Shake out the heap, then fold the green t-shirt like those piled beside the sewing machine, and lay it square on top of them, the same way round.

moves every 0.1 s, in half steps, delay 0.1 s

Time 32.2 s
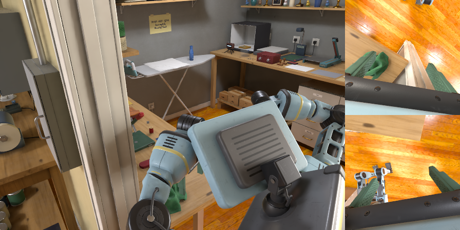C526 R586660486500600499556501583110e660623475 L511649420500600501444501417110e481621353

hold
R489482514503502503500
R471454534508504509500
R460438545510504513500
R456432549511504514500
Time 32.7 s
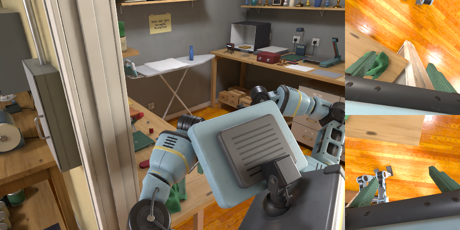C526 R582654491496600503558500582110e658620475 L511649420500600501444501417110e481621353

R457432550511504514500
R457432550511504514500
R457432550511504514500
R457432550514504514500
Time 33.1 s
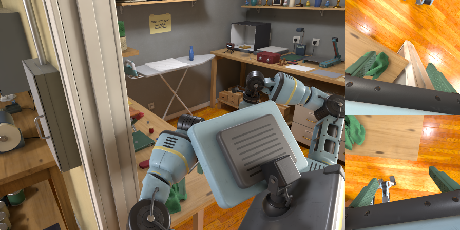C526 R573640502486598511560500580110e651611473 L511649420500600501444501417110e481621353

R457432550514504514500
R458432549511504514500
R457432550511506514500
R457432550511506514500e449482505
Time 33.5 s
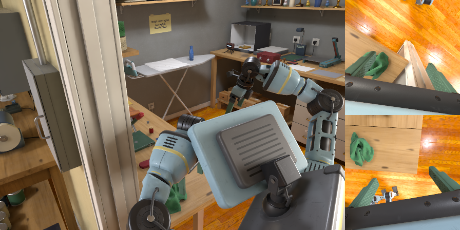C526 R564625513476595519563500578110e642604472 L511649420500600501444501417110e481621353

R457432550513504513500e446492514
R458434552513504513500e443492511
R458432552513504516500e439492509
R458430549513506516500e432494508
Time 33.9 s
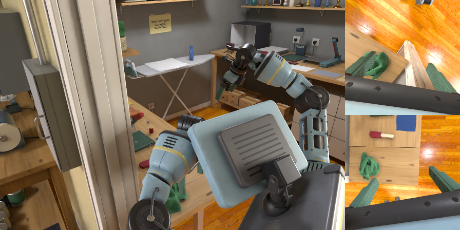C526 R554610524468590528565499576110e629601473 L511649420500600501444501417110e481621353

R470450535510504510500e446498505
R486478517
hold
hold
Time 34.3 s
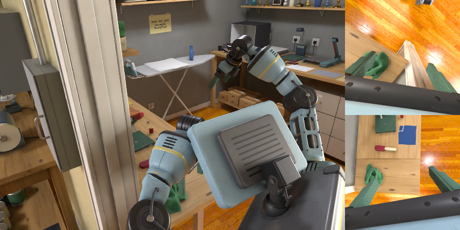C526 R549601530463587534567500574110e618600474 L511649420500600501444501417110e481621353

hold
hold
R503500503499502501500
R511498506500504503500
R520498509499504504500
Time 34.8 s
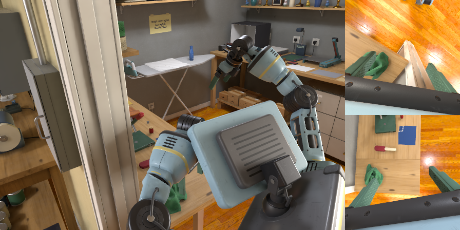C526 R549601530463587534567500574110e619600474 L511649420500600501444501417110e481621353

R527498510499504507500
R535496513499506507500
R541496516497508508500
R547498516497510511500e541508499
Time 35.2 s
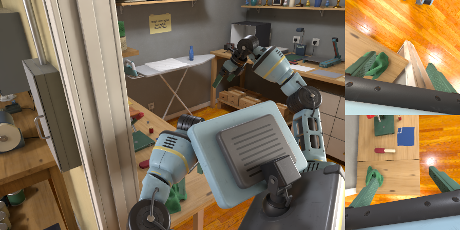C526 R555601532461585534570503571110e624601475 L511649420500600501444501417110e481621353

R552502519496512513500e548510498
R558504519494512514500e549516502
R559508520493512515500e552524505
R561512522494512517500e555528505
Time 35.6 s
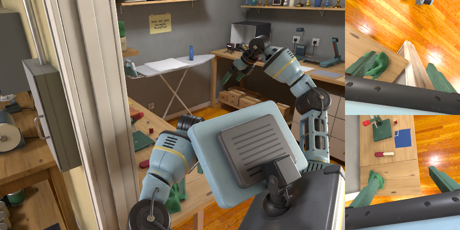C526 R566601536456583535575513565110e633604475 L511649420500600501444501417110e481621353

R561518522493510518500e555534505
R561524519490510521500e555540508
R558530519487510521500e555546508
R552534519487510521500e551550509
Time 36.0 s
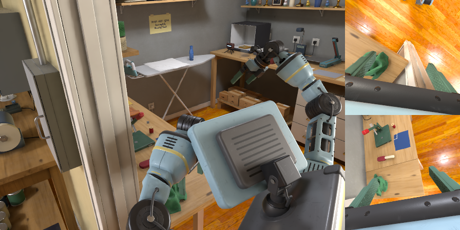C526 R579605541447578534577527558110e645611476 L511649420500600501444501417110e481621353

R544540516486508522500e549558508
R532546513486506525500e544564513
R521550510484504527500e537570517
R507552507483500525500e527576519
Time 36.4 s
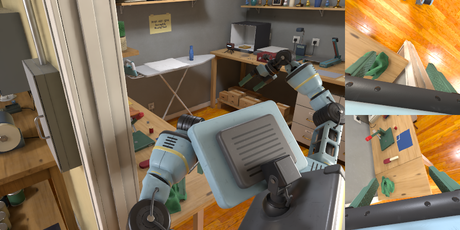C526 R588613544436571530574546549110e656624479 L511649420500600501444501417110e481621353

R493552501483498525500e518574519
R476550496481494527500e510576518
R461548488481492527500e498578524
R446552485479490524500e486578528
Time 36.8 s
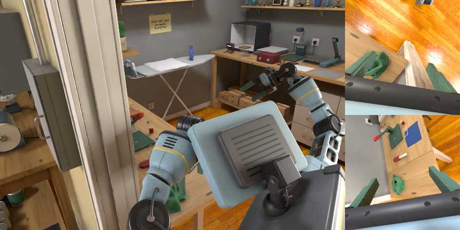C526 R587624544423560520562566543110e660640483 L511650420500600501444501417110e481621353

R431566484473490518500
R417588484465490510500e457576533
R407604482460490500500e449564531 Le500496497
R403608475459490492500e440554530
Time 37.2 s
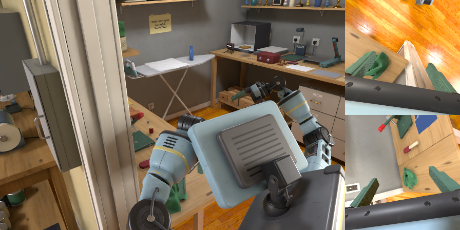C526 R572638541414552503550581531110e654657489 L511649420500600501444501417110e481621353

R397602464462490487500e430552529
R392598452465488481500e426542525
R389586441469486480500e419532523
R388576428473486479500e418526519
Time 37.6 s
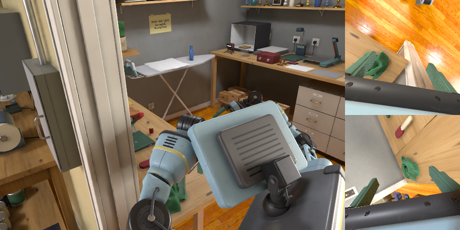C526 R550661533420557481556582512110e640668495 L511649420500600501444501417110e481621353

R389568418479486476500e415518516
R395556413485484476500e414508512
R401548407489484474500e411500509
R409542404493484473500e412492505
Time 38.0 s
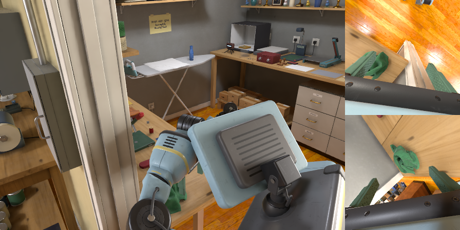C526 R527675516434565462569572506110e621672499 L511649420500600501444501417110e481621353

R419536406497486472500e417486501
R427530406503488472500e418480496
R436526409507488473500e419474492
R447524415510488473500e425468489
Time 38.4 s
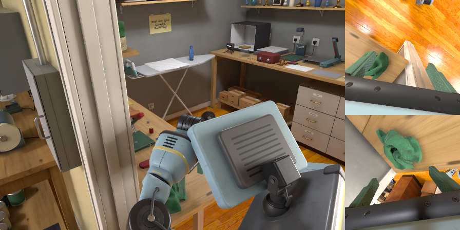C526 R509683495454577455582556513110e603670499 L511649420500600501444501417110e481621353

R454522422513490473500e429468485
R461520429516494476500e437464484
R468516436519494479500e439464481
R475516443520496480500e444464480
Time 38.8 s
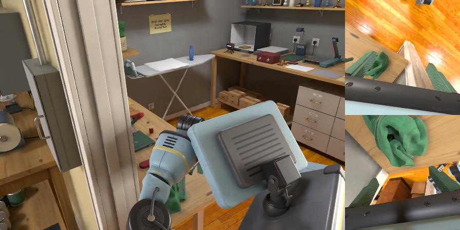C526 R499688478473588460589538524110e587662496 L511649420500600501444501417110e481621353

R481514452521498482500e452464480
R483512460520498483500e456466478
R488510467521498485500e458466477
R490508473521500487500e465468478
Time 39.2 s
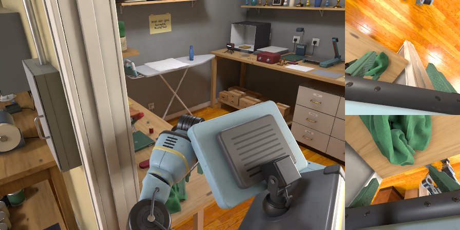C526 R494692467487596474593521530110e576655491 L511650420500600501444501417110e481621353

R493506479520500489500e472470480
R495506483517500492500e476470481
R494504489516502493500e480472483
R496502490514502494500e483480486
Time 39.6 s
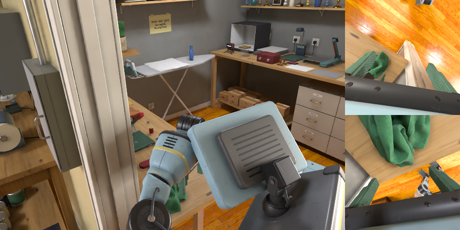C526 R493693462496599489594508533110e570648486 L511649420500600501444501417110e481621353

R497502494511500494500e483486486
R499502496510500496500
R500500497
R500500497504500499500
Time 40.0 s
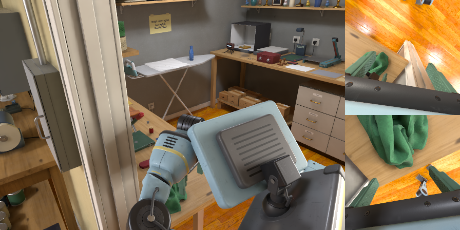C526 R492694461499600498595501532110e566644484 L511649420500600501444501417110e481621353

hold
hold
hold
R501522499500500500496
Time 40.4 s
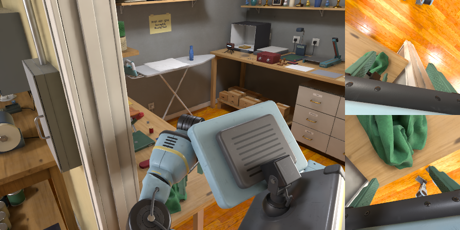C526 R492694460500600500595500532110e566644483 L511649420500600501444501417110e481621353

R503546497500500500492
R506556497
R506554497500502500488e503520506
R504554499e501520504
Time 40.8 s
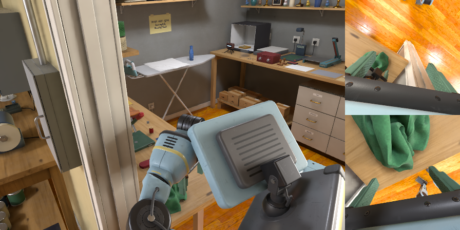C526 R493701460500600500595500532110e566648484 L511649420500600501444501417110e481621353

R503554497500500500492e500520503
R506556497
R503548497
R504530499
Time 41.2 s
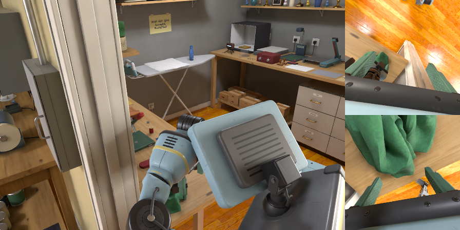C526 R493713459500600500595500532094e566652485 L511649420500600501444501417110e481621353

R501510499
hold
hold
R499502501
R499506501
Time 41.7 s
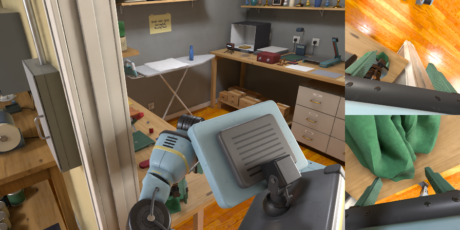C526 R494717459500600500595500532094e566654485 L511649420500600501444501417110e481621353

R500508500
R500508500
R500508500
R500508500
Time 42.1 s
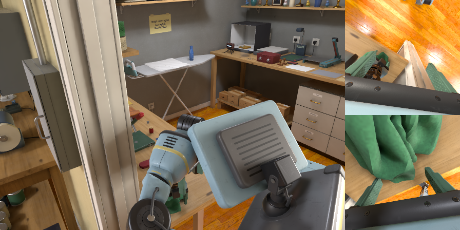C526 R494718459500600500595500532094e566655485 L511649420500600501444501417110e481621353

R500508500
R500508500
R500510500
R500510500
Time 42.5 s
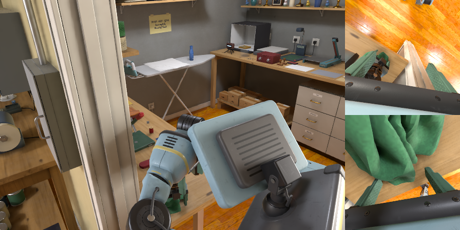C526 R494720459500600500595500532094e566656485 L511649420500600501444501417110e481621353

R500508500
R500508500
R500508500
R500510500
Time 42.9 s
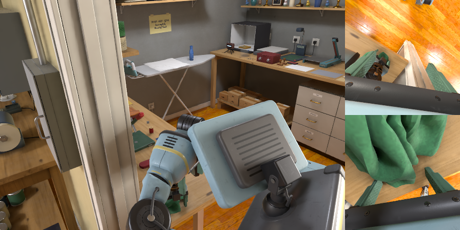C526 R494722459500600500595500532094e566657485 L511649420500600501444501417110e481621353

R500512500499500499500
R500500500500500500500
hold
hold
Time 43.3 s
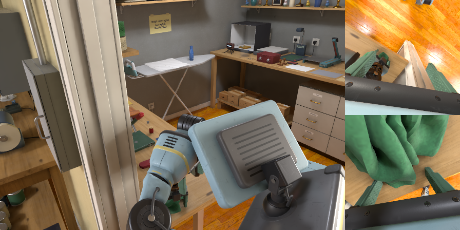C526 R494722459499600500595501532094e566657485 L511649420500600501444501417110e481621353

hold
hold
hold
R500502500499500499483
hold
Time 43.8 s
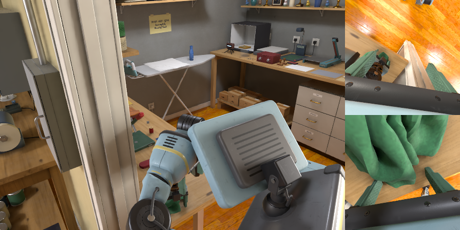C526 R494722459499600500595501532094e566657485 L511649420500600501444501417110e481621353

hold
R501502501
R501502501500500497484
hold
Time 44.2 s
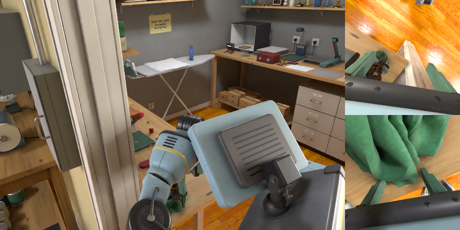C526 R494722459499600500595501532077e566657485 L511649420500600501444501417110e481621353

hold
R500502500500500500500
hold
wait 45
R501502501500500500490
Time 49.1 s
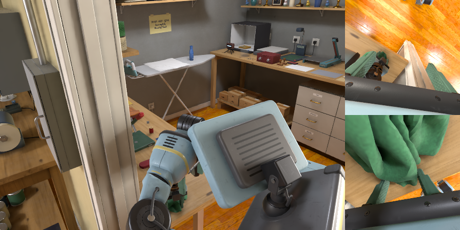C526 R493722459500600500595500532061e566657485 L511649420500600501444501417110e481621353

R501502501500500500490
R500502500501500499490
hold
hold
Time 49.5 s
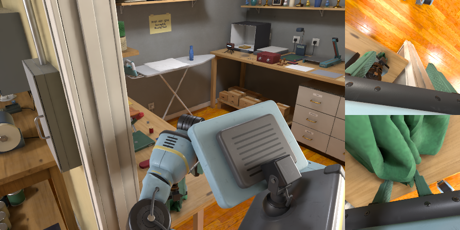C526 R494722459500600500595500532044e566657485 L511649420500600501444501417110e481621353

hold
R501500501499500499490
R501500501500500500490
R500502500500500500490
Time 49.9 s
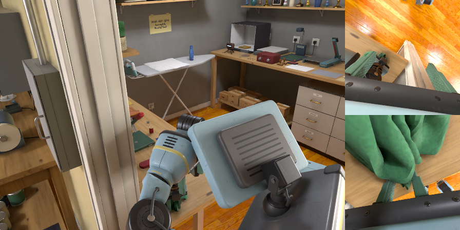C526 R494722459500600500595500532034e566657485 L511649420500600501444501417110e481621353

R500502500500500500490
hold
R500500500500500500503
R500500500500500500490
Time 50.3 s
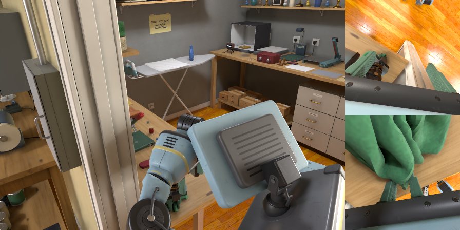C526 R494722459500600500595500532027e566657485 L511649420500600501444501417110e481621353

hold
hold
hold
hold
R500502500500500500494
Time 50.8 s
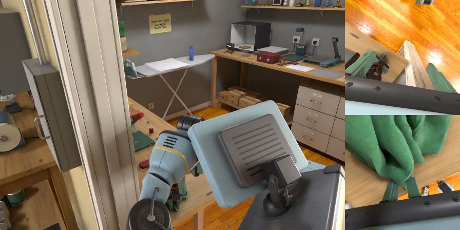C526 R494722459500600500595500532015e566657485 L511649420500600501444501417110e481621353

hold
hold
R500500500500500500494
R500500500499500499494
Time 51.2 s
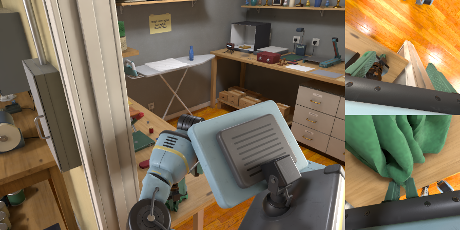C526 R494722459500600500595500532008e566657485 L511649420500600501444501417110e481621353

R500502500
R500502500500500500500
hold
hold
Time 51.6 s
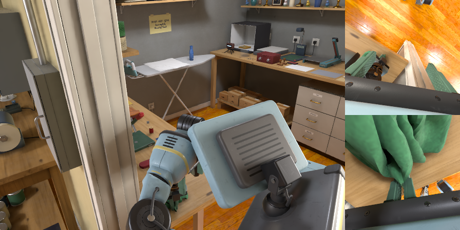C526 R494722459500600500595500532007e566657485 L511649420500600501444501417110e481621353

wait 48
R503472506499500501500
R507440513499500504500
R507424516
R507426516499500504500
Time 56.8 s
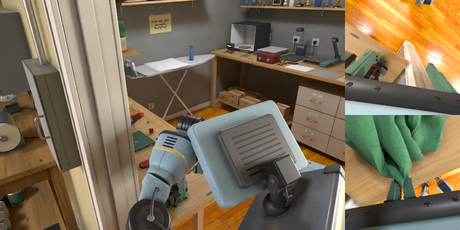C526 R494716460499600499595502532007e568655486 L511649420500600501444501417110e481621353

R504426516499500504500
R507428516499500504500
R507426516499500504500
R507426516499500504500e516464502
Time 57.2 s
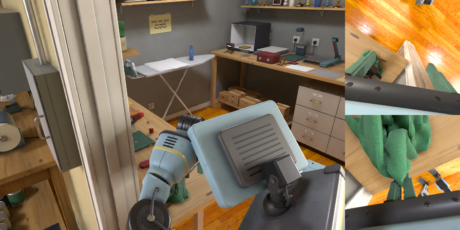C526 R495700464495600498595505532007e572648488 L511649420500600501444501417110e481621353

R506428514499500504500e513460499
R506428514500500506500e513464499
R510422516500502511500
R511418517500506517500
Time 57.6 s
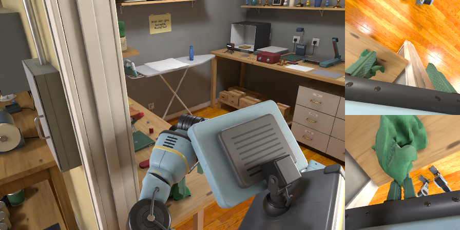C526 R497684467492600497594509532007e575640488 L511649420500600501444501417110e481620353

R511414517501508521500
R513414516500506523500
R513414516500506523500
R513414516500506523500
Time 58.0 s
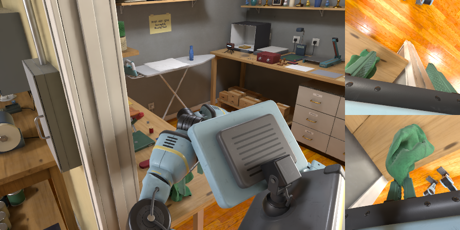C526 R499666471477597498593522528007e584635490 L511649420500600501444501417110e481621353

R511414517501506521500
R511414517501506521500e534474500
R513414516500506523500e533472499
R514414517500506523500
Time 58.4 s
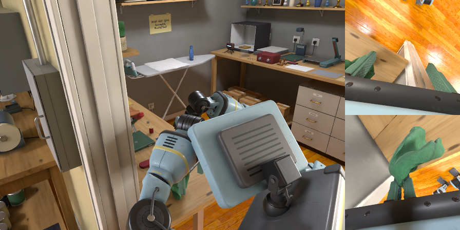C526 R502648474462592500590537524007e591630491 L511649420500600501444501417110e481621353

R514414517501508521500
R511414517501508521500
R511412517500506523500e510492499
R514412517500506523500
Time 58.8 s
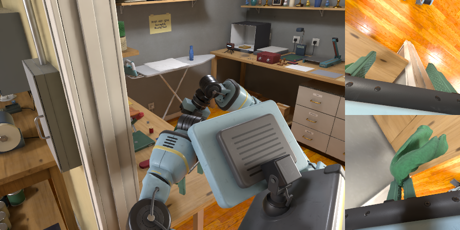C526 R504629478447585502584551519007e596625490 L511649420500600501444501417110e481621353

R513414519500506523500
R514412517501506521500e500490494
R514412517501506521500
R513414516501508521500
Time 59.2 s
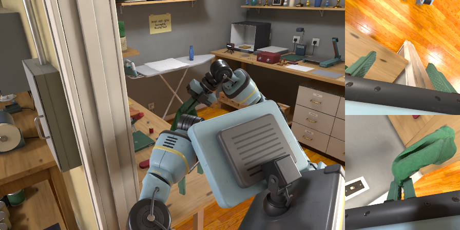C526 R507610482434575505575565516007e597623490 L511649420500600501444501417110e481621353

R514412517500508523500
R514412517501506524500e493482490
R514412517501506524500
R511420517500506520500
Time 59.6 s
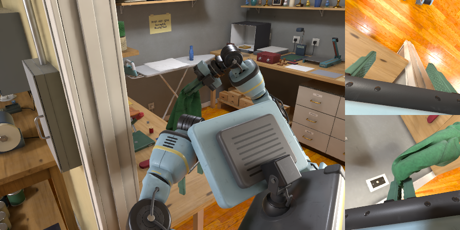C526 R510590485423563508564576512007e597618487 L511649420500600501444501417110e481621353

R510448510501504513500
hold
R499500501
hold
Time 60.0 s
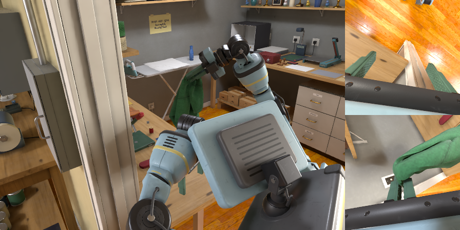C526 R512579487418556511557582511007e597615485 L511649420500600501444501417110e481621353

hold
hold
hold
hold
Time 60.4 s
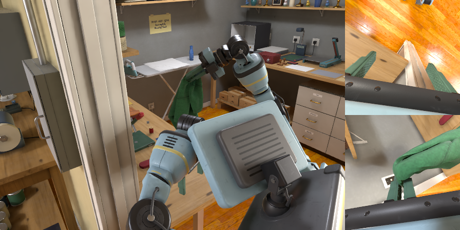C526 R512579488418556511557582511007e597615485 L511649420500600501444501417110e481621353

hold
hold
hold
hold
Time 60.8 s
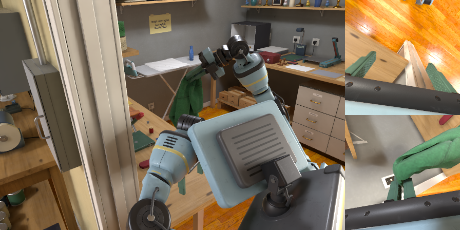C526 R512580488418556511557582511007e597615485 L511649420500600501444501417110e481621353

hold
hold
hold
hold
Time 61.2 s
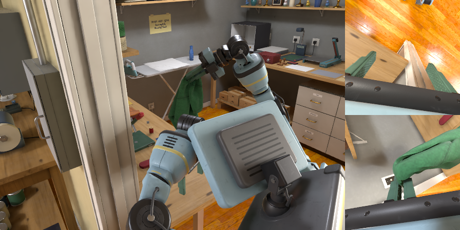C526 R512580488418556511557582511007e597615485 L511649420500600501444501417110e481621353

hold
hold
hold
hold
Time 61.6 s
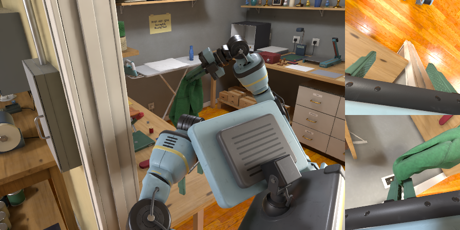C526 R512580488418556511557582511007e597615485 L511649420500600501444501417110e481621353

hold
hold
hold
hold
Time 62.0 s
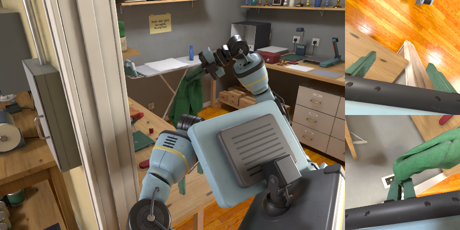C526 R512580488418556511557582511007e597615485 L511649420500600501444501417110e481621353

hold
hold
hold
hold
R500460500 L506502506513498493500
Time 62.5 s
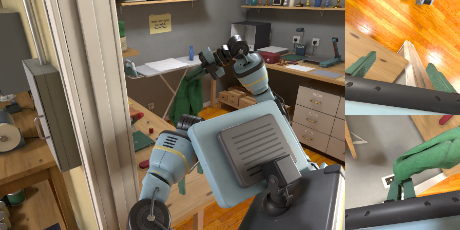C526 R512580488418556511557582511007e597615485 L511649420500600501444501417110e481621353

R500436500 L510504513524496488500
R499490496 L507502510524496488500
R499570499e512564547 L507500507517498492500
R501612507 L506502511511498494500
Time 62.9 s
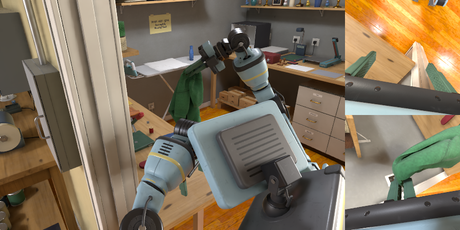C526 R512576487418556511557582511007e595610481 L513650421507598516446517417110e477623349

R501618507 L504502510511498494500
R500612497 L504500504511498494500
R500546494 L506500503511498494500
R501458499 L506502506511498494500
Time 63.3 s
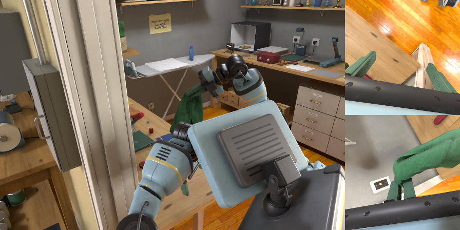C526 R512600488418556511557582511007e601629493 L514650423511597524448526419110e475625347

R501400499 L501502504510500493500
R500390497500500500500 L503500503510500493500
R500392500 L504500504513498493500
R500418500 L504500507511498494500
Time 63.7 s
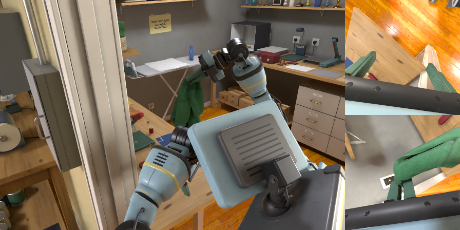C526 R512579488418556510557582511007e596619487 L515650424515594532450535421110e473628345

R500500500 L504502507511498494500
R500576503 L504502507511498494500
R500612508 L506502509511498494500
R500612503 L504500507511498494500
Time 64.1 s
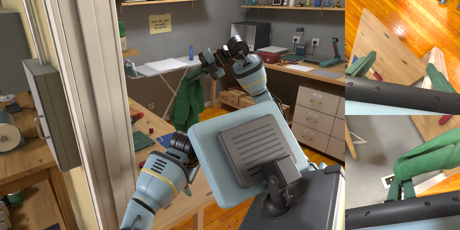C526 R512583488418556511557582511007e595617485 L516650426518590540453544423110e470631342

R500608497 L504500504511498494500
R500544497 L504500504511498494500
R500458500 L503500506511500494500
R500400497 L501500504511500494500
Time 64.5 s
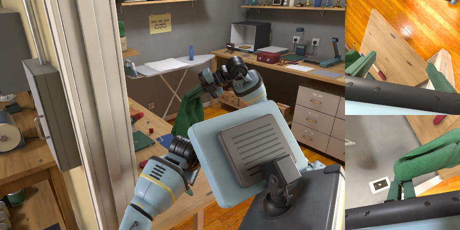C526 R512597488417555511556582511007e601631494 L517650427521585548456552427110e468634340

R500388497 L503500503511498494500
R500388500 L506500506511498494500
R501418501 L506500506510498493500
R501500499 L504500504510498493500
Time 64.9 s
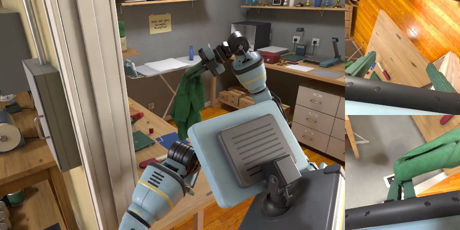C526 R512574488418556510557582511007e593614483 L517650428524580555459560431110e467637338

R499576501e531560548 L504500507511498494500e493508487
R499610507e543582561 L504500510511498494500
R500612503 L504500507511498494500
R500608497 L503498503511500494500
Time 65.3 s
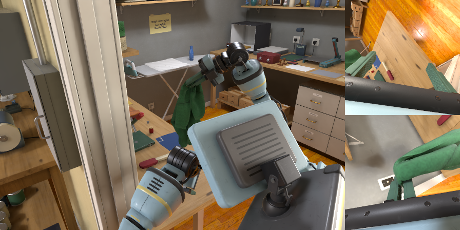C526 R512589488418555511556582511007e597621488 L518650430527574562463567436110e465639336

R500546497 L503500503511498494500
R500456500 L503500506511498494500
R501400496 L504500504511498494500
R501390496 L503498503511498494500
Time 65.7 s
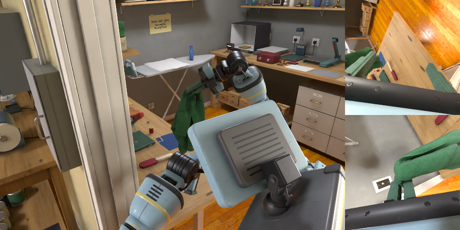C526 R512591488417555511556582511007e600627492 L519650431529567568466574441110e464642334

R500390500 L504500504511498494500
R500418503 L504500507511500494500
R500500500 L503500506511500494500
R500576503 L503500506510498493500
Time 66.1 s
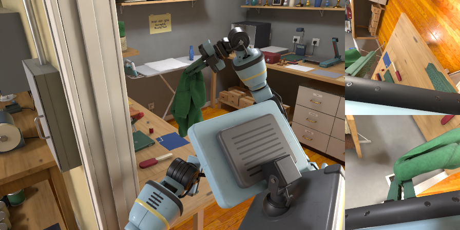C526 R512572487418556511557582511007e592611481 L520650431531560574470580448110e463646332

R500612506 L504498507510498493500
R500612503 L504498507511498494500
R500608497 L503498503511498494500
R500544497 L503500503511498494500
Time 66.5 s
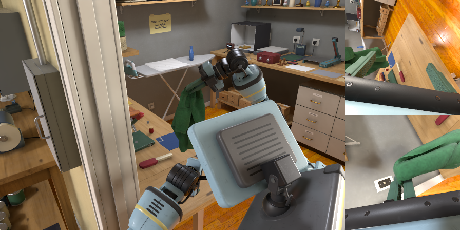C526 R512595488417555511556582511007e599626491 L521649433533552579475585454110e462649331

R500456500 L503500506511498494500
R500400497 L503498503511498494500
R500390497 L504498501513498493500
R501388499 L504498504513498493500
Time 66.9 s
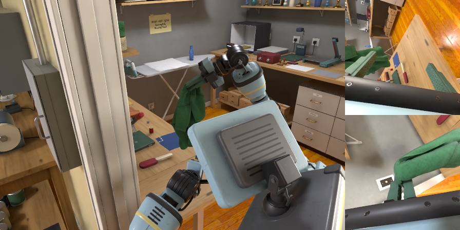C526 R512585488418556511556582511007e597624490 L521649433533544583479590461110e461653329

R501418501 L503498506511498494500
R500500500 L503498506511498494500
R500576503e531560548 L504500504511500494500
R499610507e543582561 L504502507511500494500
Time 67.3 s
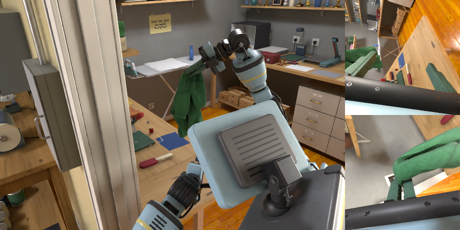C526 R512577487418556511557582511007e592612482 L522649434534535587484594469110e461657329

R500614503 L503500506511498494500
R500608497 L503498503511498494500
R500536497 L504498504513498493500
R500432500 L504498507517496492500e503536503
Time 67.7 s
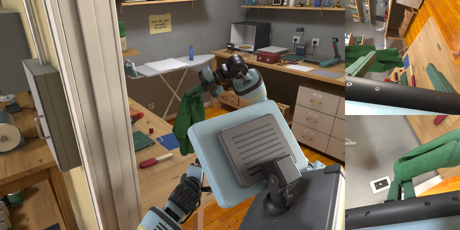C526 R512599488418556511557582511007e601630493 L523648435535526590488597477110e461662328

R500372497 L506496506523496489500e504548501
R500402494 L507496504526496486500e510568507
R501460499 L508496509527496485500
L506498509520498489500
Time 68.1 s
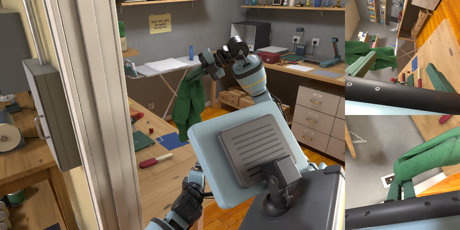C526 R512580487418556511557582511007e595617486 L524648436533507594497600494110e462673329

L501498504
hold
hold
hold
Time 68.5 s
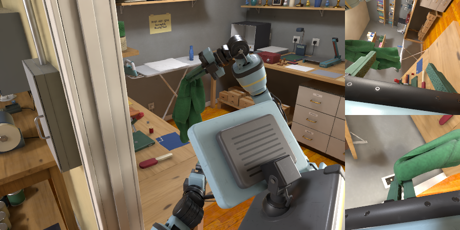C526 R512579488418556511557582511007e594617485 L524647437533500594500600500110e464681330

hold
hold
hold
hold
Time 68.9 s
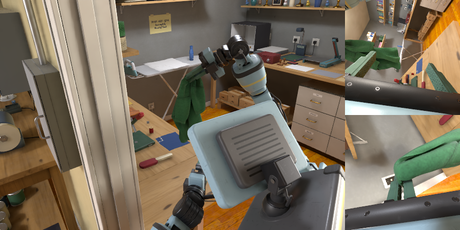C526 R512579488418556511556582511007e594617485 L524647437533500594500600500110e464681330

hold
hold
hold
hold
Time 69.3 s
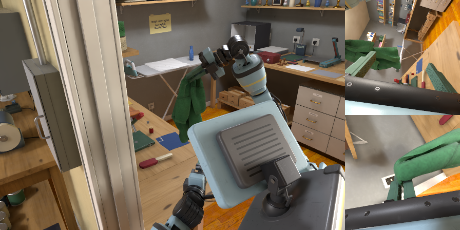C526 R512579488418556511556582511007e594617485 L524647437533500594500600500110e464681330

hold
hold
hold
hold
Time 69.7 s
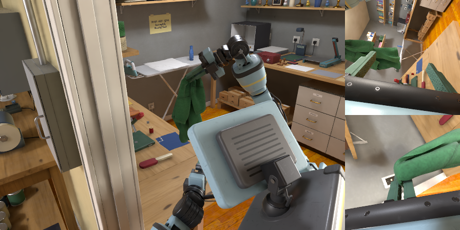C526 R512579488418556511556582511007e594617485 L524647437533500594500600500110e464681330

hold
hold
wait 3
R499500493500496500500 L496494499497500486497
R497502486500494500500 L490488496493500473495
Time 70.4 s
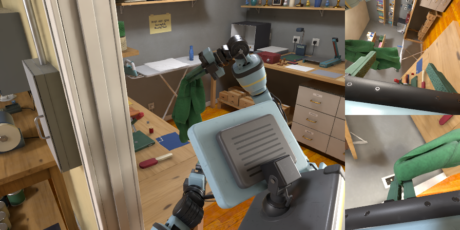C526 R512579488418556511556582511007e594617485 L524647437533500594502600500109e464681330

R496502484500492500500 L487486496493500467500
R496502484500492500500 L486486494492500466497
R497502483500492500500 L489486494492502466500
R497500483500492500500 L489484494492502466497
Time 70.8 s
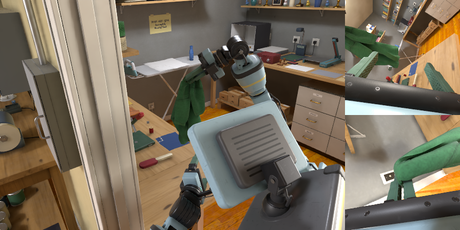C526 R511580484417556506556582514007e594617485 L521644436533497594526596494102e465685330

R496500484499492501500 L487484496493500467500
R496502484499492501500 L487484496493500467497
R499502484500492500500 L487486496492500466500
R499502484500492500500 L487486496492500466500e507514501
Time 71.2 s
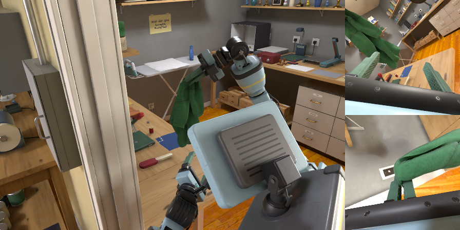C526 R511580481417555501555582517007e593618485 L519641435533494594549586488096e466688330

R497502483500492500500 L489486494492500466500e507514501
R496502484501492501500 L486486494492500466495e508516503
R496500484501492501500 L487486496492500466500e508518506
R499500484500492500500 L487486496493500467497e507516507
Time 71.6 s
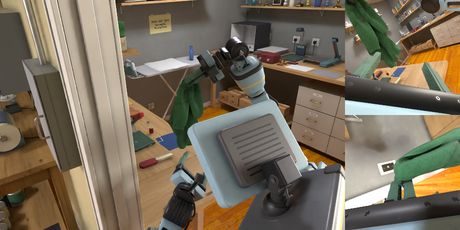C526 R510581477417555496553582520007e592618486 L516638434531492595569570483091e468692331

R499502484500492500500 L487486496493500467500e507516507
R497502483500492500500 L486486494492500466497
R496500484500492500500 L487484496492500466500
R496502484500492500500 L487486496492500466500
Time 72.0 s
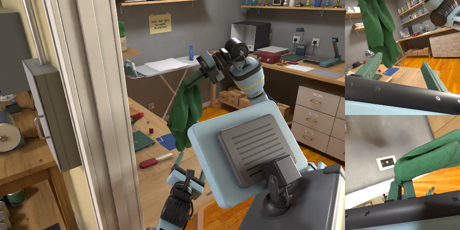C526 R510581474417555491552582523007e591619485 L513635433529489595584550479085e469695333

R497502483500492500500 L487486496493500467500
R497502483500492500500 L486486494492500466495
R497502483500492500500 L486484494493500465500
R496502484500492500500 L487486496493500467497
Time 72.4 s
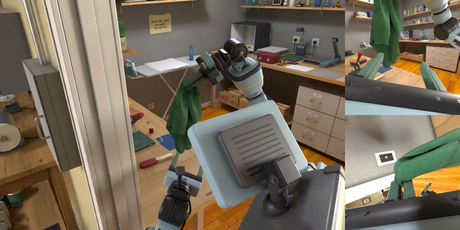C526 R509581470418555486551582526007e590619485 L510632431527488596594525477080e472697335

R497500486500492500500 L487486496493502467500
R497500486500494500500 L487488496492502469500
R499500490501496501500 L492492497495500480500
hold
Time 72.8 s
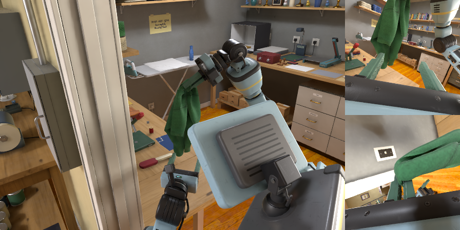C526 R508582467419556482550582529007e589619485 L507629431525487596597502475077e473699338

hold
hold
hold
hold
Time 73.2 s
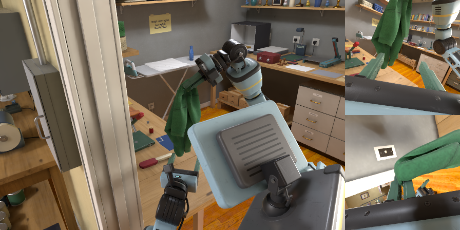C526 R508582467419555482549582529007e589619485 L507629430524486596597500475077e474699338

hold
hold
hold
hold
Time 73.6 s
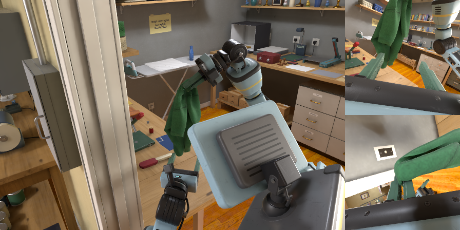C526 R508582467419555482549582529007e589619485 L507629430524486596597501475077e474699338

hold
hold
hold
hold
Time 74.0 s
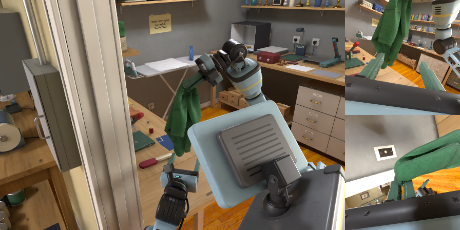C526 R508582467419555482549582529007e589619485 L507629430524486596597501475077e474699338

hold
hold
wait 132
B500498501
B499496501
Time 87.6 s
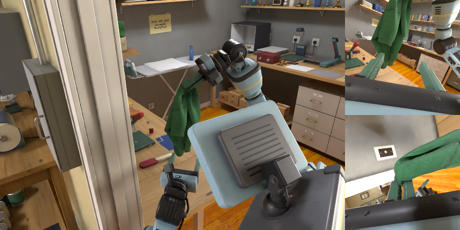C526 R508582467419555482549582529007e589619485 L507629430524486596597501475077e474699338

B498493502
B498491503
B498488504
B497486505
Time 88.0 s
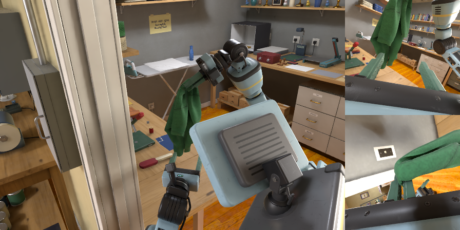C526 R510582468419555482549582530007e590619487 L508629432524486596597501476077e476699339

B497483506
B496481507
B496478508
B495476508
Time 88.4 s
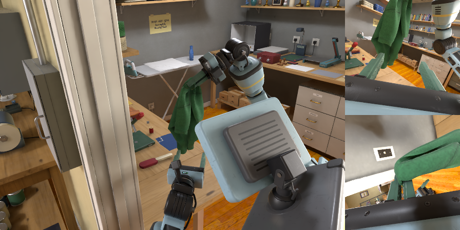C526 R513582472419555480548582531007e593619492 L512629435522486597597501478077e481699342

B495474509
B494473509
B494471510
B494469511
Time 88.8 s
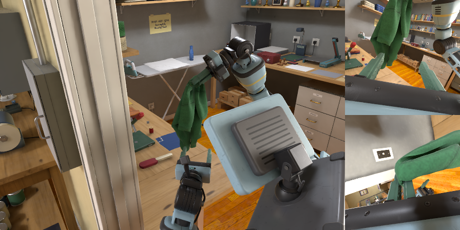C526 R517582477420555478548582532006e597619499 L518629441520486597598501480077e489699347

B494467512
B493465512
B493464512
B493463513
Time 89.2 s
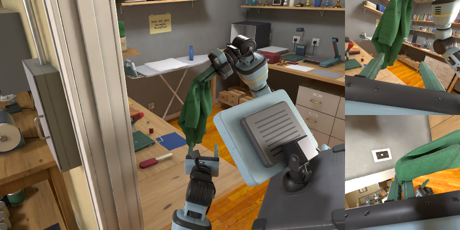C526 R523582485420555475547582533006e602619510 L525629448516486598599501484077e500699354

B493463513
B492462513
B492461514
B492460514
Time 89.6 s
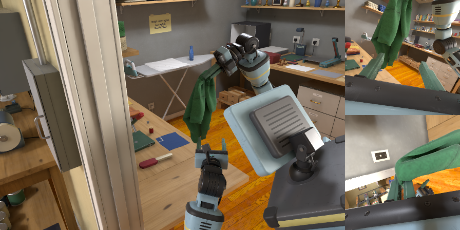C526 R530582494421555472545582535006e608619521 L533629457512486598599501488077e511699361

B492459514
B492459514
B492459514
B492460514
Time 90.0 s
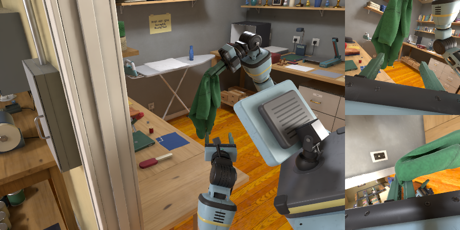C526 R537582503423555469544582537006e613619534 L541629467508486599600501492077e524699371

B492460514
B492460514
B493460514
B493462513
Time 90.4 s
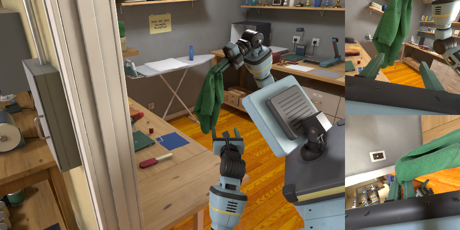C526 R543582513424555466542582539006e618619547 L549629477504486599600501496077e536699380

B493463513
B493464512
B493465512
B493466512
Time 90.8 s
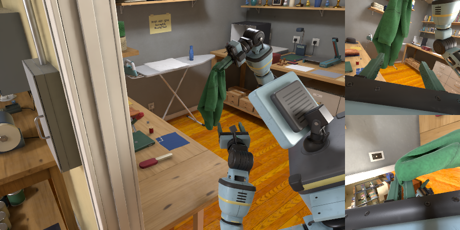C526 R548582522425555463540582541006e622619560 L556629487500486599600501500077e546699389

B493468512
B494469511
B495471510
B495473509
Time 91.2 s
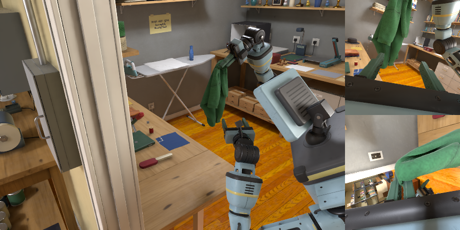C526 R553582531427555460539582542006e625619571 L561629495497486599600501503077e555699398

B495476508
B495478508
B496480507
B496482506
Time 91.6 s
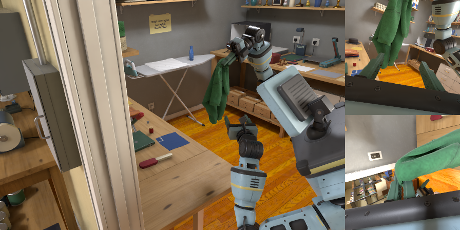C526 R556582538428555458538582543006e627619579 L565629502494486599600501506077e562699404

B497484505
B497487505
B498490504
B498492503
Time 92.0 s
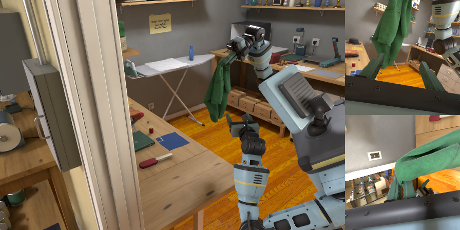C526 R558582542428555457537582543006e628619585 L568629507493486599600501508077e566699409

B499494502
hold
hold
B500498502
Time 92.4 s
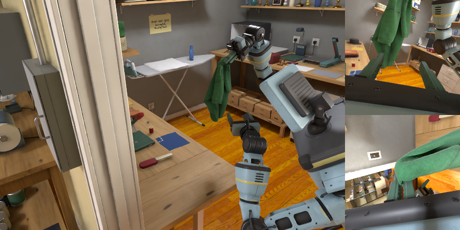C526 R558582544429555457537582544006e628619587 L569629509492486599600501508077e567699410

B501495505
B501492507
B502489509
B502487512
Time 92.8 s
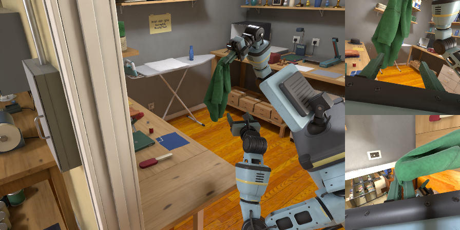C526 R558582544429555456536582544006e627619588 L569629509491486599600501509077e568699411

B503485514
B503482516
B503480519
B504478521
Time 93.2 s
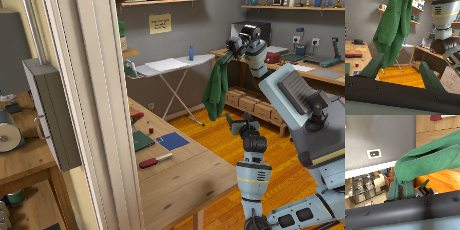C526 R555582545431555453535582546006e623619592 L567629511487486598599501513077e571699413

B504476522
B505473524
B505472526
B505470528
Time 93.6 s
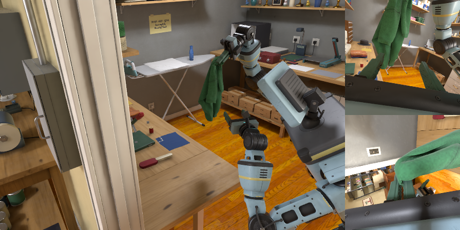C526 R551582547434555448531582548006e615619599 L565629514480486597598501520077e576699416

B506468530
B506466532
B506465532
B507464533
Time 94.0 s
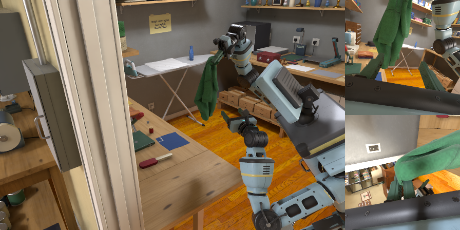C526 R545582549439555443527582550006e604619606 L562629517472486595596501529077e581699421

B507464534
B507462536
B507461537
B508461537
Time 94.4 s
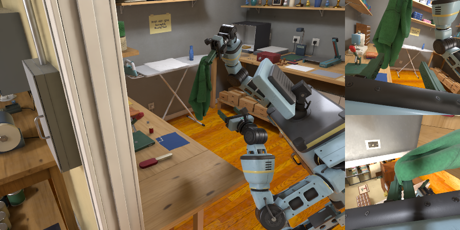C526 R538582551446555437522582553006e591619614 L558629521462486591592501539077e587699428

B508460537
B508460537
B507460537
B507460538
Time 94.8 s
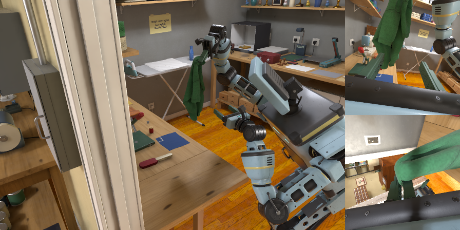C526 R529582553453555431516582555006e576619621 L553629525452486587587501549077e593699435

B507460537
B508460537
B508461536
B507462536
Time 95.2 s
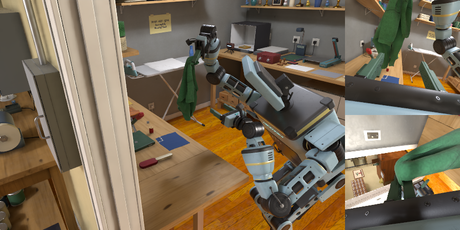C526 R522582553461555426509582556006e560619626 L549629528443486581581501558077e598699443

B507463535
B507464534
B506465532
B506466531
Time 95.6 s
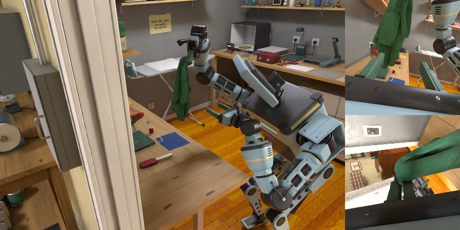C526 R514582552469555423503582557006e544619629 L544629531434486574575501566077e601699451

B506468530
B506469529
B505471527
B504473525
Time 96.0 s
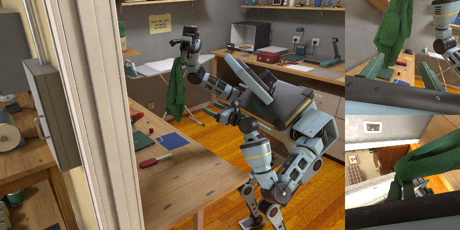C526 R508582551476555420498582557006e531619630 L539629532428486568568501573077e604699458

B504476523
B504478521
B504480519
B503482517
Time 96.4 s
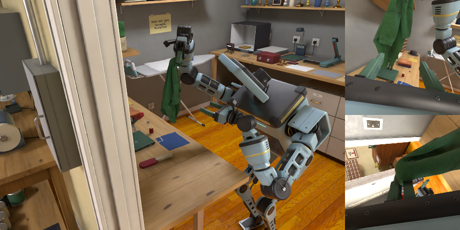C526 R503582550482555419494582557006e520619630 L535629533423486563563501578077e605699464

B503484515
B502486512
B502489509
B501492507
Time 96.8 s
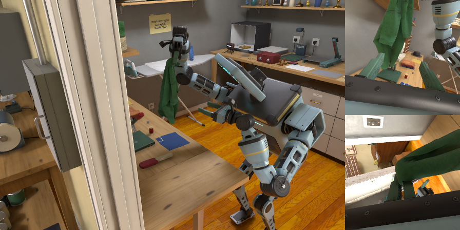C526 R500582549486555418491582557006e513619630 L533629534420486559560501580077e606699468

B501495506
B500497503
hold
hold
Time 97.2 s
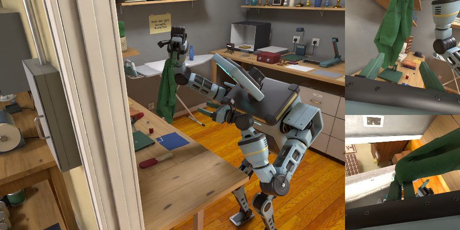C526 R499582548487555418490582556006e511619630 L532629534419486558558501581077e606699469

hold
hold
hold
hold
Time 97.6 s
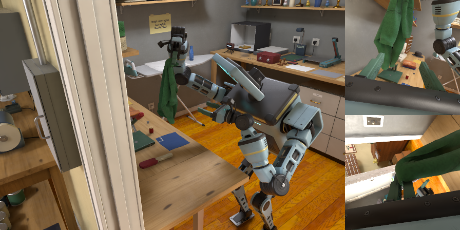C526 R499582549487555418491582556006e511619630 L532629534420486558558501581077e606699469

hold
hold
hold
hold
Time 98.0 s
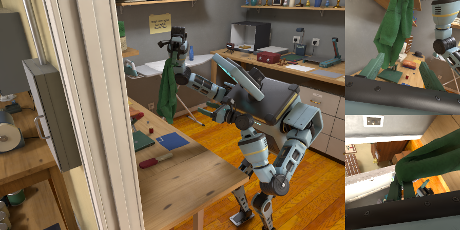C526 R499582549487555418491582556006e511619630 L532629534420486558558501581077e606699470

hold
hold
hold
hold
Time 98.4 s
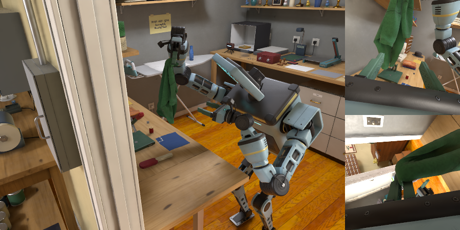C526 R499582549487555418491582556006e511619630 L532629534420486558558501581077e606699470

hold
hold
hold
hold
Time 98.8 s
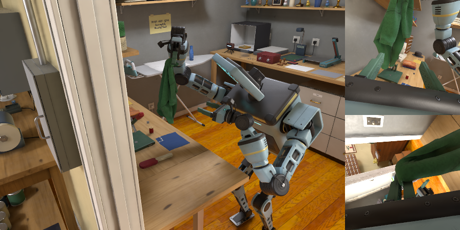C526 R499582549487555418491582556006e511619630 L532629534420486558558501581077e606699470

hold
hold
hold
L483488511497508497493
L466474519496514496486
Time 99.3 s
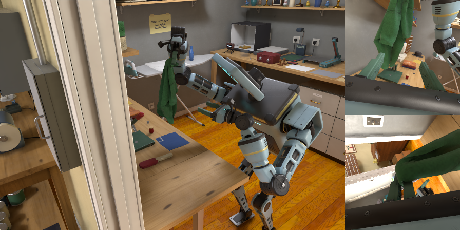C526 R499582549487555418491582556006e511619630 L532629534420487558559501581077e606699470

L457468525496516496500
L459470524494516494493
L462468524494518494500
L462468524494518494493
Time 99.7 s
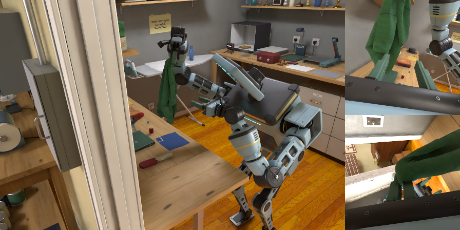C526 R499582549487555418491582556006e511619630 L523622539427492568568501573056e598689471

L460470525496516496500
L459470524496516496493
L460470522494516494500
L464470521496514496500
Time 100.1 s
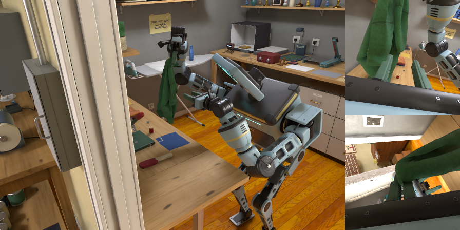C526 R499582549487555418491582556006e511619630 L514616545437498577577501563042e590679475

L477482514497510497500
hold
hold
hold
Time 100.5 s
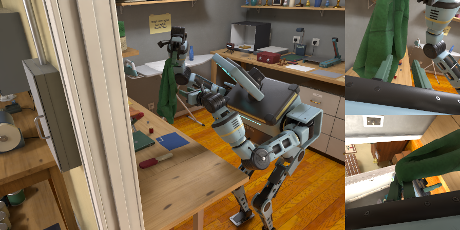C526 R499582549487555418491582556006e511619630 L510613547442500581581500558042e585672480

hold
L500500500
hold
hold
L489500511
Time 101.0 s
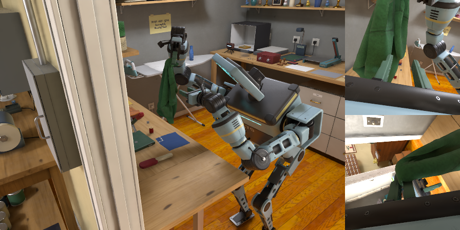C526 R499582549487555418491582556006e511619630 L510613547441500581581500559042e585672480

L477500522500498500500
L473500529
L474498528
L477498525501500499500
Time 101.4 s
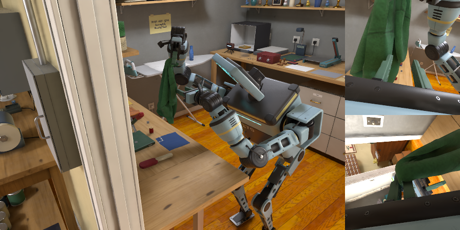C526 R499582549487555418491582556006e511619630 L506613551441500581581500559042e583670483

L481500524
L484500521
L484500521
L484500521
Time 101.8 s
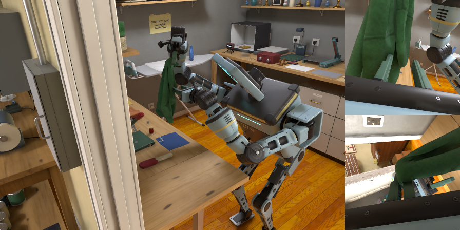C526 R499582549487555418491582556006e511619630 L502612556441500581581499559042e581668487

L487500521
L491500511
hold
L500500500
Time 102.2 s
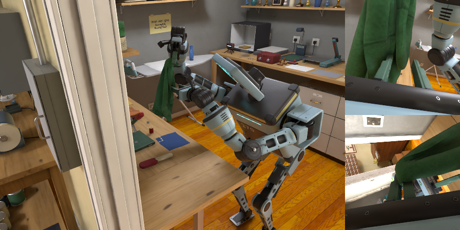C526 R499582549487555418491582556006e511619630 L499612560441500581581499559042e579667490

hold
hold
hold
hold
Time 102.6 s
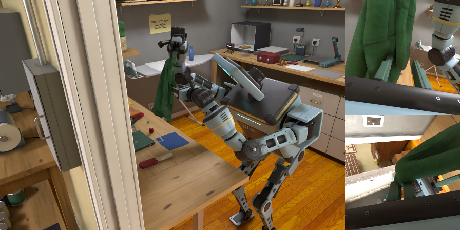C526 R499582549487555418491582556006e511619630 L499612560441500581581499559042e579667490

hold
hold
hold
hold
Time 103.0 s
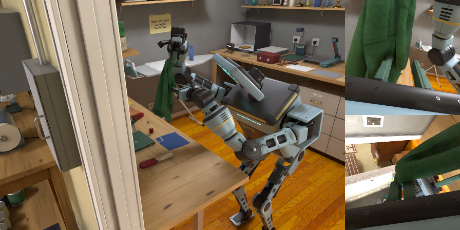C526 R499582549487555418491582556006e511619630 L499612560441500581581499559042e579667490

hold
hold
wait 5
L499500501500500500494
L497500506500500500488
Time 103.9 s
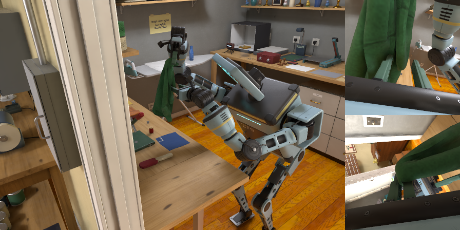C526 R499582549487555418491582556006e511619630 L499612560441500581581499559042e579667490

L499500507
L499500507499500501494
L499500504
L497500506500500500490
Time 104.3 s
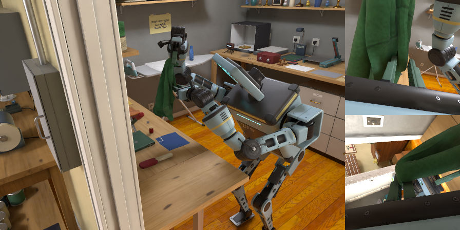C526 R499582549487555418491582556006e511619630 L498612561441500581581500559024e579667491

L497500506500500500490
L499500504500500500504
L500500503
hold
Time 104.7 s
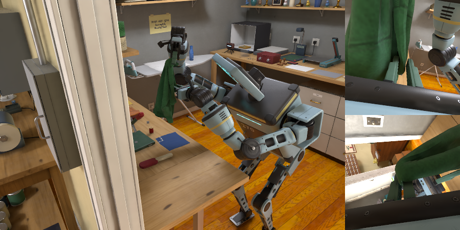C526 R499582549487555418491582556006e511619630 L498613562441500581581500559018e578667492

L500500500
hold
hold
hold
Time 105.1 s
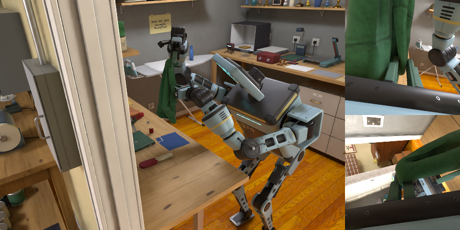C526 R499582549487555418491582556006e511619630 L498613562441500581581500559018e578667492

hold
hold
hold
hold
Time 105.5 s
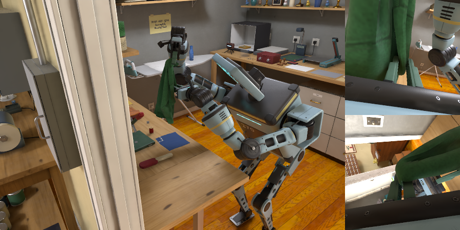C526 R499582549487555418491582556006e511619630 L498613562441500581581500559018e578667492

hold
hold
hold
hold
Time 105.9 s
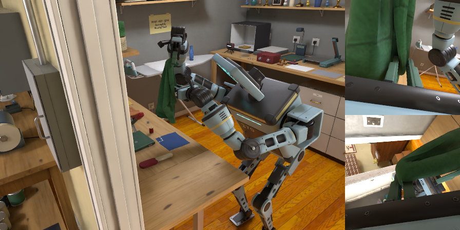C526 R499582549487555418491582556006e511619630 L498613562441500581581500559018e578667492

hold
hold
hold
hold
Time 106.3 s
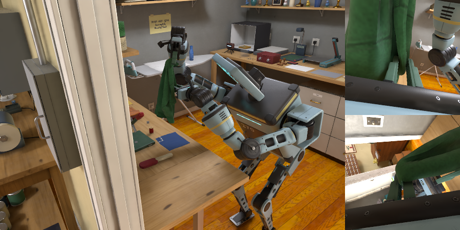C526 R499582549487555418491582556006e511619630 L498613562441500581581500559018e578667492

hold
hold
hold
hold
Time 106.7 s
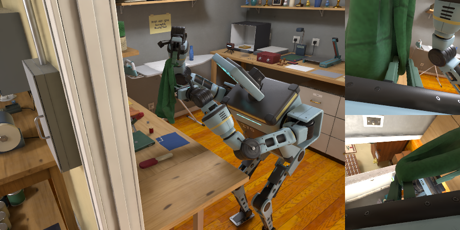C526 R499582549487555418491582556006e511619630 L498613562441500581581500559018e578667492

hold
hold
hold
hold
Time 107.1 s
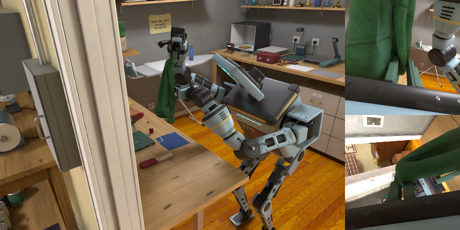C526 R499582549487555418491582556006e511619630 L498613562441500581581500559018e578667492

hold
hold
L500500500500500500491
L500500500500500500491
L500500500500500500491
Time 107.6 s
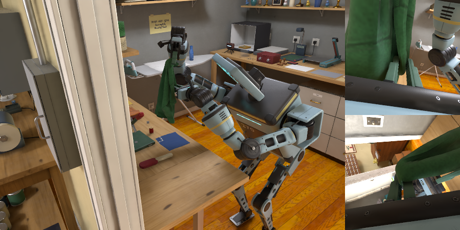C526 R499582549487555418491582556006e511619630 L498613562441500581581500559010e578667492

hold
L500500500500500500495
hold
hold
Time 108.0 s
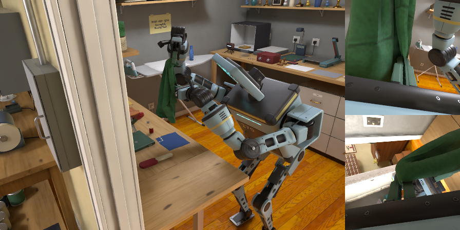C526 R499582549487555418491582556006e511619630 L498613562441500581581500559003e578667492

hold
hold
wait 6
R503508497 L517496478492498494500
R506516494 L534490455480496488500
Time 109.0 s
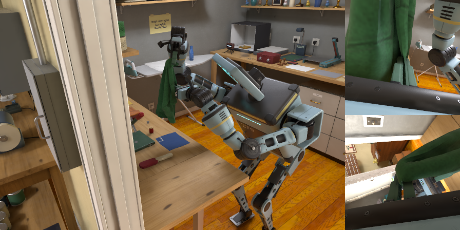C526 R499582549487555418491582556006e511619630 L498613562441500581581500559003e578667492

R509518492 L543488444476494484500
R509518492 L543488447476494484500
R506518494 L543488447476496484500
R506518494 L543488447476496484500
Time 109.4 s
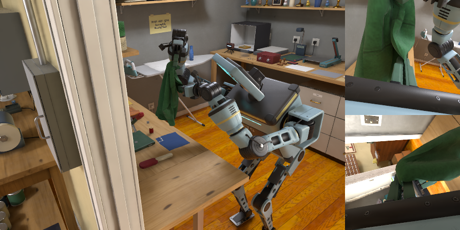C526 R500585547487555418490582556006e510622631 L506610552439519577578502562003e583657482

R507518493 L543488444476494484500
R507518493 L544488445476494484500
R509518494 L544488445476496484500
R509520492 L542486445475496486500
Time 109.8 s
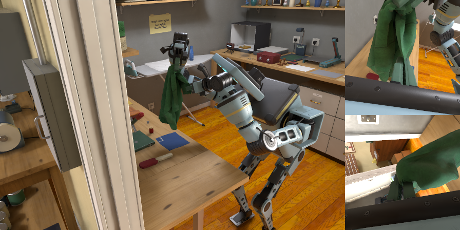C526 R502589546487555418490582556006e508625632 L516608540439539569576503565003e589647475

R514522480 L536480448472492488500
R522524468 L532472449469490491500
R527524462 L529468449468490493500
R527524459 L530468451468492495500
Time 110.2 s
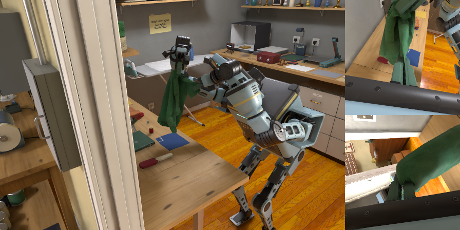C526 R505594542487555418491582556006e507627631 L523604529440557557573510567003e595634473

R526524461 L530468451468492495500
R527526462 L529466449466490494500
R526526464 L529466449468490493500
R526526461 L530464451466490494500
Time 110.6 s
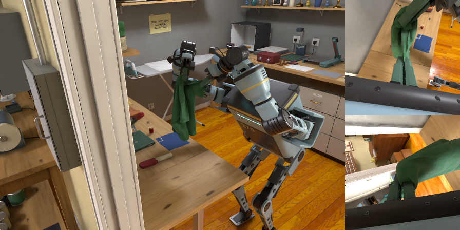C526 R511599533487555417491582556006e507628627 L530597518441571537570523568003e601620475

R526526461 L532464449468490495500
R522526465 L530466451470490495500
R512520480 L520476466480494497500
R499512496 L510486485
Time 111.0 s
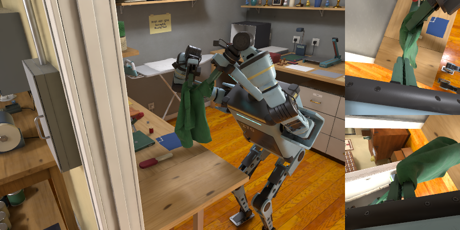C526 R517604524488554417490583555006e507629621 L536591508443581515567535565003e606609479

hold
hold
hold
hold
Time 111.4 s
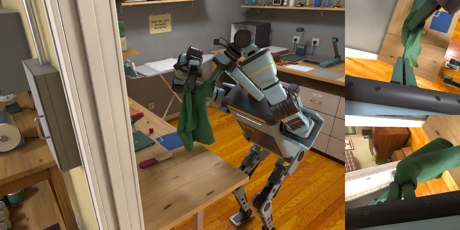C526 R518604523488554417491583555006e507629621 L536590507444582512567537564003e606608480

L504492496
hold
hold
hold
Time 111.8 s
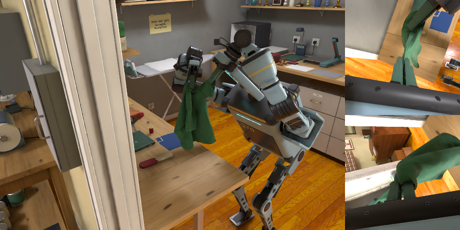C526 R518604523488554416491583555006e507629621 L536590507444582512567537564003e607608480

hold
hold
hold
hold
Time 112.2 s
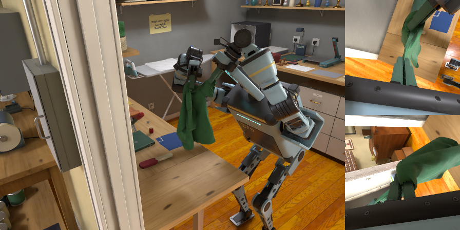C526 R518604523488554416491583555006e507629621 L536590507444582512567537564003e607608480

hold
hold
hold
hold
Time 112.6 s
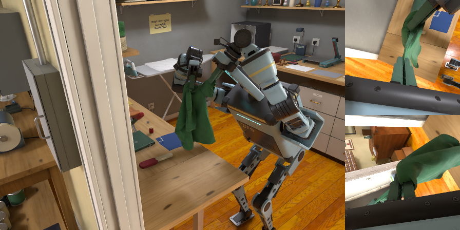C526 R518604523488554416491583555006e507629621 L536590507444582512567537564003e607608480

hold
hold
hold
hold
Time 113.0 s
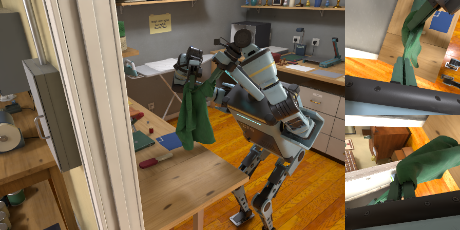C526 R518604523488554416491583555006e507629621 L536590507444582512567537564003e607608480

hold
hold
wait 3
R500502497
R504498490504502501540
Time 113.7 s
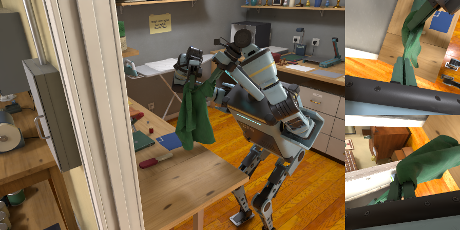C526 R518604523488554416491583555006e507629621 L536590507444582512567537564003e607608480

R503500492504502501540
R499502499504500501540
R497502503501500501528
hold
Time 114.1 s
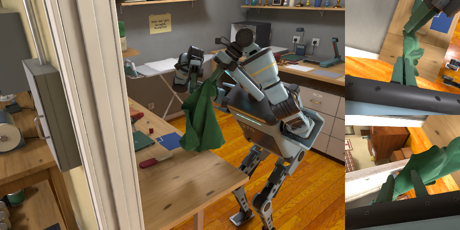C526 R519604522487555418491582556043e507628619 L537589506443581511566538565003e607608480

hold
R501496504500500500503
R504486518
R505476537500500500504
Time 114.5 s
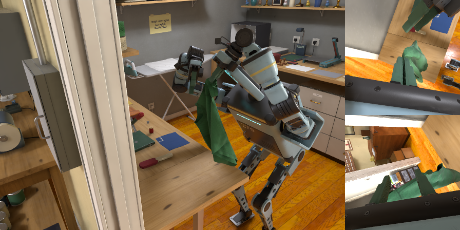C526 R519604522487555417491582556053e507628619 L537589506443581512566537565003e607608480

R508470545
R508470545500500500504
R508470543
R507476541500500497500
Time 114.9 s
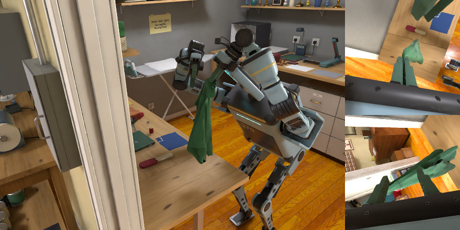C526 R521597532487555417491582556061e508626624 L537589507443581512567537565003e607608480

R505500528499500484500
R504524516496500473500
R503538506495500466500
R504540504495500463500e484542524
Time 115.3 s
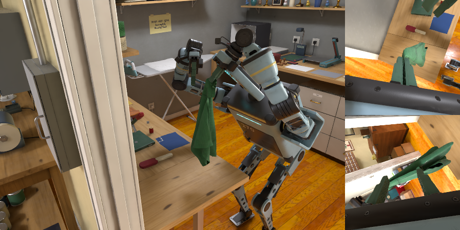C526 R522599537494555416502584555061e507627628 L537589507443581512567537565003e607608480

R504540504495500463500
R503538506493500465500
R503538506493500465500
R503538506495500463500
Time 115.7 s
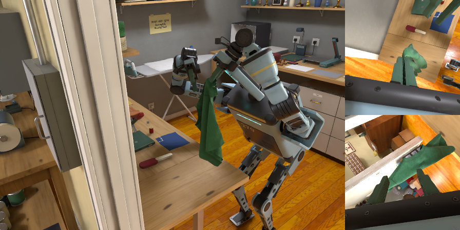C526 R523607538508550414525582551061e504637633 L537589507443581512567537565003e607608480

R503538506495500463500
R504536504493500465500
R503536506493500465500
R503536506493500465500
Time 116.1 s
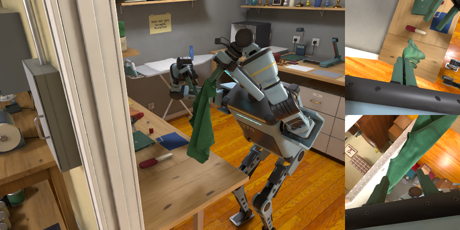C526 R523615539521543412547575547061e502648638 L537589507443581512567537565003e607608480

R503536506493500465500
R503534506495500463500
R503536506495500463500
R503536506493500465500
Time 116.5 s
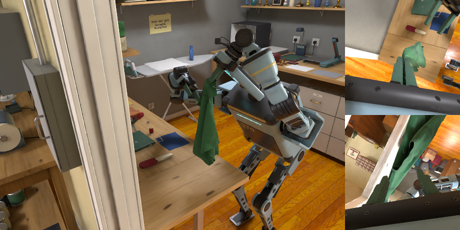C526 R524622541531532410566561544061e502658644 L537589507443581512567537565003e607608480

R501534507493500465500
R500534506495500466500
R500536506495500466500e514538534
R503536506493500465500
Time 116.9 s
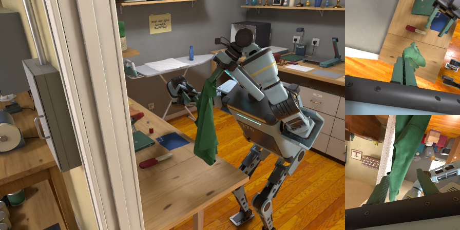C526 R524630542537519409580543541061e504669650 L537589507443581512567537565003e607608480

R501534507493500465500
R500534506495500463500
R500534506495500463500
R500536506493500465500
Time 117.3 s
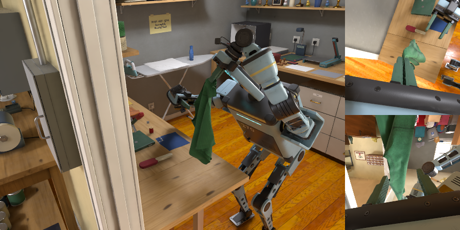C526 R524637543540504408589522540061e508677657 L537589507443581512567537565003e607608480

R499534507493500465500
R497532506495500466500
R499520504496500479500
hold
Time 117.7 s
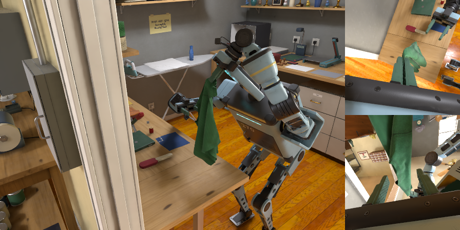C526 R524645545539491408592500539061e512686662 L537589507443581512567537565003e607608480

hold
R501500499
hold
hold
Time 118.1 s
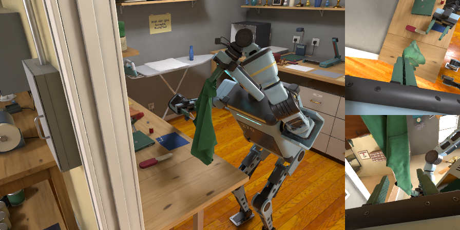C526 R524645545539490408592500539061e513688662 L537589507443581512567537565003e607608480

hold
hold
hold
hold
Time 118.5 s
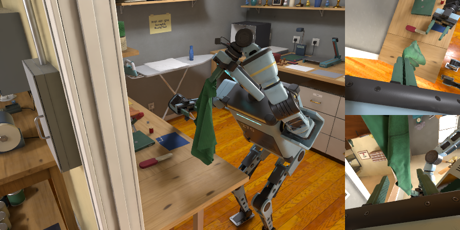C526 R524645545539490408592500539061e513688662 L537589507443581512567537565003e607608480

hold
hold
hold
hold
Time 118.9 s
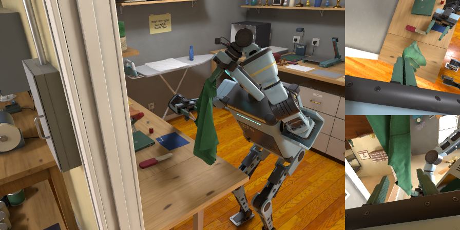C526 R524645545539490408592500539061e513688662 L537589507443581512567537565003e607608480

hold
hold
hold
hold
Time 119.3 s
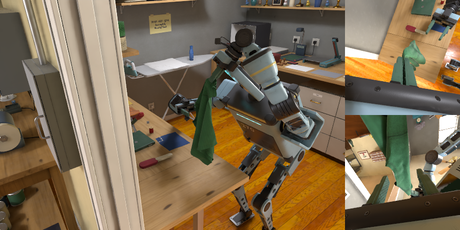C526 R524645545539490408592500539061e513688662 L537589507443581512567537565003e607608480

hold
hold
hold
hold
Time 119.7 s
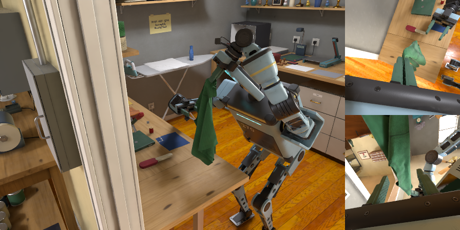C526 R524645545539490408592500539061e513688662 L537589507443581512567537565003e607608480

hold
hold
hold
hold
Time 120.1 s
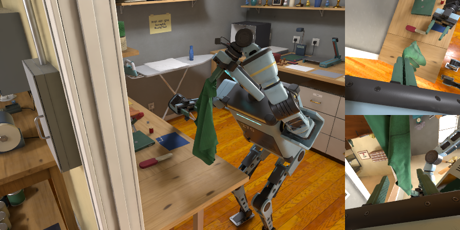C526 R524645545539490408592500539061e513688662 L537589507443581512567537565003e607608480

hold
hold
hold
hold
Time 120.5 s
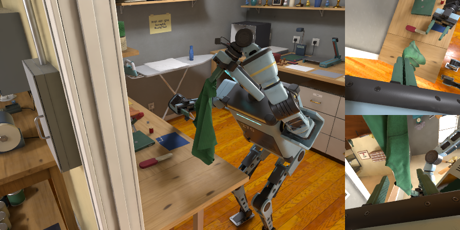C526 R524645545539490408592500539061e513688662 L537589507443581512567537565003e607608480

hold
hold
hold
hold
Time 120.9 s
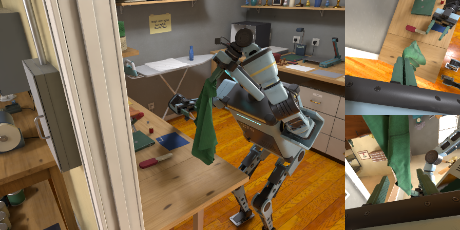C526 R524645545539490408592500539061e513688662 L537589507443581512567537565003e607608480

hold
hold
hold
hold
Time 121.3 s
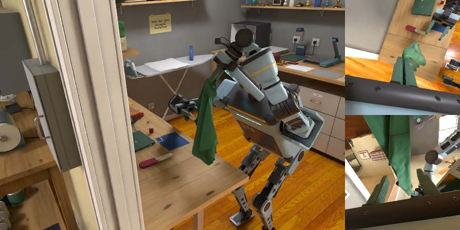C526 R524645545539490408592500539061e513688662 L537589507443581512567537565003e607608480

hold
hold
hold
hold
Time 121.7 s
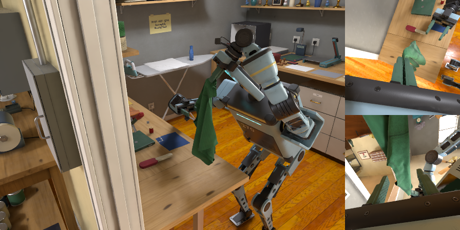C526 R524645545539490408592500539061e513688662 L537589507443581512567537565003e607608480

hold
hold
hold
hold
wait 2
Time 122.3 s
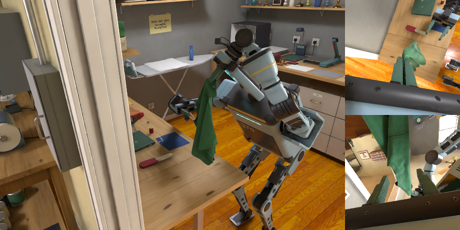C526 R524645545539490408592500539061e513688662 L537589507443581512567537565003e607608480

hold
hold
hold
hold
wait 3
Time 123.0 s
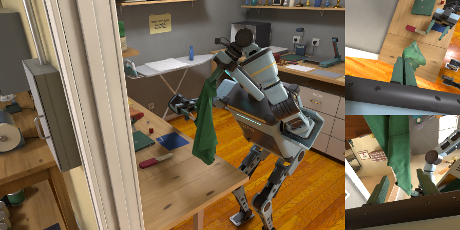C526 R524645545539490408592500539061e513688662 L537589507443581512567537565003e607608480

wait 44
R496522490503490503497
R492544477507478504495
R489552472508474506500
R488552473508474506500
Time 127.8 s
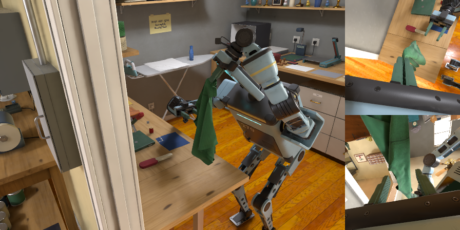C526 R523649543546493411589500546056e512691657 L537589507443581512566538565003e607608480

R489552474508476506500
R490552476508476506496
R490552476510474507500
R488552476510474507500
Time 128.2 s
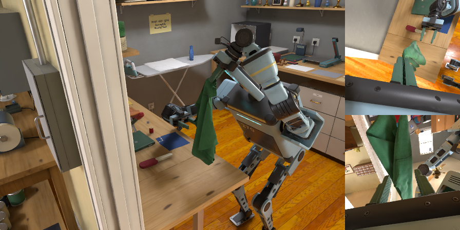C526 R521660537562500421579501562052e510695645 L537589507443581512567538565003e607608480

R488552476508476506500
R489548477508478506500
R494530486506486506500
R499510496503496503497
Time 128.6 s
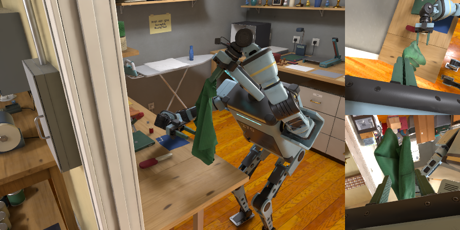C526 R518671532575507434566500575052e509696632 L537589507443581512567537565003e607608480

R500500500500500500500
hold
hold
hold
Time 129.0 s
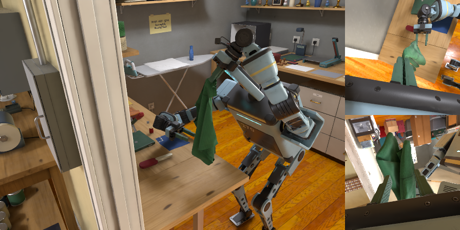C526 R518673531577509436564500577049e509696631 L537589507443581512567537565003e607608480

hold
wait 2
R510488490503500497503
R519476482506498492500
R524470476507498490500
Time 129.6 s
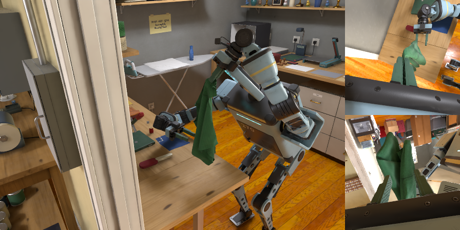C526 R519672531576508436564499577052e508695630 L537589507443581512567537565003e607608480

R524470476507498490500
R526468478506498492500
R524472479506498492500
R524484479
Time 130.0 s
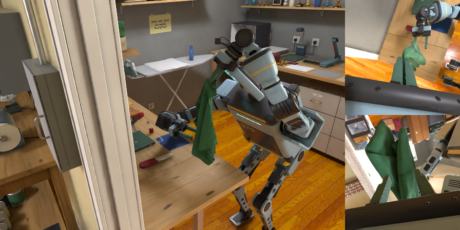C526 R524665526578506438562491578052e507693625 L537589507443581512567537565003e607608480

R526496478
R526500478e500498489
R527502479e500498489
R527502479
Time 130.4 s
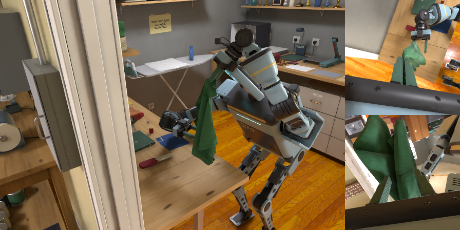C526 R530663521579506439562488578052e507692622 L537589507443581512567537565003e607608480

R526502480
R516500487
hold
hold
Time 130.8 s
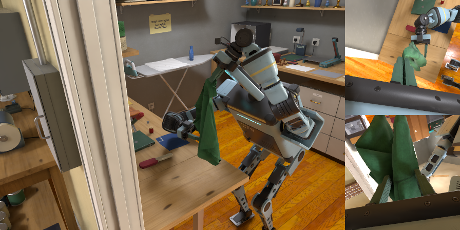C526 R535664517579506438562488578052e508693619 L537589507443581512567537565003e607608480

hold
hold
hold
hold
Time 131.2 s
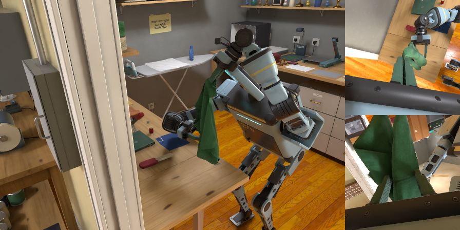C526 R535663517579506438562488578052e508693619 L537589507443581512567537565003e607608480

hold
hold
hold
hold
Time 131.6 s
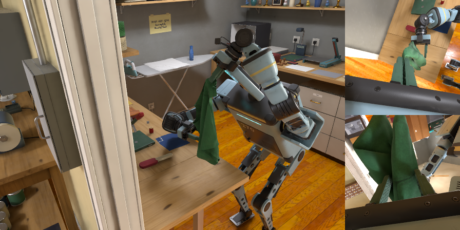C526 R535664517579506438562488578052e508693619 L537589507443581512567537565003e607608480

hold
hold
hold
hold
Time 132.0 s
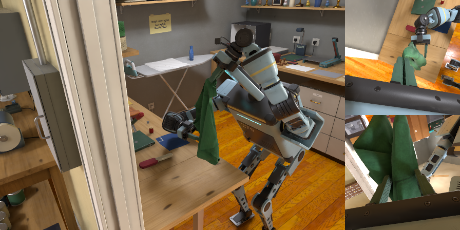C526 R535664517579506438562488578052e508693619 L537589507443581512567537565003e607608480

hold
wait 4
R501500499500500500490
R503500497500500500490
R503500497500500500490
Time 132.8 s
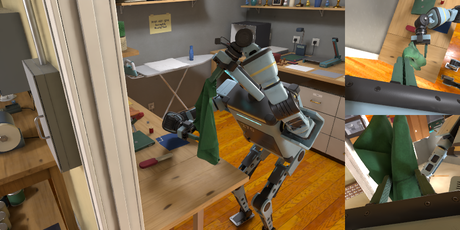C526 R535664517579506438562488578051e508693619 L537589507443581512567537565003e607608480

R501500499500500500490
R501498499500500500490
R503498497499500499490
R503500497499500499490
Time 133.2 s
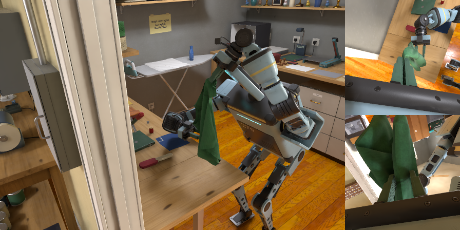C526 R535663517579506438562488578031e508693619 L537589507443581512567537565003e607608480

R501500499500500500493
hold
R501500501500500500493
R501500501500500500493
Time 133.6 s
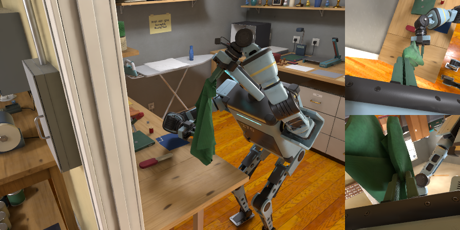C526 R536663516579505438562488578015e508693619 L537589507443581512567537565003e607608480

R500500500500500500495
hold
hold
hold
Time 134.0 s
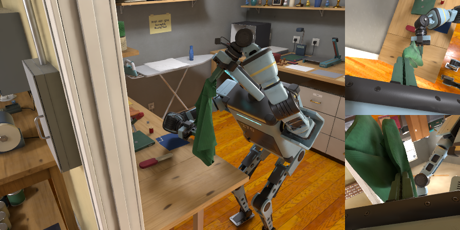C526 R536663516579505438562488578003e508693619 L537589507443581512567537565003e607608480

hold
hold
hold
hold
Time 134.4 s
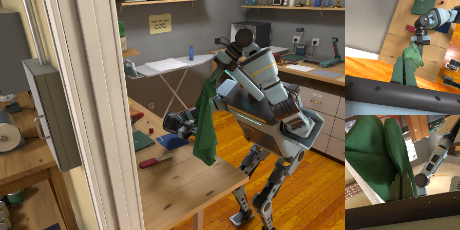C526 R536663516579505438562488578003e508693619 L537589507443581512567537565003e607608480

hold
hold
hold
hold
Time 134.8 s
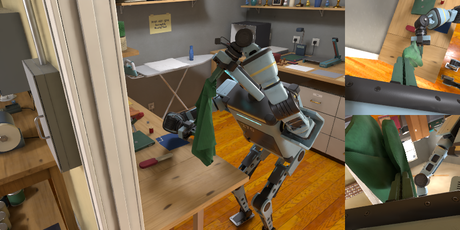C526 R536663516579505438562488578003e508693619 L537589507443581512567537565003e607608480

hold
hold
hold
hold
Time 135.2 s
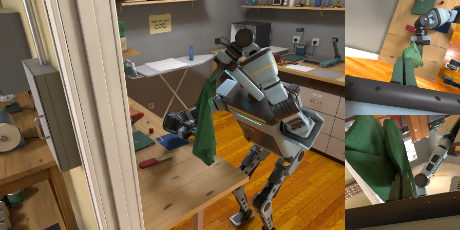C526 R536663516579505438562488578003e508693619 L537589507443581512567537565003e607608480

hold
hold
hold
hold
hold
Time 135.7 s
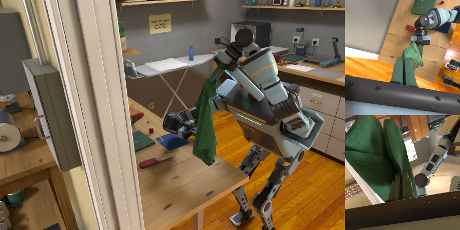C526 R536663516579505438562488578003e508693619 L537589507443581512567537565003e607608480

hold
hold
hold
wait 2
R497486508507502510500 L507510496
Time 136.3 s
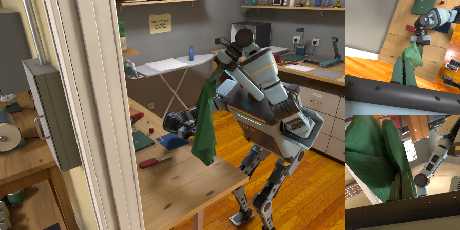C526 R536663516579505438562488578003e508693619 L537589507443581512567537565003e607608480

R494472517513506521500 L514522489501502499500
R494464520515508524500 L519526485501504499500
R491464520515508524500 L520524486e516516468
R490466521517508526500 L519524487500504497500e519514470
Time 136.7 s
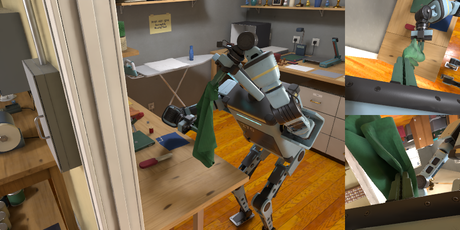C526 R535659519575519437566490575003e505685621 L539592505443581513567537564003e608611475

R491464523517508526500 L519524487
R490464521515508527500 L519526487501504499500
R490466521514508526500 L519526487e519516470
R490466521515508524500 L519524487500502497500e527510473
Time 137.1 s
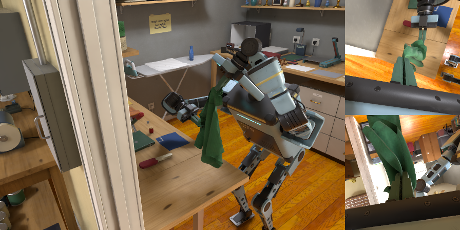C526 R533651524566540436571495570003e501670624 L544598502445582514569536562003e611615469

R491464523515508524500 L519524487500504497500e524510476
R491464523517508526500 L519524487
R490464521517508526500 L517526486501502499500
R490464521515508524500 L519524487500504497500
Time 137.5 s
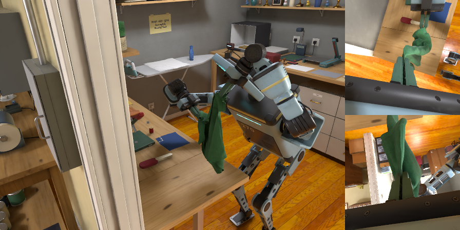C526 R531644529553558438576501565003e501657625 L547603499446583516571535561003e616618463

R491464523515508524500 L519524487500504497500
R490464524514508526500 L519524487500504497500
R488462523514508526500 L520524486e521514479
R487462524517508526500 L520526486501502499500e533510476
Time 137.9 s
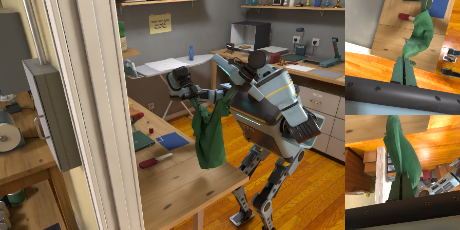C526 R528636533537573443578508561003e502644624 L551608497448583517573534559003e619623459

R490462524517508526500 L519526487501504499500e533508479
R490462524515510524500 L519526487e521516482
R487462524515508524500 L519524487500504497500
R487462524515508524500 L517524486
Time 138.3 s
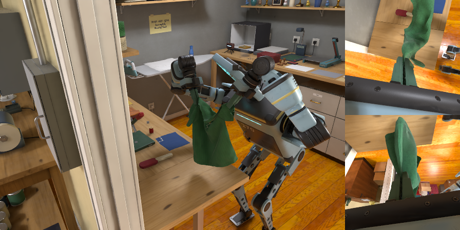C526 R526628538519585450580516558003e505632623 L556614494449584519575533558003e626626454

R490462524515508527500 L517524486501504499500
R490460524515508527500 L519524487501504499500
R490460524515508524500 L519524487
R488460525515508524500 L519526487500502497500
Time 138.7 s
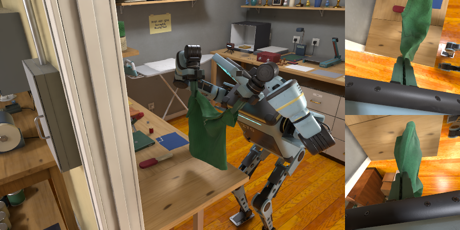C526 R523619544499592460579525556003e510621621 L559619491450584521577531556003e629630451

R488462525515508524500 L517524489500504497500
R493476515510506516500 L511514492
R497492506503502506500
hold
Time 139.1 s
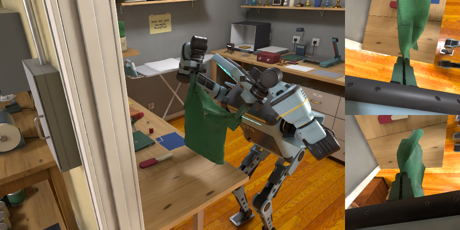C526 R521612548483594470578532554003e515613620 L563624489452585522578531555003e633634448

L499500501
hold
hold
hold
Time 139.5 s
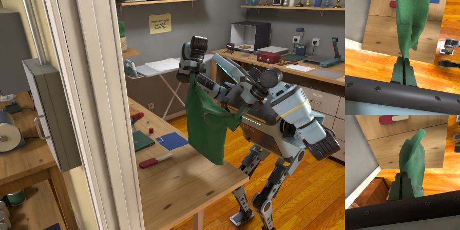C526 R521612548483594470577532554003e515613620 L563624489452585521578530555003e633634448

hold
hold
hold
hold
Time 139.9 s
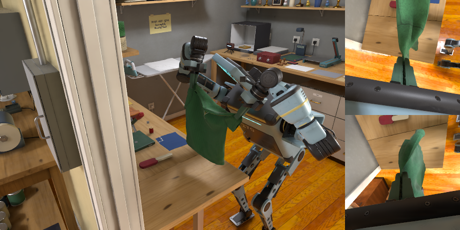C526 R521612548483594470577532554003e515613620 L563624489452585521578530555003e633634448

hold
hold
hold
hold
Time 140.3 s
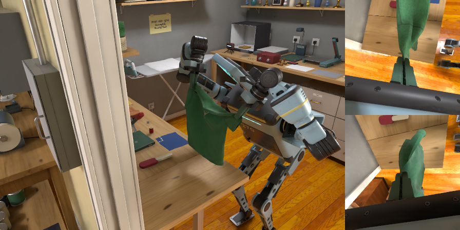C526 R521612548483594469577532554003e515613620 L563624489452585521578530555003e633634448

hold
hold
hold
hold
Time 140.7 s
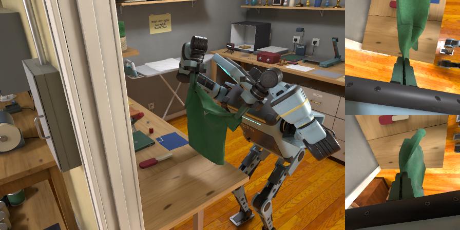C526 R521612548483594469577532554003e515613620 L563624489452585521578530555003e633634448

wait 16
B496500500
B485500501
B469500502
B455500503
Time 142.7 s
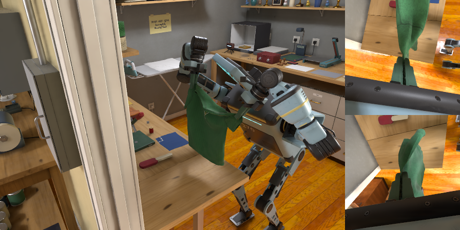C526 R522613549483594470578532555003e517613621 L564625489452585522578530555003e635634449

B446500503
B445500503
B451500503
B461500503
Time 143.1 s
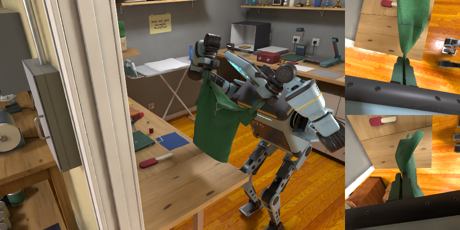C526 R541612561483594469577532555003e535613632 L584624502451585521577531555003e654634461

B476500502
B491500500
L493502496501500499500
hold
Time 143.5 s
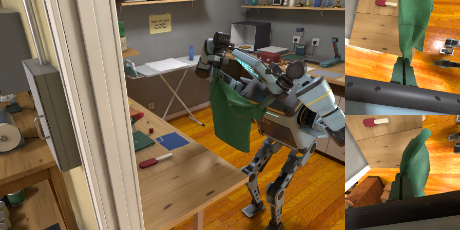C526 R552612567483593469576533556003e544613638 L595624509451585520577531556003e664634468

L500500500
hold
hold
hold
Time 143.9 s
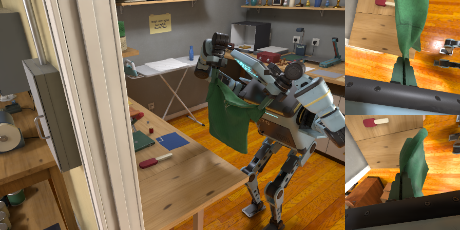C526 R550612567483594469577532556003e544613638 L593624508452585521577530556003e663634468

hold
hold
hold
hold
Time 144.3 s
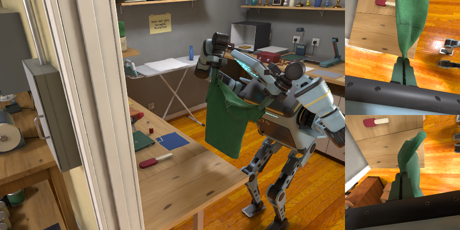C526 R550612567483594469577532556003e544613638 L593624508452585521577530556003e664634468

hold
hold
hold
hold
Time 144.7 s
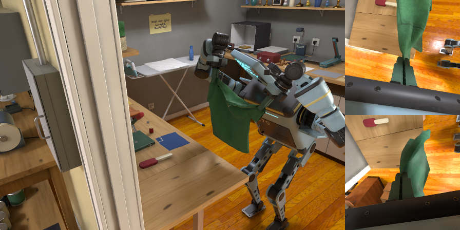C526 R550612567483594469577532556003e544613638 L593624508452585521577530556003e664634468

hold
hold
hold
hold
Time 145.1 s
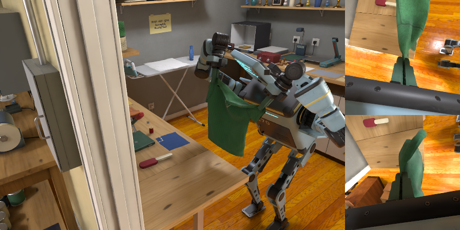C526 R550612567483594469577532556003e544613638 L593624508452585521577530556003e664634468

hold
hold
hold
hold
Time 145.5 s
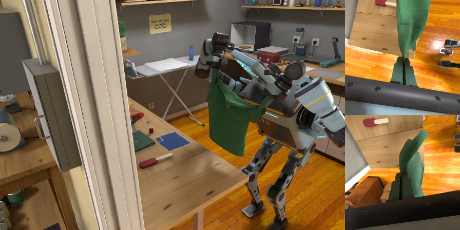C526 R550612567483594469577532556003e544613638 L593624508452585521577530556003e664634468

hold
hold
hold
hold
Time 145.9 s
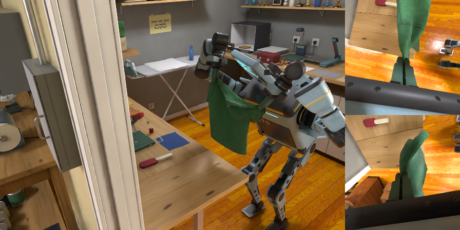C526 R550612567483594469577532556003e544613638 L593624508452585521577530556003e664634468

hold
hold
hold
hold
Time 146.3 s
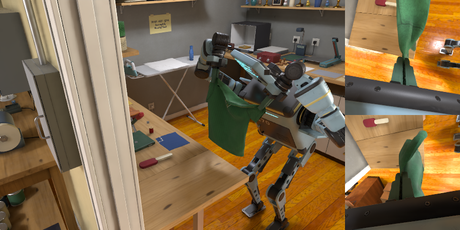C526 R550612567483594469577532556003e544613638 L593624508452585521577530556003e664634468

hold
hold
hold
hold
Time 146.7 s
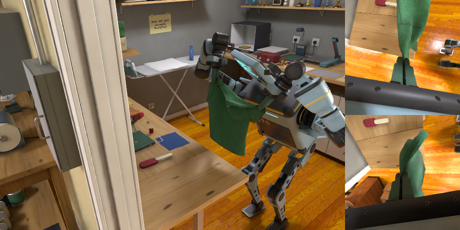C526 R550612567483594469577532556003e544613638 L593624508452585521577530556003e664634468

hold
hold
hold
hold
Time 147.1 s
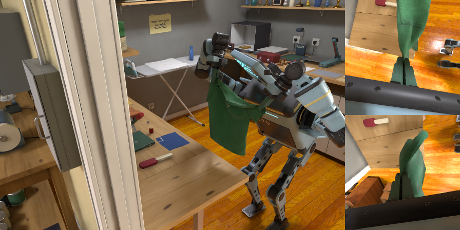C526 R550612567483594469577532556003e544613638 L593624508452585521577530556003e664634468

hold
hold
hold
hold
R511508506503500497500e500498506 L511508503503500497500e514496497
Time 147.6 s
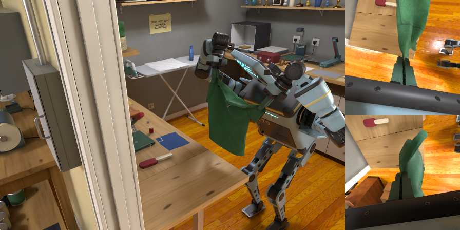C526 R550612567483594469577532556003e544613638 L593624508452585521577530556003e664634468

R521516510506500492500e500498508 L523516509504500493500e528496495
R525520512506500489500e498502510 L530520510507502490500e526500492
R524522513507502490500 L527520510507502490500
R524520513507502490500 L525520509507500490500
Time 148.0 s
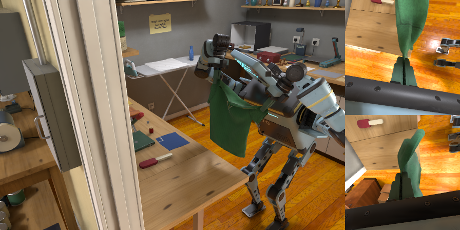C526 R554615568488595472578527557003e544613639 L597627509455586524578525557003e668634467

R524520513509500489500 L527520510506500489500
R525520512507500490500 L528520509506502489500
R525520512507500490500 L527520510506502492500
R525518512506500489500 L527520510506500492500
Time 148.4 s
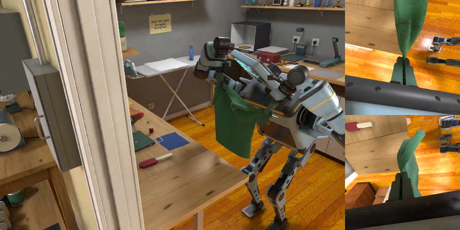C526 R559619571494597478580518557003e543615640 L603631511462588528580517557003e670636466

R525518512507502487500 L527518510507500490500
R524520513507502490500 L527518507507502490500
R523526512507500490500 L524524507506502492500
R514548506e487520513 L516548504504500493500
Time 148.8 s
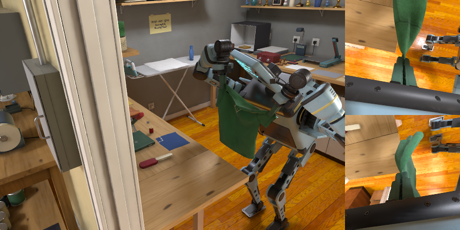C526 R565624574502598483582509557003e541617640 L609635513468589532581509557003e674639464

R504574501e480534520 L506576503
R500588500e476544521 L500590500
R499588499e477546520 L499588499
R500588500 L500588500
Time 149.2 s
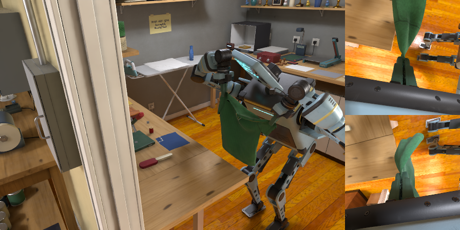C526 R567638575504599484582506557003e537623644 L610649514470589534582505558003e679647462

R500588500 L500588500
R500588500 L501588499
R499588499 L501588499
R500588500e487542515 L500588500
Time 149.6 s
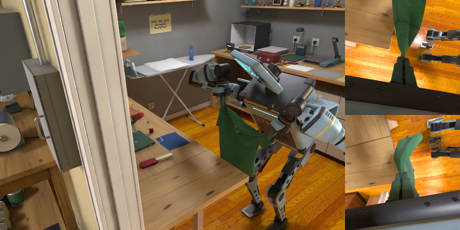C526 R567657575504599484582505557003e533633647 L610669514470589534582505557003e686656461

R499586501e490540513 L500588500
R499586501e491540511 L500588500
R499586499 L500584500
R487564490503500497500 L494558494503500497500
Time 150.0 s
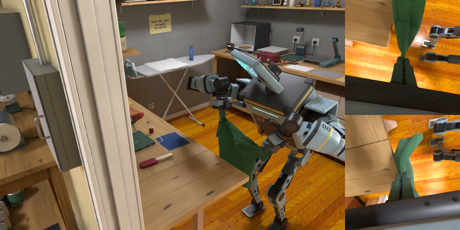C526 R566676575504599485582505557003e531643650 L610688514470589534582505557003e692663461

R476542484503500494500 L487532490504500493500
R469530480504500493500 L483520489504500493500
R469530480504500493500 L483518489504500493500
R472530480506500494500 L483518489504500493500
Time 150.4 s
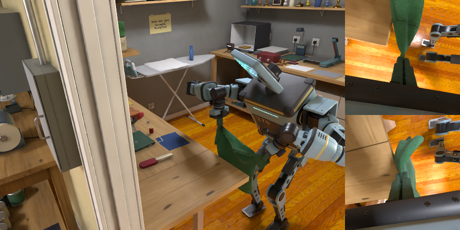C526 R562687572508599487582501558003e530649649 L608697512473589536582501557003e691668462

R470530481506500494500 L483518489506500492500
R469528480504500493500 L483518489506500492500
R469528480504500493500 L483516489504500493500
R471530478504500493500 L483518489504500493500
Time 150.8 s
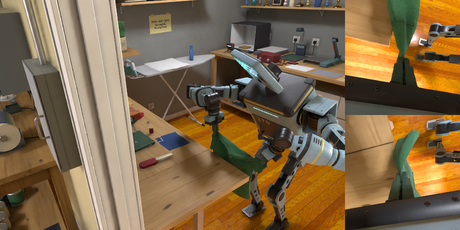C526 R556693567513599491582495558003e529654646 L605701510479589540582494557003e687670462

R471528478503502494500 L483518489504500493500
R465520476503502497500 L475512483
R459512473 L465504476
R458508471 L462502473500500500500
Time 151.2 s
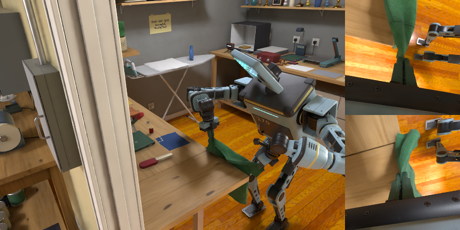C526 R549699562517598493582490557003e529657642 L600704507483589542581489557003e682672462

R458506471 L462502473
R456506473e503494475 L462502473
R456506473 L459502473
R458506471 L459502473
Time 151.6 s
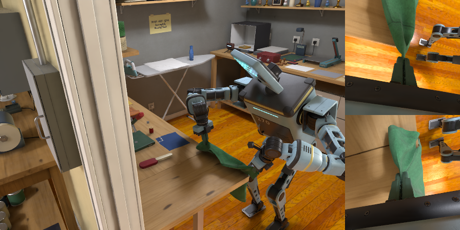C526 R540701556517598494582489557003e530657636 L592705501483589542582489557003e676673463

R456508470 L461504474
R456508470 L461502474
R458508471 L461502471
R458508471 L461502471
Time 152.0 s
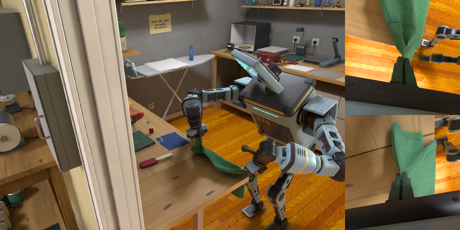C526 R531702550517598494582490557003e531657629 L583706495483589543582489557003e668673464

R458506471 L461504474
R458506471 L461504474
R456506470 L462502473
R456506470 L462502473
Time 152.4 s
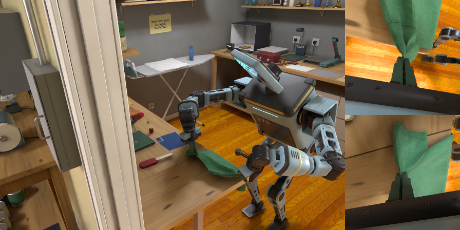C526 R522704543517598493582490557003e533658621 L575706489483589543582489557003e660673466

R461506471 L464502474
R475504483 L476502484
R492502494
R500500500500500500500
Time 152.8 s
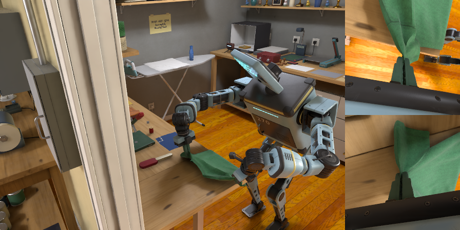C526 R514705538517598493582490557003e537657611 L568707484483589542581488557003e653672468

R501500501
hold
hold
hold
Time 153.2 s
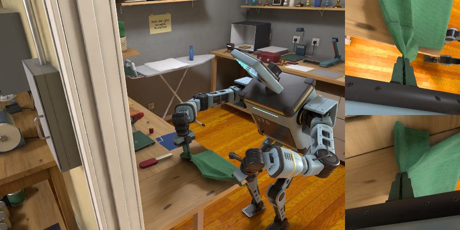C526 R514705538517598493582490557003e537657611 L568707484483589542581489557003e653672468

hold
hold
hold
hold
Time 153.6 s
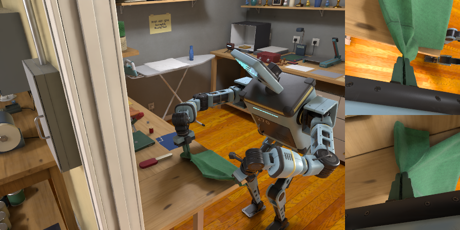C526 R514705538517598493582490557003e537657611 L568707484483589542581489557003e653672468

hold
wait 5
B505500500
B517500500
B532500500
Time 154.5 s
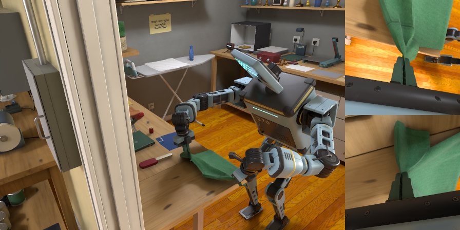C526 R513704537516598493582490557003e537657611 L567706484482589542581489557003e653672468

B542500499
B542500499
B532500500
B515500500
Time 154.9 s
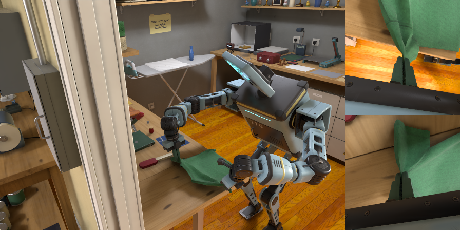C526 R498706527517598494582489557003e524657602 L552707474483589542581488557003e640672459

hold
hold
hold
hold
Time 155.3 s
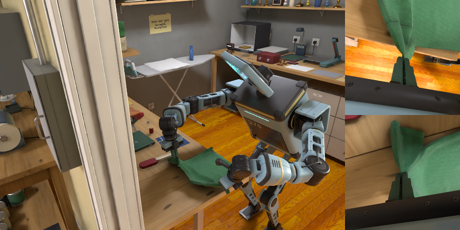C526 R498705527517598493582490557003e521657600 L552706473483589542582489557003e636672457

hold
hold
hold
hold
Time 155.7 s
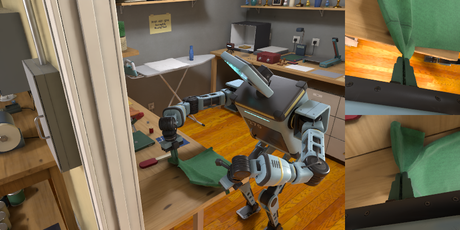C526 R497705527517598493582490557003e521657600 L552707473483589542582489557003e637672457

hold
hold
hold
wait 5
R499506499 L494504494500500497500
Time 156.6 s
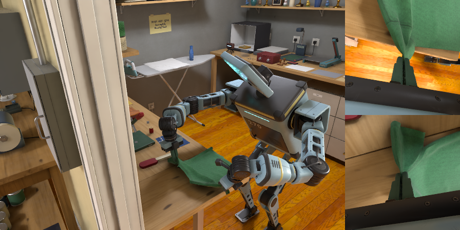C526 R497705527517598493582490557003e521657600 L551707473483589542582489557003e637672457

R496512499503500500500 L489510491501500496500
R496518499 L485512490501500496500
R496516499504500499500 L486512489500500494500
R496514499504498499500 L485510490500500494500
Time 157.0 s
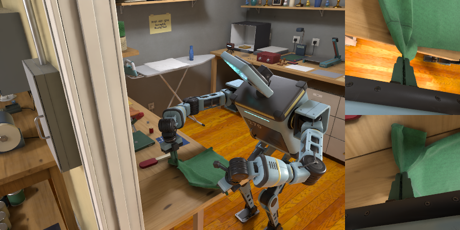C526 R497707526517598495582489557003e522658598 L550709471485589543581486557003e633672458

R497516497503498500500 L487510490501500496500
R496520499 L490516493500500497500
R496524499 L496522496
R497526497 L496524499
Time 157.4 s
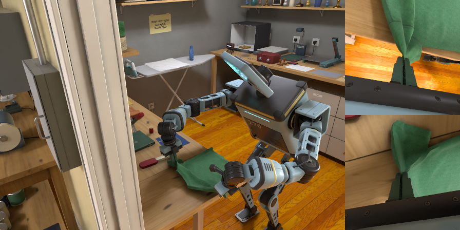C526 R496711526517598497581488557003e523660596 L547711469488589543581483557003e629671461

R497526497 L497524497
R497524497 L497522497
R499524499 L499522499
R499524499 L499524499
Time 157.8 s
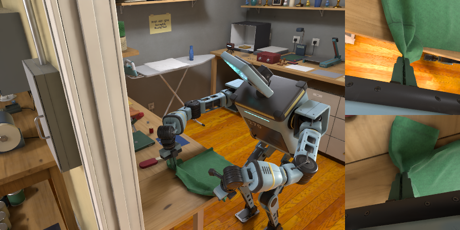C526 R495716525517598497581488557003e524662594 L546716469488589543581484557003e628674462

R497524500 L497522497
R497514500 L499514499
L499504501
hold
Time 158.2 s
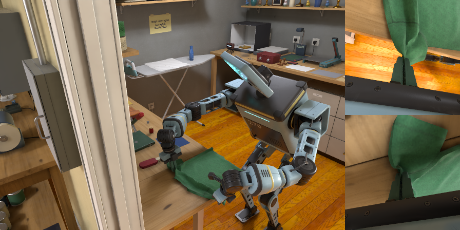C526 R495721525517598497581488557003e525665594 L546721469488589543581484557003e628675462

hold
hold
R497500497 L497500497
R492500494501500501510 L493500496
R490500493501500501507 L492500494
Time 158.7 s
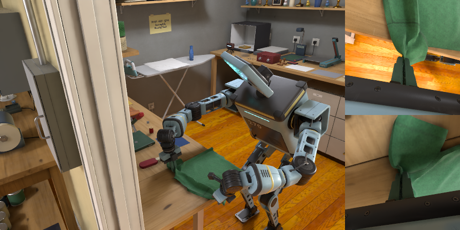C526 R494721525517598496581488557003e525664593 L546721468488589543581484557003e627675462

R490500493500500500512 L492500494
R490500493 L494498494
R489500491500500500514 L494500497
R490500493
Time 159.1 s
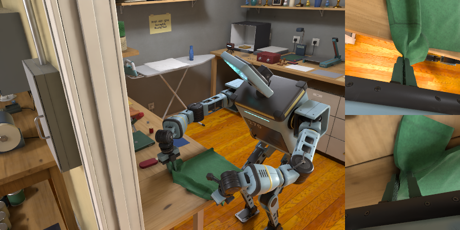C526 R492721524517599497581488557020e529664588 L544720467488589543581484557003e625675464

R494500494e546496444
R496496499e527496465
R503498500e506500492 L501500499
Re496500501
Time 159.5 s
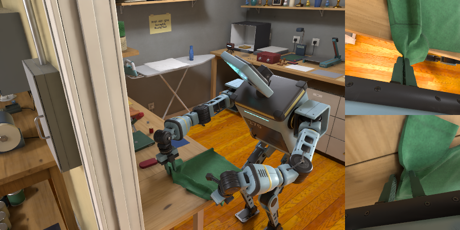C526 R491720522517598497581488557029e536663579 L543721467488589543581484557003e624674464

R500500500500500500503
hold
hold
hold
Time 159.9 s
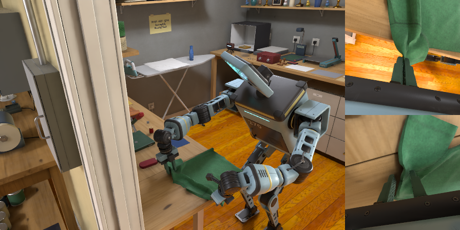C526 R491720522517599497581488557032e536663579 L544721467488590543581484557003e624674464

hold
R496494496497498503500e479508527
R497488497494496508500e450520560
R500486503493496510500
R500482503493496510500 L499498501
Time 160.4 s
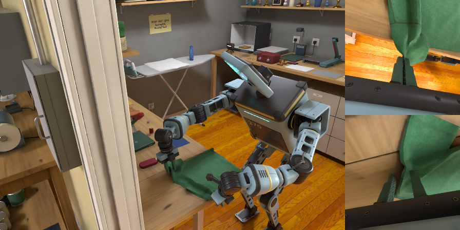C526 R491718522513599495580492559032e531665585 L544720467488589543581484557003e624675464

R501480501493494510500
R501472499489492514500
R501474496489484517503
R504484490494476517500
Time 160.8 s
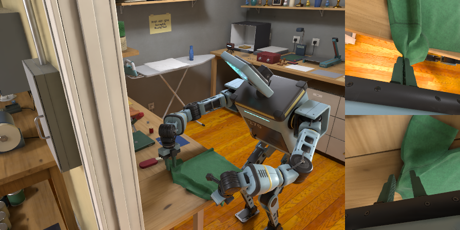C526 R491713522504599488577504563032e524667596 L543721467488589543581484557003e624674464

R507492482498470513500
R509496480501468513500
R507496482500468514504
R506494483500468514500
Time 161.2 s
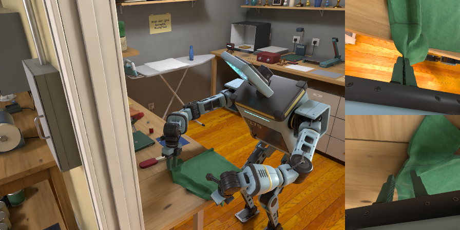C526 R492712519496599487560513579039e523666597 L543721467488590543581484557003e624674464

R506494483500468511503
R507496482500468511500
R507496482500468514503
R507494482500468514500
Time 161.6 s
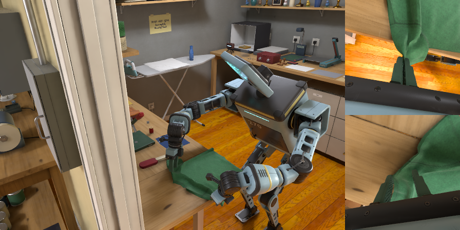C526 R494711515490598485538518591045e523665596 L543720467488590543581484557003e624674464

R509494480500468514500
R509494480500468514500
R509494480500468514505
R507494482498468513500
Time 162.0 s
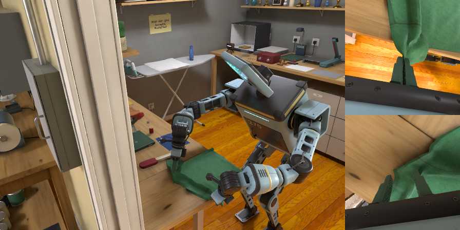C526 R495709511484597482513521597049e524664596 L543720467488590543581484557003e624674464

R509500480501468513503
R510506479506470514500
R514508475507470516503
R514508475507470516500
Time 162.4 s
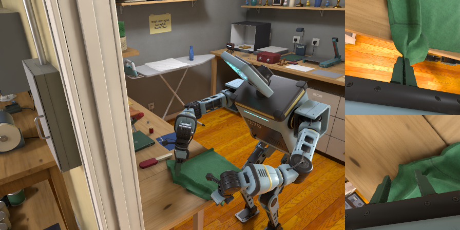C526 R498710506478595479488519598056e525664594 L543720467488590543581484557003e624674464

R514510475507470516503
R512510475507472516500
R514510475507472516500
R514508475507470516500
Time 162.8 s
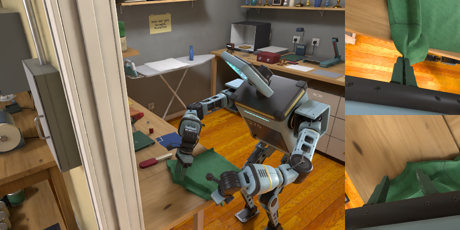C526 R501712501472594478465511593059e527664590 L543720467488590543581484557003e624674464

R514508475507470516505
R513508473507470516500
R510510479506478514500
R506516492
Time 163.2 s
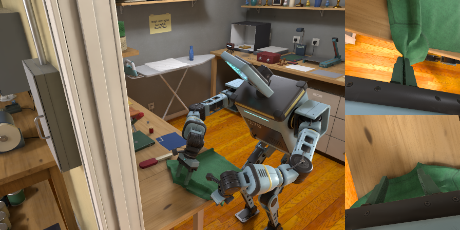C526 R504714495466591476445501583064e530664586 L543720467488590543581484557003e624674464

R501520499
R499520501500500500500
R500516500
hold
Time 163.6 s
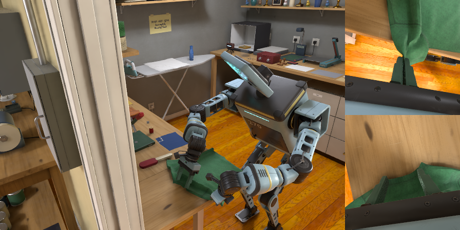C526 R504718495465591476443500582064e531665585 L543720467488590543581484557003e624674464

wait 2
R500500500
R503504500
R504506501499498499500
R504508501
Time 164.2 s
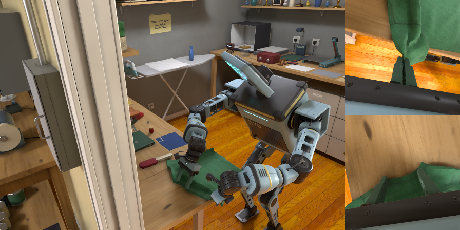C526 R504718495465591476443500582064e531666585 L543720467488590543581484557003e624674464

R504506501
R506506500
R503506500
R500506500
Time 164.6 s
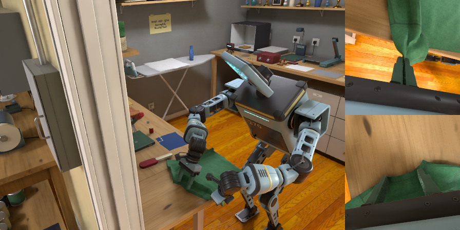C526 R505720495466591475442501582064e530667586 L543720467488590543581484557003e624674464

R500506500
R500506500
R501506499
R500506500
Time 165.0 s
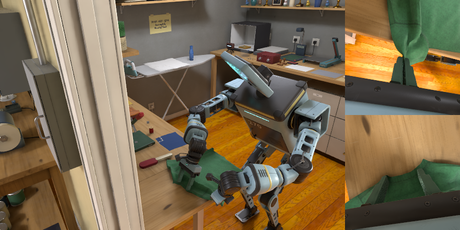C526 R505721495466591475442501582064e530668586 L543720467488590543581484557003e624674464

hold
R500500500
hold
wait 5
R496502499
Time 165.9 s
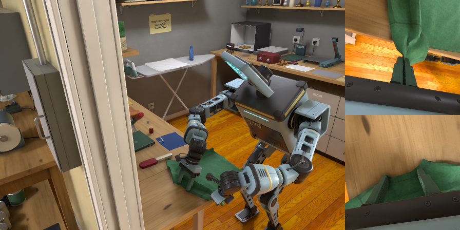C526 R505721495466591475442501582064e530668586 L543720467488590543581484557003e624674464

R493502496
R492502494
R490502493
R490502493
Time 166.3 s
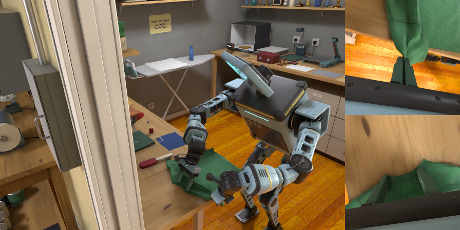C526 R504721494466591475442501582064e531668585 L544720467488590543581484557003e624674464

R490502493
R490502493
R489502494
R493502496
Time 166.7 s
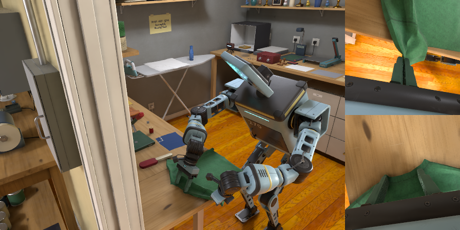C526 R502721493466591475442500582064e533668583 L543720467488590543581484557003e624674464

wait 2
R499502499
hold
R500492500
R500476500
R500462500
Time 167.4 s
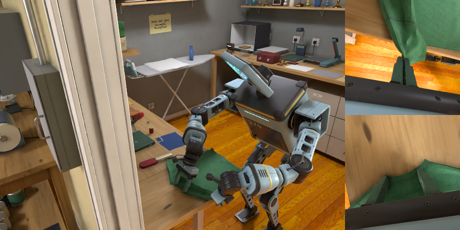C526 R502721493466591475442500582064e533667582 L543720467488590543581484557003e624674464

R503458500
R523464509503500497497
R555474522507500493500
R579480532507500490496
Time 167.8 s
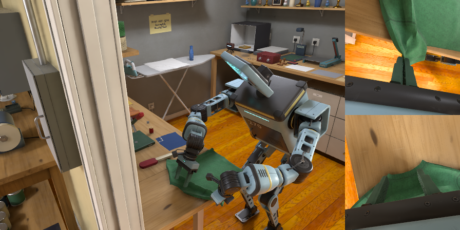C526 R503713493466591476442500582061e532663583 L543720467488590543581484557003e624674464

R587482535507500487500
R587484535509500486497
R589484533510500487500
R587484535510500487496
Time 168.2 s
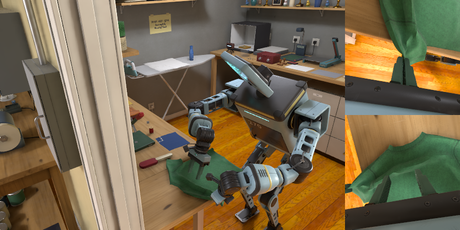C526 R521709500474595481442501582054e528661588 L543720467488589543581484557003e624674464

R587482535509502486500
R587490529510502487497
R586504519510500490500
R585514512510500490497
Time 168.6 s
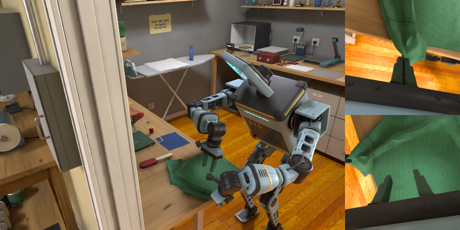C526 R540705508482598488443500582047e528660588 L543720467488590543581484557003e624674464

R582514512510500490500
R582514512509500492497
R582514512509500492500
R582516512509500492497
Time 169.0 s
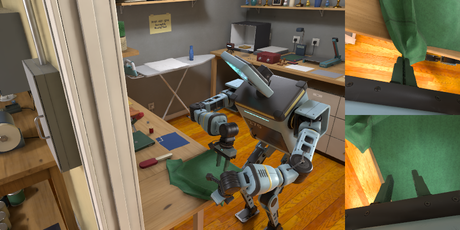C526 R557708511488599494443498582041e532662584 L543720467488590543581484557003e624674464

R582514509507500490500
R583514511509500492497
R582514512509500492500e527506473
R565520509507500493500e520496480
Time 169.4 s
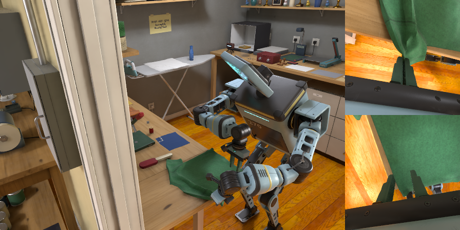C526 R575711513494600500443496582035e537665578 L543720467488590543581484557003e624674464

R530526505
R506526500
hold
hold
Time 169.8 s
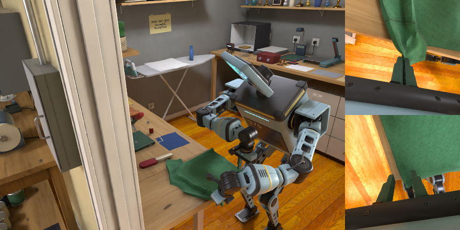C526 R584716515497600504443495582035e540666575 L543721467488590543581484557003e624674464

hold
R499502501
R500508503
R501510504
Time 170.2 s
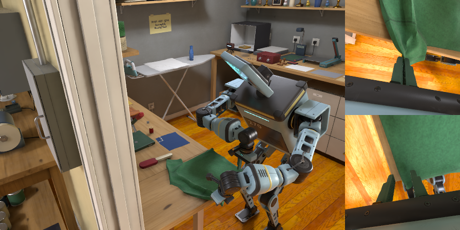C526 R583717515497600504443495582035e540666575 L543720467488590543581484557003e624674464

R501510504
R501510504
R501512504
R500512503
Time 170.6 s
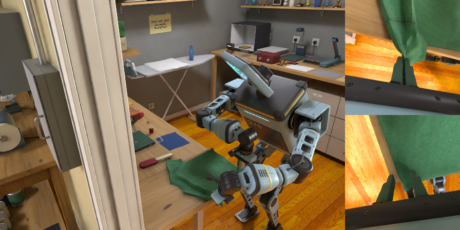C526 R584719516497600504443495582035e539667576 L543720467488590543581484557003e624674464

R501508501
R500506500
R500504500
R500504500
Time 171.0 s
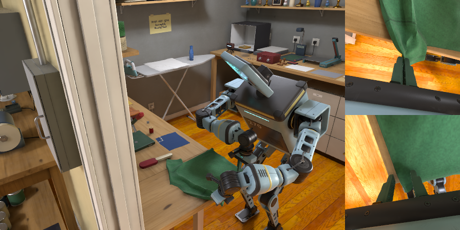C526 R584721516497600504442496582035e539668576 L543720467488590543581484557003e624674464

R500504500
R500504500
R500504500
R500504500
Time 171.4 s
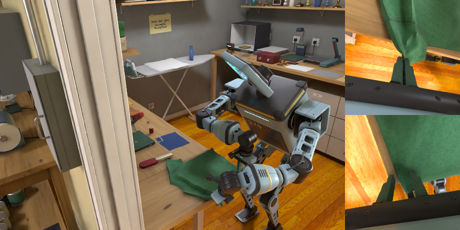C526 R584722516497600504443496582035e539669576 L543720467488590543581484557003e624674464

R500504500
R500506500
hold
R500500500
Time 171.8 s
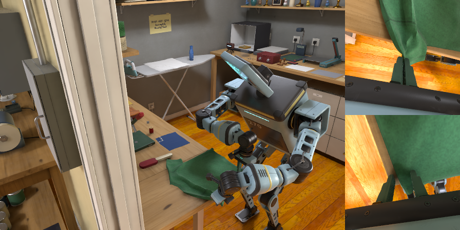C526 R584722516497600504443495582035e539669576 L543720467488590543581484557003e624674464

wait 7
R500502500499500499495
R499504501
R497504503500500500491
R497504503
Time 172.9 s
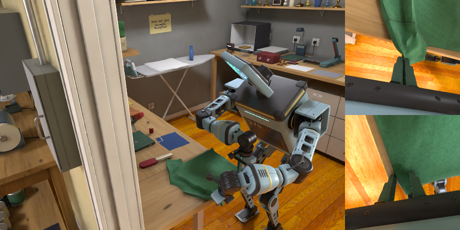C526 R584722516498600503442496582030e539669576 L543720467488590543581484557003e624674464

R497504503500500500493
R496504504
R497504506500500500497
R497504506
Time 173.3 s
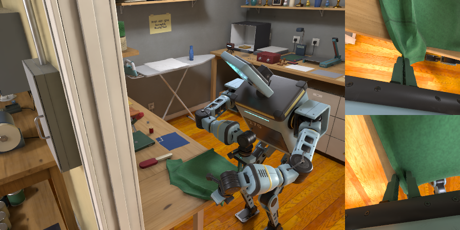C526 R583722517498600503443496582018e538669577 L543720467488590543581484557003e624674464

R497504506500500500494
R497504506
R496504504
R496504504500500500497
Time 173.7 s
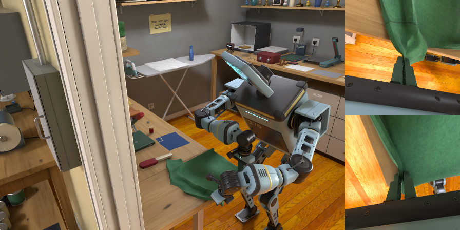C526 R583722518497600503443496582008e537669578 L543720467488590543581484557003e624674464

R497504506
R497504506
R497504506
hold
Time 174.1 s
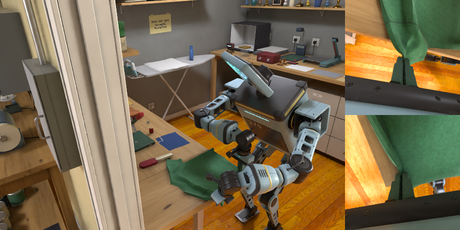C526 R582722519498600503443496582003e537669579 L543720467488590543581484557003e624674464

hold
R499504501 L500498500500498500500
R499502501499500499500 L500492500500488494500
R499498501 L499484501500476489500
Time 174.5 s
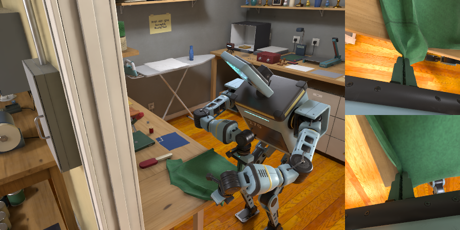C526 R582722519498600503443496582003e536669579 L543720467488590543580484557003e625674464

R499496501497500497500 L497478503502470487500
R499494501494500497500 L497478506503470486500
R500494503 L496480507503470486500
R500494503497500497500 L494480508502470487500
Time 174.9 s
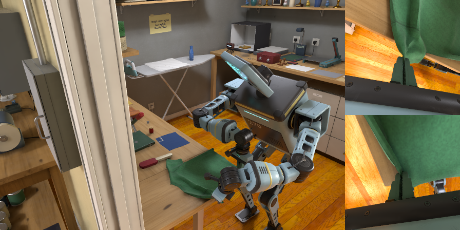C526 R581722519499600500443499582003e535669581 L543716468487590542566476571003e625672463

R497494503497500497500 L493480510502470487500
R497494503496500496500 L493480510502470487500
R497494503494500497500 L491482514502470487500
R499494504496500499500 L491482514502470487500
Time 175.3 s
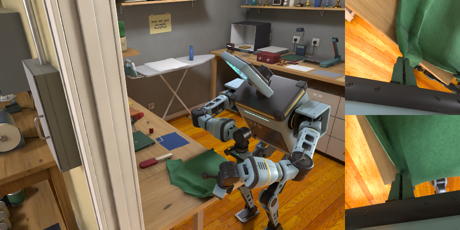C526 R581720520501600498443503582003e533669582 L542712470487591540546470584003e624670463

R497494506497500497500 L490484515502470487500
R496494504497500497500 L489484517502470487500
R496496504497500497500 L487484518502468490500
R497496506494500497500 L487484518502470490500
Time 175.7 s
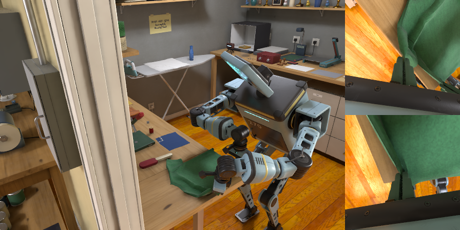C526 R580719521503600495443506582003e531670585 L540708473487591538523465591003e622668464

R496494507 L488486520503470489500
R496494507497500497500 L486488522502470487500
R496496507497500497500 L484490524502470487500
R496498507496500496500 L484490524503468489500
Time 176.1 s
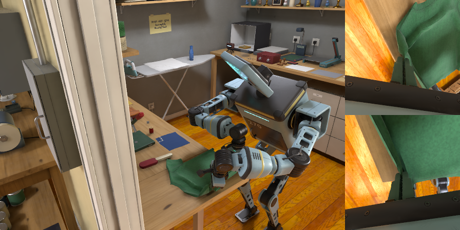C526 R580718522505600492443509582003e529670587 L537705477486592537499463593003e620666465

R496496507496500496500 L484492524502468490500
R496496507496500499500 L484492524502470490500
R494496508496500499500 L484494524503470489500
R493498507497500497500 L483496525503468489500
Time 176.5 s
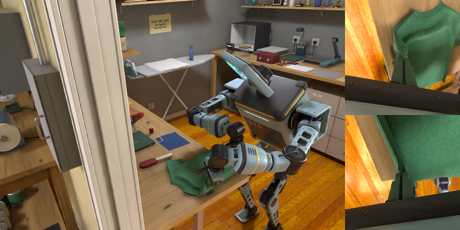C526 R579717524507599489443513581003e527670591 L533703483485593535475462589003e618665467

R494498506496500496500 L483498528502468490500
R496498507 L484498527502470490500
R494498508496500499500 L483498525502470490500
R494498508496500499500 L483498525502468490500
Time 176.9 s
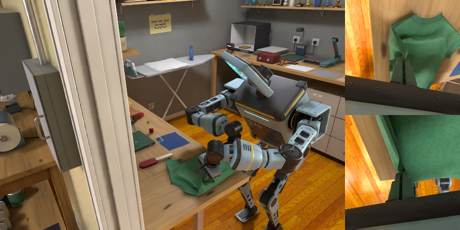C526 R577717525510599486444517581003e525671594 L530703488484593533452464580003e614664470

R494500508496500496500 L483502525503468489500
R496500507 L483504525504468490500
R496500507497500497500 L483506525503468492500
R496500507496500499500 L486506525503470492500
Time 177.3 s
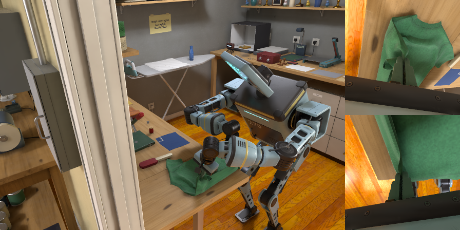C526 R576716527512598484444520580003e524672597 L526703494484594532432466565003e611663473

R494502508494500497500 L484506524502470490500
R496502507 L484508524502468490500
R496502507497500497500 L484510524503468492500
R496500504496500496500 L487512521503468492500
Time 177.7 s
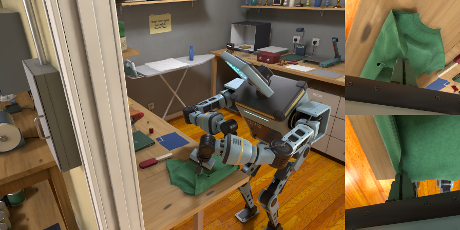C526 R575717529513597481444523580003e522673601 L522704499484594529417471547003e608663476

R494502506 L487514521503468492500
R496502507496500499500 L486514520503468492500
R497504506496500499500 L487514518503470492500
R496504504496500496500 L489514517503470492500
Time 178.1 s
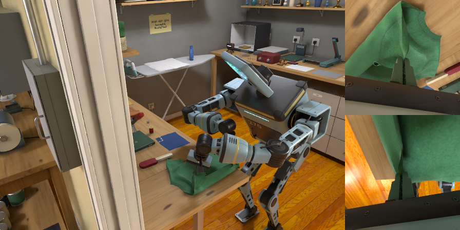C526 R574717530515596478445527579003e521674604 L519707504483595528406475525003e605664479

R496504504496500496500 L490516515503468492500
R497504506 L491518514501468493500
R499504504496500499500 L493518513503468494500
R499506504494500497500 L493518513504468493500
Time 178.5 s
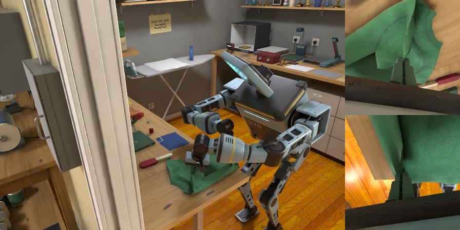C526 R573718531517595475445530578003e520676607 L517711507482595526402481502003e603665482

R497506503 L493518510504468493500
R497506503497500497500 L493520510503468492500
R499504501497500497500 L496520507504468493500
R499504501496500496500 L497520506503470494500
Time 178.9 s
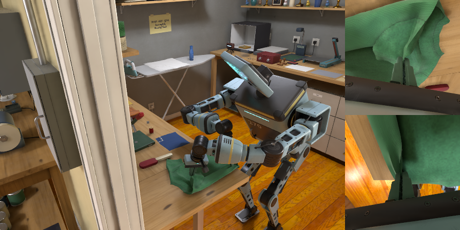C526 R573719531519594473446533577003e519678610 L516715510481595524403487478003e602667484

R499506501 L499522501503468494500
R500506503496500499500 L499520501503470494500
L499512501501482496500
R500502500
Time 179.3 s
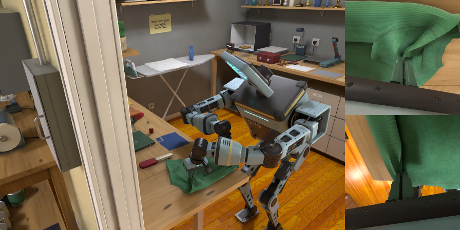C526 R573720532521593470447537576003e519679612 L515719510480595522410492456003e602669484

hold
hold
R496500504 L497500503
R493500510500500500506 L496500504501500499510
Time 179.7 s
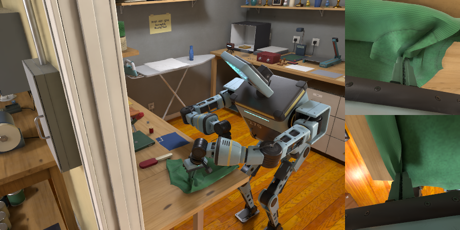C526 R573720532521593469447537576003e519680613 L515719510480596522411492454003e602669484

R491498511 L493500501500500500507
R493498510500500500510 L492500497500500500509
R491498511 L489500494
R493498513500500500509 L487500493500500500510
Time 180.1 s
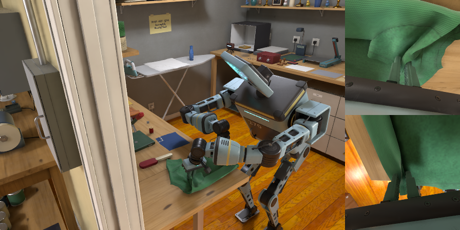C526 R571720534521593469447537576018e518680615 L514719511481596522411493454017e600669486

R493498513 L487500493
R491498511 L490498493
R491498511 L489496491
R493496513500500500504 L489494491501498501504
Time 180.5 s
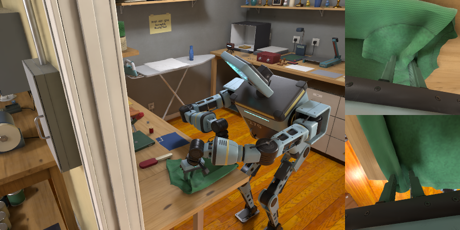C526 R569720537521593469447537576027e517679618 L511720509481596522411493454027e598668489

R491490514 L489488494
R489482514 L492478494500500500500
R489468517 L496464496
R484456518501502499500 L504456496499502501500
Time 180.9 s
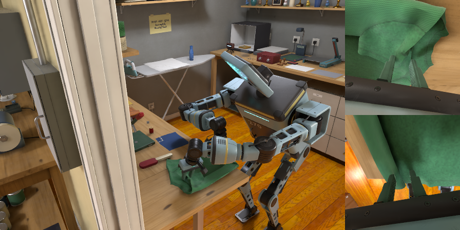C526 R567717539521593469447537576031e516678622 L509717508481595522412493454031e597666491

R460460522507512499500 L523460495496512501500
R435472528511524500500 L543470492494522500500
R420480530514532500500 L552476491494528500500
R420480530516532499503 L552476493493530501503
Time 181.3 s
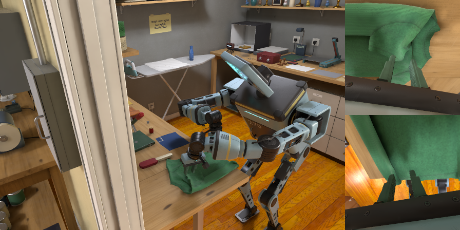C526 R559709544519594472454534582031e514673628 L514709506482596521408491462031e600663486

R422480529517532500500e494470531 L552476493493530501500
R420480530517532500500 L551476492493530501500
R422480529516530502500 L551478492494528500500
R420478530514532500500 L551476492494528500500
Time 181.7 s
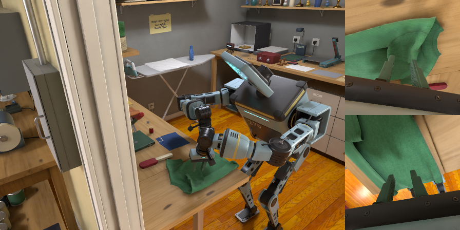C526 R542705550513597479476524594034e513667635 L525703505485597520402488483034e607661476

R422480532514532500500 L551476492494530500500
R428480529514528500500 L548478492493528501500
R456488518510518502500 L531486495496516501500
R486496506
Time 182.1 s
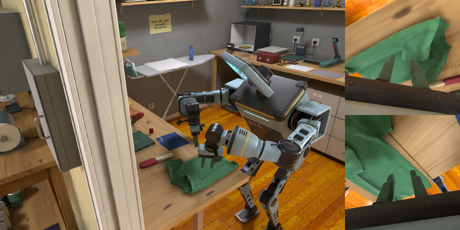C526 R525701557509599487498513599034e513663639 L536698503488598518401487505034e614659470

hold
hold
hold
hold
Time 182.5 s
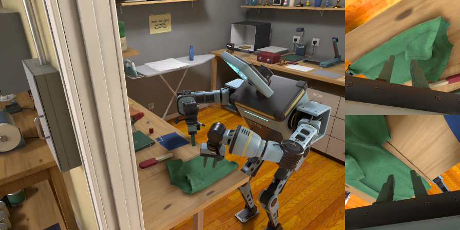C526 R523700558508599489501511599034e513663639 L537698503488598517401486507034e615659469

R485500493501514499500 L511502520499508499500
R468502487503530497500 L524504541494516497500
R462502484504536499500 L528506548493520499500
R462502484504536499500 L529506547493520499500
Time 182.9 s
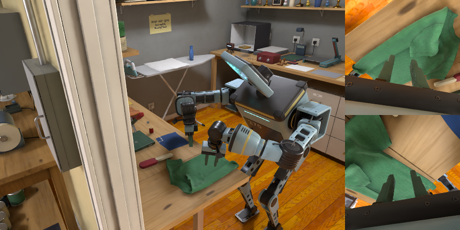C526 R519700556508599489514510598034e513663638 L540698508490598516402488515034e615659469

R462502484504538499500 L529506547493518499500
R463502485504538499500 L526504547494518497500
R463500485504536499500e500488480 L526504547496518499500
R462500484504536499500 L529506547494520500500
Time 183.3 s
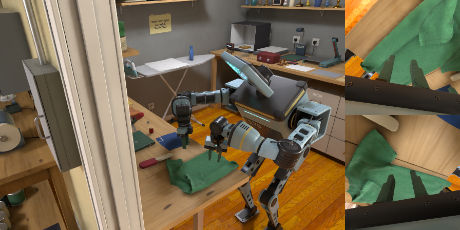C526 R511701552506599491541506591034e513662633 L546699519493599512405490529034e614659470

R463502483504536499500 L529506547493520499500
R463502485504536499500 L528504546494518497500e486490514
R463502485504536499500 L526504547494518497500
R463502485503536500500 L526504547493518499500
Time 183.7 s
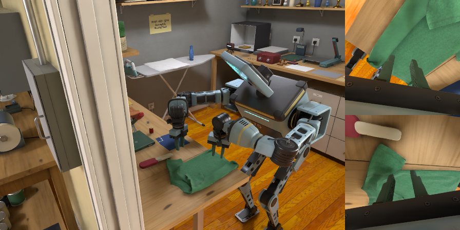C526 R503701549505600493564502577034e513660628 L552700529496600508410492543034e611658472

R463502485503534500500 L528506546493518499500
R463502485504536499500 L524506547496518499500
R470508487504534499500 L508510551496520499500
R477514491504532499500 L491516554496520496500
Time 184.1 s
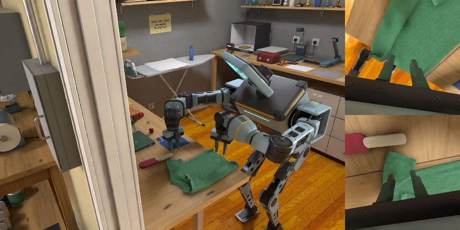C526 R495702546505600495582499557034e514659622 L557701539497600504417495555034e607657476

R480516494503532500500 L481518558496520496500
R483516494503532500500 L480518556497520497500
R485516493504530499500 L480518556496522499500
R482516493504530499500 L481518555496520499500
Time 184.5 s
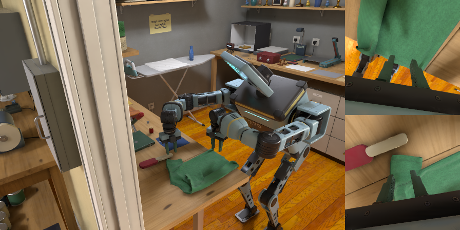C526 R491705544504600496593497536034e515660618 L554705551500600501426499567034e599658487

R482516493504532499500 L480520556497520497500
R483516494504532499500 L480520556497520497500
R483518494506530500500 L480518556496520499500
R483518494504528501500 L482518551496520499500
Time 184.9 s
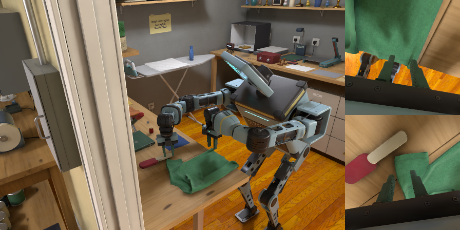C526 R487708542505600499599495513034e516661614 L549709564502600498437503578034e592659499

R490518496503518500500 L490520532
R496520499 L497520511500504500500
R499524499 L499520499
R500522500499500501500 L499520499
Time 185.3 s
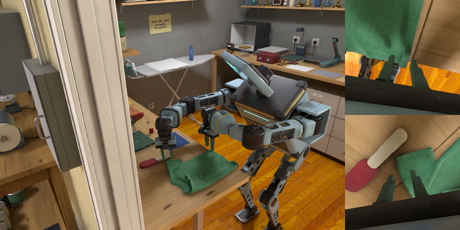C526 R485713542505600501600495502034e517662610 L547714569503600496443505582034e589661508

R500514500 L500512500
hold
hold
hold
R500502500 L500502500
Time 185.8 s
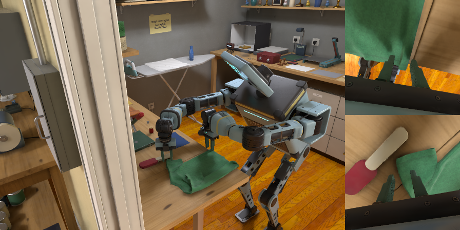C526 R485715542504600500600496502034e517664611 L547716569503600496443504582034e589662507

R501506501 L499506501
R501510501500502500500 L500510503
R501512501500504500500 L500510503
R503512500 L500510503
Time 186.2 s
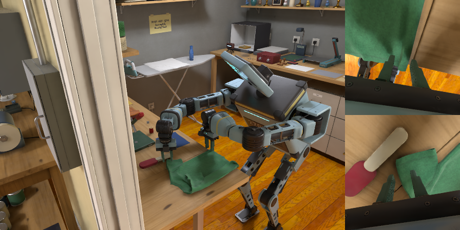C526 R486717542504600500600496501034e517665611 L547717570503600497443504582034e589663508

R503510500500502500500 L499510504
R501510501500502500500 L499510504
R503512503500502500500 L500510503500498500500
R501510501 L501508501
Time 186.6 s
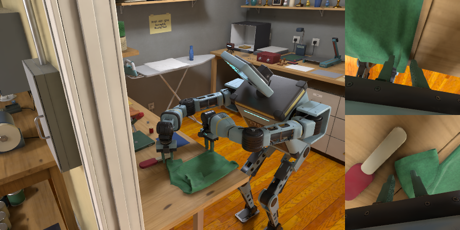C526 R486719542504600500600496499034e517666612 L547719570503600497443504582034e589664508

R500506500 L500506500
R500504500 L500504500
R500504500 L500504500
R500504500 L500506500
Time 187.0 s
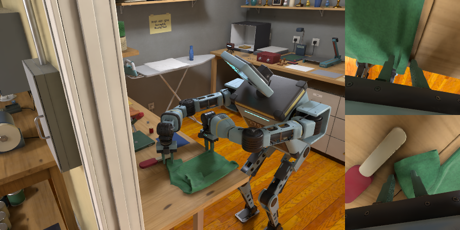C526 R486720542504600500600496499034e517667612 L547720570503600497442504582034e589665508

R500504500 L500506500
R500506500 L500504500
R500506500 L500504500
R500504500 L500504500
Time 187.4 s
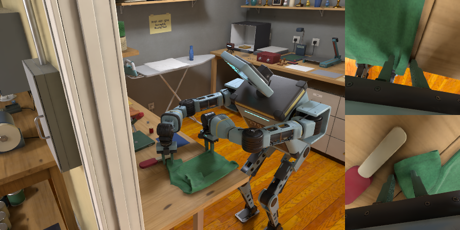C526 R486722542504600500600496499034e517667612 L547722570503600497442504582034e589665508

R500504500 L500504500
R500504500 L500504500
R500504500 L500506500
R500500500 L500500500
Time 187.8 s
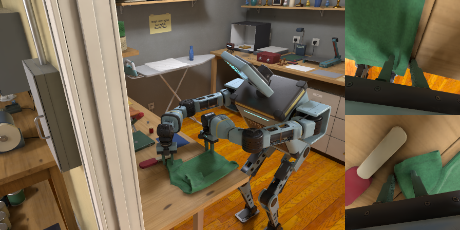C526 R486722542504600500600496499034e517668612 L547722571503600497442504582034e589665508

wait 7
R500502500 L500502500
R500504500 L500504500
R500506500 L500506500
R500506500
hold
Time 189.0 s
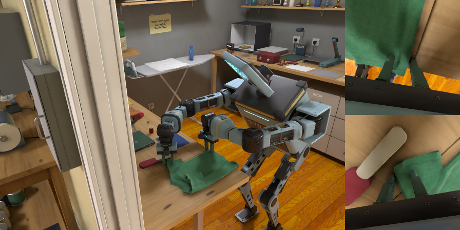C526 R486723542504600500600496499034e517668612 L547722571502600497442504582034e589665508

L500504500
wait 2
R501506499500500500495 L501504499500500500495
R503506500
R504506499500500500492 L501504496500500500493
R506506500 L503504494
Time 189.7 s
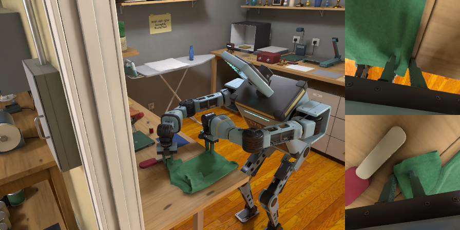C526 R487723542505600500600495499029e517668612 L547722570502600497442504582029e589666508

R506506500500500500494 L503504494500500500496
R506506500 L503504494
R503506500501500501495 L503506494500500500495
R506506500 L503504494
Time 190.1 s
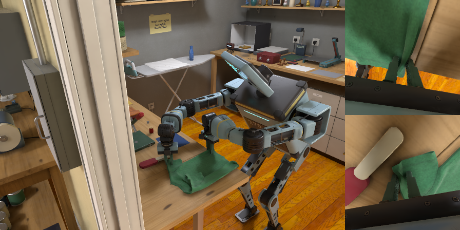C526 R488722542505600499600495499018e517668613 L548722570502600497443504582019e590665507

R506506500501500499496 L503504494500500500496
R506506500 L501504493
R506506500500500500497 L501506493500500500497
R506506500 L503504494
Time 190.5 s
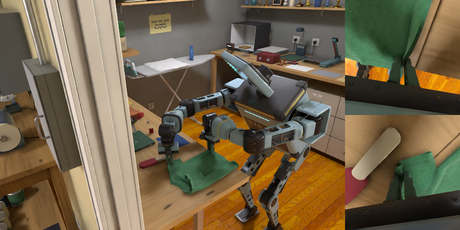C526 R489722542505600500600495499009e517668613 L549722569502600497443504582009e590665506

R506506500 L503504494
R506506500 L503504494
R506506500 L503504494
hold
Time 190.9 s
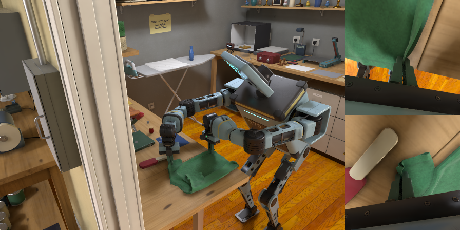C526 R490722542504600500600496499004e516668614 L549722568502600497443504582004e590665505

R501506501
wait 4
R501504501501502499500 L500504497
R501496501499512499500 L500502497
R501486499499522499500 L501498496504498501500
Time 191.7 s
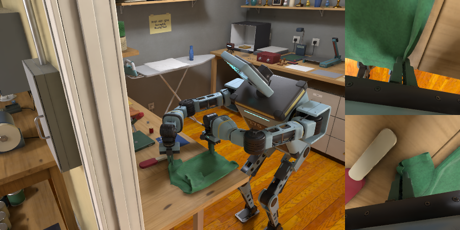C526 R490722542505600500600495497004e516668614 L549722568502600497443504582004e590665505

R503478497499526499500 L501496496506498503500
R506474492497526497500 L501494496506500503500
R507474490496526499500 L501494499504500504500
R507474490496526499500 L501494496504500504500
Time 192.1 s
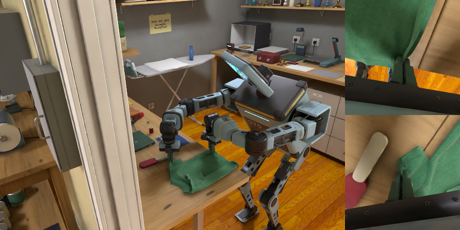C526 R491718541506600497597494478004e516667614 L550721567500600500442500582003e591666502

R509476489497526497500 L503492494504500501500
R511476486499526496500 L504492496504500501500
R513478482497526497500 L503494494506500503495
R514478480497526497500 L504494493504500504500
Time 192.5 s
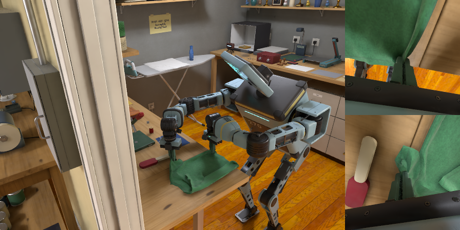C526 R493712538507600494591491460004e516665614 L550719566498600503442496582003e593666499

R514480480497526497500 L504494493504500504500
R516482479497526497500 L504494493506500503500
R517484478499526496500 L506494492506500503500
R517484475499526496500 L507496493506500503500
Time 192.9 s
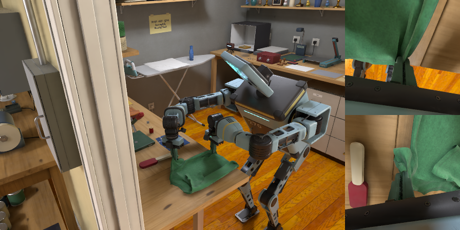C526 R496708534507599491582489443004e517664612 L551718564495600507443491581003e595666495

R519484473497526497500 L506496492506500503500
R520486475497526497500 L506496492
R521488473497526494500 L507496490503500503500
R520492472497526494500 L507496490506500503500
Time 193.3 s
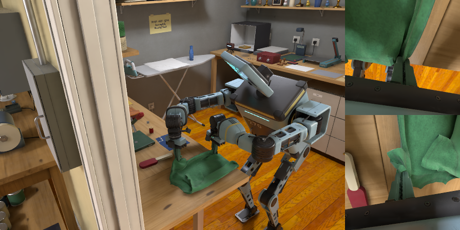C526 R501705528508599488568486429004e518663609 L553717563493599510443488581003e597666492

R520494472499526496500 L507498490507500504500
R520494472499524496500 L507498490506500503500
R520496472497524494500 L507500490504500504500
R520498472497526494500 L506500492504500504500
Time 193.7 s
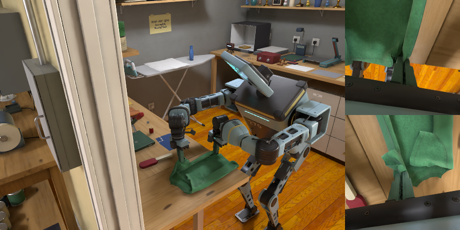C526 R505704522509598485553482417003e519662605 L554716560490599514443483580003e599667487

R523500472497526494500 L506500492506500503500
R521502473497526494500 L507500490504500501500
R520504472499526493500 L507500490504500501500
R519506473499526493500 L507500490506500503500
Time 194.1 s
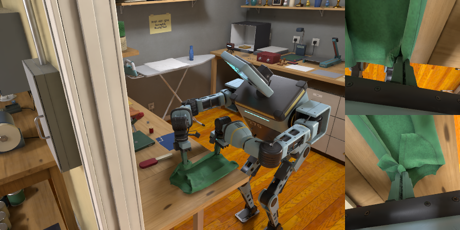C526 R510704517510598481535479409003e520663602 L556716558488598517444479580003e602668484

R519508473499524493500 L506502492506500503500
R519510476499524493500 L506504492504500504500
R517510478500526494500 L506504492504500504500
R517512478499526493500 L504504493506500503500
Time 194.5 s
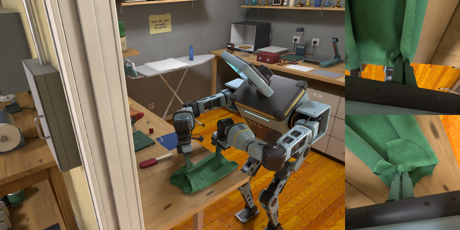C526 R514705511511597479516477404003e522664598 L557717556486597520444475579003e605670480

R516514479499524493500 L504504493506500503500
R511516483499524493500 L504504493504500504500
R511518483499526493500 L504504493504500504500
R513520485499526493500 L504504496506500503500
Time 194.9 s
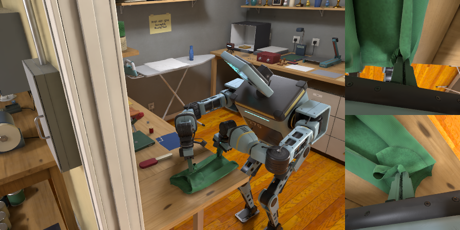C526 R517709507512596476497476403003e524666596 L558718555483596524445471578003e608672477

R511520486499526493500 L503506497506500503500
R509522489499524493500 L501508496506500503500
R506522492499524490500 L503508497506500503500
R504522493499524490500 L503506497504500504500
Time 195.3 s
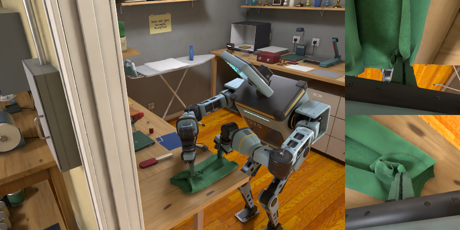C526 R519713504513595473477476406003e525669595 L558719554481594528445466577003e611674475

R503524494499526493500 L501506499504500504500
R503524497499524493500 L500508500
R500514500500514494500 L500506500503500500500
hold
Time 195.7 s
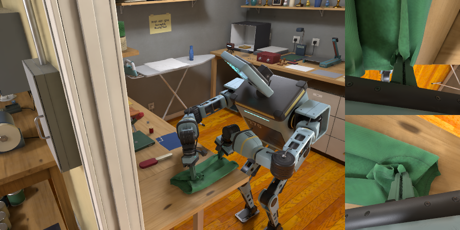C526 R520718503513594470460477411003e525673596 L559720554479593530446463576003e613676473

hold
L500502500500500500500
hold
R501498499 L501500499
R501496499500500500506 L503496497500500500510
R499496496 L504496493500500500507
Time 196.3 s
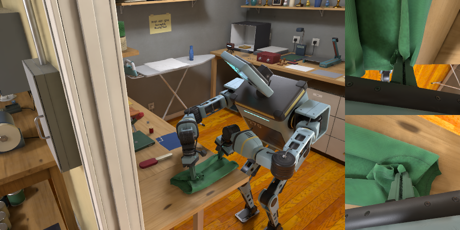C526 R520718503514594470459478411003e525673596 L559720554479593530446463576003e613676473

R496498493500500500514 L507498490500500500512
R494498489 L507500487
R493498487500500500509 L507500490500500500515
R496496487 L509500489
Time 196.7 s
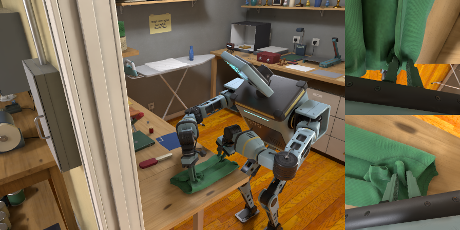C526 R519717501514594470459478411025e526672594 L560719552479593530446463576025e615676471

R496496487 L509500486
R493496487 L509500486
R494496486500500500503 L509500486500500500503
R494490489 L510494485
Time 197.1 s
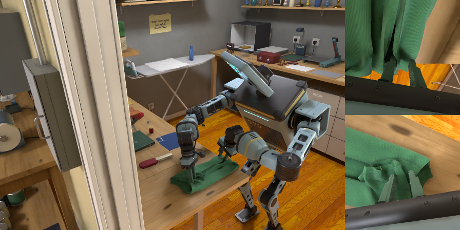C526 R518716499514594470459478411031e528671590 L562719549479593530446463576031e617675469

R497480491 L511486483
R499466496 L513468482
R496456504499500501505 L512456477500498500504
R483462528499498504500 L498458449500486497500e526470478
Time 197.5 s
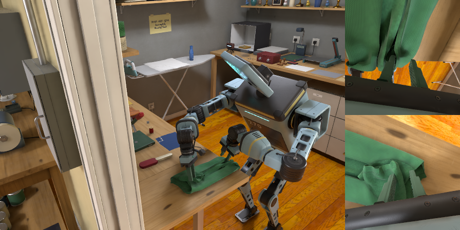C526 R517711497514594470459478411036e529668588 L565714545478593530446463576035e621674466

R467474552499496507500 L485468419500472494503e538470471
R460480565499494507500 L478474404499464493500
R461480566500494508504 L478474401499462493500
R461480566500494508500 L478474401497462494500
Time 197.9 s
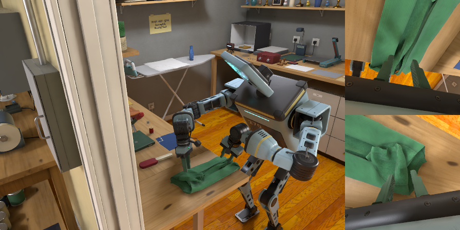C526 R510705508510595469463475411040e523666597 L562707528476594525430466563038e628668461

R460480565499494507500 L480474402497464494504
R460480565497492508500 L480474402499464493500
R460480565498492510504 L480474402500464494500
R461480566500494508500 L480474402497464494500
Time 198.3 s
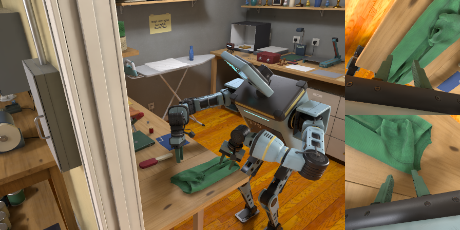C526 R502701522505595468470471409044e517665611 L557702506475595518414470542042e635664457

R464482560499496507500 L480474408497466494500
R477490539499496504500 L488484442499478496500
R491498514501498501500 L497496480499492499503
R500500500
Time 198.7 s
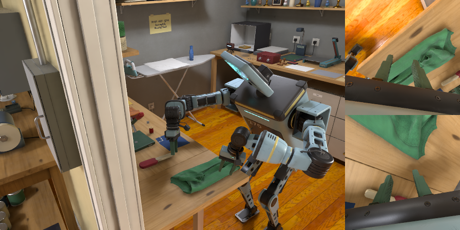C526 R495698532502594467474469409044e514664622 L554698491476596512407473524042e638661456

hold
hold
hold
hold
R535508505502506490500 L507508518507492496497
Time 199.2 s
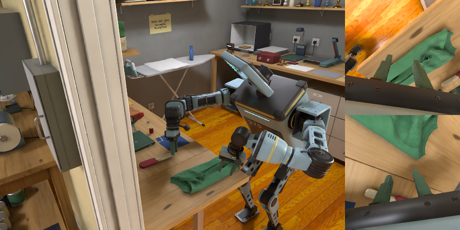C526 R495698532502595468474470408044e514664622 L554698491475596512407473524045e638661456

R571514512503510483497 L517516537516484490496
R583516516506512480500 L521520547519480487500e500510500
R583514516504512479500 L521520547519480487500e500510500
R582516515506512477500e500514517 L519520545519480487500e500514500
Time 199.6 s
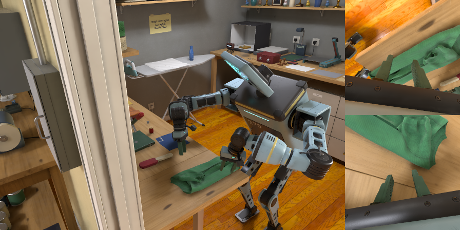C526 R510700535510595470464476410041e514667625 L558701499480596519403478511041e637662456

R583516514506510477496e500512514 L519520545520480489496
R585516515506510477500 L519520545520480489500
R585516515504512479500 L521520544519480487500
R582514515504512479500 L519518545519482487500
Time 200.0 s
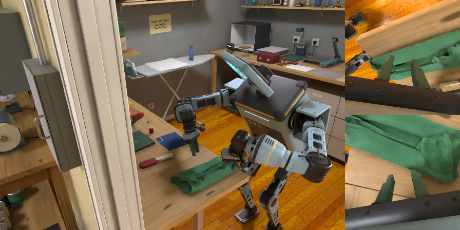C526 R528704538523593473453486413037e514670628 L562705508485594530401486493037e638666456

R583516514504512479496 L519518545519482487496
R582514512506512480500 L518518544519480487500
R579516512506510480500 L517520543517480489500
R558522508503506486500 L512522533511488494500
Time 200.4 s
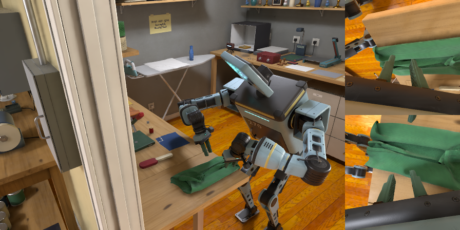C526 R545707541534590474444497417033e515675630 L566709518488590541403497478033e638671456

R534528503 L505524520
R524532499 L503524514
R524532499 L501524513
R524532499 L501524513
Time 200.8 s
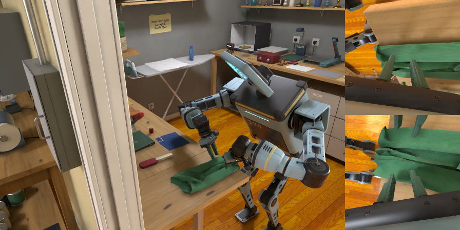C526 R553713542537589474442500418033e516679630 L567714523488589544403499474033e638674457

R523530500 L501522513
R513518499 L501514507
hold
R500500500
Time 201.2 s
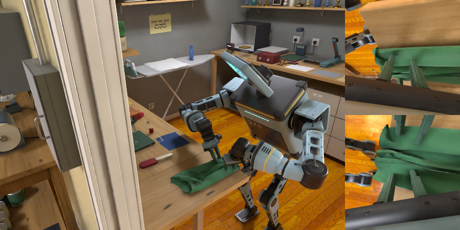C526 R557718542538589474442500418033e517683630 L567718525488589544403499474033e638677457

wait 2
L500500500
R500502500 L500502500
R500504500 L500504500
R500506500 L500506500
R500506500 L500506500500500497500
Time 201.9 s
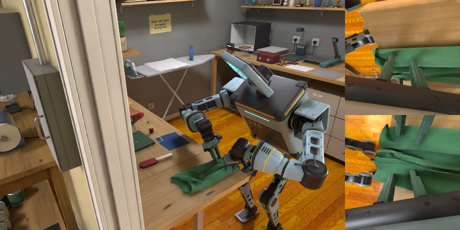C526 R557718542538589474442500418033e517683630 L567718525488589544403499474033e638677457

R499506501 L500506500
R499506501 L500506500500500500500
R500506500
R500506500 L501504499
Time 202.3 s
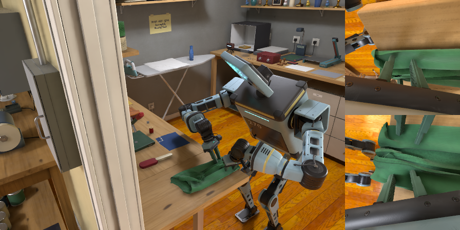C526 R557719542538589474442500418033e517684630 L567720525488589544403500474033e638677458

R500506500 L500506500
R500506500 L500506500
R500506500 L500506500
R500500500 L500500500
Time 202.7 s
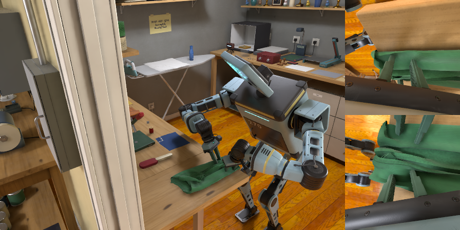C526 R557720542537589474442500418033e517684630 L568720525488589544403500474033e638678458

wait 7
R500502500 L500502500
hold
R501504501
R500504506 L503502500
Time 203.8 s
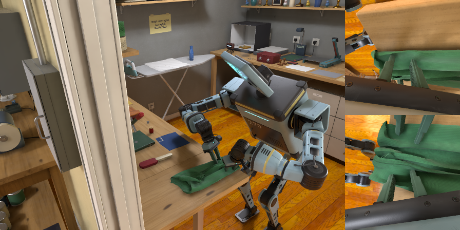C526 R557720542537589474442500418033e517684630 L568720525488589544403500474033e638678458

R499502507 L506504503
R498502510 L507502504
R498504513 L507502504
R498502513501500501500 L506502503
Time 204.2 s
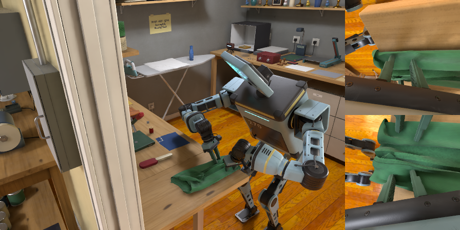C526 R557720544537589473443500418033e517684632 L569720525488589544403500474033e639678458

R497502511 L507504504
R497504511 L507502504
R497504511 L507502504
R497502511 L507502504
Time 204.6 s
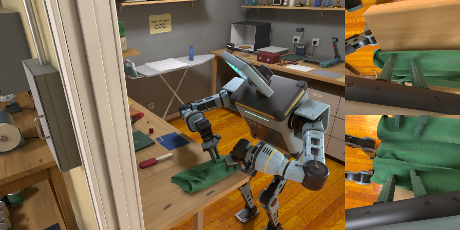C526 R556720546537589474443500418033e517684634 L570720526488589544403500474033e639678457

R497502511 L507502504
hold
hold
hold
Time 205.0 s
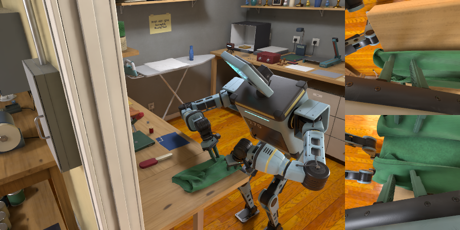C526 R556720547537589474443500418033e517684636 L571720526488589544403500474033e640678457

hold
R500502503
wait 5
R499488501 L503488500
R497472503501500499503 L503474497500500497503
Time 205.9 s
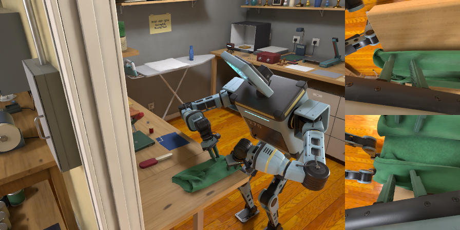C526 R556720548537589474443500418033e517684636 L571720526488589544403500474033e640678457

R497464503 L503464497
R492464500500500500506 L496464493499498499500
R462470481506508503500 L469470474494492497500
R430476460508516506503 L438476454492484494506
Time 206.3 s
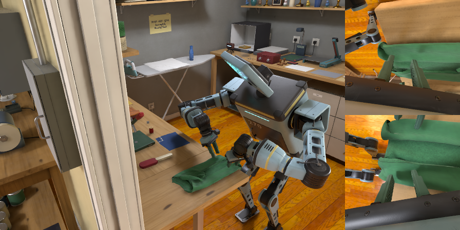C526 R554713548537589474442500418039e516681636 L570713525489590543404501473036e639675457

R413480448510520507500 L423478444490480493500
R413480448510520507503 L423480444490480493500
R414480450510520507500 L424480443490480493500
R413480448511522509503 L424480443487480493506
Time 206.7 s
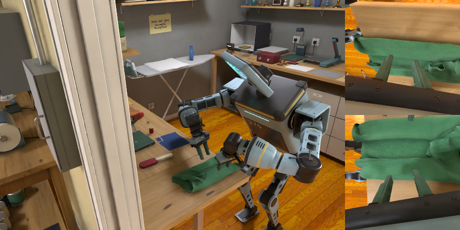C526 R536708537529593477431503428045e515675627 L554708513488593535409504460042e631670459

R411480450511522509500 L424480443487480493500
R418480454510518507500 L428482447489480494500
R451490473506512506500 L457490467
R485498490 L486496489497496500500
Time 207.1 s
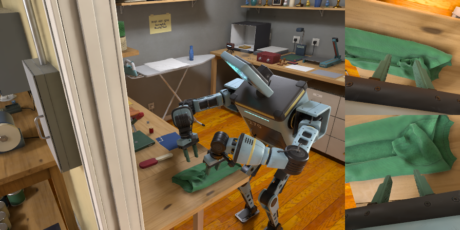C526 R519704527521596481421505439048e517668614 L539705501489596527415505447048e620664466

R499500499
hold
B501500500
B509500500
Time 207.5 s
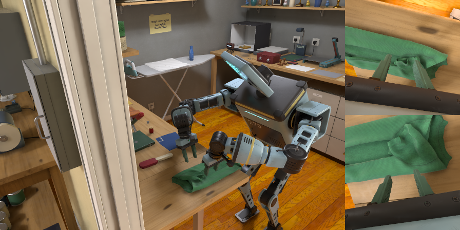C526 R518704526520596480420504439048e517667612 L539704501489596526416505446048e618663467

B521500500
B528500500
B524500499
hold
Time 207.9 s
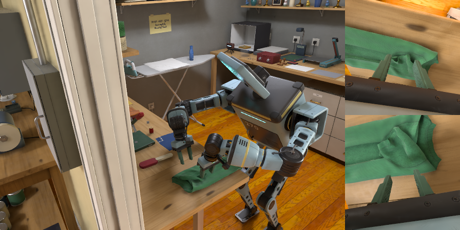C526 R510705521520596480420504440048e511667608 L531705496489596526416505446048e613663462

hold
L506494506
hold
hold
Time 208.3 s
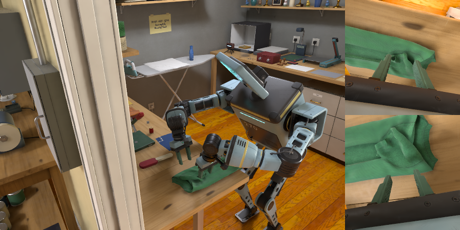C526 R510704521520596480420504440048e509667607 L531704496489596526416505446048e610663461

hold
hold
hold
hold
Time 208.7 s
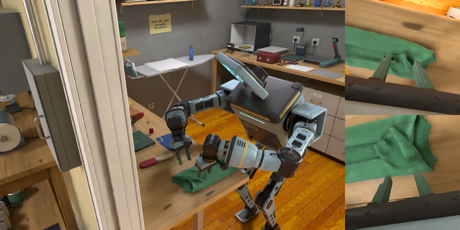C526 R510704521520596480420504440048e509667607 L531704496489596526416505446048e610663461

R480506486503506500500 L479506487499494499500
R459512473506512503500 L458510477496488496500
R451514467506514503500 L448514473494484494500
R451514467506516503500 L448514473494484494500
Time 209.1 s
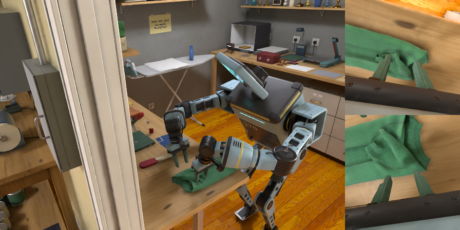C526 R504706517518597482417505444048e510667603 L525706492490597524419506442048e607663464

R452512466506516503500 L449512471494484497500
R457514467506514503500 L454514473494486497500
R472522480504508501500 L470522484497490497500
R489528494 L489528494
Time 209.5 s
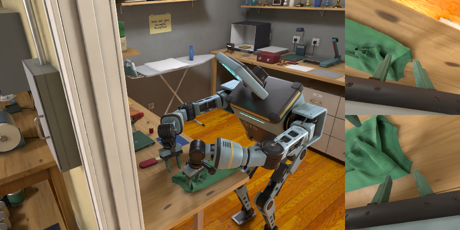C526 R495709510515598484412506453048e515664591 L515709487491598519426506433048e597661473

R499522501 L499520499
hold
hold
hold
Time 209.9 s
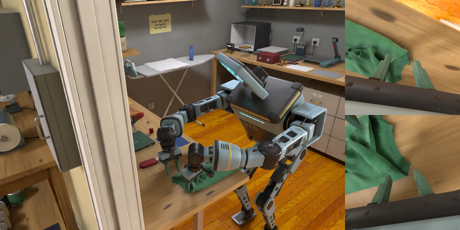C526 R494713510515598484412506454048e516666589 L514712486491598519427506432048e596663474

L500502500
R500504500 L500506500
R501510499 L499510499
R500512497 L499510499
R500512497501500501500 L499510499
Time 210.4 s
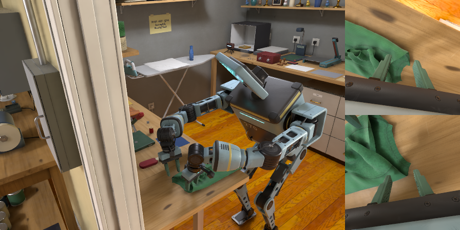C526 R494713510515598484411506454048e516666589 L514714486491598519427506432048e596664474

R500510500 L499512499499502501500
R500512500 L499512499
R500512500 L499510499
R501512499 L499510499
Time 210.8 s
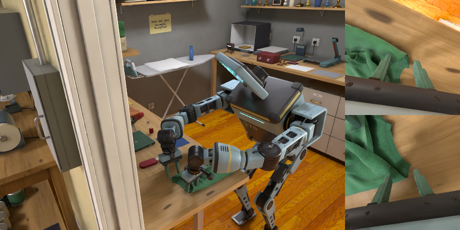C526 R494716510514598485411506454048e517667589 L514716486491598519426506433048e596665475

R500510500 L499512499
R500510500500502500500 L499510499
R499508499 L500508500
R499506499 L500506500
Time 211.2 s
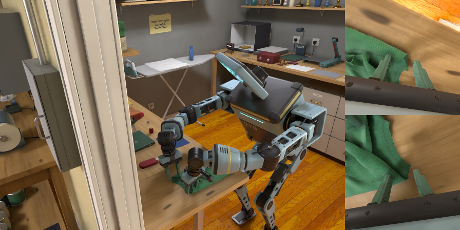C526 R494718509514598485411506454048e517668589 L513718486491598519426506433048e596666475

R500506500 L500506500
R501506501
R500506500 L500504500
R500504500 L500504500
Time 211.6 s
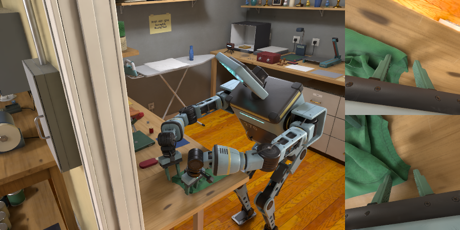C526 R494720509514598485411506455048e517669589 L513719486491598519426506433048e596666475

R500504500 L500506500
R500504500 L500506500
R500504500 L500506500
R500504500 L500504500
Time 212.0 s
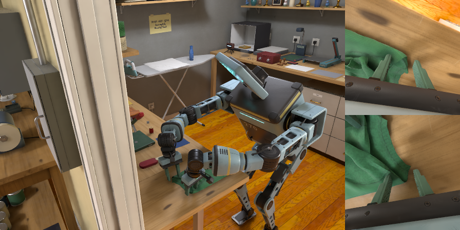C526 R494721509514598485411506455048e517669589 L513721486491598519426506433048e596667475

R500506500 L500504500
R500506500 L500504500
R500506500 L500506500
hold
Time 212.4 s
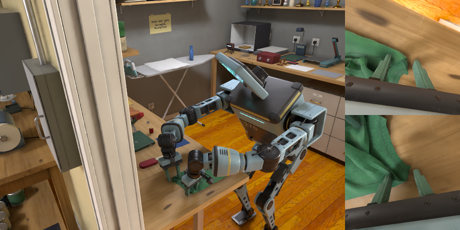C526 R494722509514598485411506455048e517670589 L513721486491598519426506433048e596667475

R500506500 L500506500
R500500500 L500500500
hold
hold
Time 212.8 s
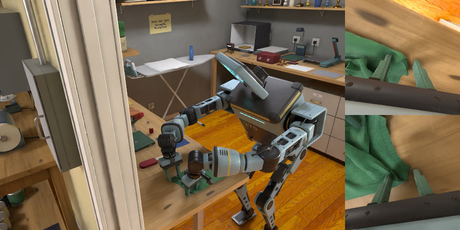C526 R494722509514598485411506455048e517670589 L514722486491598519426506433048e596668475

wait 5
R500504500 L500504500
hold
R500504500 L500504500
R500506500
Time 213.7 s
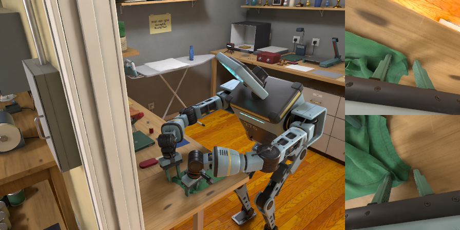C526 R494722509514598485411506455048e517670589 L514722486490598519426506433048e596668475

L500506500
R500506500500500500495 L500506500500500500494
R501506501 L501506501
R501506501500500500494 L503506503500500500493
R504506501 L503506503
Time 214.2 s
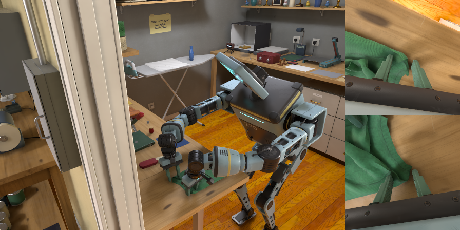C526 R495722510514598485411506455037e517670589 L514722486491598519426506433037e596668475

R504506501500500500493 L503508503499500501495
R504508501 L503506503
R503508503500500500495 L503506503500500500492
R506506503 L504508504
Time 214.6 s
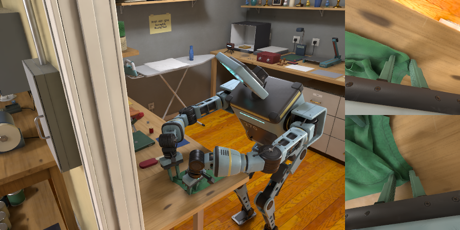C526 R496722510515598485411506454026e516670590 L515722487490598519426505433026e597668474

R504508501500500500494 L504508501499500499496
R504508501 L504506504
R503508503500500500495 L503506503500500500494
R506508503 L506506503
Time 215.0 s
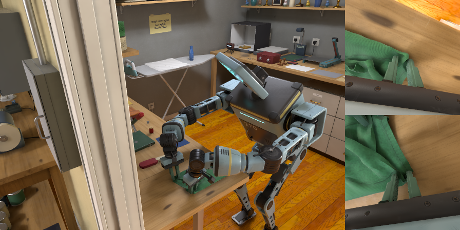C526 R497722511515598485411506454015e516671591 L515722488491598518426506433015e597668473

R506508503501500501495 L504508501500500500495
L503508503
R503508503500500500496 L504508504500500500496
R506508503 L506506503
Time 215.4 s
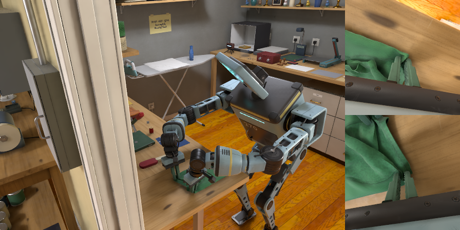C526 R498722511514598485411505454006e515671592 L516722488490598519426505433006e598668472

R506508503 L506508503
R506508503 L506508503
R506508503 L506506503
hold
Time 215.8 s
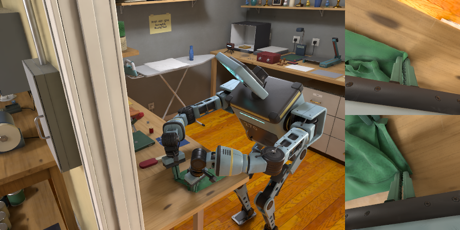C526 R498722511514598484411505454005e515671593 L517721489490598519426505433005e599668471

hold
R501506501501498499500
R501504501499496499500 L501504499
R503496500497496500500 L501494499500502500500
R504484501497496500495 L503484500500504503500
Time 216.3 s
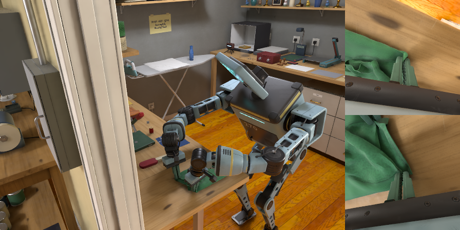C526 R499721512514598484412505453005e514671594 L517721489490598519426505433005e600668471

R506472503496496501500 L506472503499504504500
R508464506 L507464504499504504500
R514460509497496503500 L510460507500504503500
R517458511497496503500 L515460510500504503500
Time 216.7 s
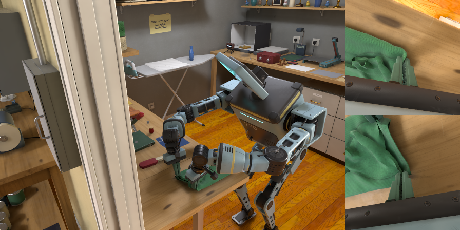C526 R500716512514597482413503451003e513670596 L518716489488598518424503435005e601666469

R521458513496496501500 L521460513500504503500
R525462517497496500500 L527462516500504503500
R528466520497496500500 L530466519501504504500
R532468522496496501500 L531468520
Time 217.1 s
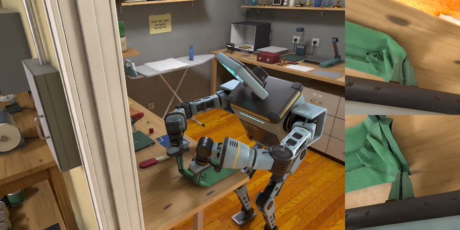C526 R504708515513597480414501448003e511667601 L522708492486597518422501437005e605663465

R535470522496496501500 L534472523500502503500
R534476523497496503500 L534476523499504504500
R521486516499498501500 L521488513
L507496504
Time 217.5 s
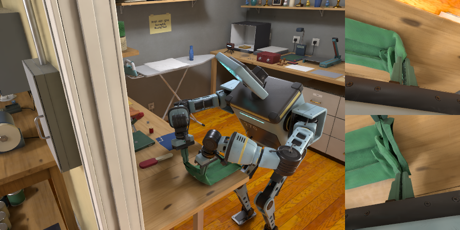C526 R511701520512597477416498446003e508666608 L529701497483597519421498439005e610661461

hold
hold
hold
hold
hold
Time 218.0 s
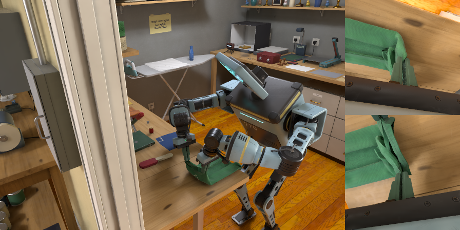C526 R512701521512597477416498446003e508666608 L530701498483597519421498439005e611661460

B496500500
B486500500
B471500500
B456500500
B446500500
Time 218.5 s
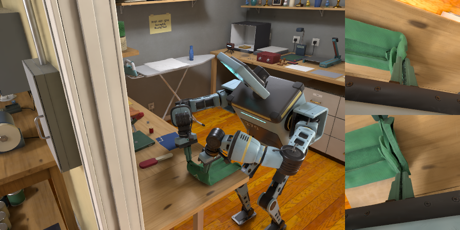C526 R516701524513597478416498446003e513666612 L534701500483597519421498439005e615661464

B442500500
L500500500 B444500500
B450500501
B460500501
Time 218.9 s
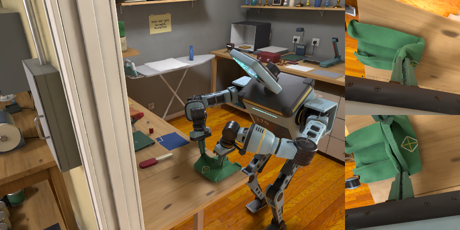C526 R537701538512597477416498446003e532666625 L555701515483597519420498439005e635661477

B474500500
B489500500
hold
hold
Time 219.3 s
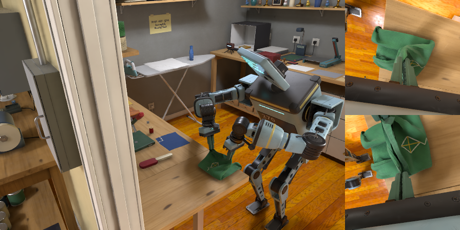C526 R548700545512597477416497446003e543666633 L566700522483597518421497439005e646661484

hold
hold
hold
hold
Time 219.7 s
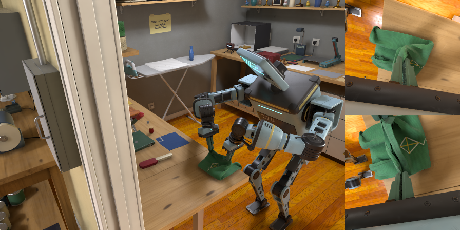C526 R547701545512597477416498446003e542666632 L565701521483597519421498439005e645661484

hold
hold
R507506504493498507500 L507506504496502507500
R514510509489498514500 L513512507491502517500
R518512510486498517500 L517514509488502520500
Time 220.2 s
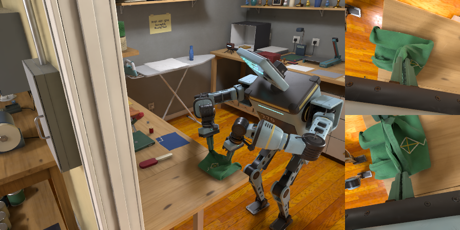C526 R547701545511596476416495445003e542666633 L565701522481597518420495440005e646661484

R518512510486496517500 L517514509488504520500
R517514511486496517500 L515514507490504518500
R515514510486498517500 L515514507490504518500
R517512509486498517500 L517514509490504518500
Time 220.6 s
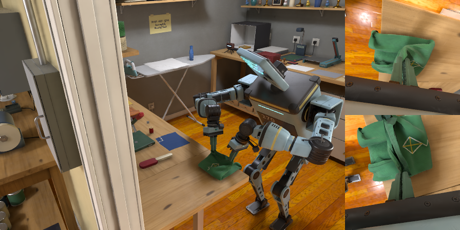C526 R551704547499594466419479445003e541669641 L568704523467594510421479443005e653663479

R518512510486496517500 L517514509490504518500
R517514509487498515500 L515514507491502520500
R515518510487498513500 L514518509493502518500
R515518510486498514500 L514520506491502517500
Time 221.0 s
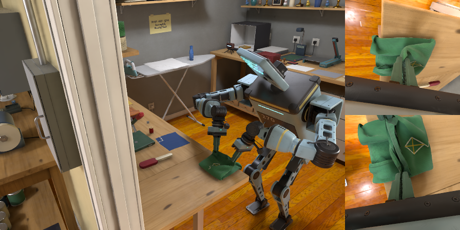C526 R555707549489589456423464447003e540672647 L572707525454589505424464447005e658666477

R513516510486498514500 L513518507491502517500
R514518509486498514500 L514518509494502517500e523530495
R514518509487498513500 L514518509494502517500e524542496
R513518507489498511500e508536520 L511518506494502517500e524544499
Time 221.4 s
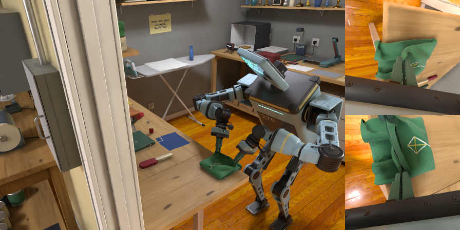C526 R558711551481582446429451450003e541677652 L575711527443582501428451450005e663671475

R511518506487498510500e511542520 L510518504494504514500e523540500
R508518506487498510500e511540520 L510518504494504514500e523536503
R507516504490498510500e511534517 L508516506496502513500e521534502
R506508503494498506500 L506508503e513522502
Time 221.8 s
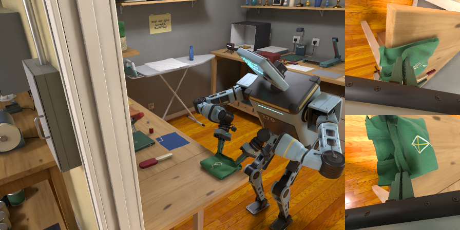C526 R560714553476575439433441454003e543684657 L577714528434575499433441454005e668680475

L501502501500500503500e504508501
hold
L500502500
R500502500
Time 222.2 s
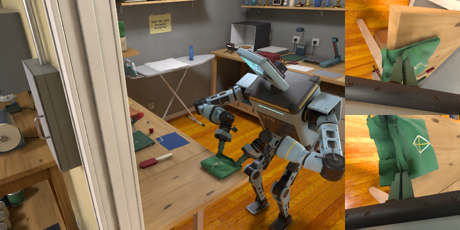C526 R561715553475573437435439455003e544687658 L578715529432573498436438455005e670683475

hold
hold
hold
R500500500500500500519 L500500500500500500518
hold
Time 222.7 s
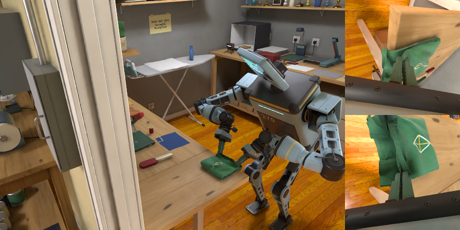C526 R561716553475573437435439455003e544687658 L578716529432573498436439455005e670683475

hold
hold
hold
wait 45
R504498501 L503498503
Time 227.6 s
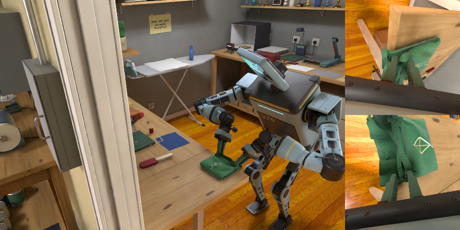C526 R561716553475573437435439455022e544687658 L578716529432573498436439455023e670683475

R510494507e503510500 L510494507e501508501
R517494511497498503500e508522509 L517492511499502501500e508520503
R524496516493496504500e515534519 L524496516499504507500e520532506
R525498520487492504500e521540533 L528498517500508511500e535540505
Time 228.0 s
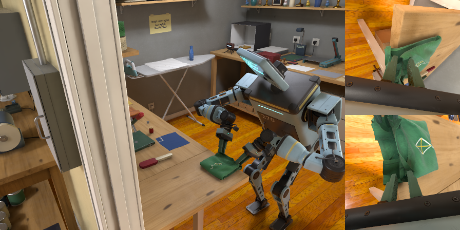C526 R564715555475572435436437455022e545689659 L580714531431572499436437456023e671685476

R527500524484490504500e525544548 L531502517503510517500e552546505
R524502527482488504506e530542563 L534502514504512521505e568544504
R522504531477484505500e536536577 L538504510503514523500e585538504
R518508530477484508513e540532581 L532506505501516524513e586536508
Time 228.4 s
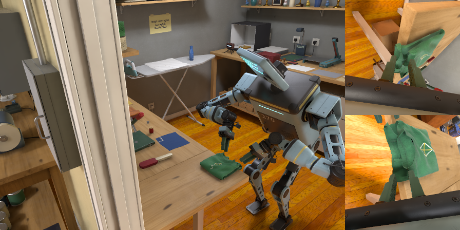C526 R569715560478563425441430459028e550698668 L588715534422562505441430459028e681694477

R508510523479488513500e540528570 L524510499497514523500e579532512
R500510517483492514513e539524557 L517512495496510521513e568528515
R497510514484492513500e538522547 L513510496494508520500e556528518
R498510513486492511513e541528541 L509508497494506517513e555548536
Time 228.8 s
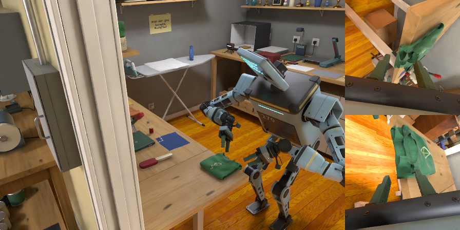C526 R570716565481549415451420465053e558704683 L593716534414549512450420466053e698700479

R500512514487494513500e559542540 L511510497494506517500e564568557
R501510516486492514500e576552540 L514512494494508520500e571564564
R500510514487494510500e563542533 L513510493494506517500e557542550
R499506507493498504500e532520516 L507506496e527520524
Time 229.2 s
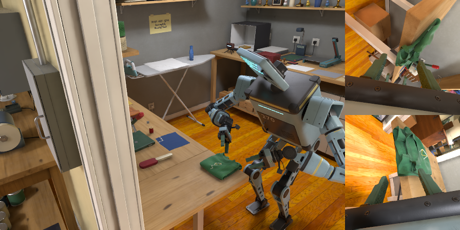C526 R570719568482538409461413471066e570712692 L596719532409538514459413473066e711712489

hold
hold
hold
R497504486500500500516e509518483 L483500503500500500515e484518513
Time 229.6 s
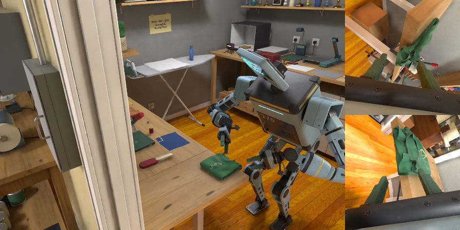C526 R570719569482536408462412473066e574714695 L596719532408536514461412474066e715714492

R495506469500502500522e517538463 L465502507501500501522e467536527
R491508459e518544449 L450504507e453542532
R488506456e513540445 L449502505e449538531
R482506453 L448500501e446528522
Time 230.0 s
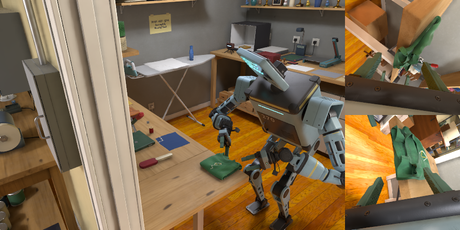C526 R569720562481536409461412473088e577720688 L588719533408536514462412473088e709720496

R476504456 L449504497e450514509
R478508466 L459510492e463504502
R482516476 L472516491e480502503
R492524489e516514490 L486522494
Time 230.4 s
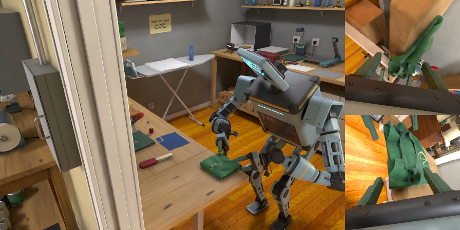C526 R564722554481536409461412473088e576724678 L578721532408536514462412473088e699724499

R496528496e530522496 L494526497
R499528501e531520500 L500528500
R499526501e524514502 L501526501e508512517
Re514508500 L501516501e507510516
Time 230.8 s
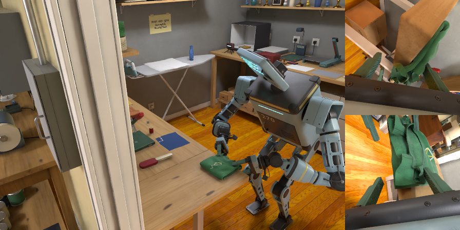C526 R564728553481536409461412473088e580728677 L577726531408536514462412473088e699725500

R500506500 Le501504507
hold
hold
hold
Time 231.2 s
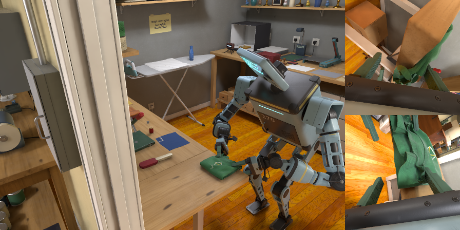C526 R564729553481536409461412474088e582729677 L577728531408536514462412473088e700727502

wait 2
R501502501 L500504500e501504507
R504504501 L501506501e504508513
R507504504 L506504503e507510516
R510502507e514508503 L511502506e510510516
R511500509e523512503 L513502507e511508511
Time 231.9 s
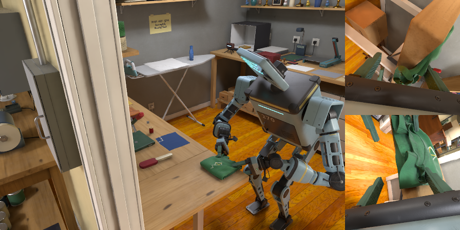C526 R564729553481536409462412474088e583729678 L578728532408536514462412473088e700728504

R513500507e523510503 L513502507e511504509
R513500507500498500500e517506503 L513500507e511506511
R513502507 L513500507e510508516
R510500507 L510500507e510510518
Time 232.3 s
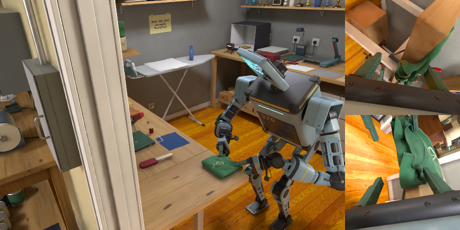C526 R567729555481536408462412473088e587731679 L580728533408536514462412473088e703729507

R507500507e518506502 L508500506e508508517
R504500504e516508499 Le506506511
Re507504499
L500500500
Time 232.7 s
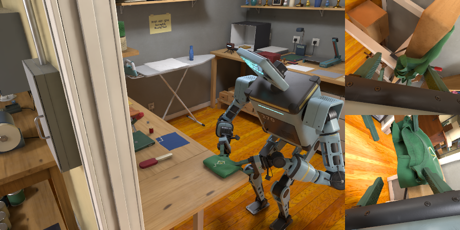C526 R569729556482536408462412473088e590732679 L582729534408536514462412473088e705731510

hold
hold
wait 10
R499494499497500506503 L499494499497502506503e504504507
R497488497493502513504e521510499 L497488497491502511504e507508516
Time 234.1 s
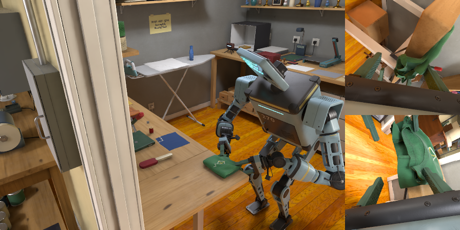C526 R569729556482535408462411473088e590732679 L582728534407535514462411473088e705731510

R494488494487502518500e537516495 L492486497487500518500e508514528
R492490489486500522500e540516492 L487486496486500522500e507518538
R489492486486500522500e540518486 L484488496486498522500e504520544
R487490484486504522500e541518482 L483488494483496522500e501518544
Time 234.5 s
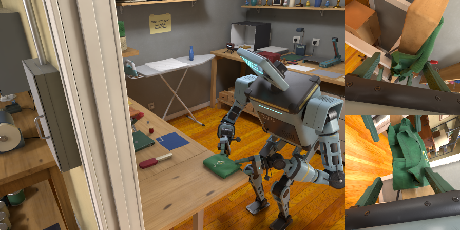C526 R567727554477524406475405482092e596735678 L580726533404524511474405482092e706734516

R486492483484504524500e533514482 L482490496483498522500e497516540
R486492483484500524500e521510485 L482490496484500524500e495512530
R486494483486500522500e511508483 L480490494486500522500e494508520
R487492484487500518500e504504484 L483490494488500520500e493506513
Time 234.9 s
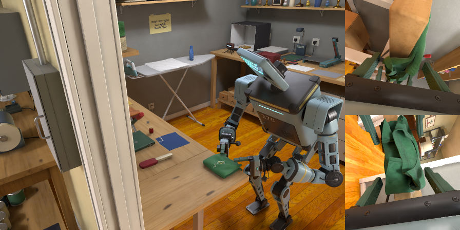C526 R564725551473509404492401494092e603738675 L577723532401508508491401494092e706737524

R494494489491500511500 L492494497494500511500e496502507
Le500502503
R500500500 L500500500
hold
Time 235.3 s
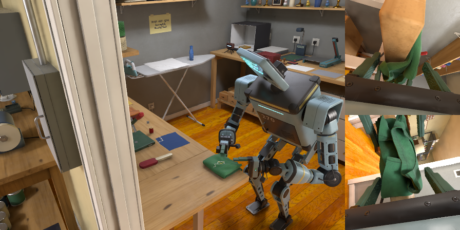C526 R563724549472502404499400499092e604738673 L575722532400502508498400498092e705738525

hold
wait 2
R501492501 L504492501499498501500
R504484504 L508486503
R510484510e516502504 L513488504e510502516
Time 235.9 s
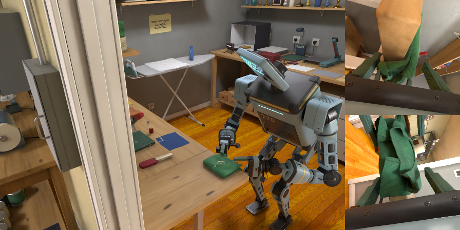C526 R563723549472502404499400499092e603739673 L575721532400501507499400499092e705738526

R513492516e521502510 L517494503e515502516
R513496519e522500514 L520496506e520502517
R514496520500500500496e521500516 L521496507500500500496e520502517
R514490517e521500510 L517492506e514502517
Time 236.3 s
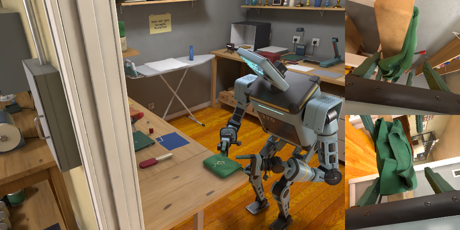C526 R565721552472502404499400499092e607739675 L579720533400501507499400499092e708739529

R511488514500500500487e520502506 L513490504500500500488e510502516
R507486510e518502502 L508488503e503502514
R506488506500500500488e516504496 L504490501500500500488e501504513
R501488501e513504493 L501490501e497504511
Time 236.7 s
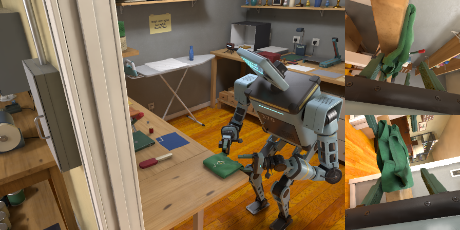C526 R568718555472502404498400499070e612739676 L582718534400502507498400499070e710739533

R500490500500500500486e510504490 L500490500500500500486e494504511
R497492497e507504487 L496492499e491504511
R494494494500500500486e507504485 L492494497500500500486e489504511
R493498493e504504484 L492498497e489504511
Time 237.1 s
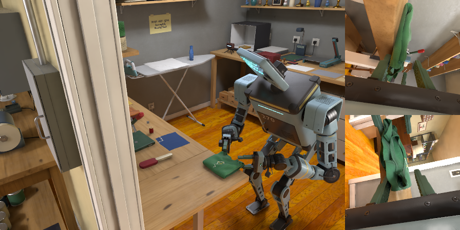C526 R567716555472502404499400499044e614740674 L581716534400502507498400499044e709740535

R493500493e504504487 L493500499e491504511
Re503502492 L496502499e496502507
R499500499 Le499500501
hold
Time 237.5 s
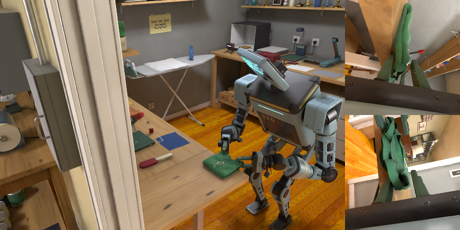C526 R566716554472502404499400499037e615741671 L580716533400502507498400499037e707741537

hold
R499498499499500499493 L499496499499502501493
R497494497 L497494497
R494494497500498500500 L494496497
R493496496500498500497 L493498496500500500497
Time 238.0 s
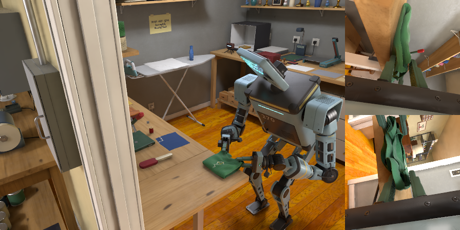C526 R566716553472501404498400499030e615741671 L580715533400501508499400500030e707740535

R492498494500500500500 L490498496
R493500493500500500490 L492500494500500500490
R494502497500500500490 L494504497500500500490
R497506500500500500497 L499506499500500500497
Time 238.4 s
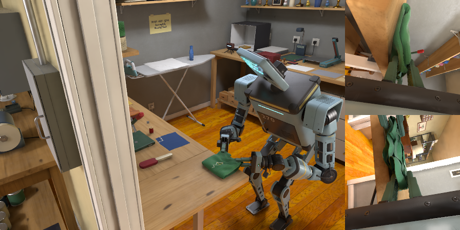C526 R564715552473501404498400499017e612741670 L578715532400501508499400500018e705740535

hold
hold
hold
R500500500500500500493 L500500500500500500493
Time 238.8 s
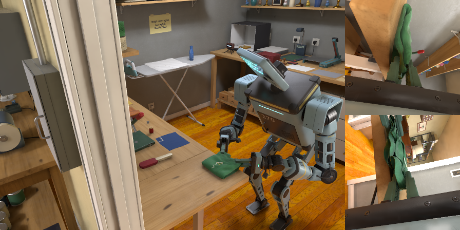C526 R564716552473501404498400499014e612741670 L578716532400501508499400500015e705740534

R500500500500500500493 L500500500500500500493
hold
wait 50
R500488500501500499500 L499492501504500496500
R499476499506502494500 L497480500506498492500
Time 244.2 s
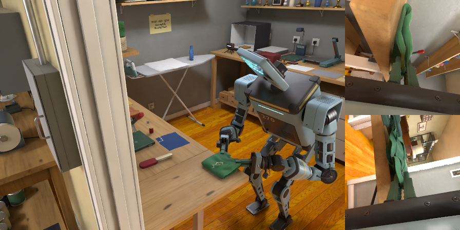C526 R564716552473501404498400499007e612741670 L578716532400501508499400500008e705740534

R496466496509502489500 L494468497510498487500
R492462494511502483500 L494460494511500483500
R489456494513500479500 L490454493513500479500
R487450493516500476500 L489452491514500478500
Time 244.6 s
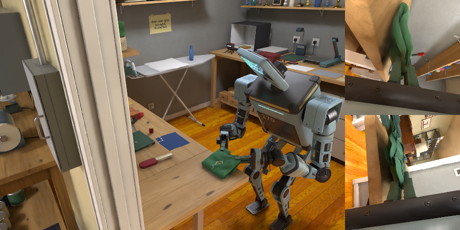C526 R563710552472509404490401493007e614742662 L577710531401509507490401493008e698742539

R486446491517500475500e447490423 L486448491517500475500
R486448489519500473500e434482422 L485448490519500473500
R485448490519500473500e430474420 L486448489517500472500
R486448491519500473500e429464419 L487448490517500472500
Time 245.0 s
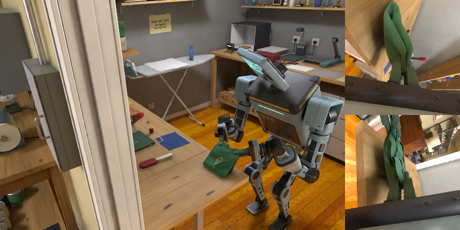C526 R560698550476526406473406481007e603740646 L574699529404526509473406480008e679740536

R489452491519500473500e432458421 L489450491517500472500
R490452493519500470500e433450426 L490452493517500472500
R492454494520500472500e427442443 L493454496517500472500e423442450
R496452496519500473500e420436458 L496454496519500473500e437436439
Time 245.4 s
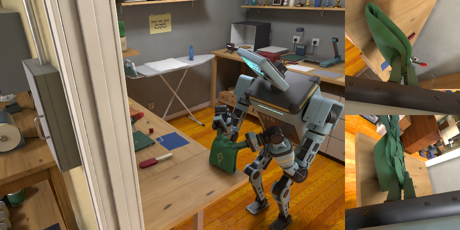C526 R558688548483543411455417469007e589731629 L571688527411543514455417468008e658730528

R499456499517500475500e425438470 L499458496517500475500e448436439
R500456500516500476500e434436475 L500456497516500476500e452434446
R501458501516500476500e439438481 L503458500516500476500e461436452
R506460503514500478500e448440484 L506462503516500476500e468438459
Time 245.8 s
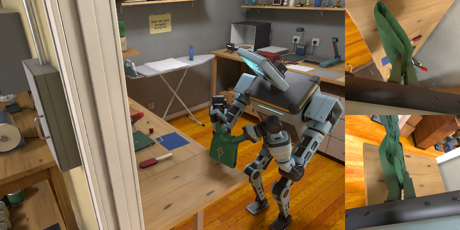C526 R557678547492556418440431459007e573718621 L571678527420556521441432458008e646717515

R507468504514500480500e462450487 L507468504513500479500e475448469
R507472504511500483500e472458488 L507472504511500483500e479458479
R506480506507500487500e479470493 L506480503507500487500e486470483
R504486504506500492500e484480498 L504486501506500492500e493478484
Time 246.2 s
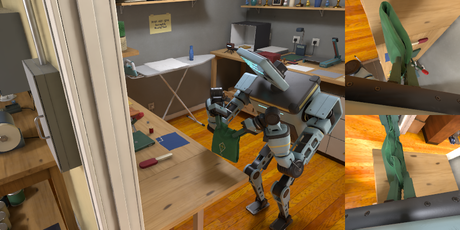C526 R558671548501565424431446452007e564706618 L572671528429565528431446451008e641705508

Re490488501
L503498500
hold
hold
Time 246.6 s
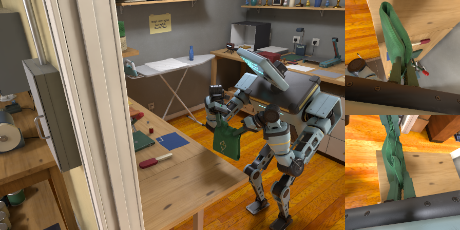C526 R559669549504567426429450451007e562703618 L572669528432567529429450450008e640703506

hold
hold
hold
hold
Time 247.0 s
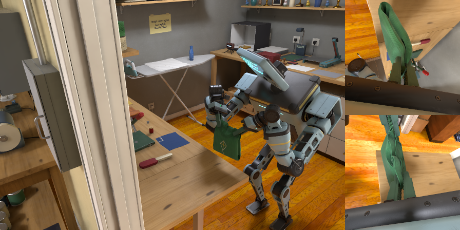C526 R559669549503567426429449451007e562703618 L573669528432567529429450450008e640703506

hold
hold
hold
hold
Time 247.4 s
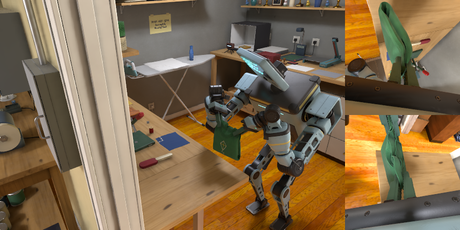C526 R559669549503567426429449451007e562703618 L573669528432567529429450450008e640703506

hold
hold
hold
B500499500
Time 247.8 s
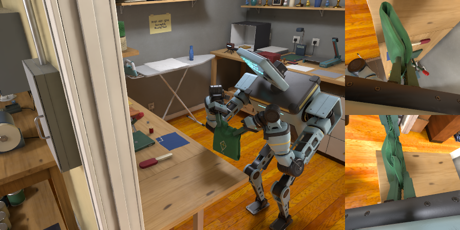C526 R559669549503567426429449451007e562703618 L573669528432567529429450450008e640703506

B500497500
B500495500
B500494500
B499492500
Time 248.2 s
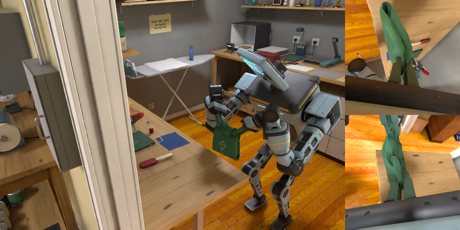C526 R558669549503567426429449451007e561703619 L572669529432567529429450450008e639703507

B499490500
B498488500
B498486500
B498484500
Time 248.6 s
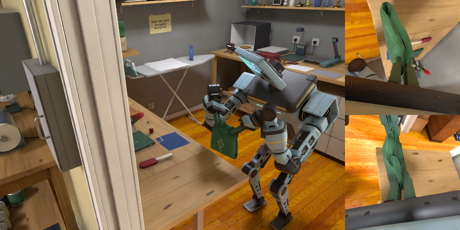C526 R556669553503567426429449451007e559703622 L570669532432567529429450450008e637703511

B499482500
B498481500
B498480500
B498478500
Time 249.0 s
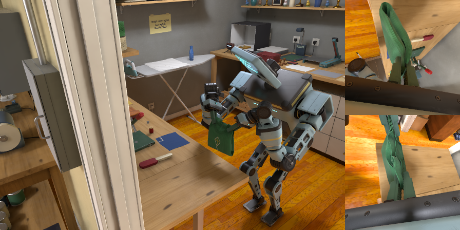C526 R552669560503567426429449451007e556703629 L566669539432567529429450450008e633703517

B498476500
B497475500
B497474500
B497472500
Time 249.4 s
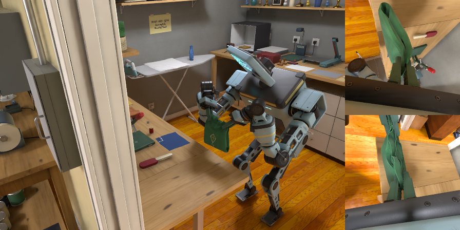C526 R547669568503567426429449451007e551703638 L561669548432567529429450450008e629703526

B497471500
B497469500
B496468500
B496467501
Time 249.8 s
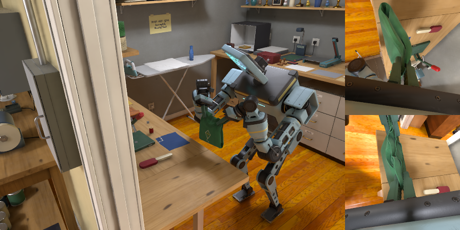C526 R542669579503567426429449451007e545703649 L555669559432567529429450450008e622703537

B496466501
B497465500
B496464500
B496463500
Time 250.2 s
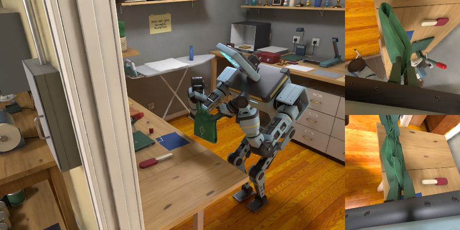C526 R535669592504567426429449451007e538703661 L548669572432567529429450450008e615703550

B496462500
B496462500
R500500500 B496461500
B496460500
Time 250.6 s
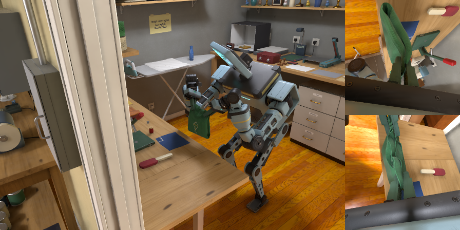C526 R527669607504567426429449451007e530703676 L540669586432567529429450450008e608703564

B496460500
B495459500
B495459500
B496459500
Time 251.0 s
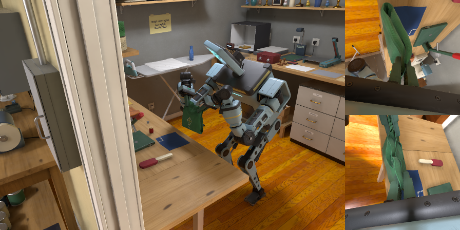C526 R518669622504567426429449451007e521703691 L532669601432567529429450450008e599703580

B496459500
B496459500
B495459500
B495458500
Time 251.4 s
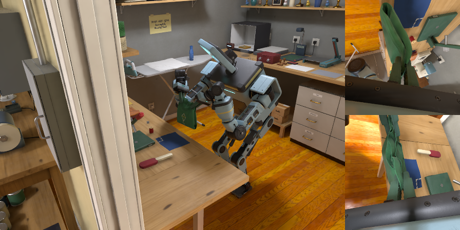C526 R509669637504567426429449451007e512703707 L523669617432567529429450450008e590703595

L500500500 B496458501
B496459501
B496460500
B496461500
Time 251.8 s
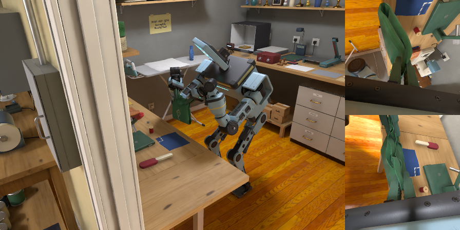C526 R501669653504567426429449450007e504703722 L514669632432567529429450450008e582703611

B496461500
B496461500
B496461500
B496463500
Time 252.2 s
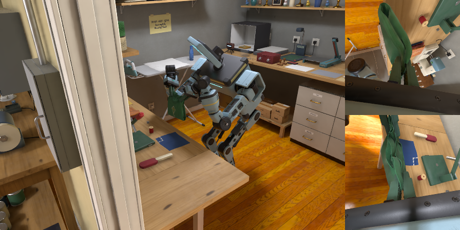C526 R493669668504567426429449450007e495703737 L506669647432567529429450450008e573703626

B496464500
B496465500
B496465500
B496466500
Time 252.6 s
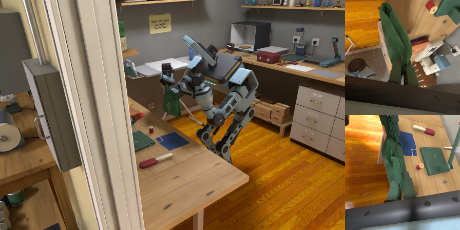C526 R485669682504567426429449451007e488703751 L498669661432567529429450450008e566703640

B496467500
B497469500
B497470500
B497471500
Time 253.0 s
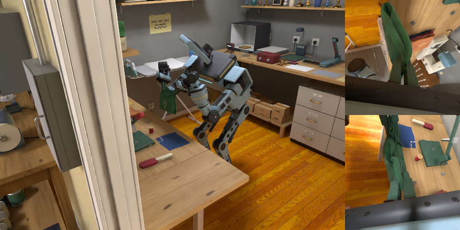C526 R478669694504567426429449451007e481703764 L491669674432567529429450450008e559703652

B497473500
B497474500
B497476500
B498477501
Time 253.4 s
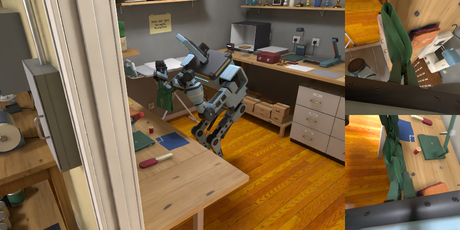C526 R472669705504567426429449451007e475703774 L486669684432567529429450450008e553703663

B498479500
B498480500
B498482500
B498484500
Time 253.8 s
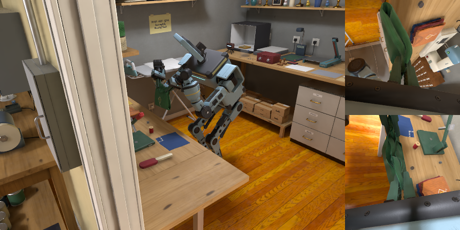C526 R467669713504567426429449450007e470703782 L481669692432567529429450450008e548703671

B498485500
B499487500
B499489500
B499491500
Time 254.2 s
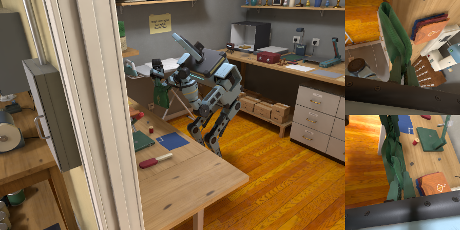C526 R464669719504567426429449450007e467703788 L478669698432567529429450450008e545703677

B499492500
B500494500
B500496500
hold
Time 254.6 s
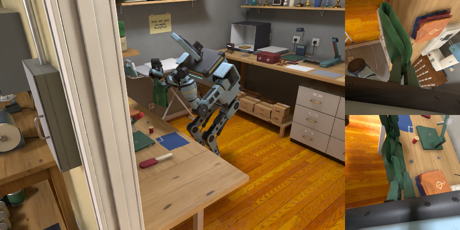C526 R463669722504567426429449450007e465703791 L476669701432567529429450450008e543703680

hold
hold
hold
hold
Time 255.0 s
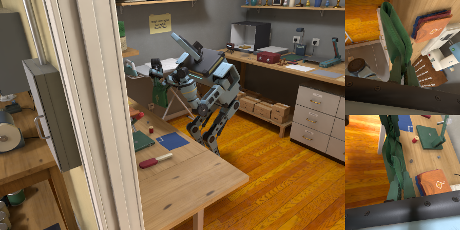C526 R462669722504567426429449450007e465703791 L476669701432567529429450450008e543703680

hold
hold
hold
hold
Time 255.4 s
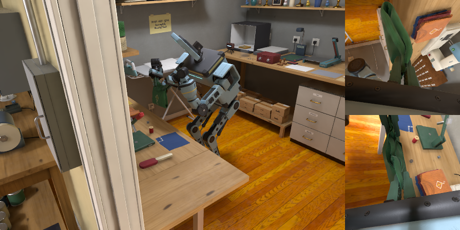C526 R462669722504567426429449450007e465703791 L476669701432567529429450450008e543703680

hold
hold
hold
hold
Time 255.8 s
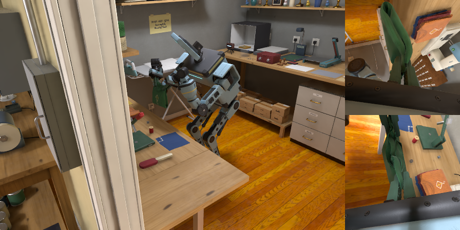C526 R462669722504567426429449450007e465703791 L476669701432567529429450450008e543703680

hold
hold
hold
hold
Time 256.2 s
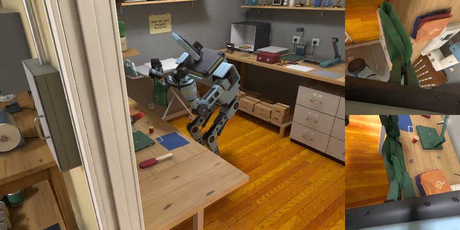C526 R462669722504567426429449450007e465703791 L476669701432567529429450450008e543703680

hold
hold
hold
hold
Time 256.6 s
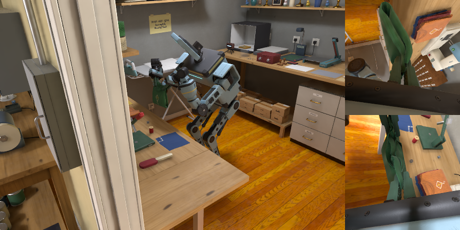C526 R462669722504567426429449450007e465703791 L476669701432567529429450450008e543703680

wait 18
B502498501
B505492503
B510486507
B515480510
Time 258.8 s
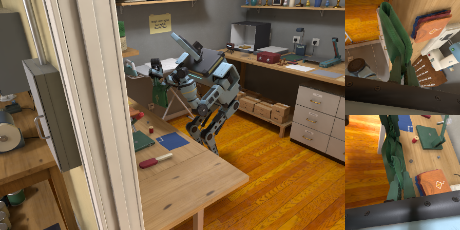C526 R462669722504567426430449450007e464703791 L475669701431567529430450450008e542703680

B519474512
B521470514
B523467516
B525466516
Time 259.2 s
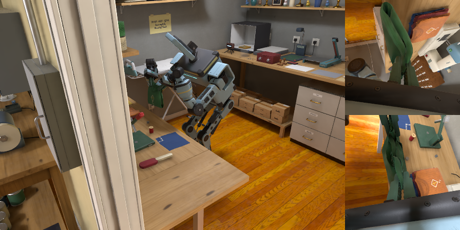C526 R452669722506567426431449448007e452703791 L466669702431567527431450447008e534703683

B525465516
B524467516
B522470515
B519474513
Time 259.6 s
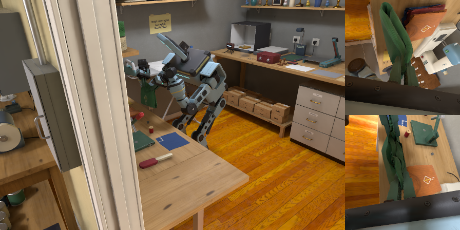C526 R437669722510567427434449445007e434703791 L453669702430567523434450444008e522703687

B516478510
B512484508
B507490505
hold
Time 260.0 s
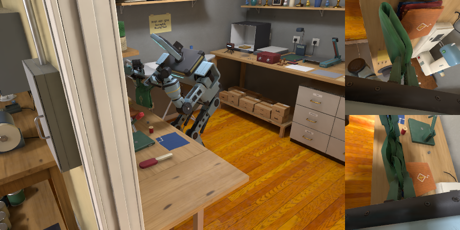C526 R428669721513567427436449442007e423703790 L444669702429567521436450442008e514703689

hold
hold
hold
hold
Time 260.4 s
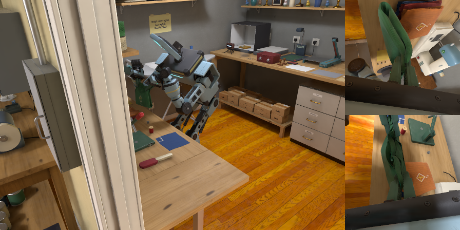C526 R428669721513567427436449442007e422703790 L444669702429567521436450442008e513703689

hold
hold
hold
hold
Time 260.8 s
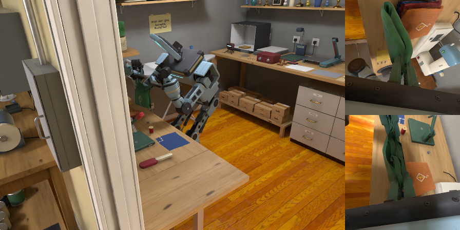C526 R428669721513567427436449442007e422703790 L444669702429567521436450442008e513703689

hold
hold
hold
hold
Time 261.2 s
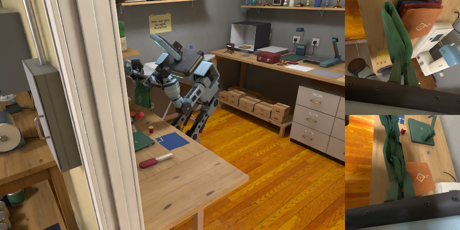C526 R428669721513567427436449442007e422703790 L444669702429567521436450442008e513703689

hold
hold
hold
hold
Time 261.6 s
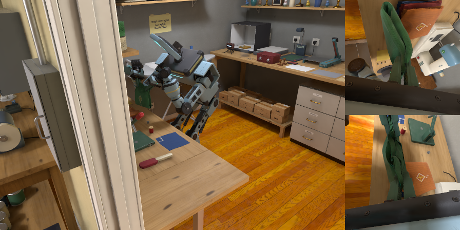C526 R428669721513567427436449442007e422703790 L444669702429567521436450442008e513703689

hold
hold
hold
hold
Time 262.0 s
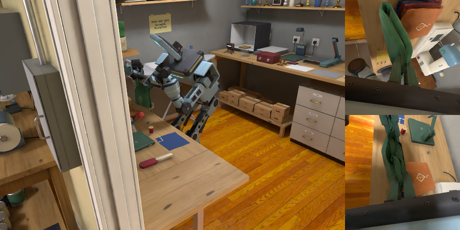C526 R428669721513567427436449442007e422703790 L444669702429567521436450442008e513703689

hold
hold
hold
hold
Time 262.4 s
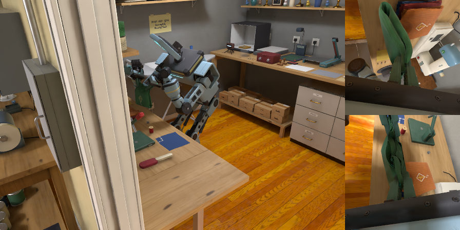C526 R428669721513567427436449442007e422703790 L444669702429567521436450442008e513703689

hold
hold
hold
hold
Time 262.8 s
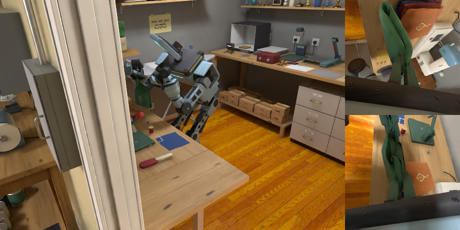C526 R428669721513567427436449442007e422703790 L444669702429567521436450442008e513703689

hold
hold
hold
hold
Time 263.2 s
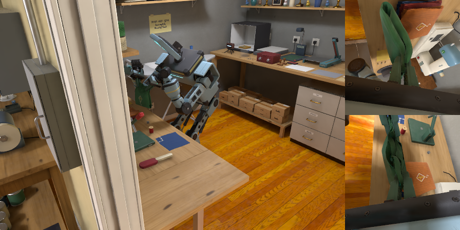C526 R428669721513567427436449442007e422703790 L444669702429567521436450442008e513703689

hold
hold
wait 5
R492498494 L492498494
R480496488e482486510 L480496488e504486484
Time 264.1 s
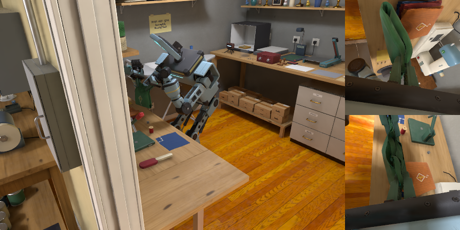C526 R428669721513567427436449442007e422703790 L444669702429567521436450442008e513703689

R466492480499498501500e469476519 L468492481499498501500e509474472
R458490474e463470522 L459490476e509466469
R445486467497498503500e457460525 L448488467499498501500e507458465
R435486463497498503500e457454525 L438486460497496503500e506452466
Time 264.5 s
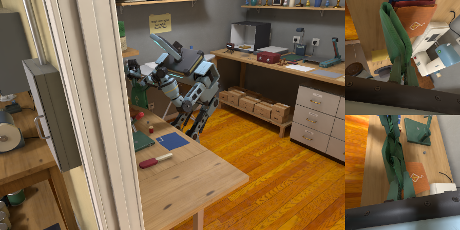C526 R420667716513567427437449442007e416699793 L436667698428567519437449442008e514698684

R428490458497496503500e470456512 L431488455496496504500e493456482
R426492455497496503500 L428490455499496504500e480462497
R423496453497496503500 L427496457499498504500
R423498453496498501500 L426498455496496504500
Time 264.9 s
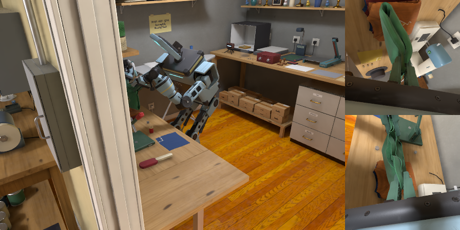C526 R405665706514566426440446441007e410689795 L421665688426566516439447441008e513688680

R427504454497498503500 L428502455496496504500
R434506458496498504500 L433504460
R442508464497498503500 L442506464497496503500
R451508470497498503500 L454506473
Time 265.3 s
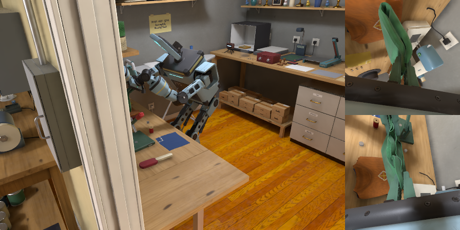C526 R389666697514564425442444441007e409681791 L407666679425565514441445441008e507680682

R463506477 L465506481499498504500
R478504486 L476502487
R490502493 L489502491
R497500497
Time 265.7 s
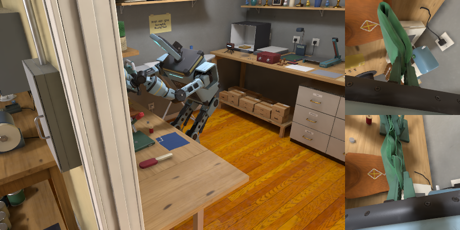C526 R382667693514564424443443441007e409675788 L400667675424564512443443441008e503676684

hold
hold
hold
hold
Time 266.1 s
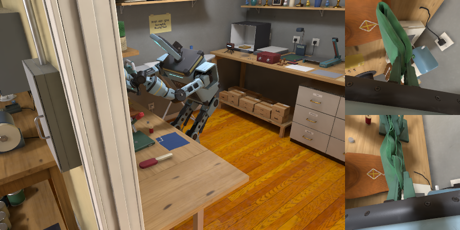C526 R382667692514564424443443442007e409675788 L400667675424563512443443441008e503676684

hold
hold
hold
hold
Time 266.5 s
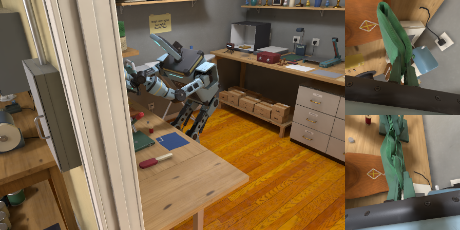C526 R382667693514564424443443442007e409675788 L400667675424564512443443441008e503676684

hold
hold
hold
R497512497499498501500 L496512499497498500500
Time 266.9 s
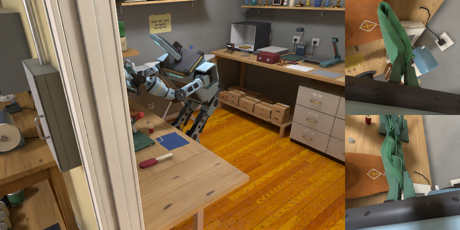C526 R382667693514564424443443442007e409675788 L400667675424564512443443441008e503676684

R496524496499498504500 L494524497496498501500
R497534500497498506500 L497534500494500506500
R503532503493500507500 L503532503493500507500
R508528509491500508500 L508530509493500507500
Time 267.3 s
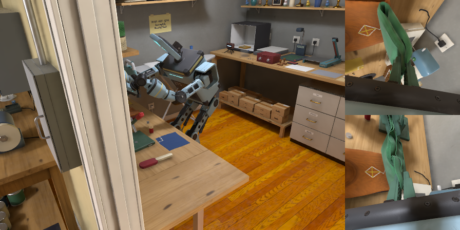C526 R382672692513562423445440442007e409678789 L399673675422562510445439443008e504679684

R514524514490500510500 L514524514490500510500
R518524519489500511500 L518524519489500511500
R521524521487500513500e511562531 L521524521487500513500
R522526523487500513500 L522526523487500513500
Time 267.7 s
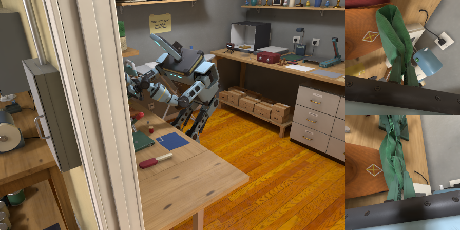C526 R385678695508557418450431447007e410690795 L402678678418557505450431448008e509689684

R525528523487500513500 L524528524487500513500
R527530524486498514500 L525532523486502514500
R525532523484498515500 L525534523484502515500
R524534521483500517500 L524534521484500515500
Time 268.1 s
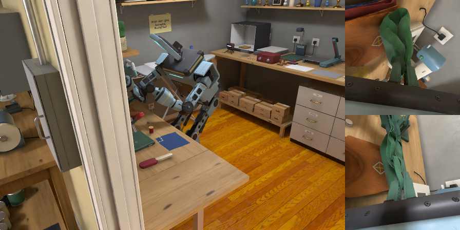C526 R390684701503548413457421455007e413703803 L408684683412548499457421456008e517701684

R525536520483500517500 L524536521486500517500
R524534521484500515500 L522536520486500517500
R521534519487498513500 L520534520486500514500
R518534519487500513500 L518532519487500513500
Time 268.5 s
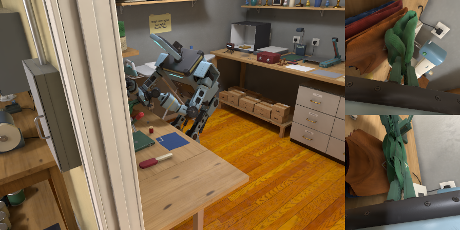C526 R396691705498537407467412465007e419715813 L413691688407537494467412465008e527712687

R515532516487500513500 L517530517487500513500
R511520509 L510520510491500508500
hold
hold
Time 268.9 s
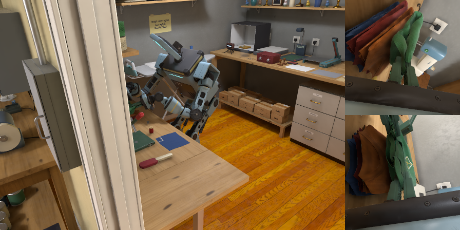C526 R398696708496531405473408471007e424722820 L416696691405530492473408472008e534719691

hold
hold
hold
R506508503494500503500 L507510501497502503500
R511518506491500506500 L514518506494502506500
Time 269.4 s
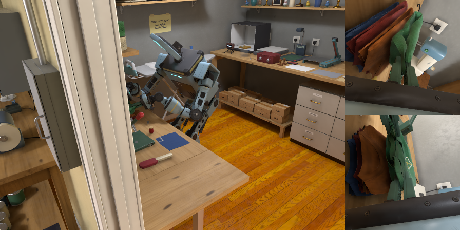C526 R398696708496530405473408472007e424722820 L416696690405530492473408472008e534719691

R514522509493500507500 L515524507494500506500
R511520509493502507500 L510520507493500507500
R508520506493500507500 L508520506493500507500
R507516501494500506500 L507516504494500506500
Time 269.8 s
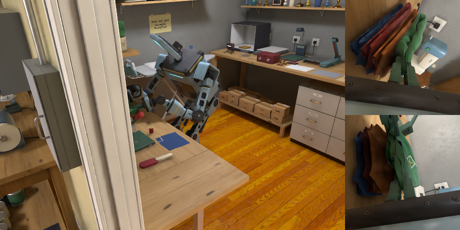C526 R401701710494524403477405478007e428726824 L418701692404525491477405477008e539723693

R504510501496500504500 L504510501496500504500
hold
hold
hold
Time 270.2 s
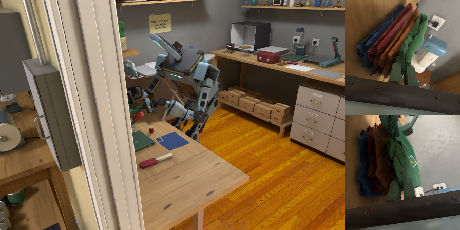C526 R402703710493522403480404480007e430728826 L419703692403523490480404480008e541725694

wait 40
R500500500501500499500 L503498503
R500498500 L504494504503500500500
R501494501503500500500 L506492506
R501490501501500501507 L506490506500500500506
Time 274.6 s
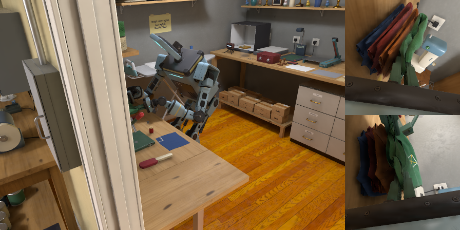C526 R402702710494523403479404479007e430728826 L420702693403523491479405479008e541725694

R500488500500500500500 L503490503
R500490500500500500520 L500488500500500500516
R500490500 L500488500
R500490500500500500510 L500490500500500500510
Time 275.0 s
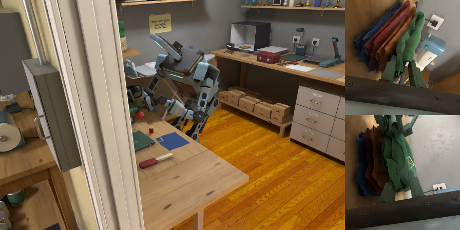C526 R402700710494523403480405478027e429727825 L420700693403523491479405479027e541725694

R499492501 L500494500
R497494503 L503496497
R491498508 L510498493
R487498515 L516498487
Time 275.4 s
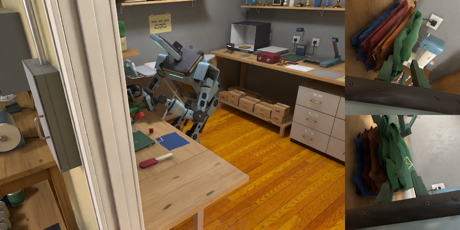C526 R401699711494523403479405479037e429726825 L421698693403523491479404479037e540724694

R483500520 L519500485
R481500521 L520500480e523494483
R481502521 L521500479e526494480
R480500522500500500503 L521498479500500500503e526494483
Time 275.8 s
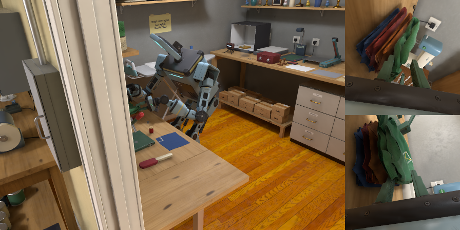C526 R398699715494523403479405479036e427726828 L425699689403523491479405479037e544724691

R480498522 L523500480e526494486
R477496522500500500507 L524498479500500500508e528494486
R476496524 L526498478e528492483
R479494524 L524494479
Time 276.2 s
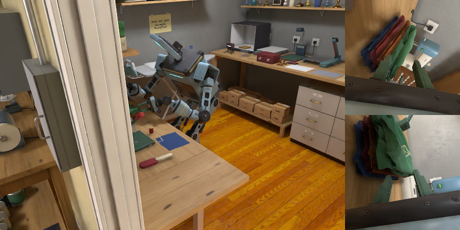C526 R393698720494523403479405479047e425724833 L430698685403523491479404479047e550723688

R487498515 L514496486
hold
R500500500
hold
hold
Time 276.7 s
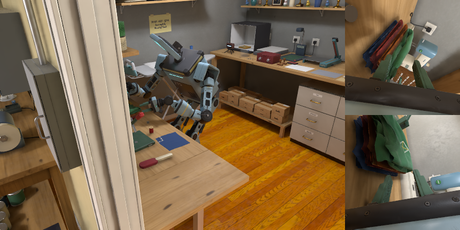C526 R391698722494523403479405478047e424724835 L433697682403523491479405479047e554721686

hold
R501494501503500497503 L506494500503500497503
R506486506506500494509 L511484500506500494509
R510472513509500492500 L518472499510500490500
R514462517513500487509 L524464499513500487509
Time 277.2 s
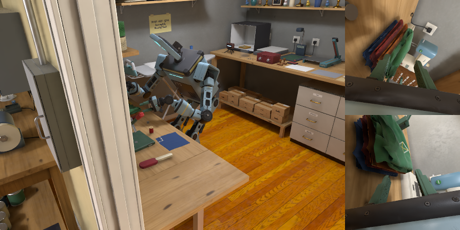C526 R391696723494525403477405477056e423723835 L434696682404525491477405477056e553721685

R517454520517500483500 L530454499517500483500
R522448523520500480510 L535448499520500480510e485456462
R525444526523500478500 L540444500520500478500e483448457
R527444527524500476510 L544444499521500476510e482446462
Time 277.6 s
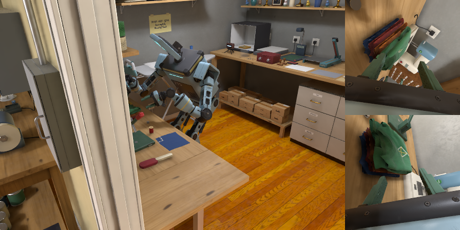C526 R395687727498537407467412466075e416717833 L440687682407537495467412465075e551714679

R525446529524500476500 L544446499524500476500e481446466
R525450529521500476510 L544450499524500476510
R528454529523500475500 L544454499524500476500
R528458529524500476509 L542458500523500478508
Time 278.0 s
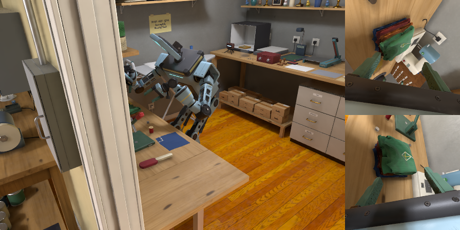C526 R400675733505553415453426452095e408705828 L449675682415552503453426451095e548702671

R527462527521498479500 L540462500521500479500
R522468526519498482505e476450496 L537468500519500479506
R517476520516500485500e477454505 L530476499516500482500
R514482517513500487500e483462505 L523480500513500487500
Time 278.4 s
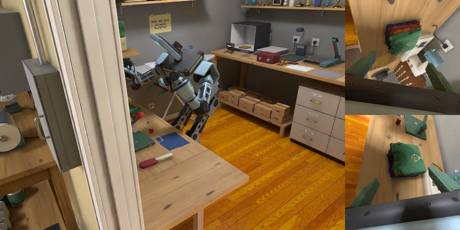C526 R406667739515564425443444441109e402695825 L458667682424564512443444440109e545693667

R510488510510500490500e489472506 L516488502509500492500e503482492
R506492506506500494500e491478508 L511492500506500494500e510482490
R503496503e496490507 Le509490494
Re500498503
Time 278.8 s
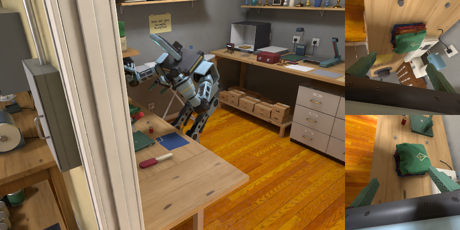C526 R408664742519569430439453437109e399688826 L462664683429568517439453437109e545689665

hold
hold
hold
hold
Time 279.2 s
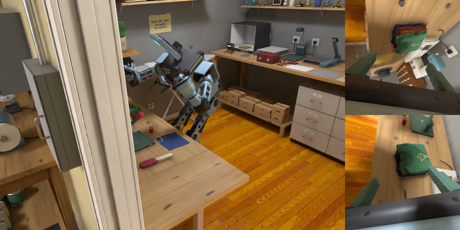C526 R408664742519569430439453437109e399688827 L462664683429569517439453437109e545688664

hold
hold
hold
hold
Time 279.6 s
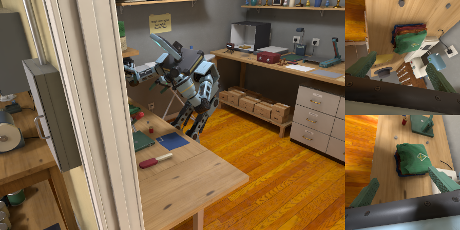C526 R408664742519569430439453437109e399688827 L462664683429569517439453437109e546688664

hold
hold
hold
hold
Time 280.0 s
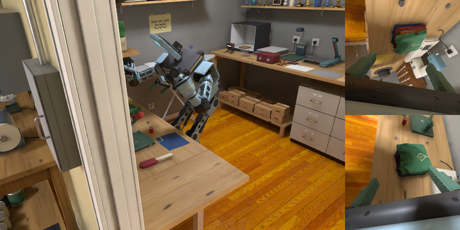C526 R408664742519569430439453437109e399688827 L462664683429569517439453437109e546688664

done
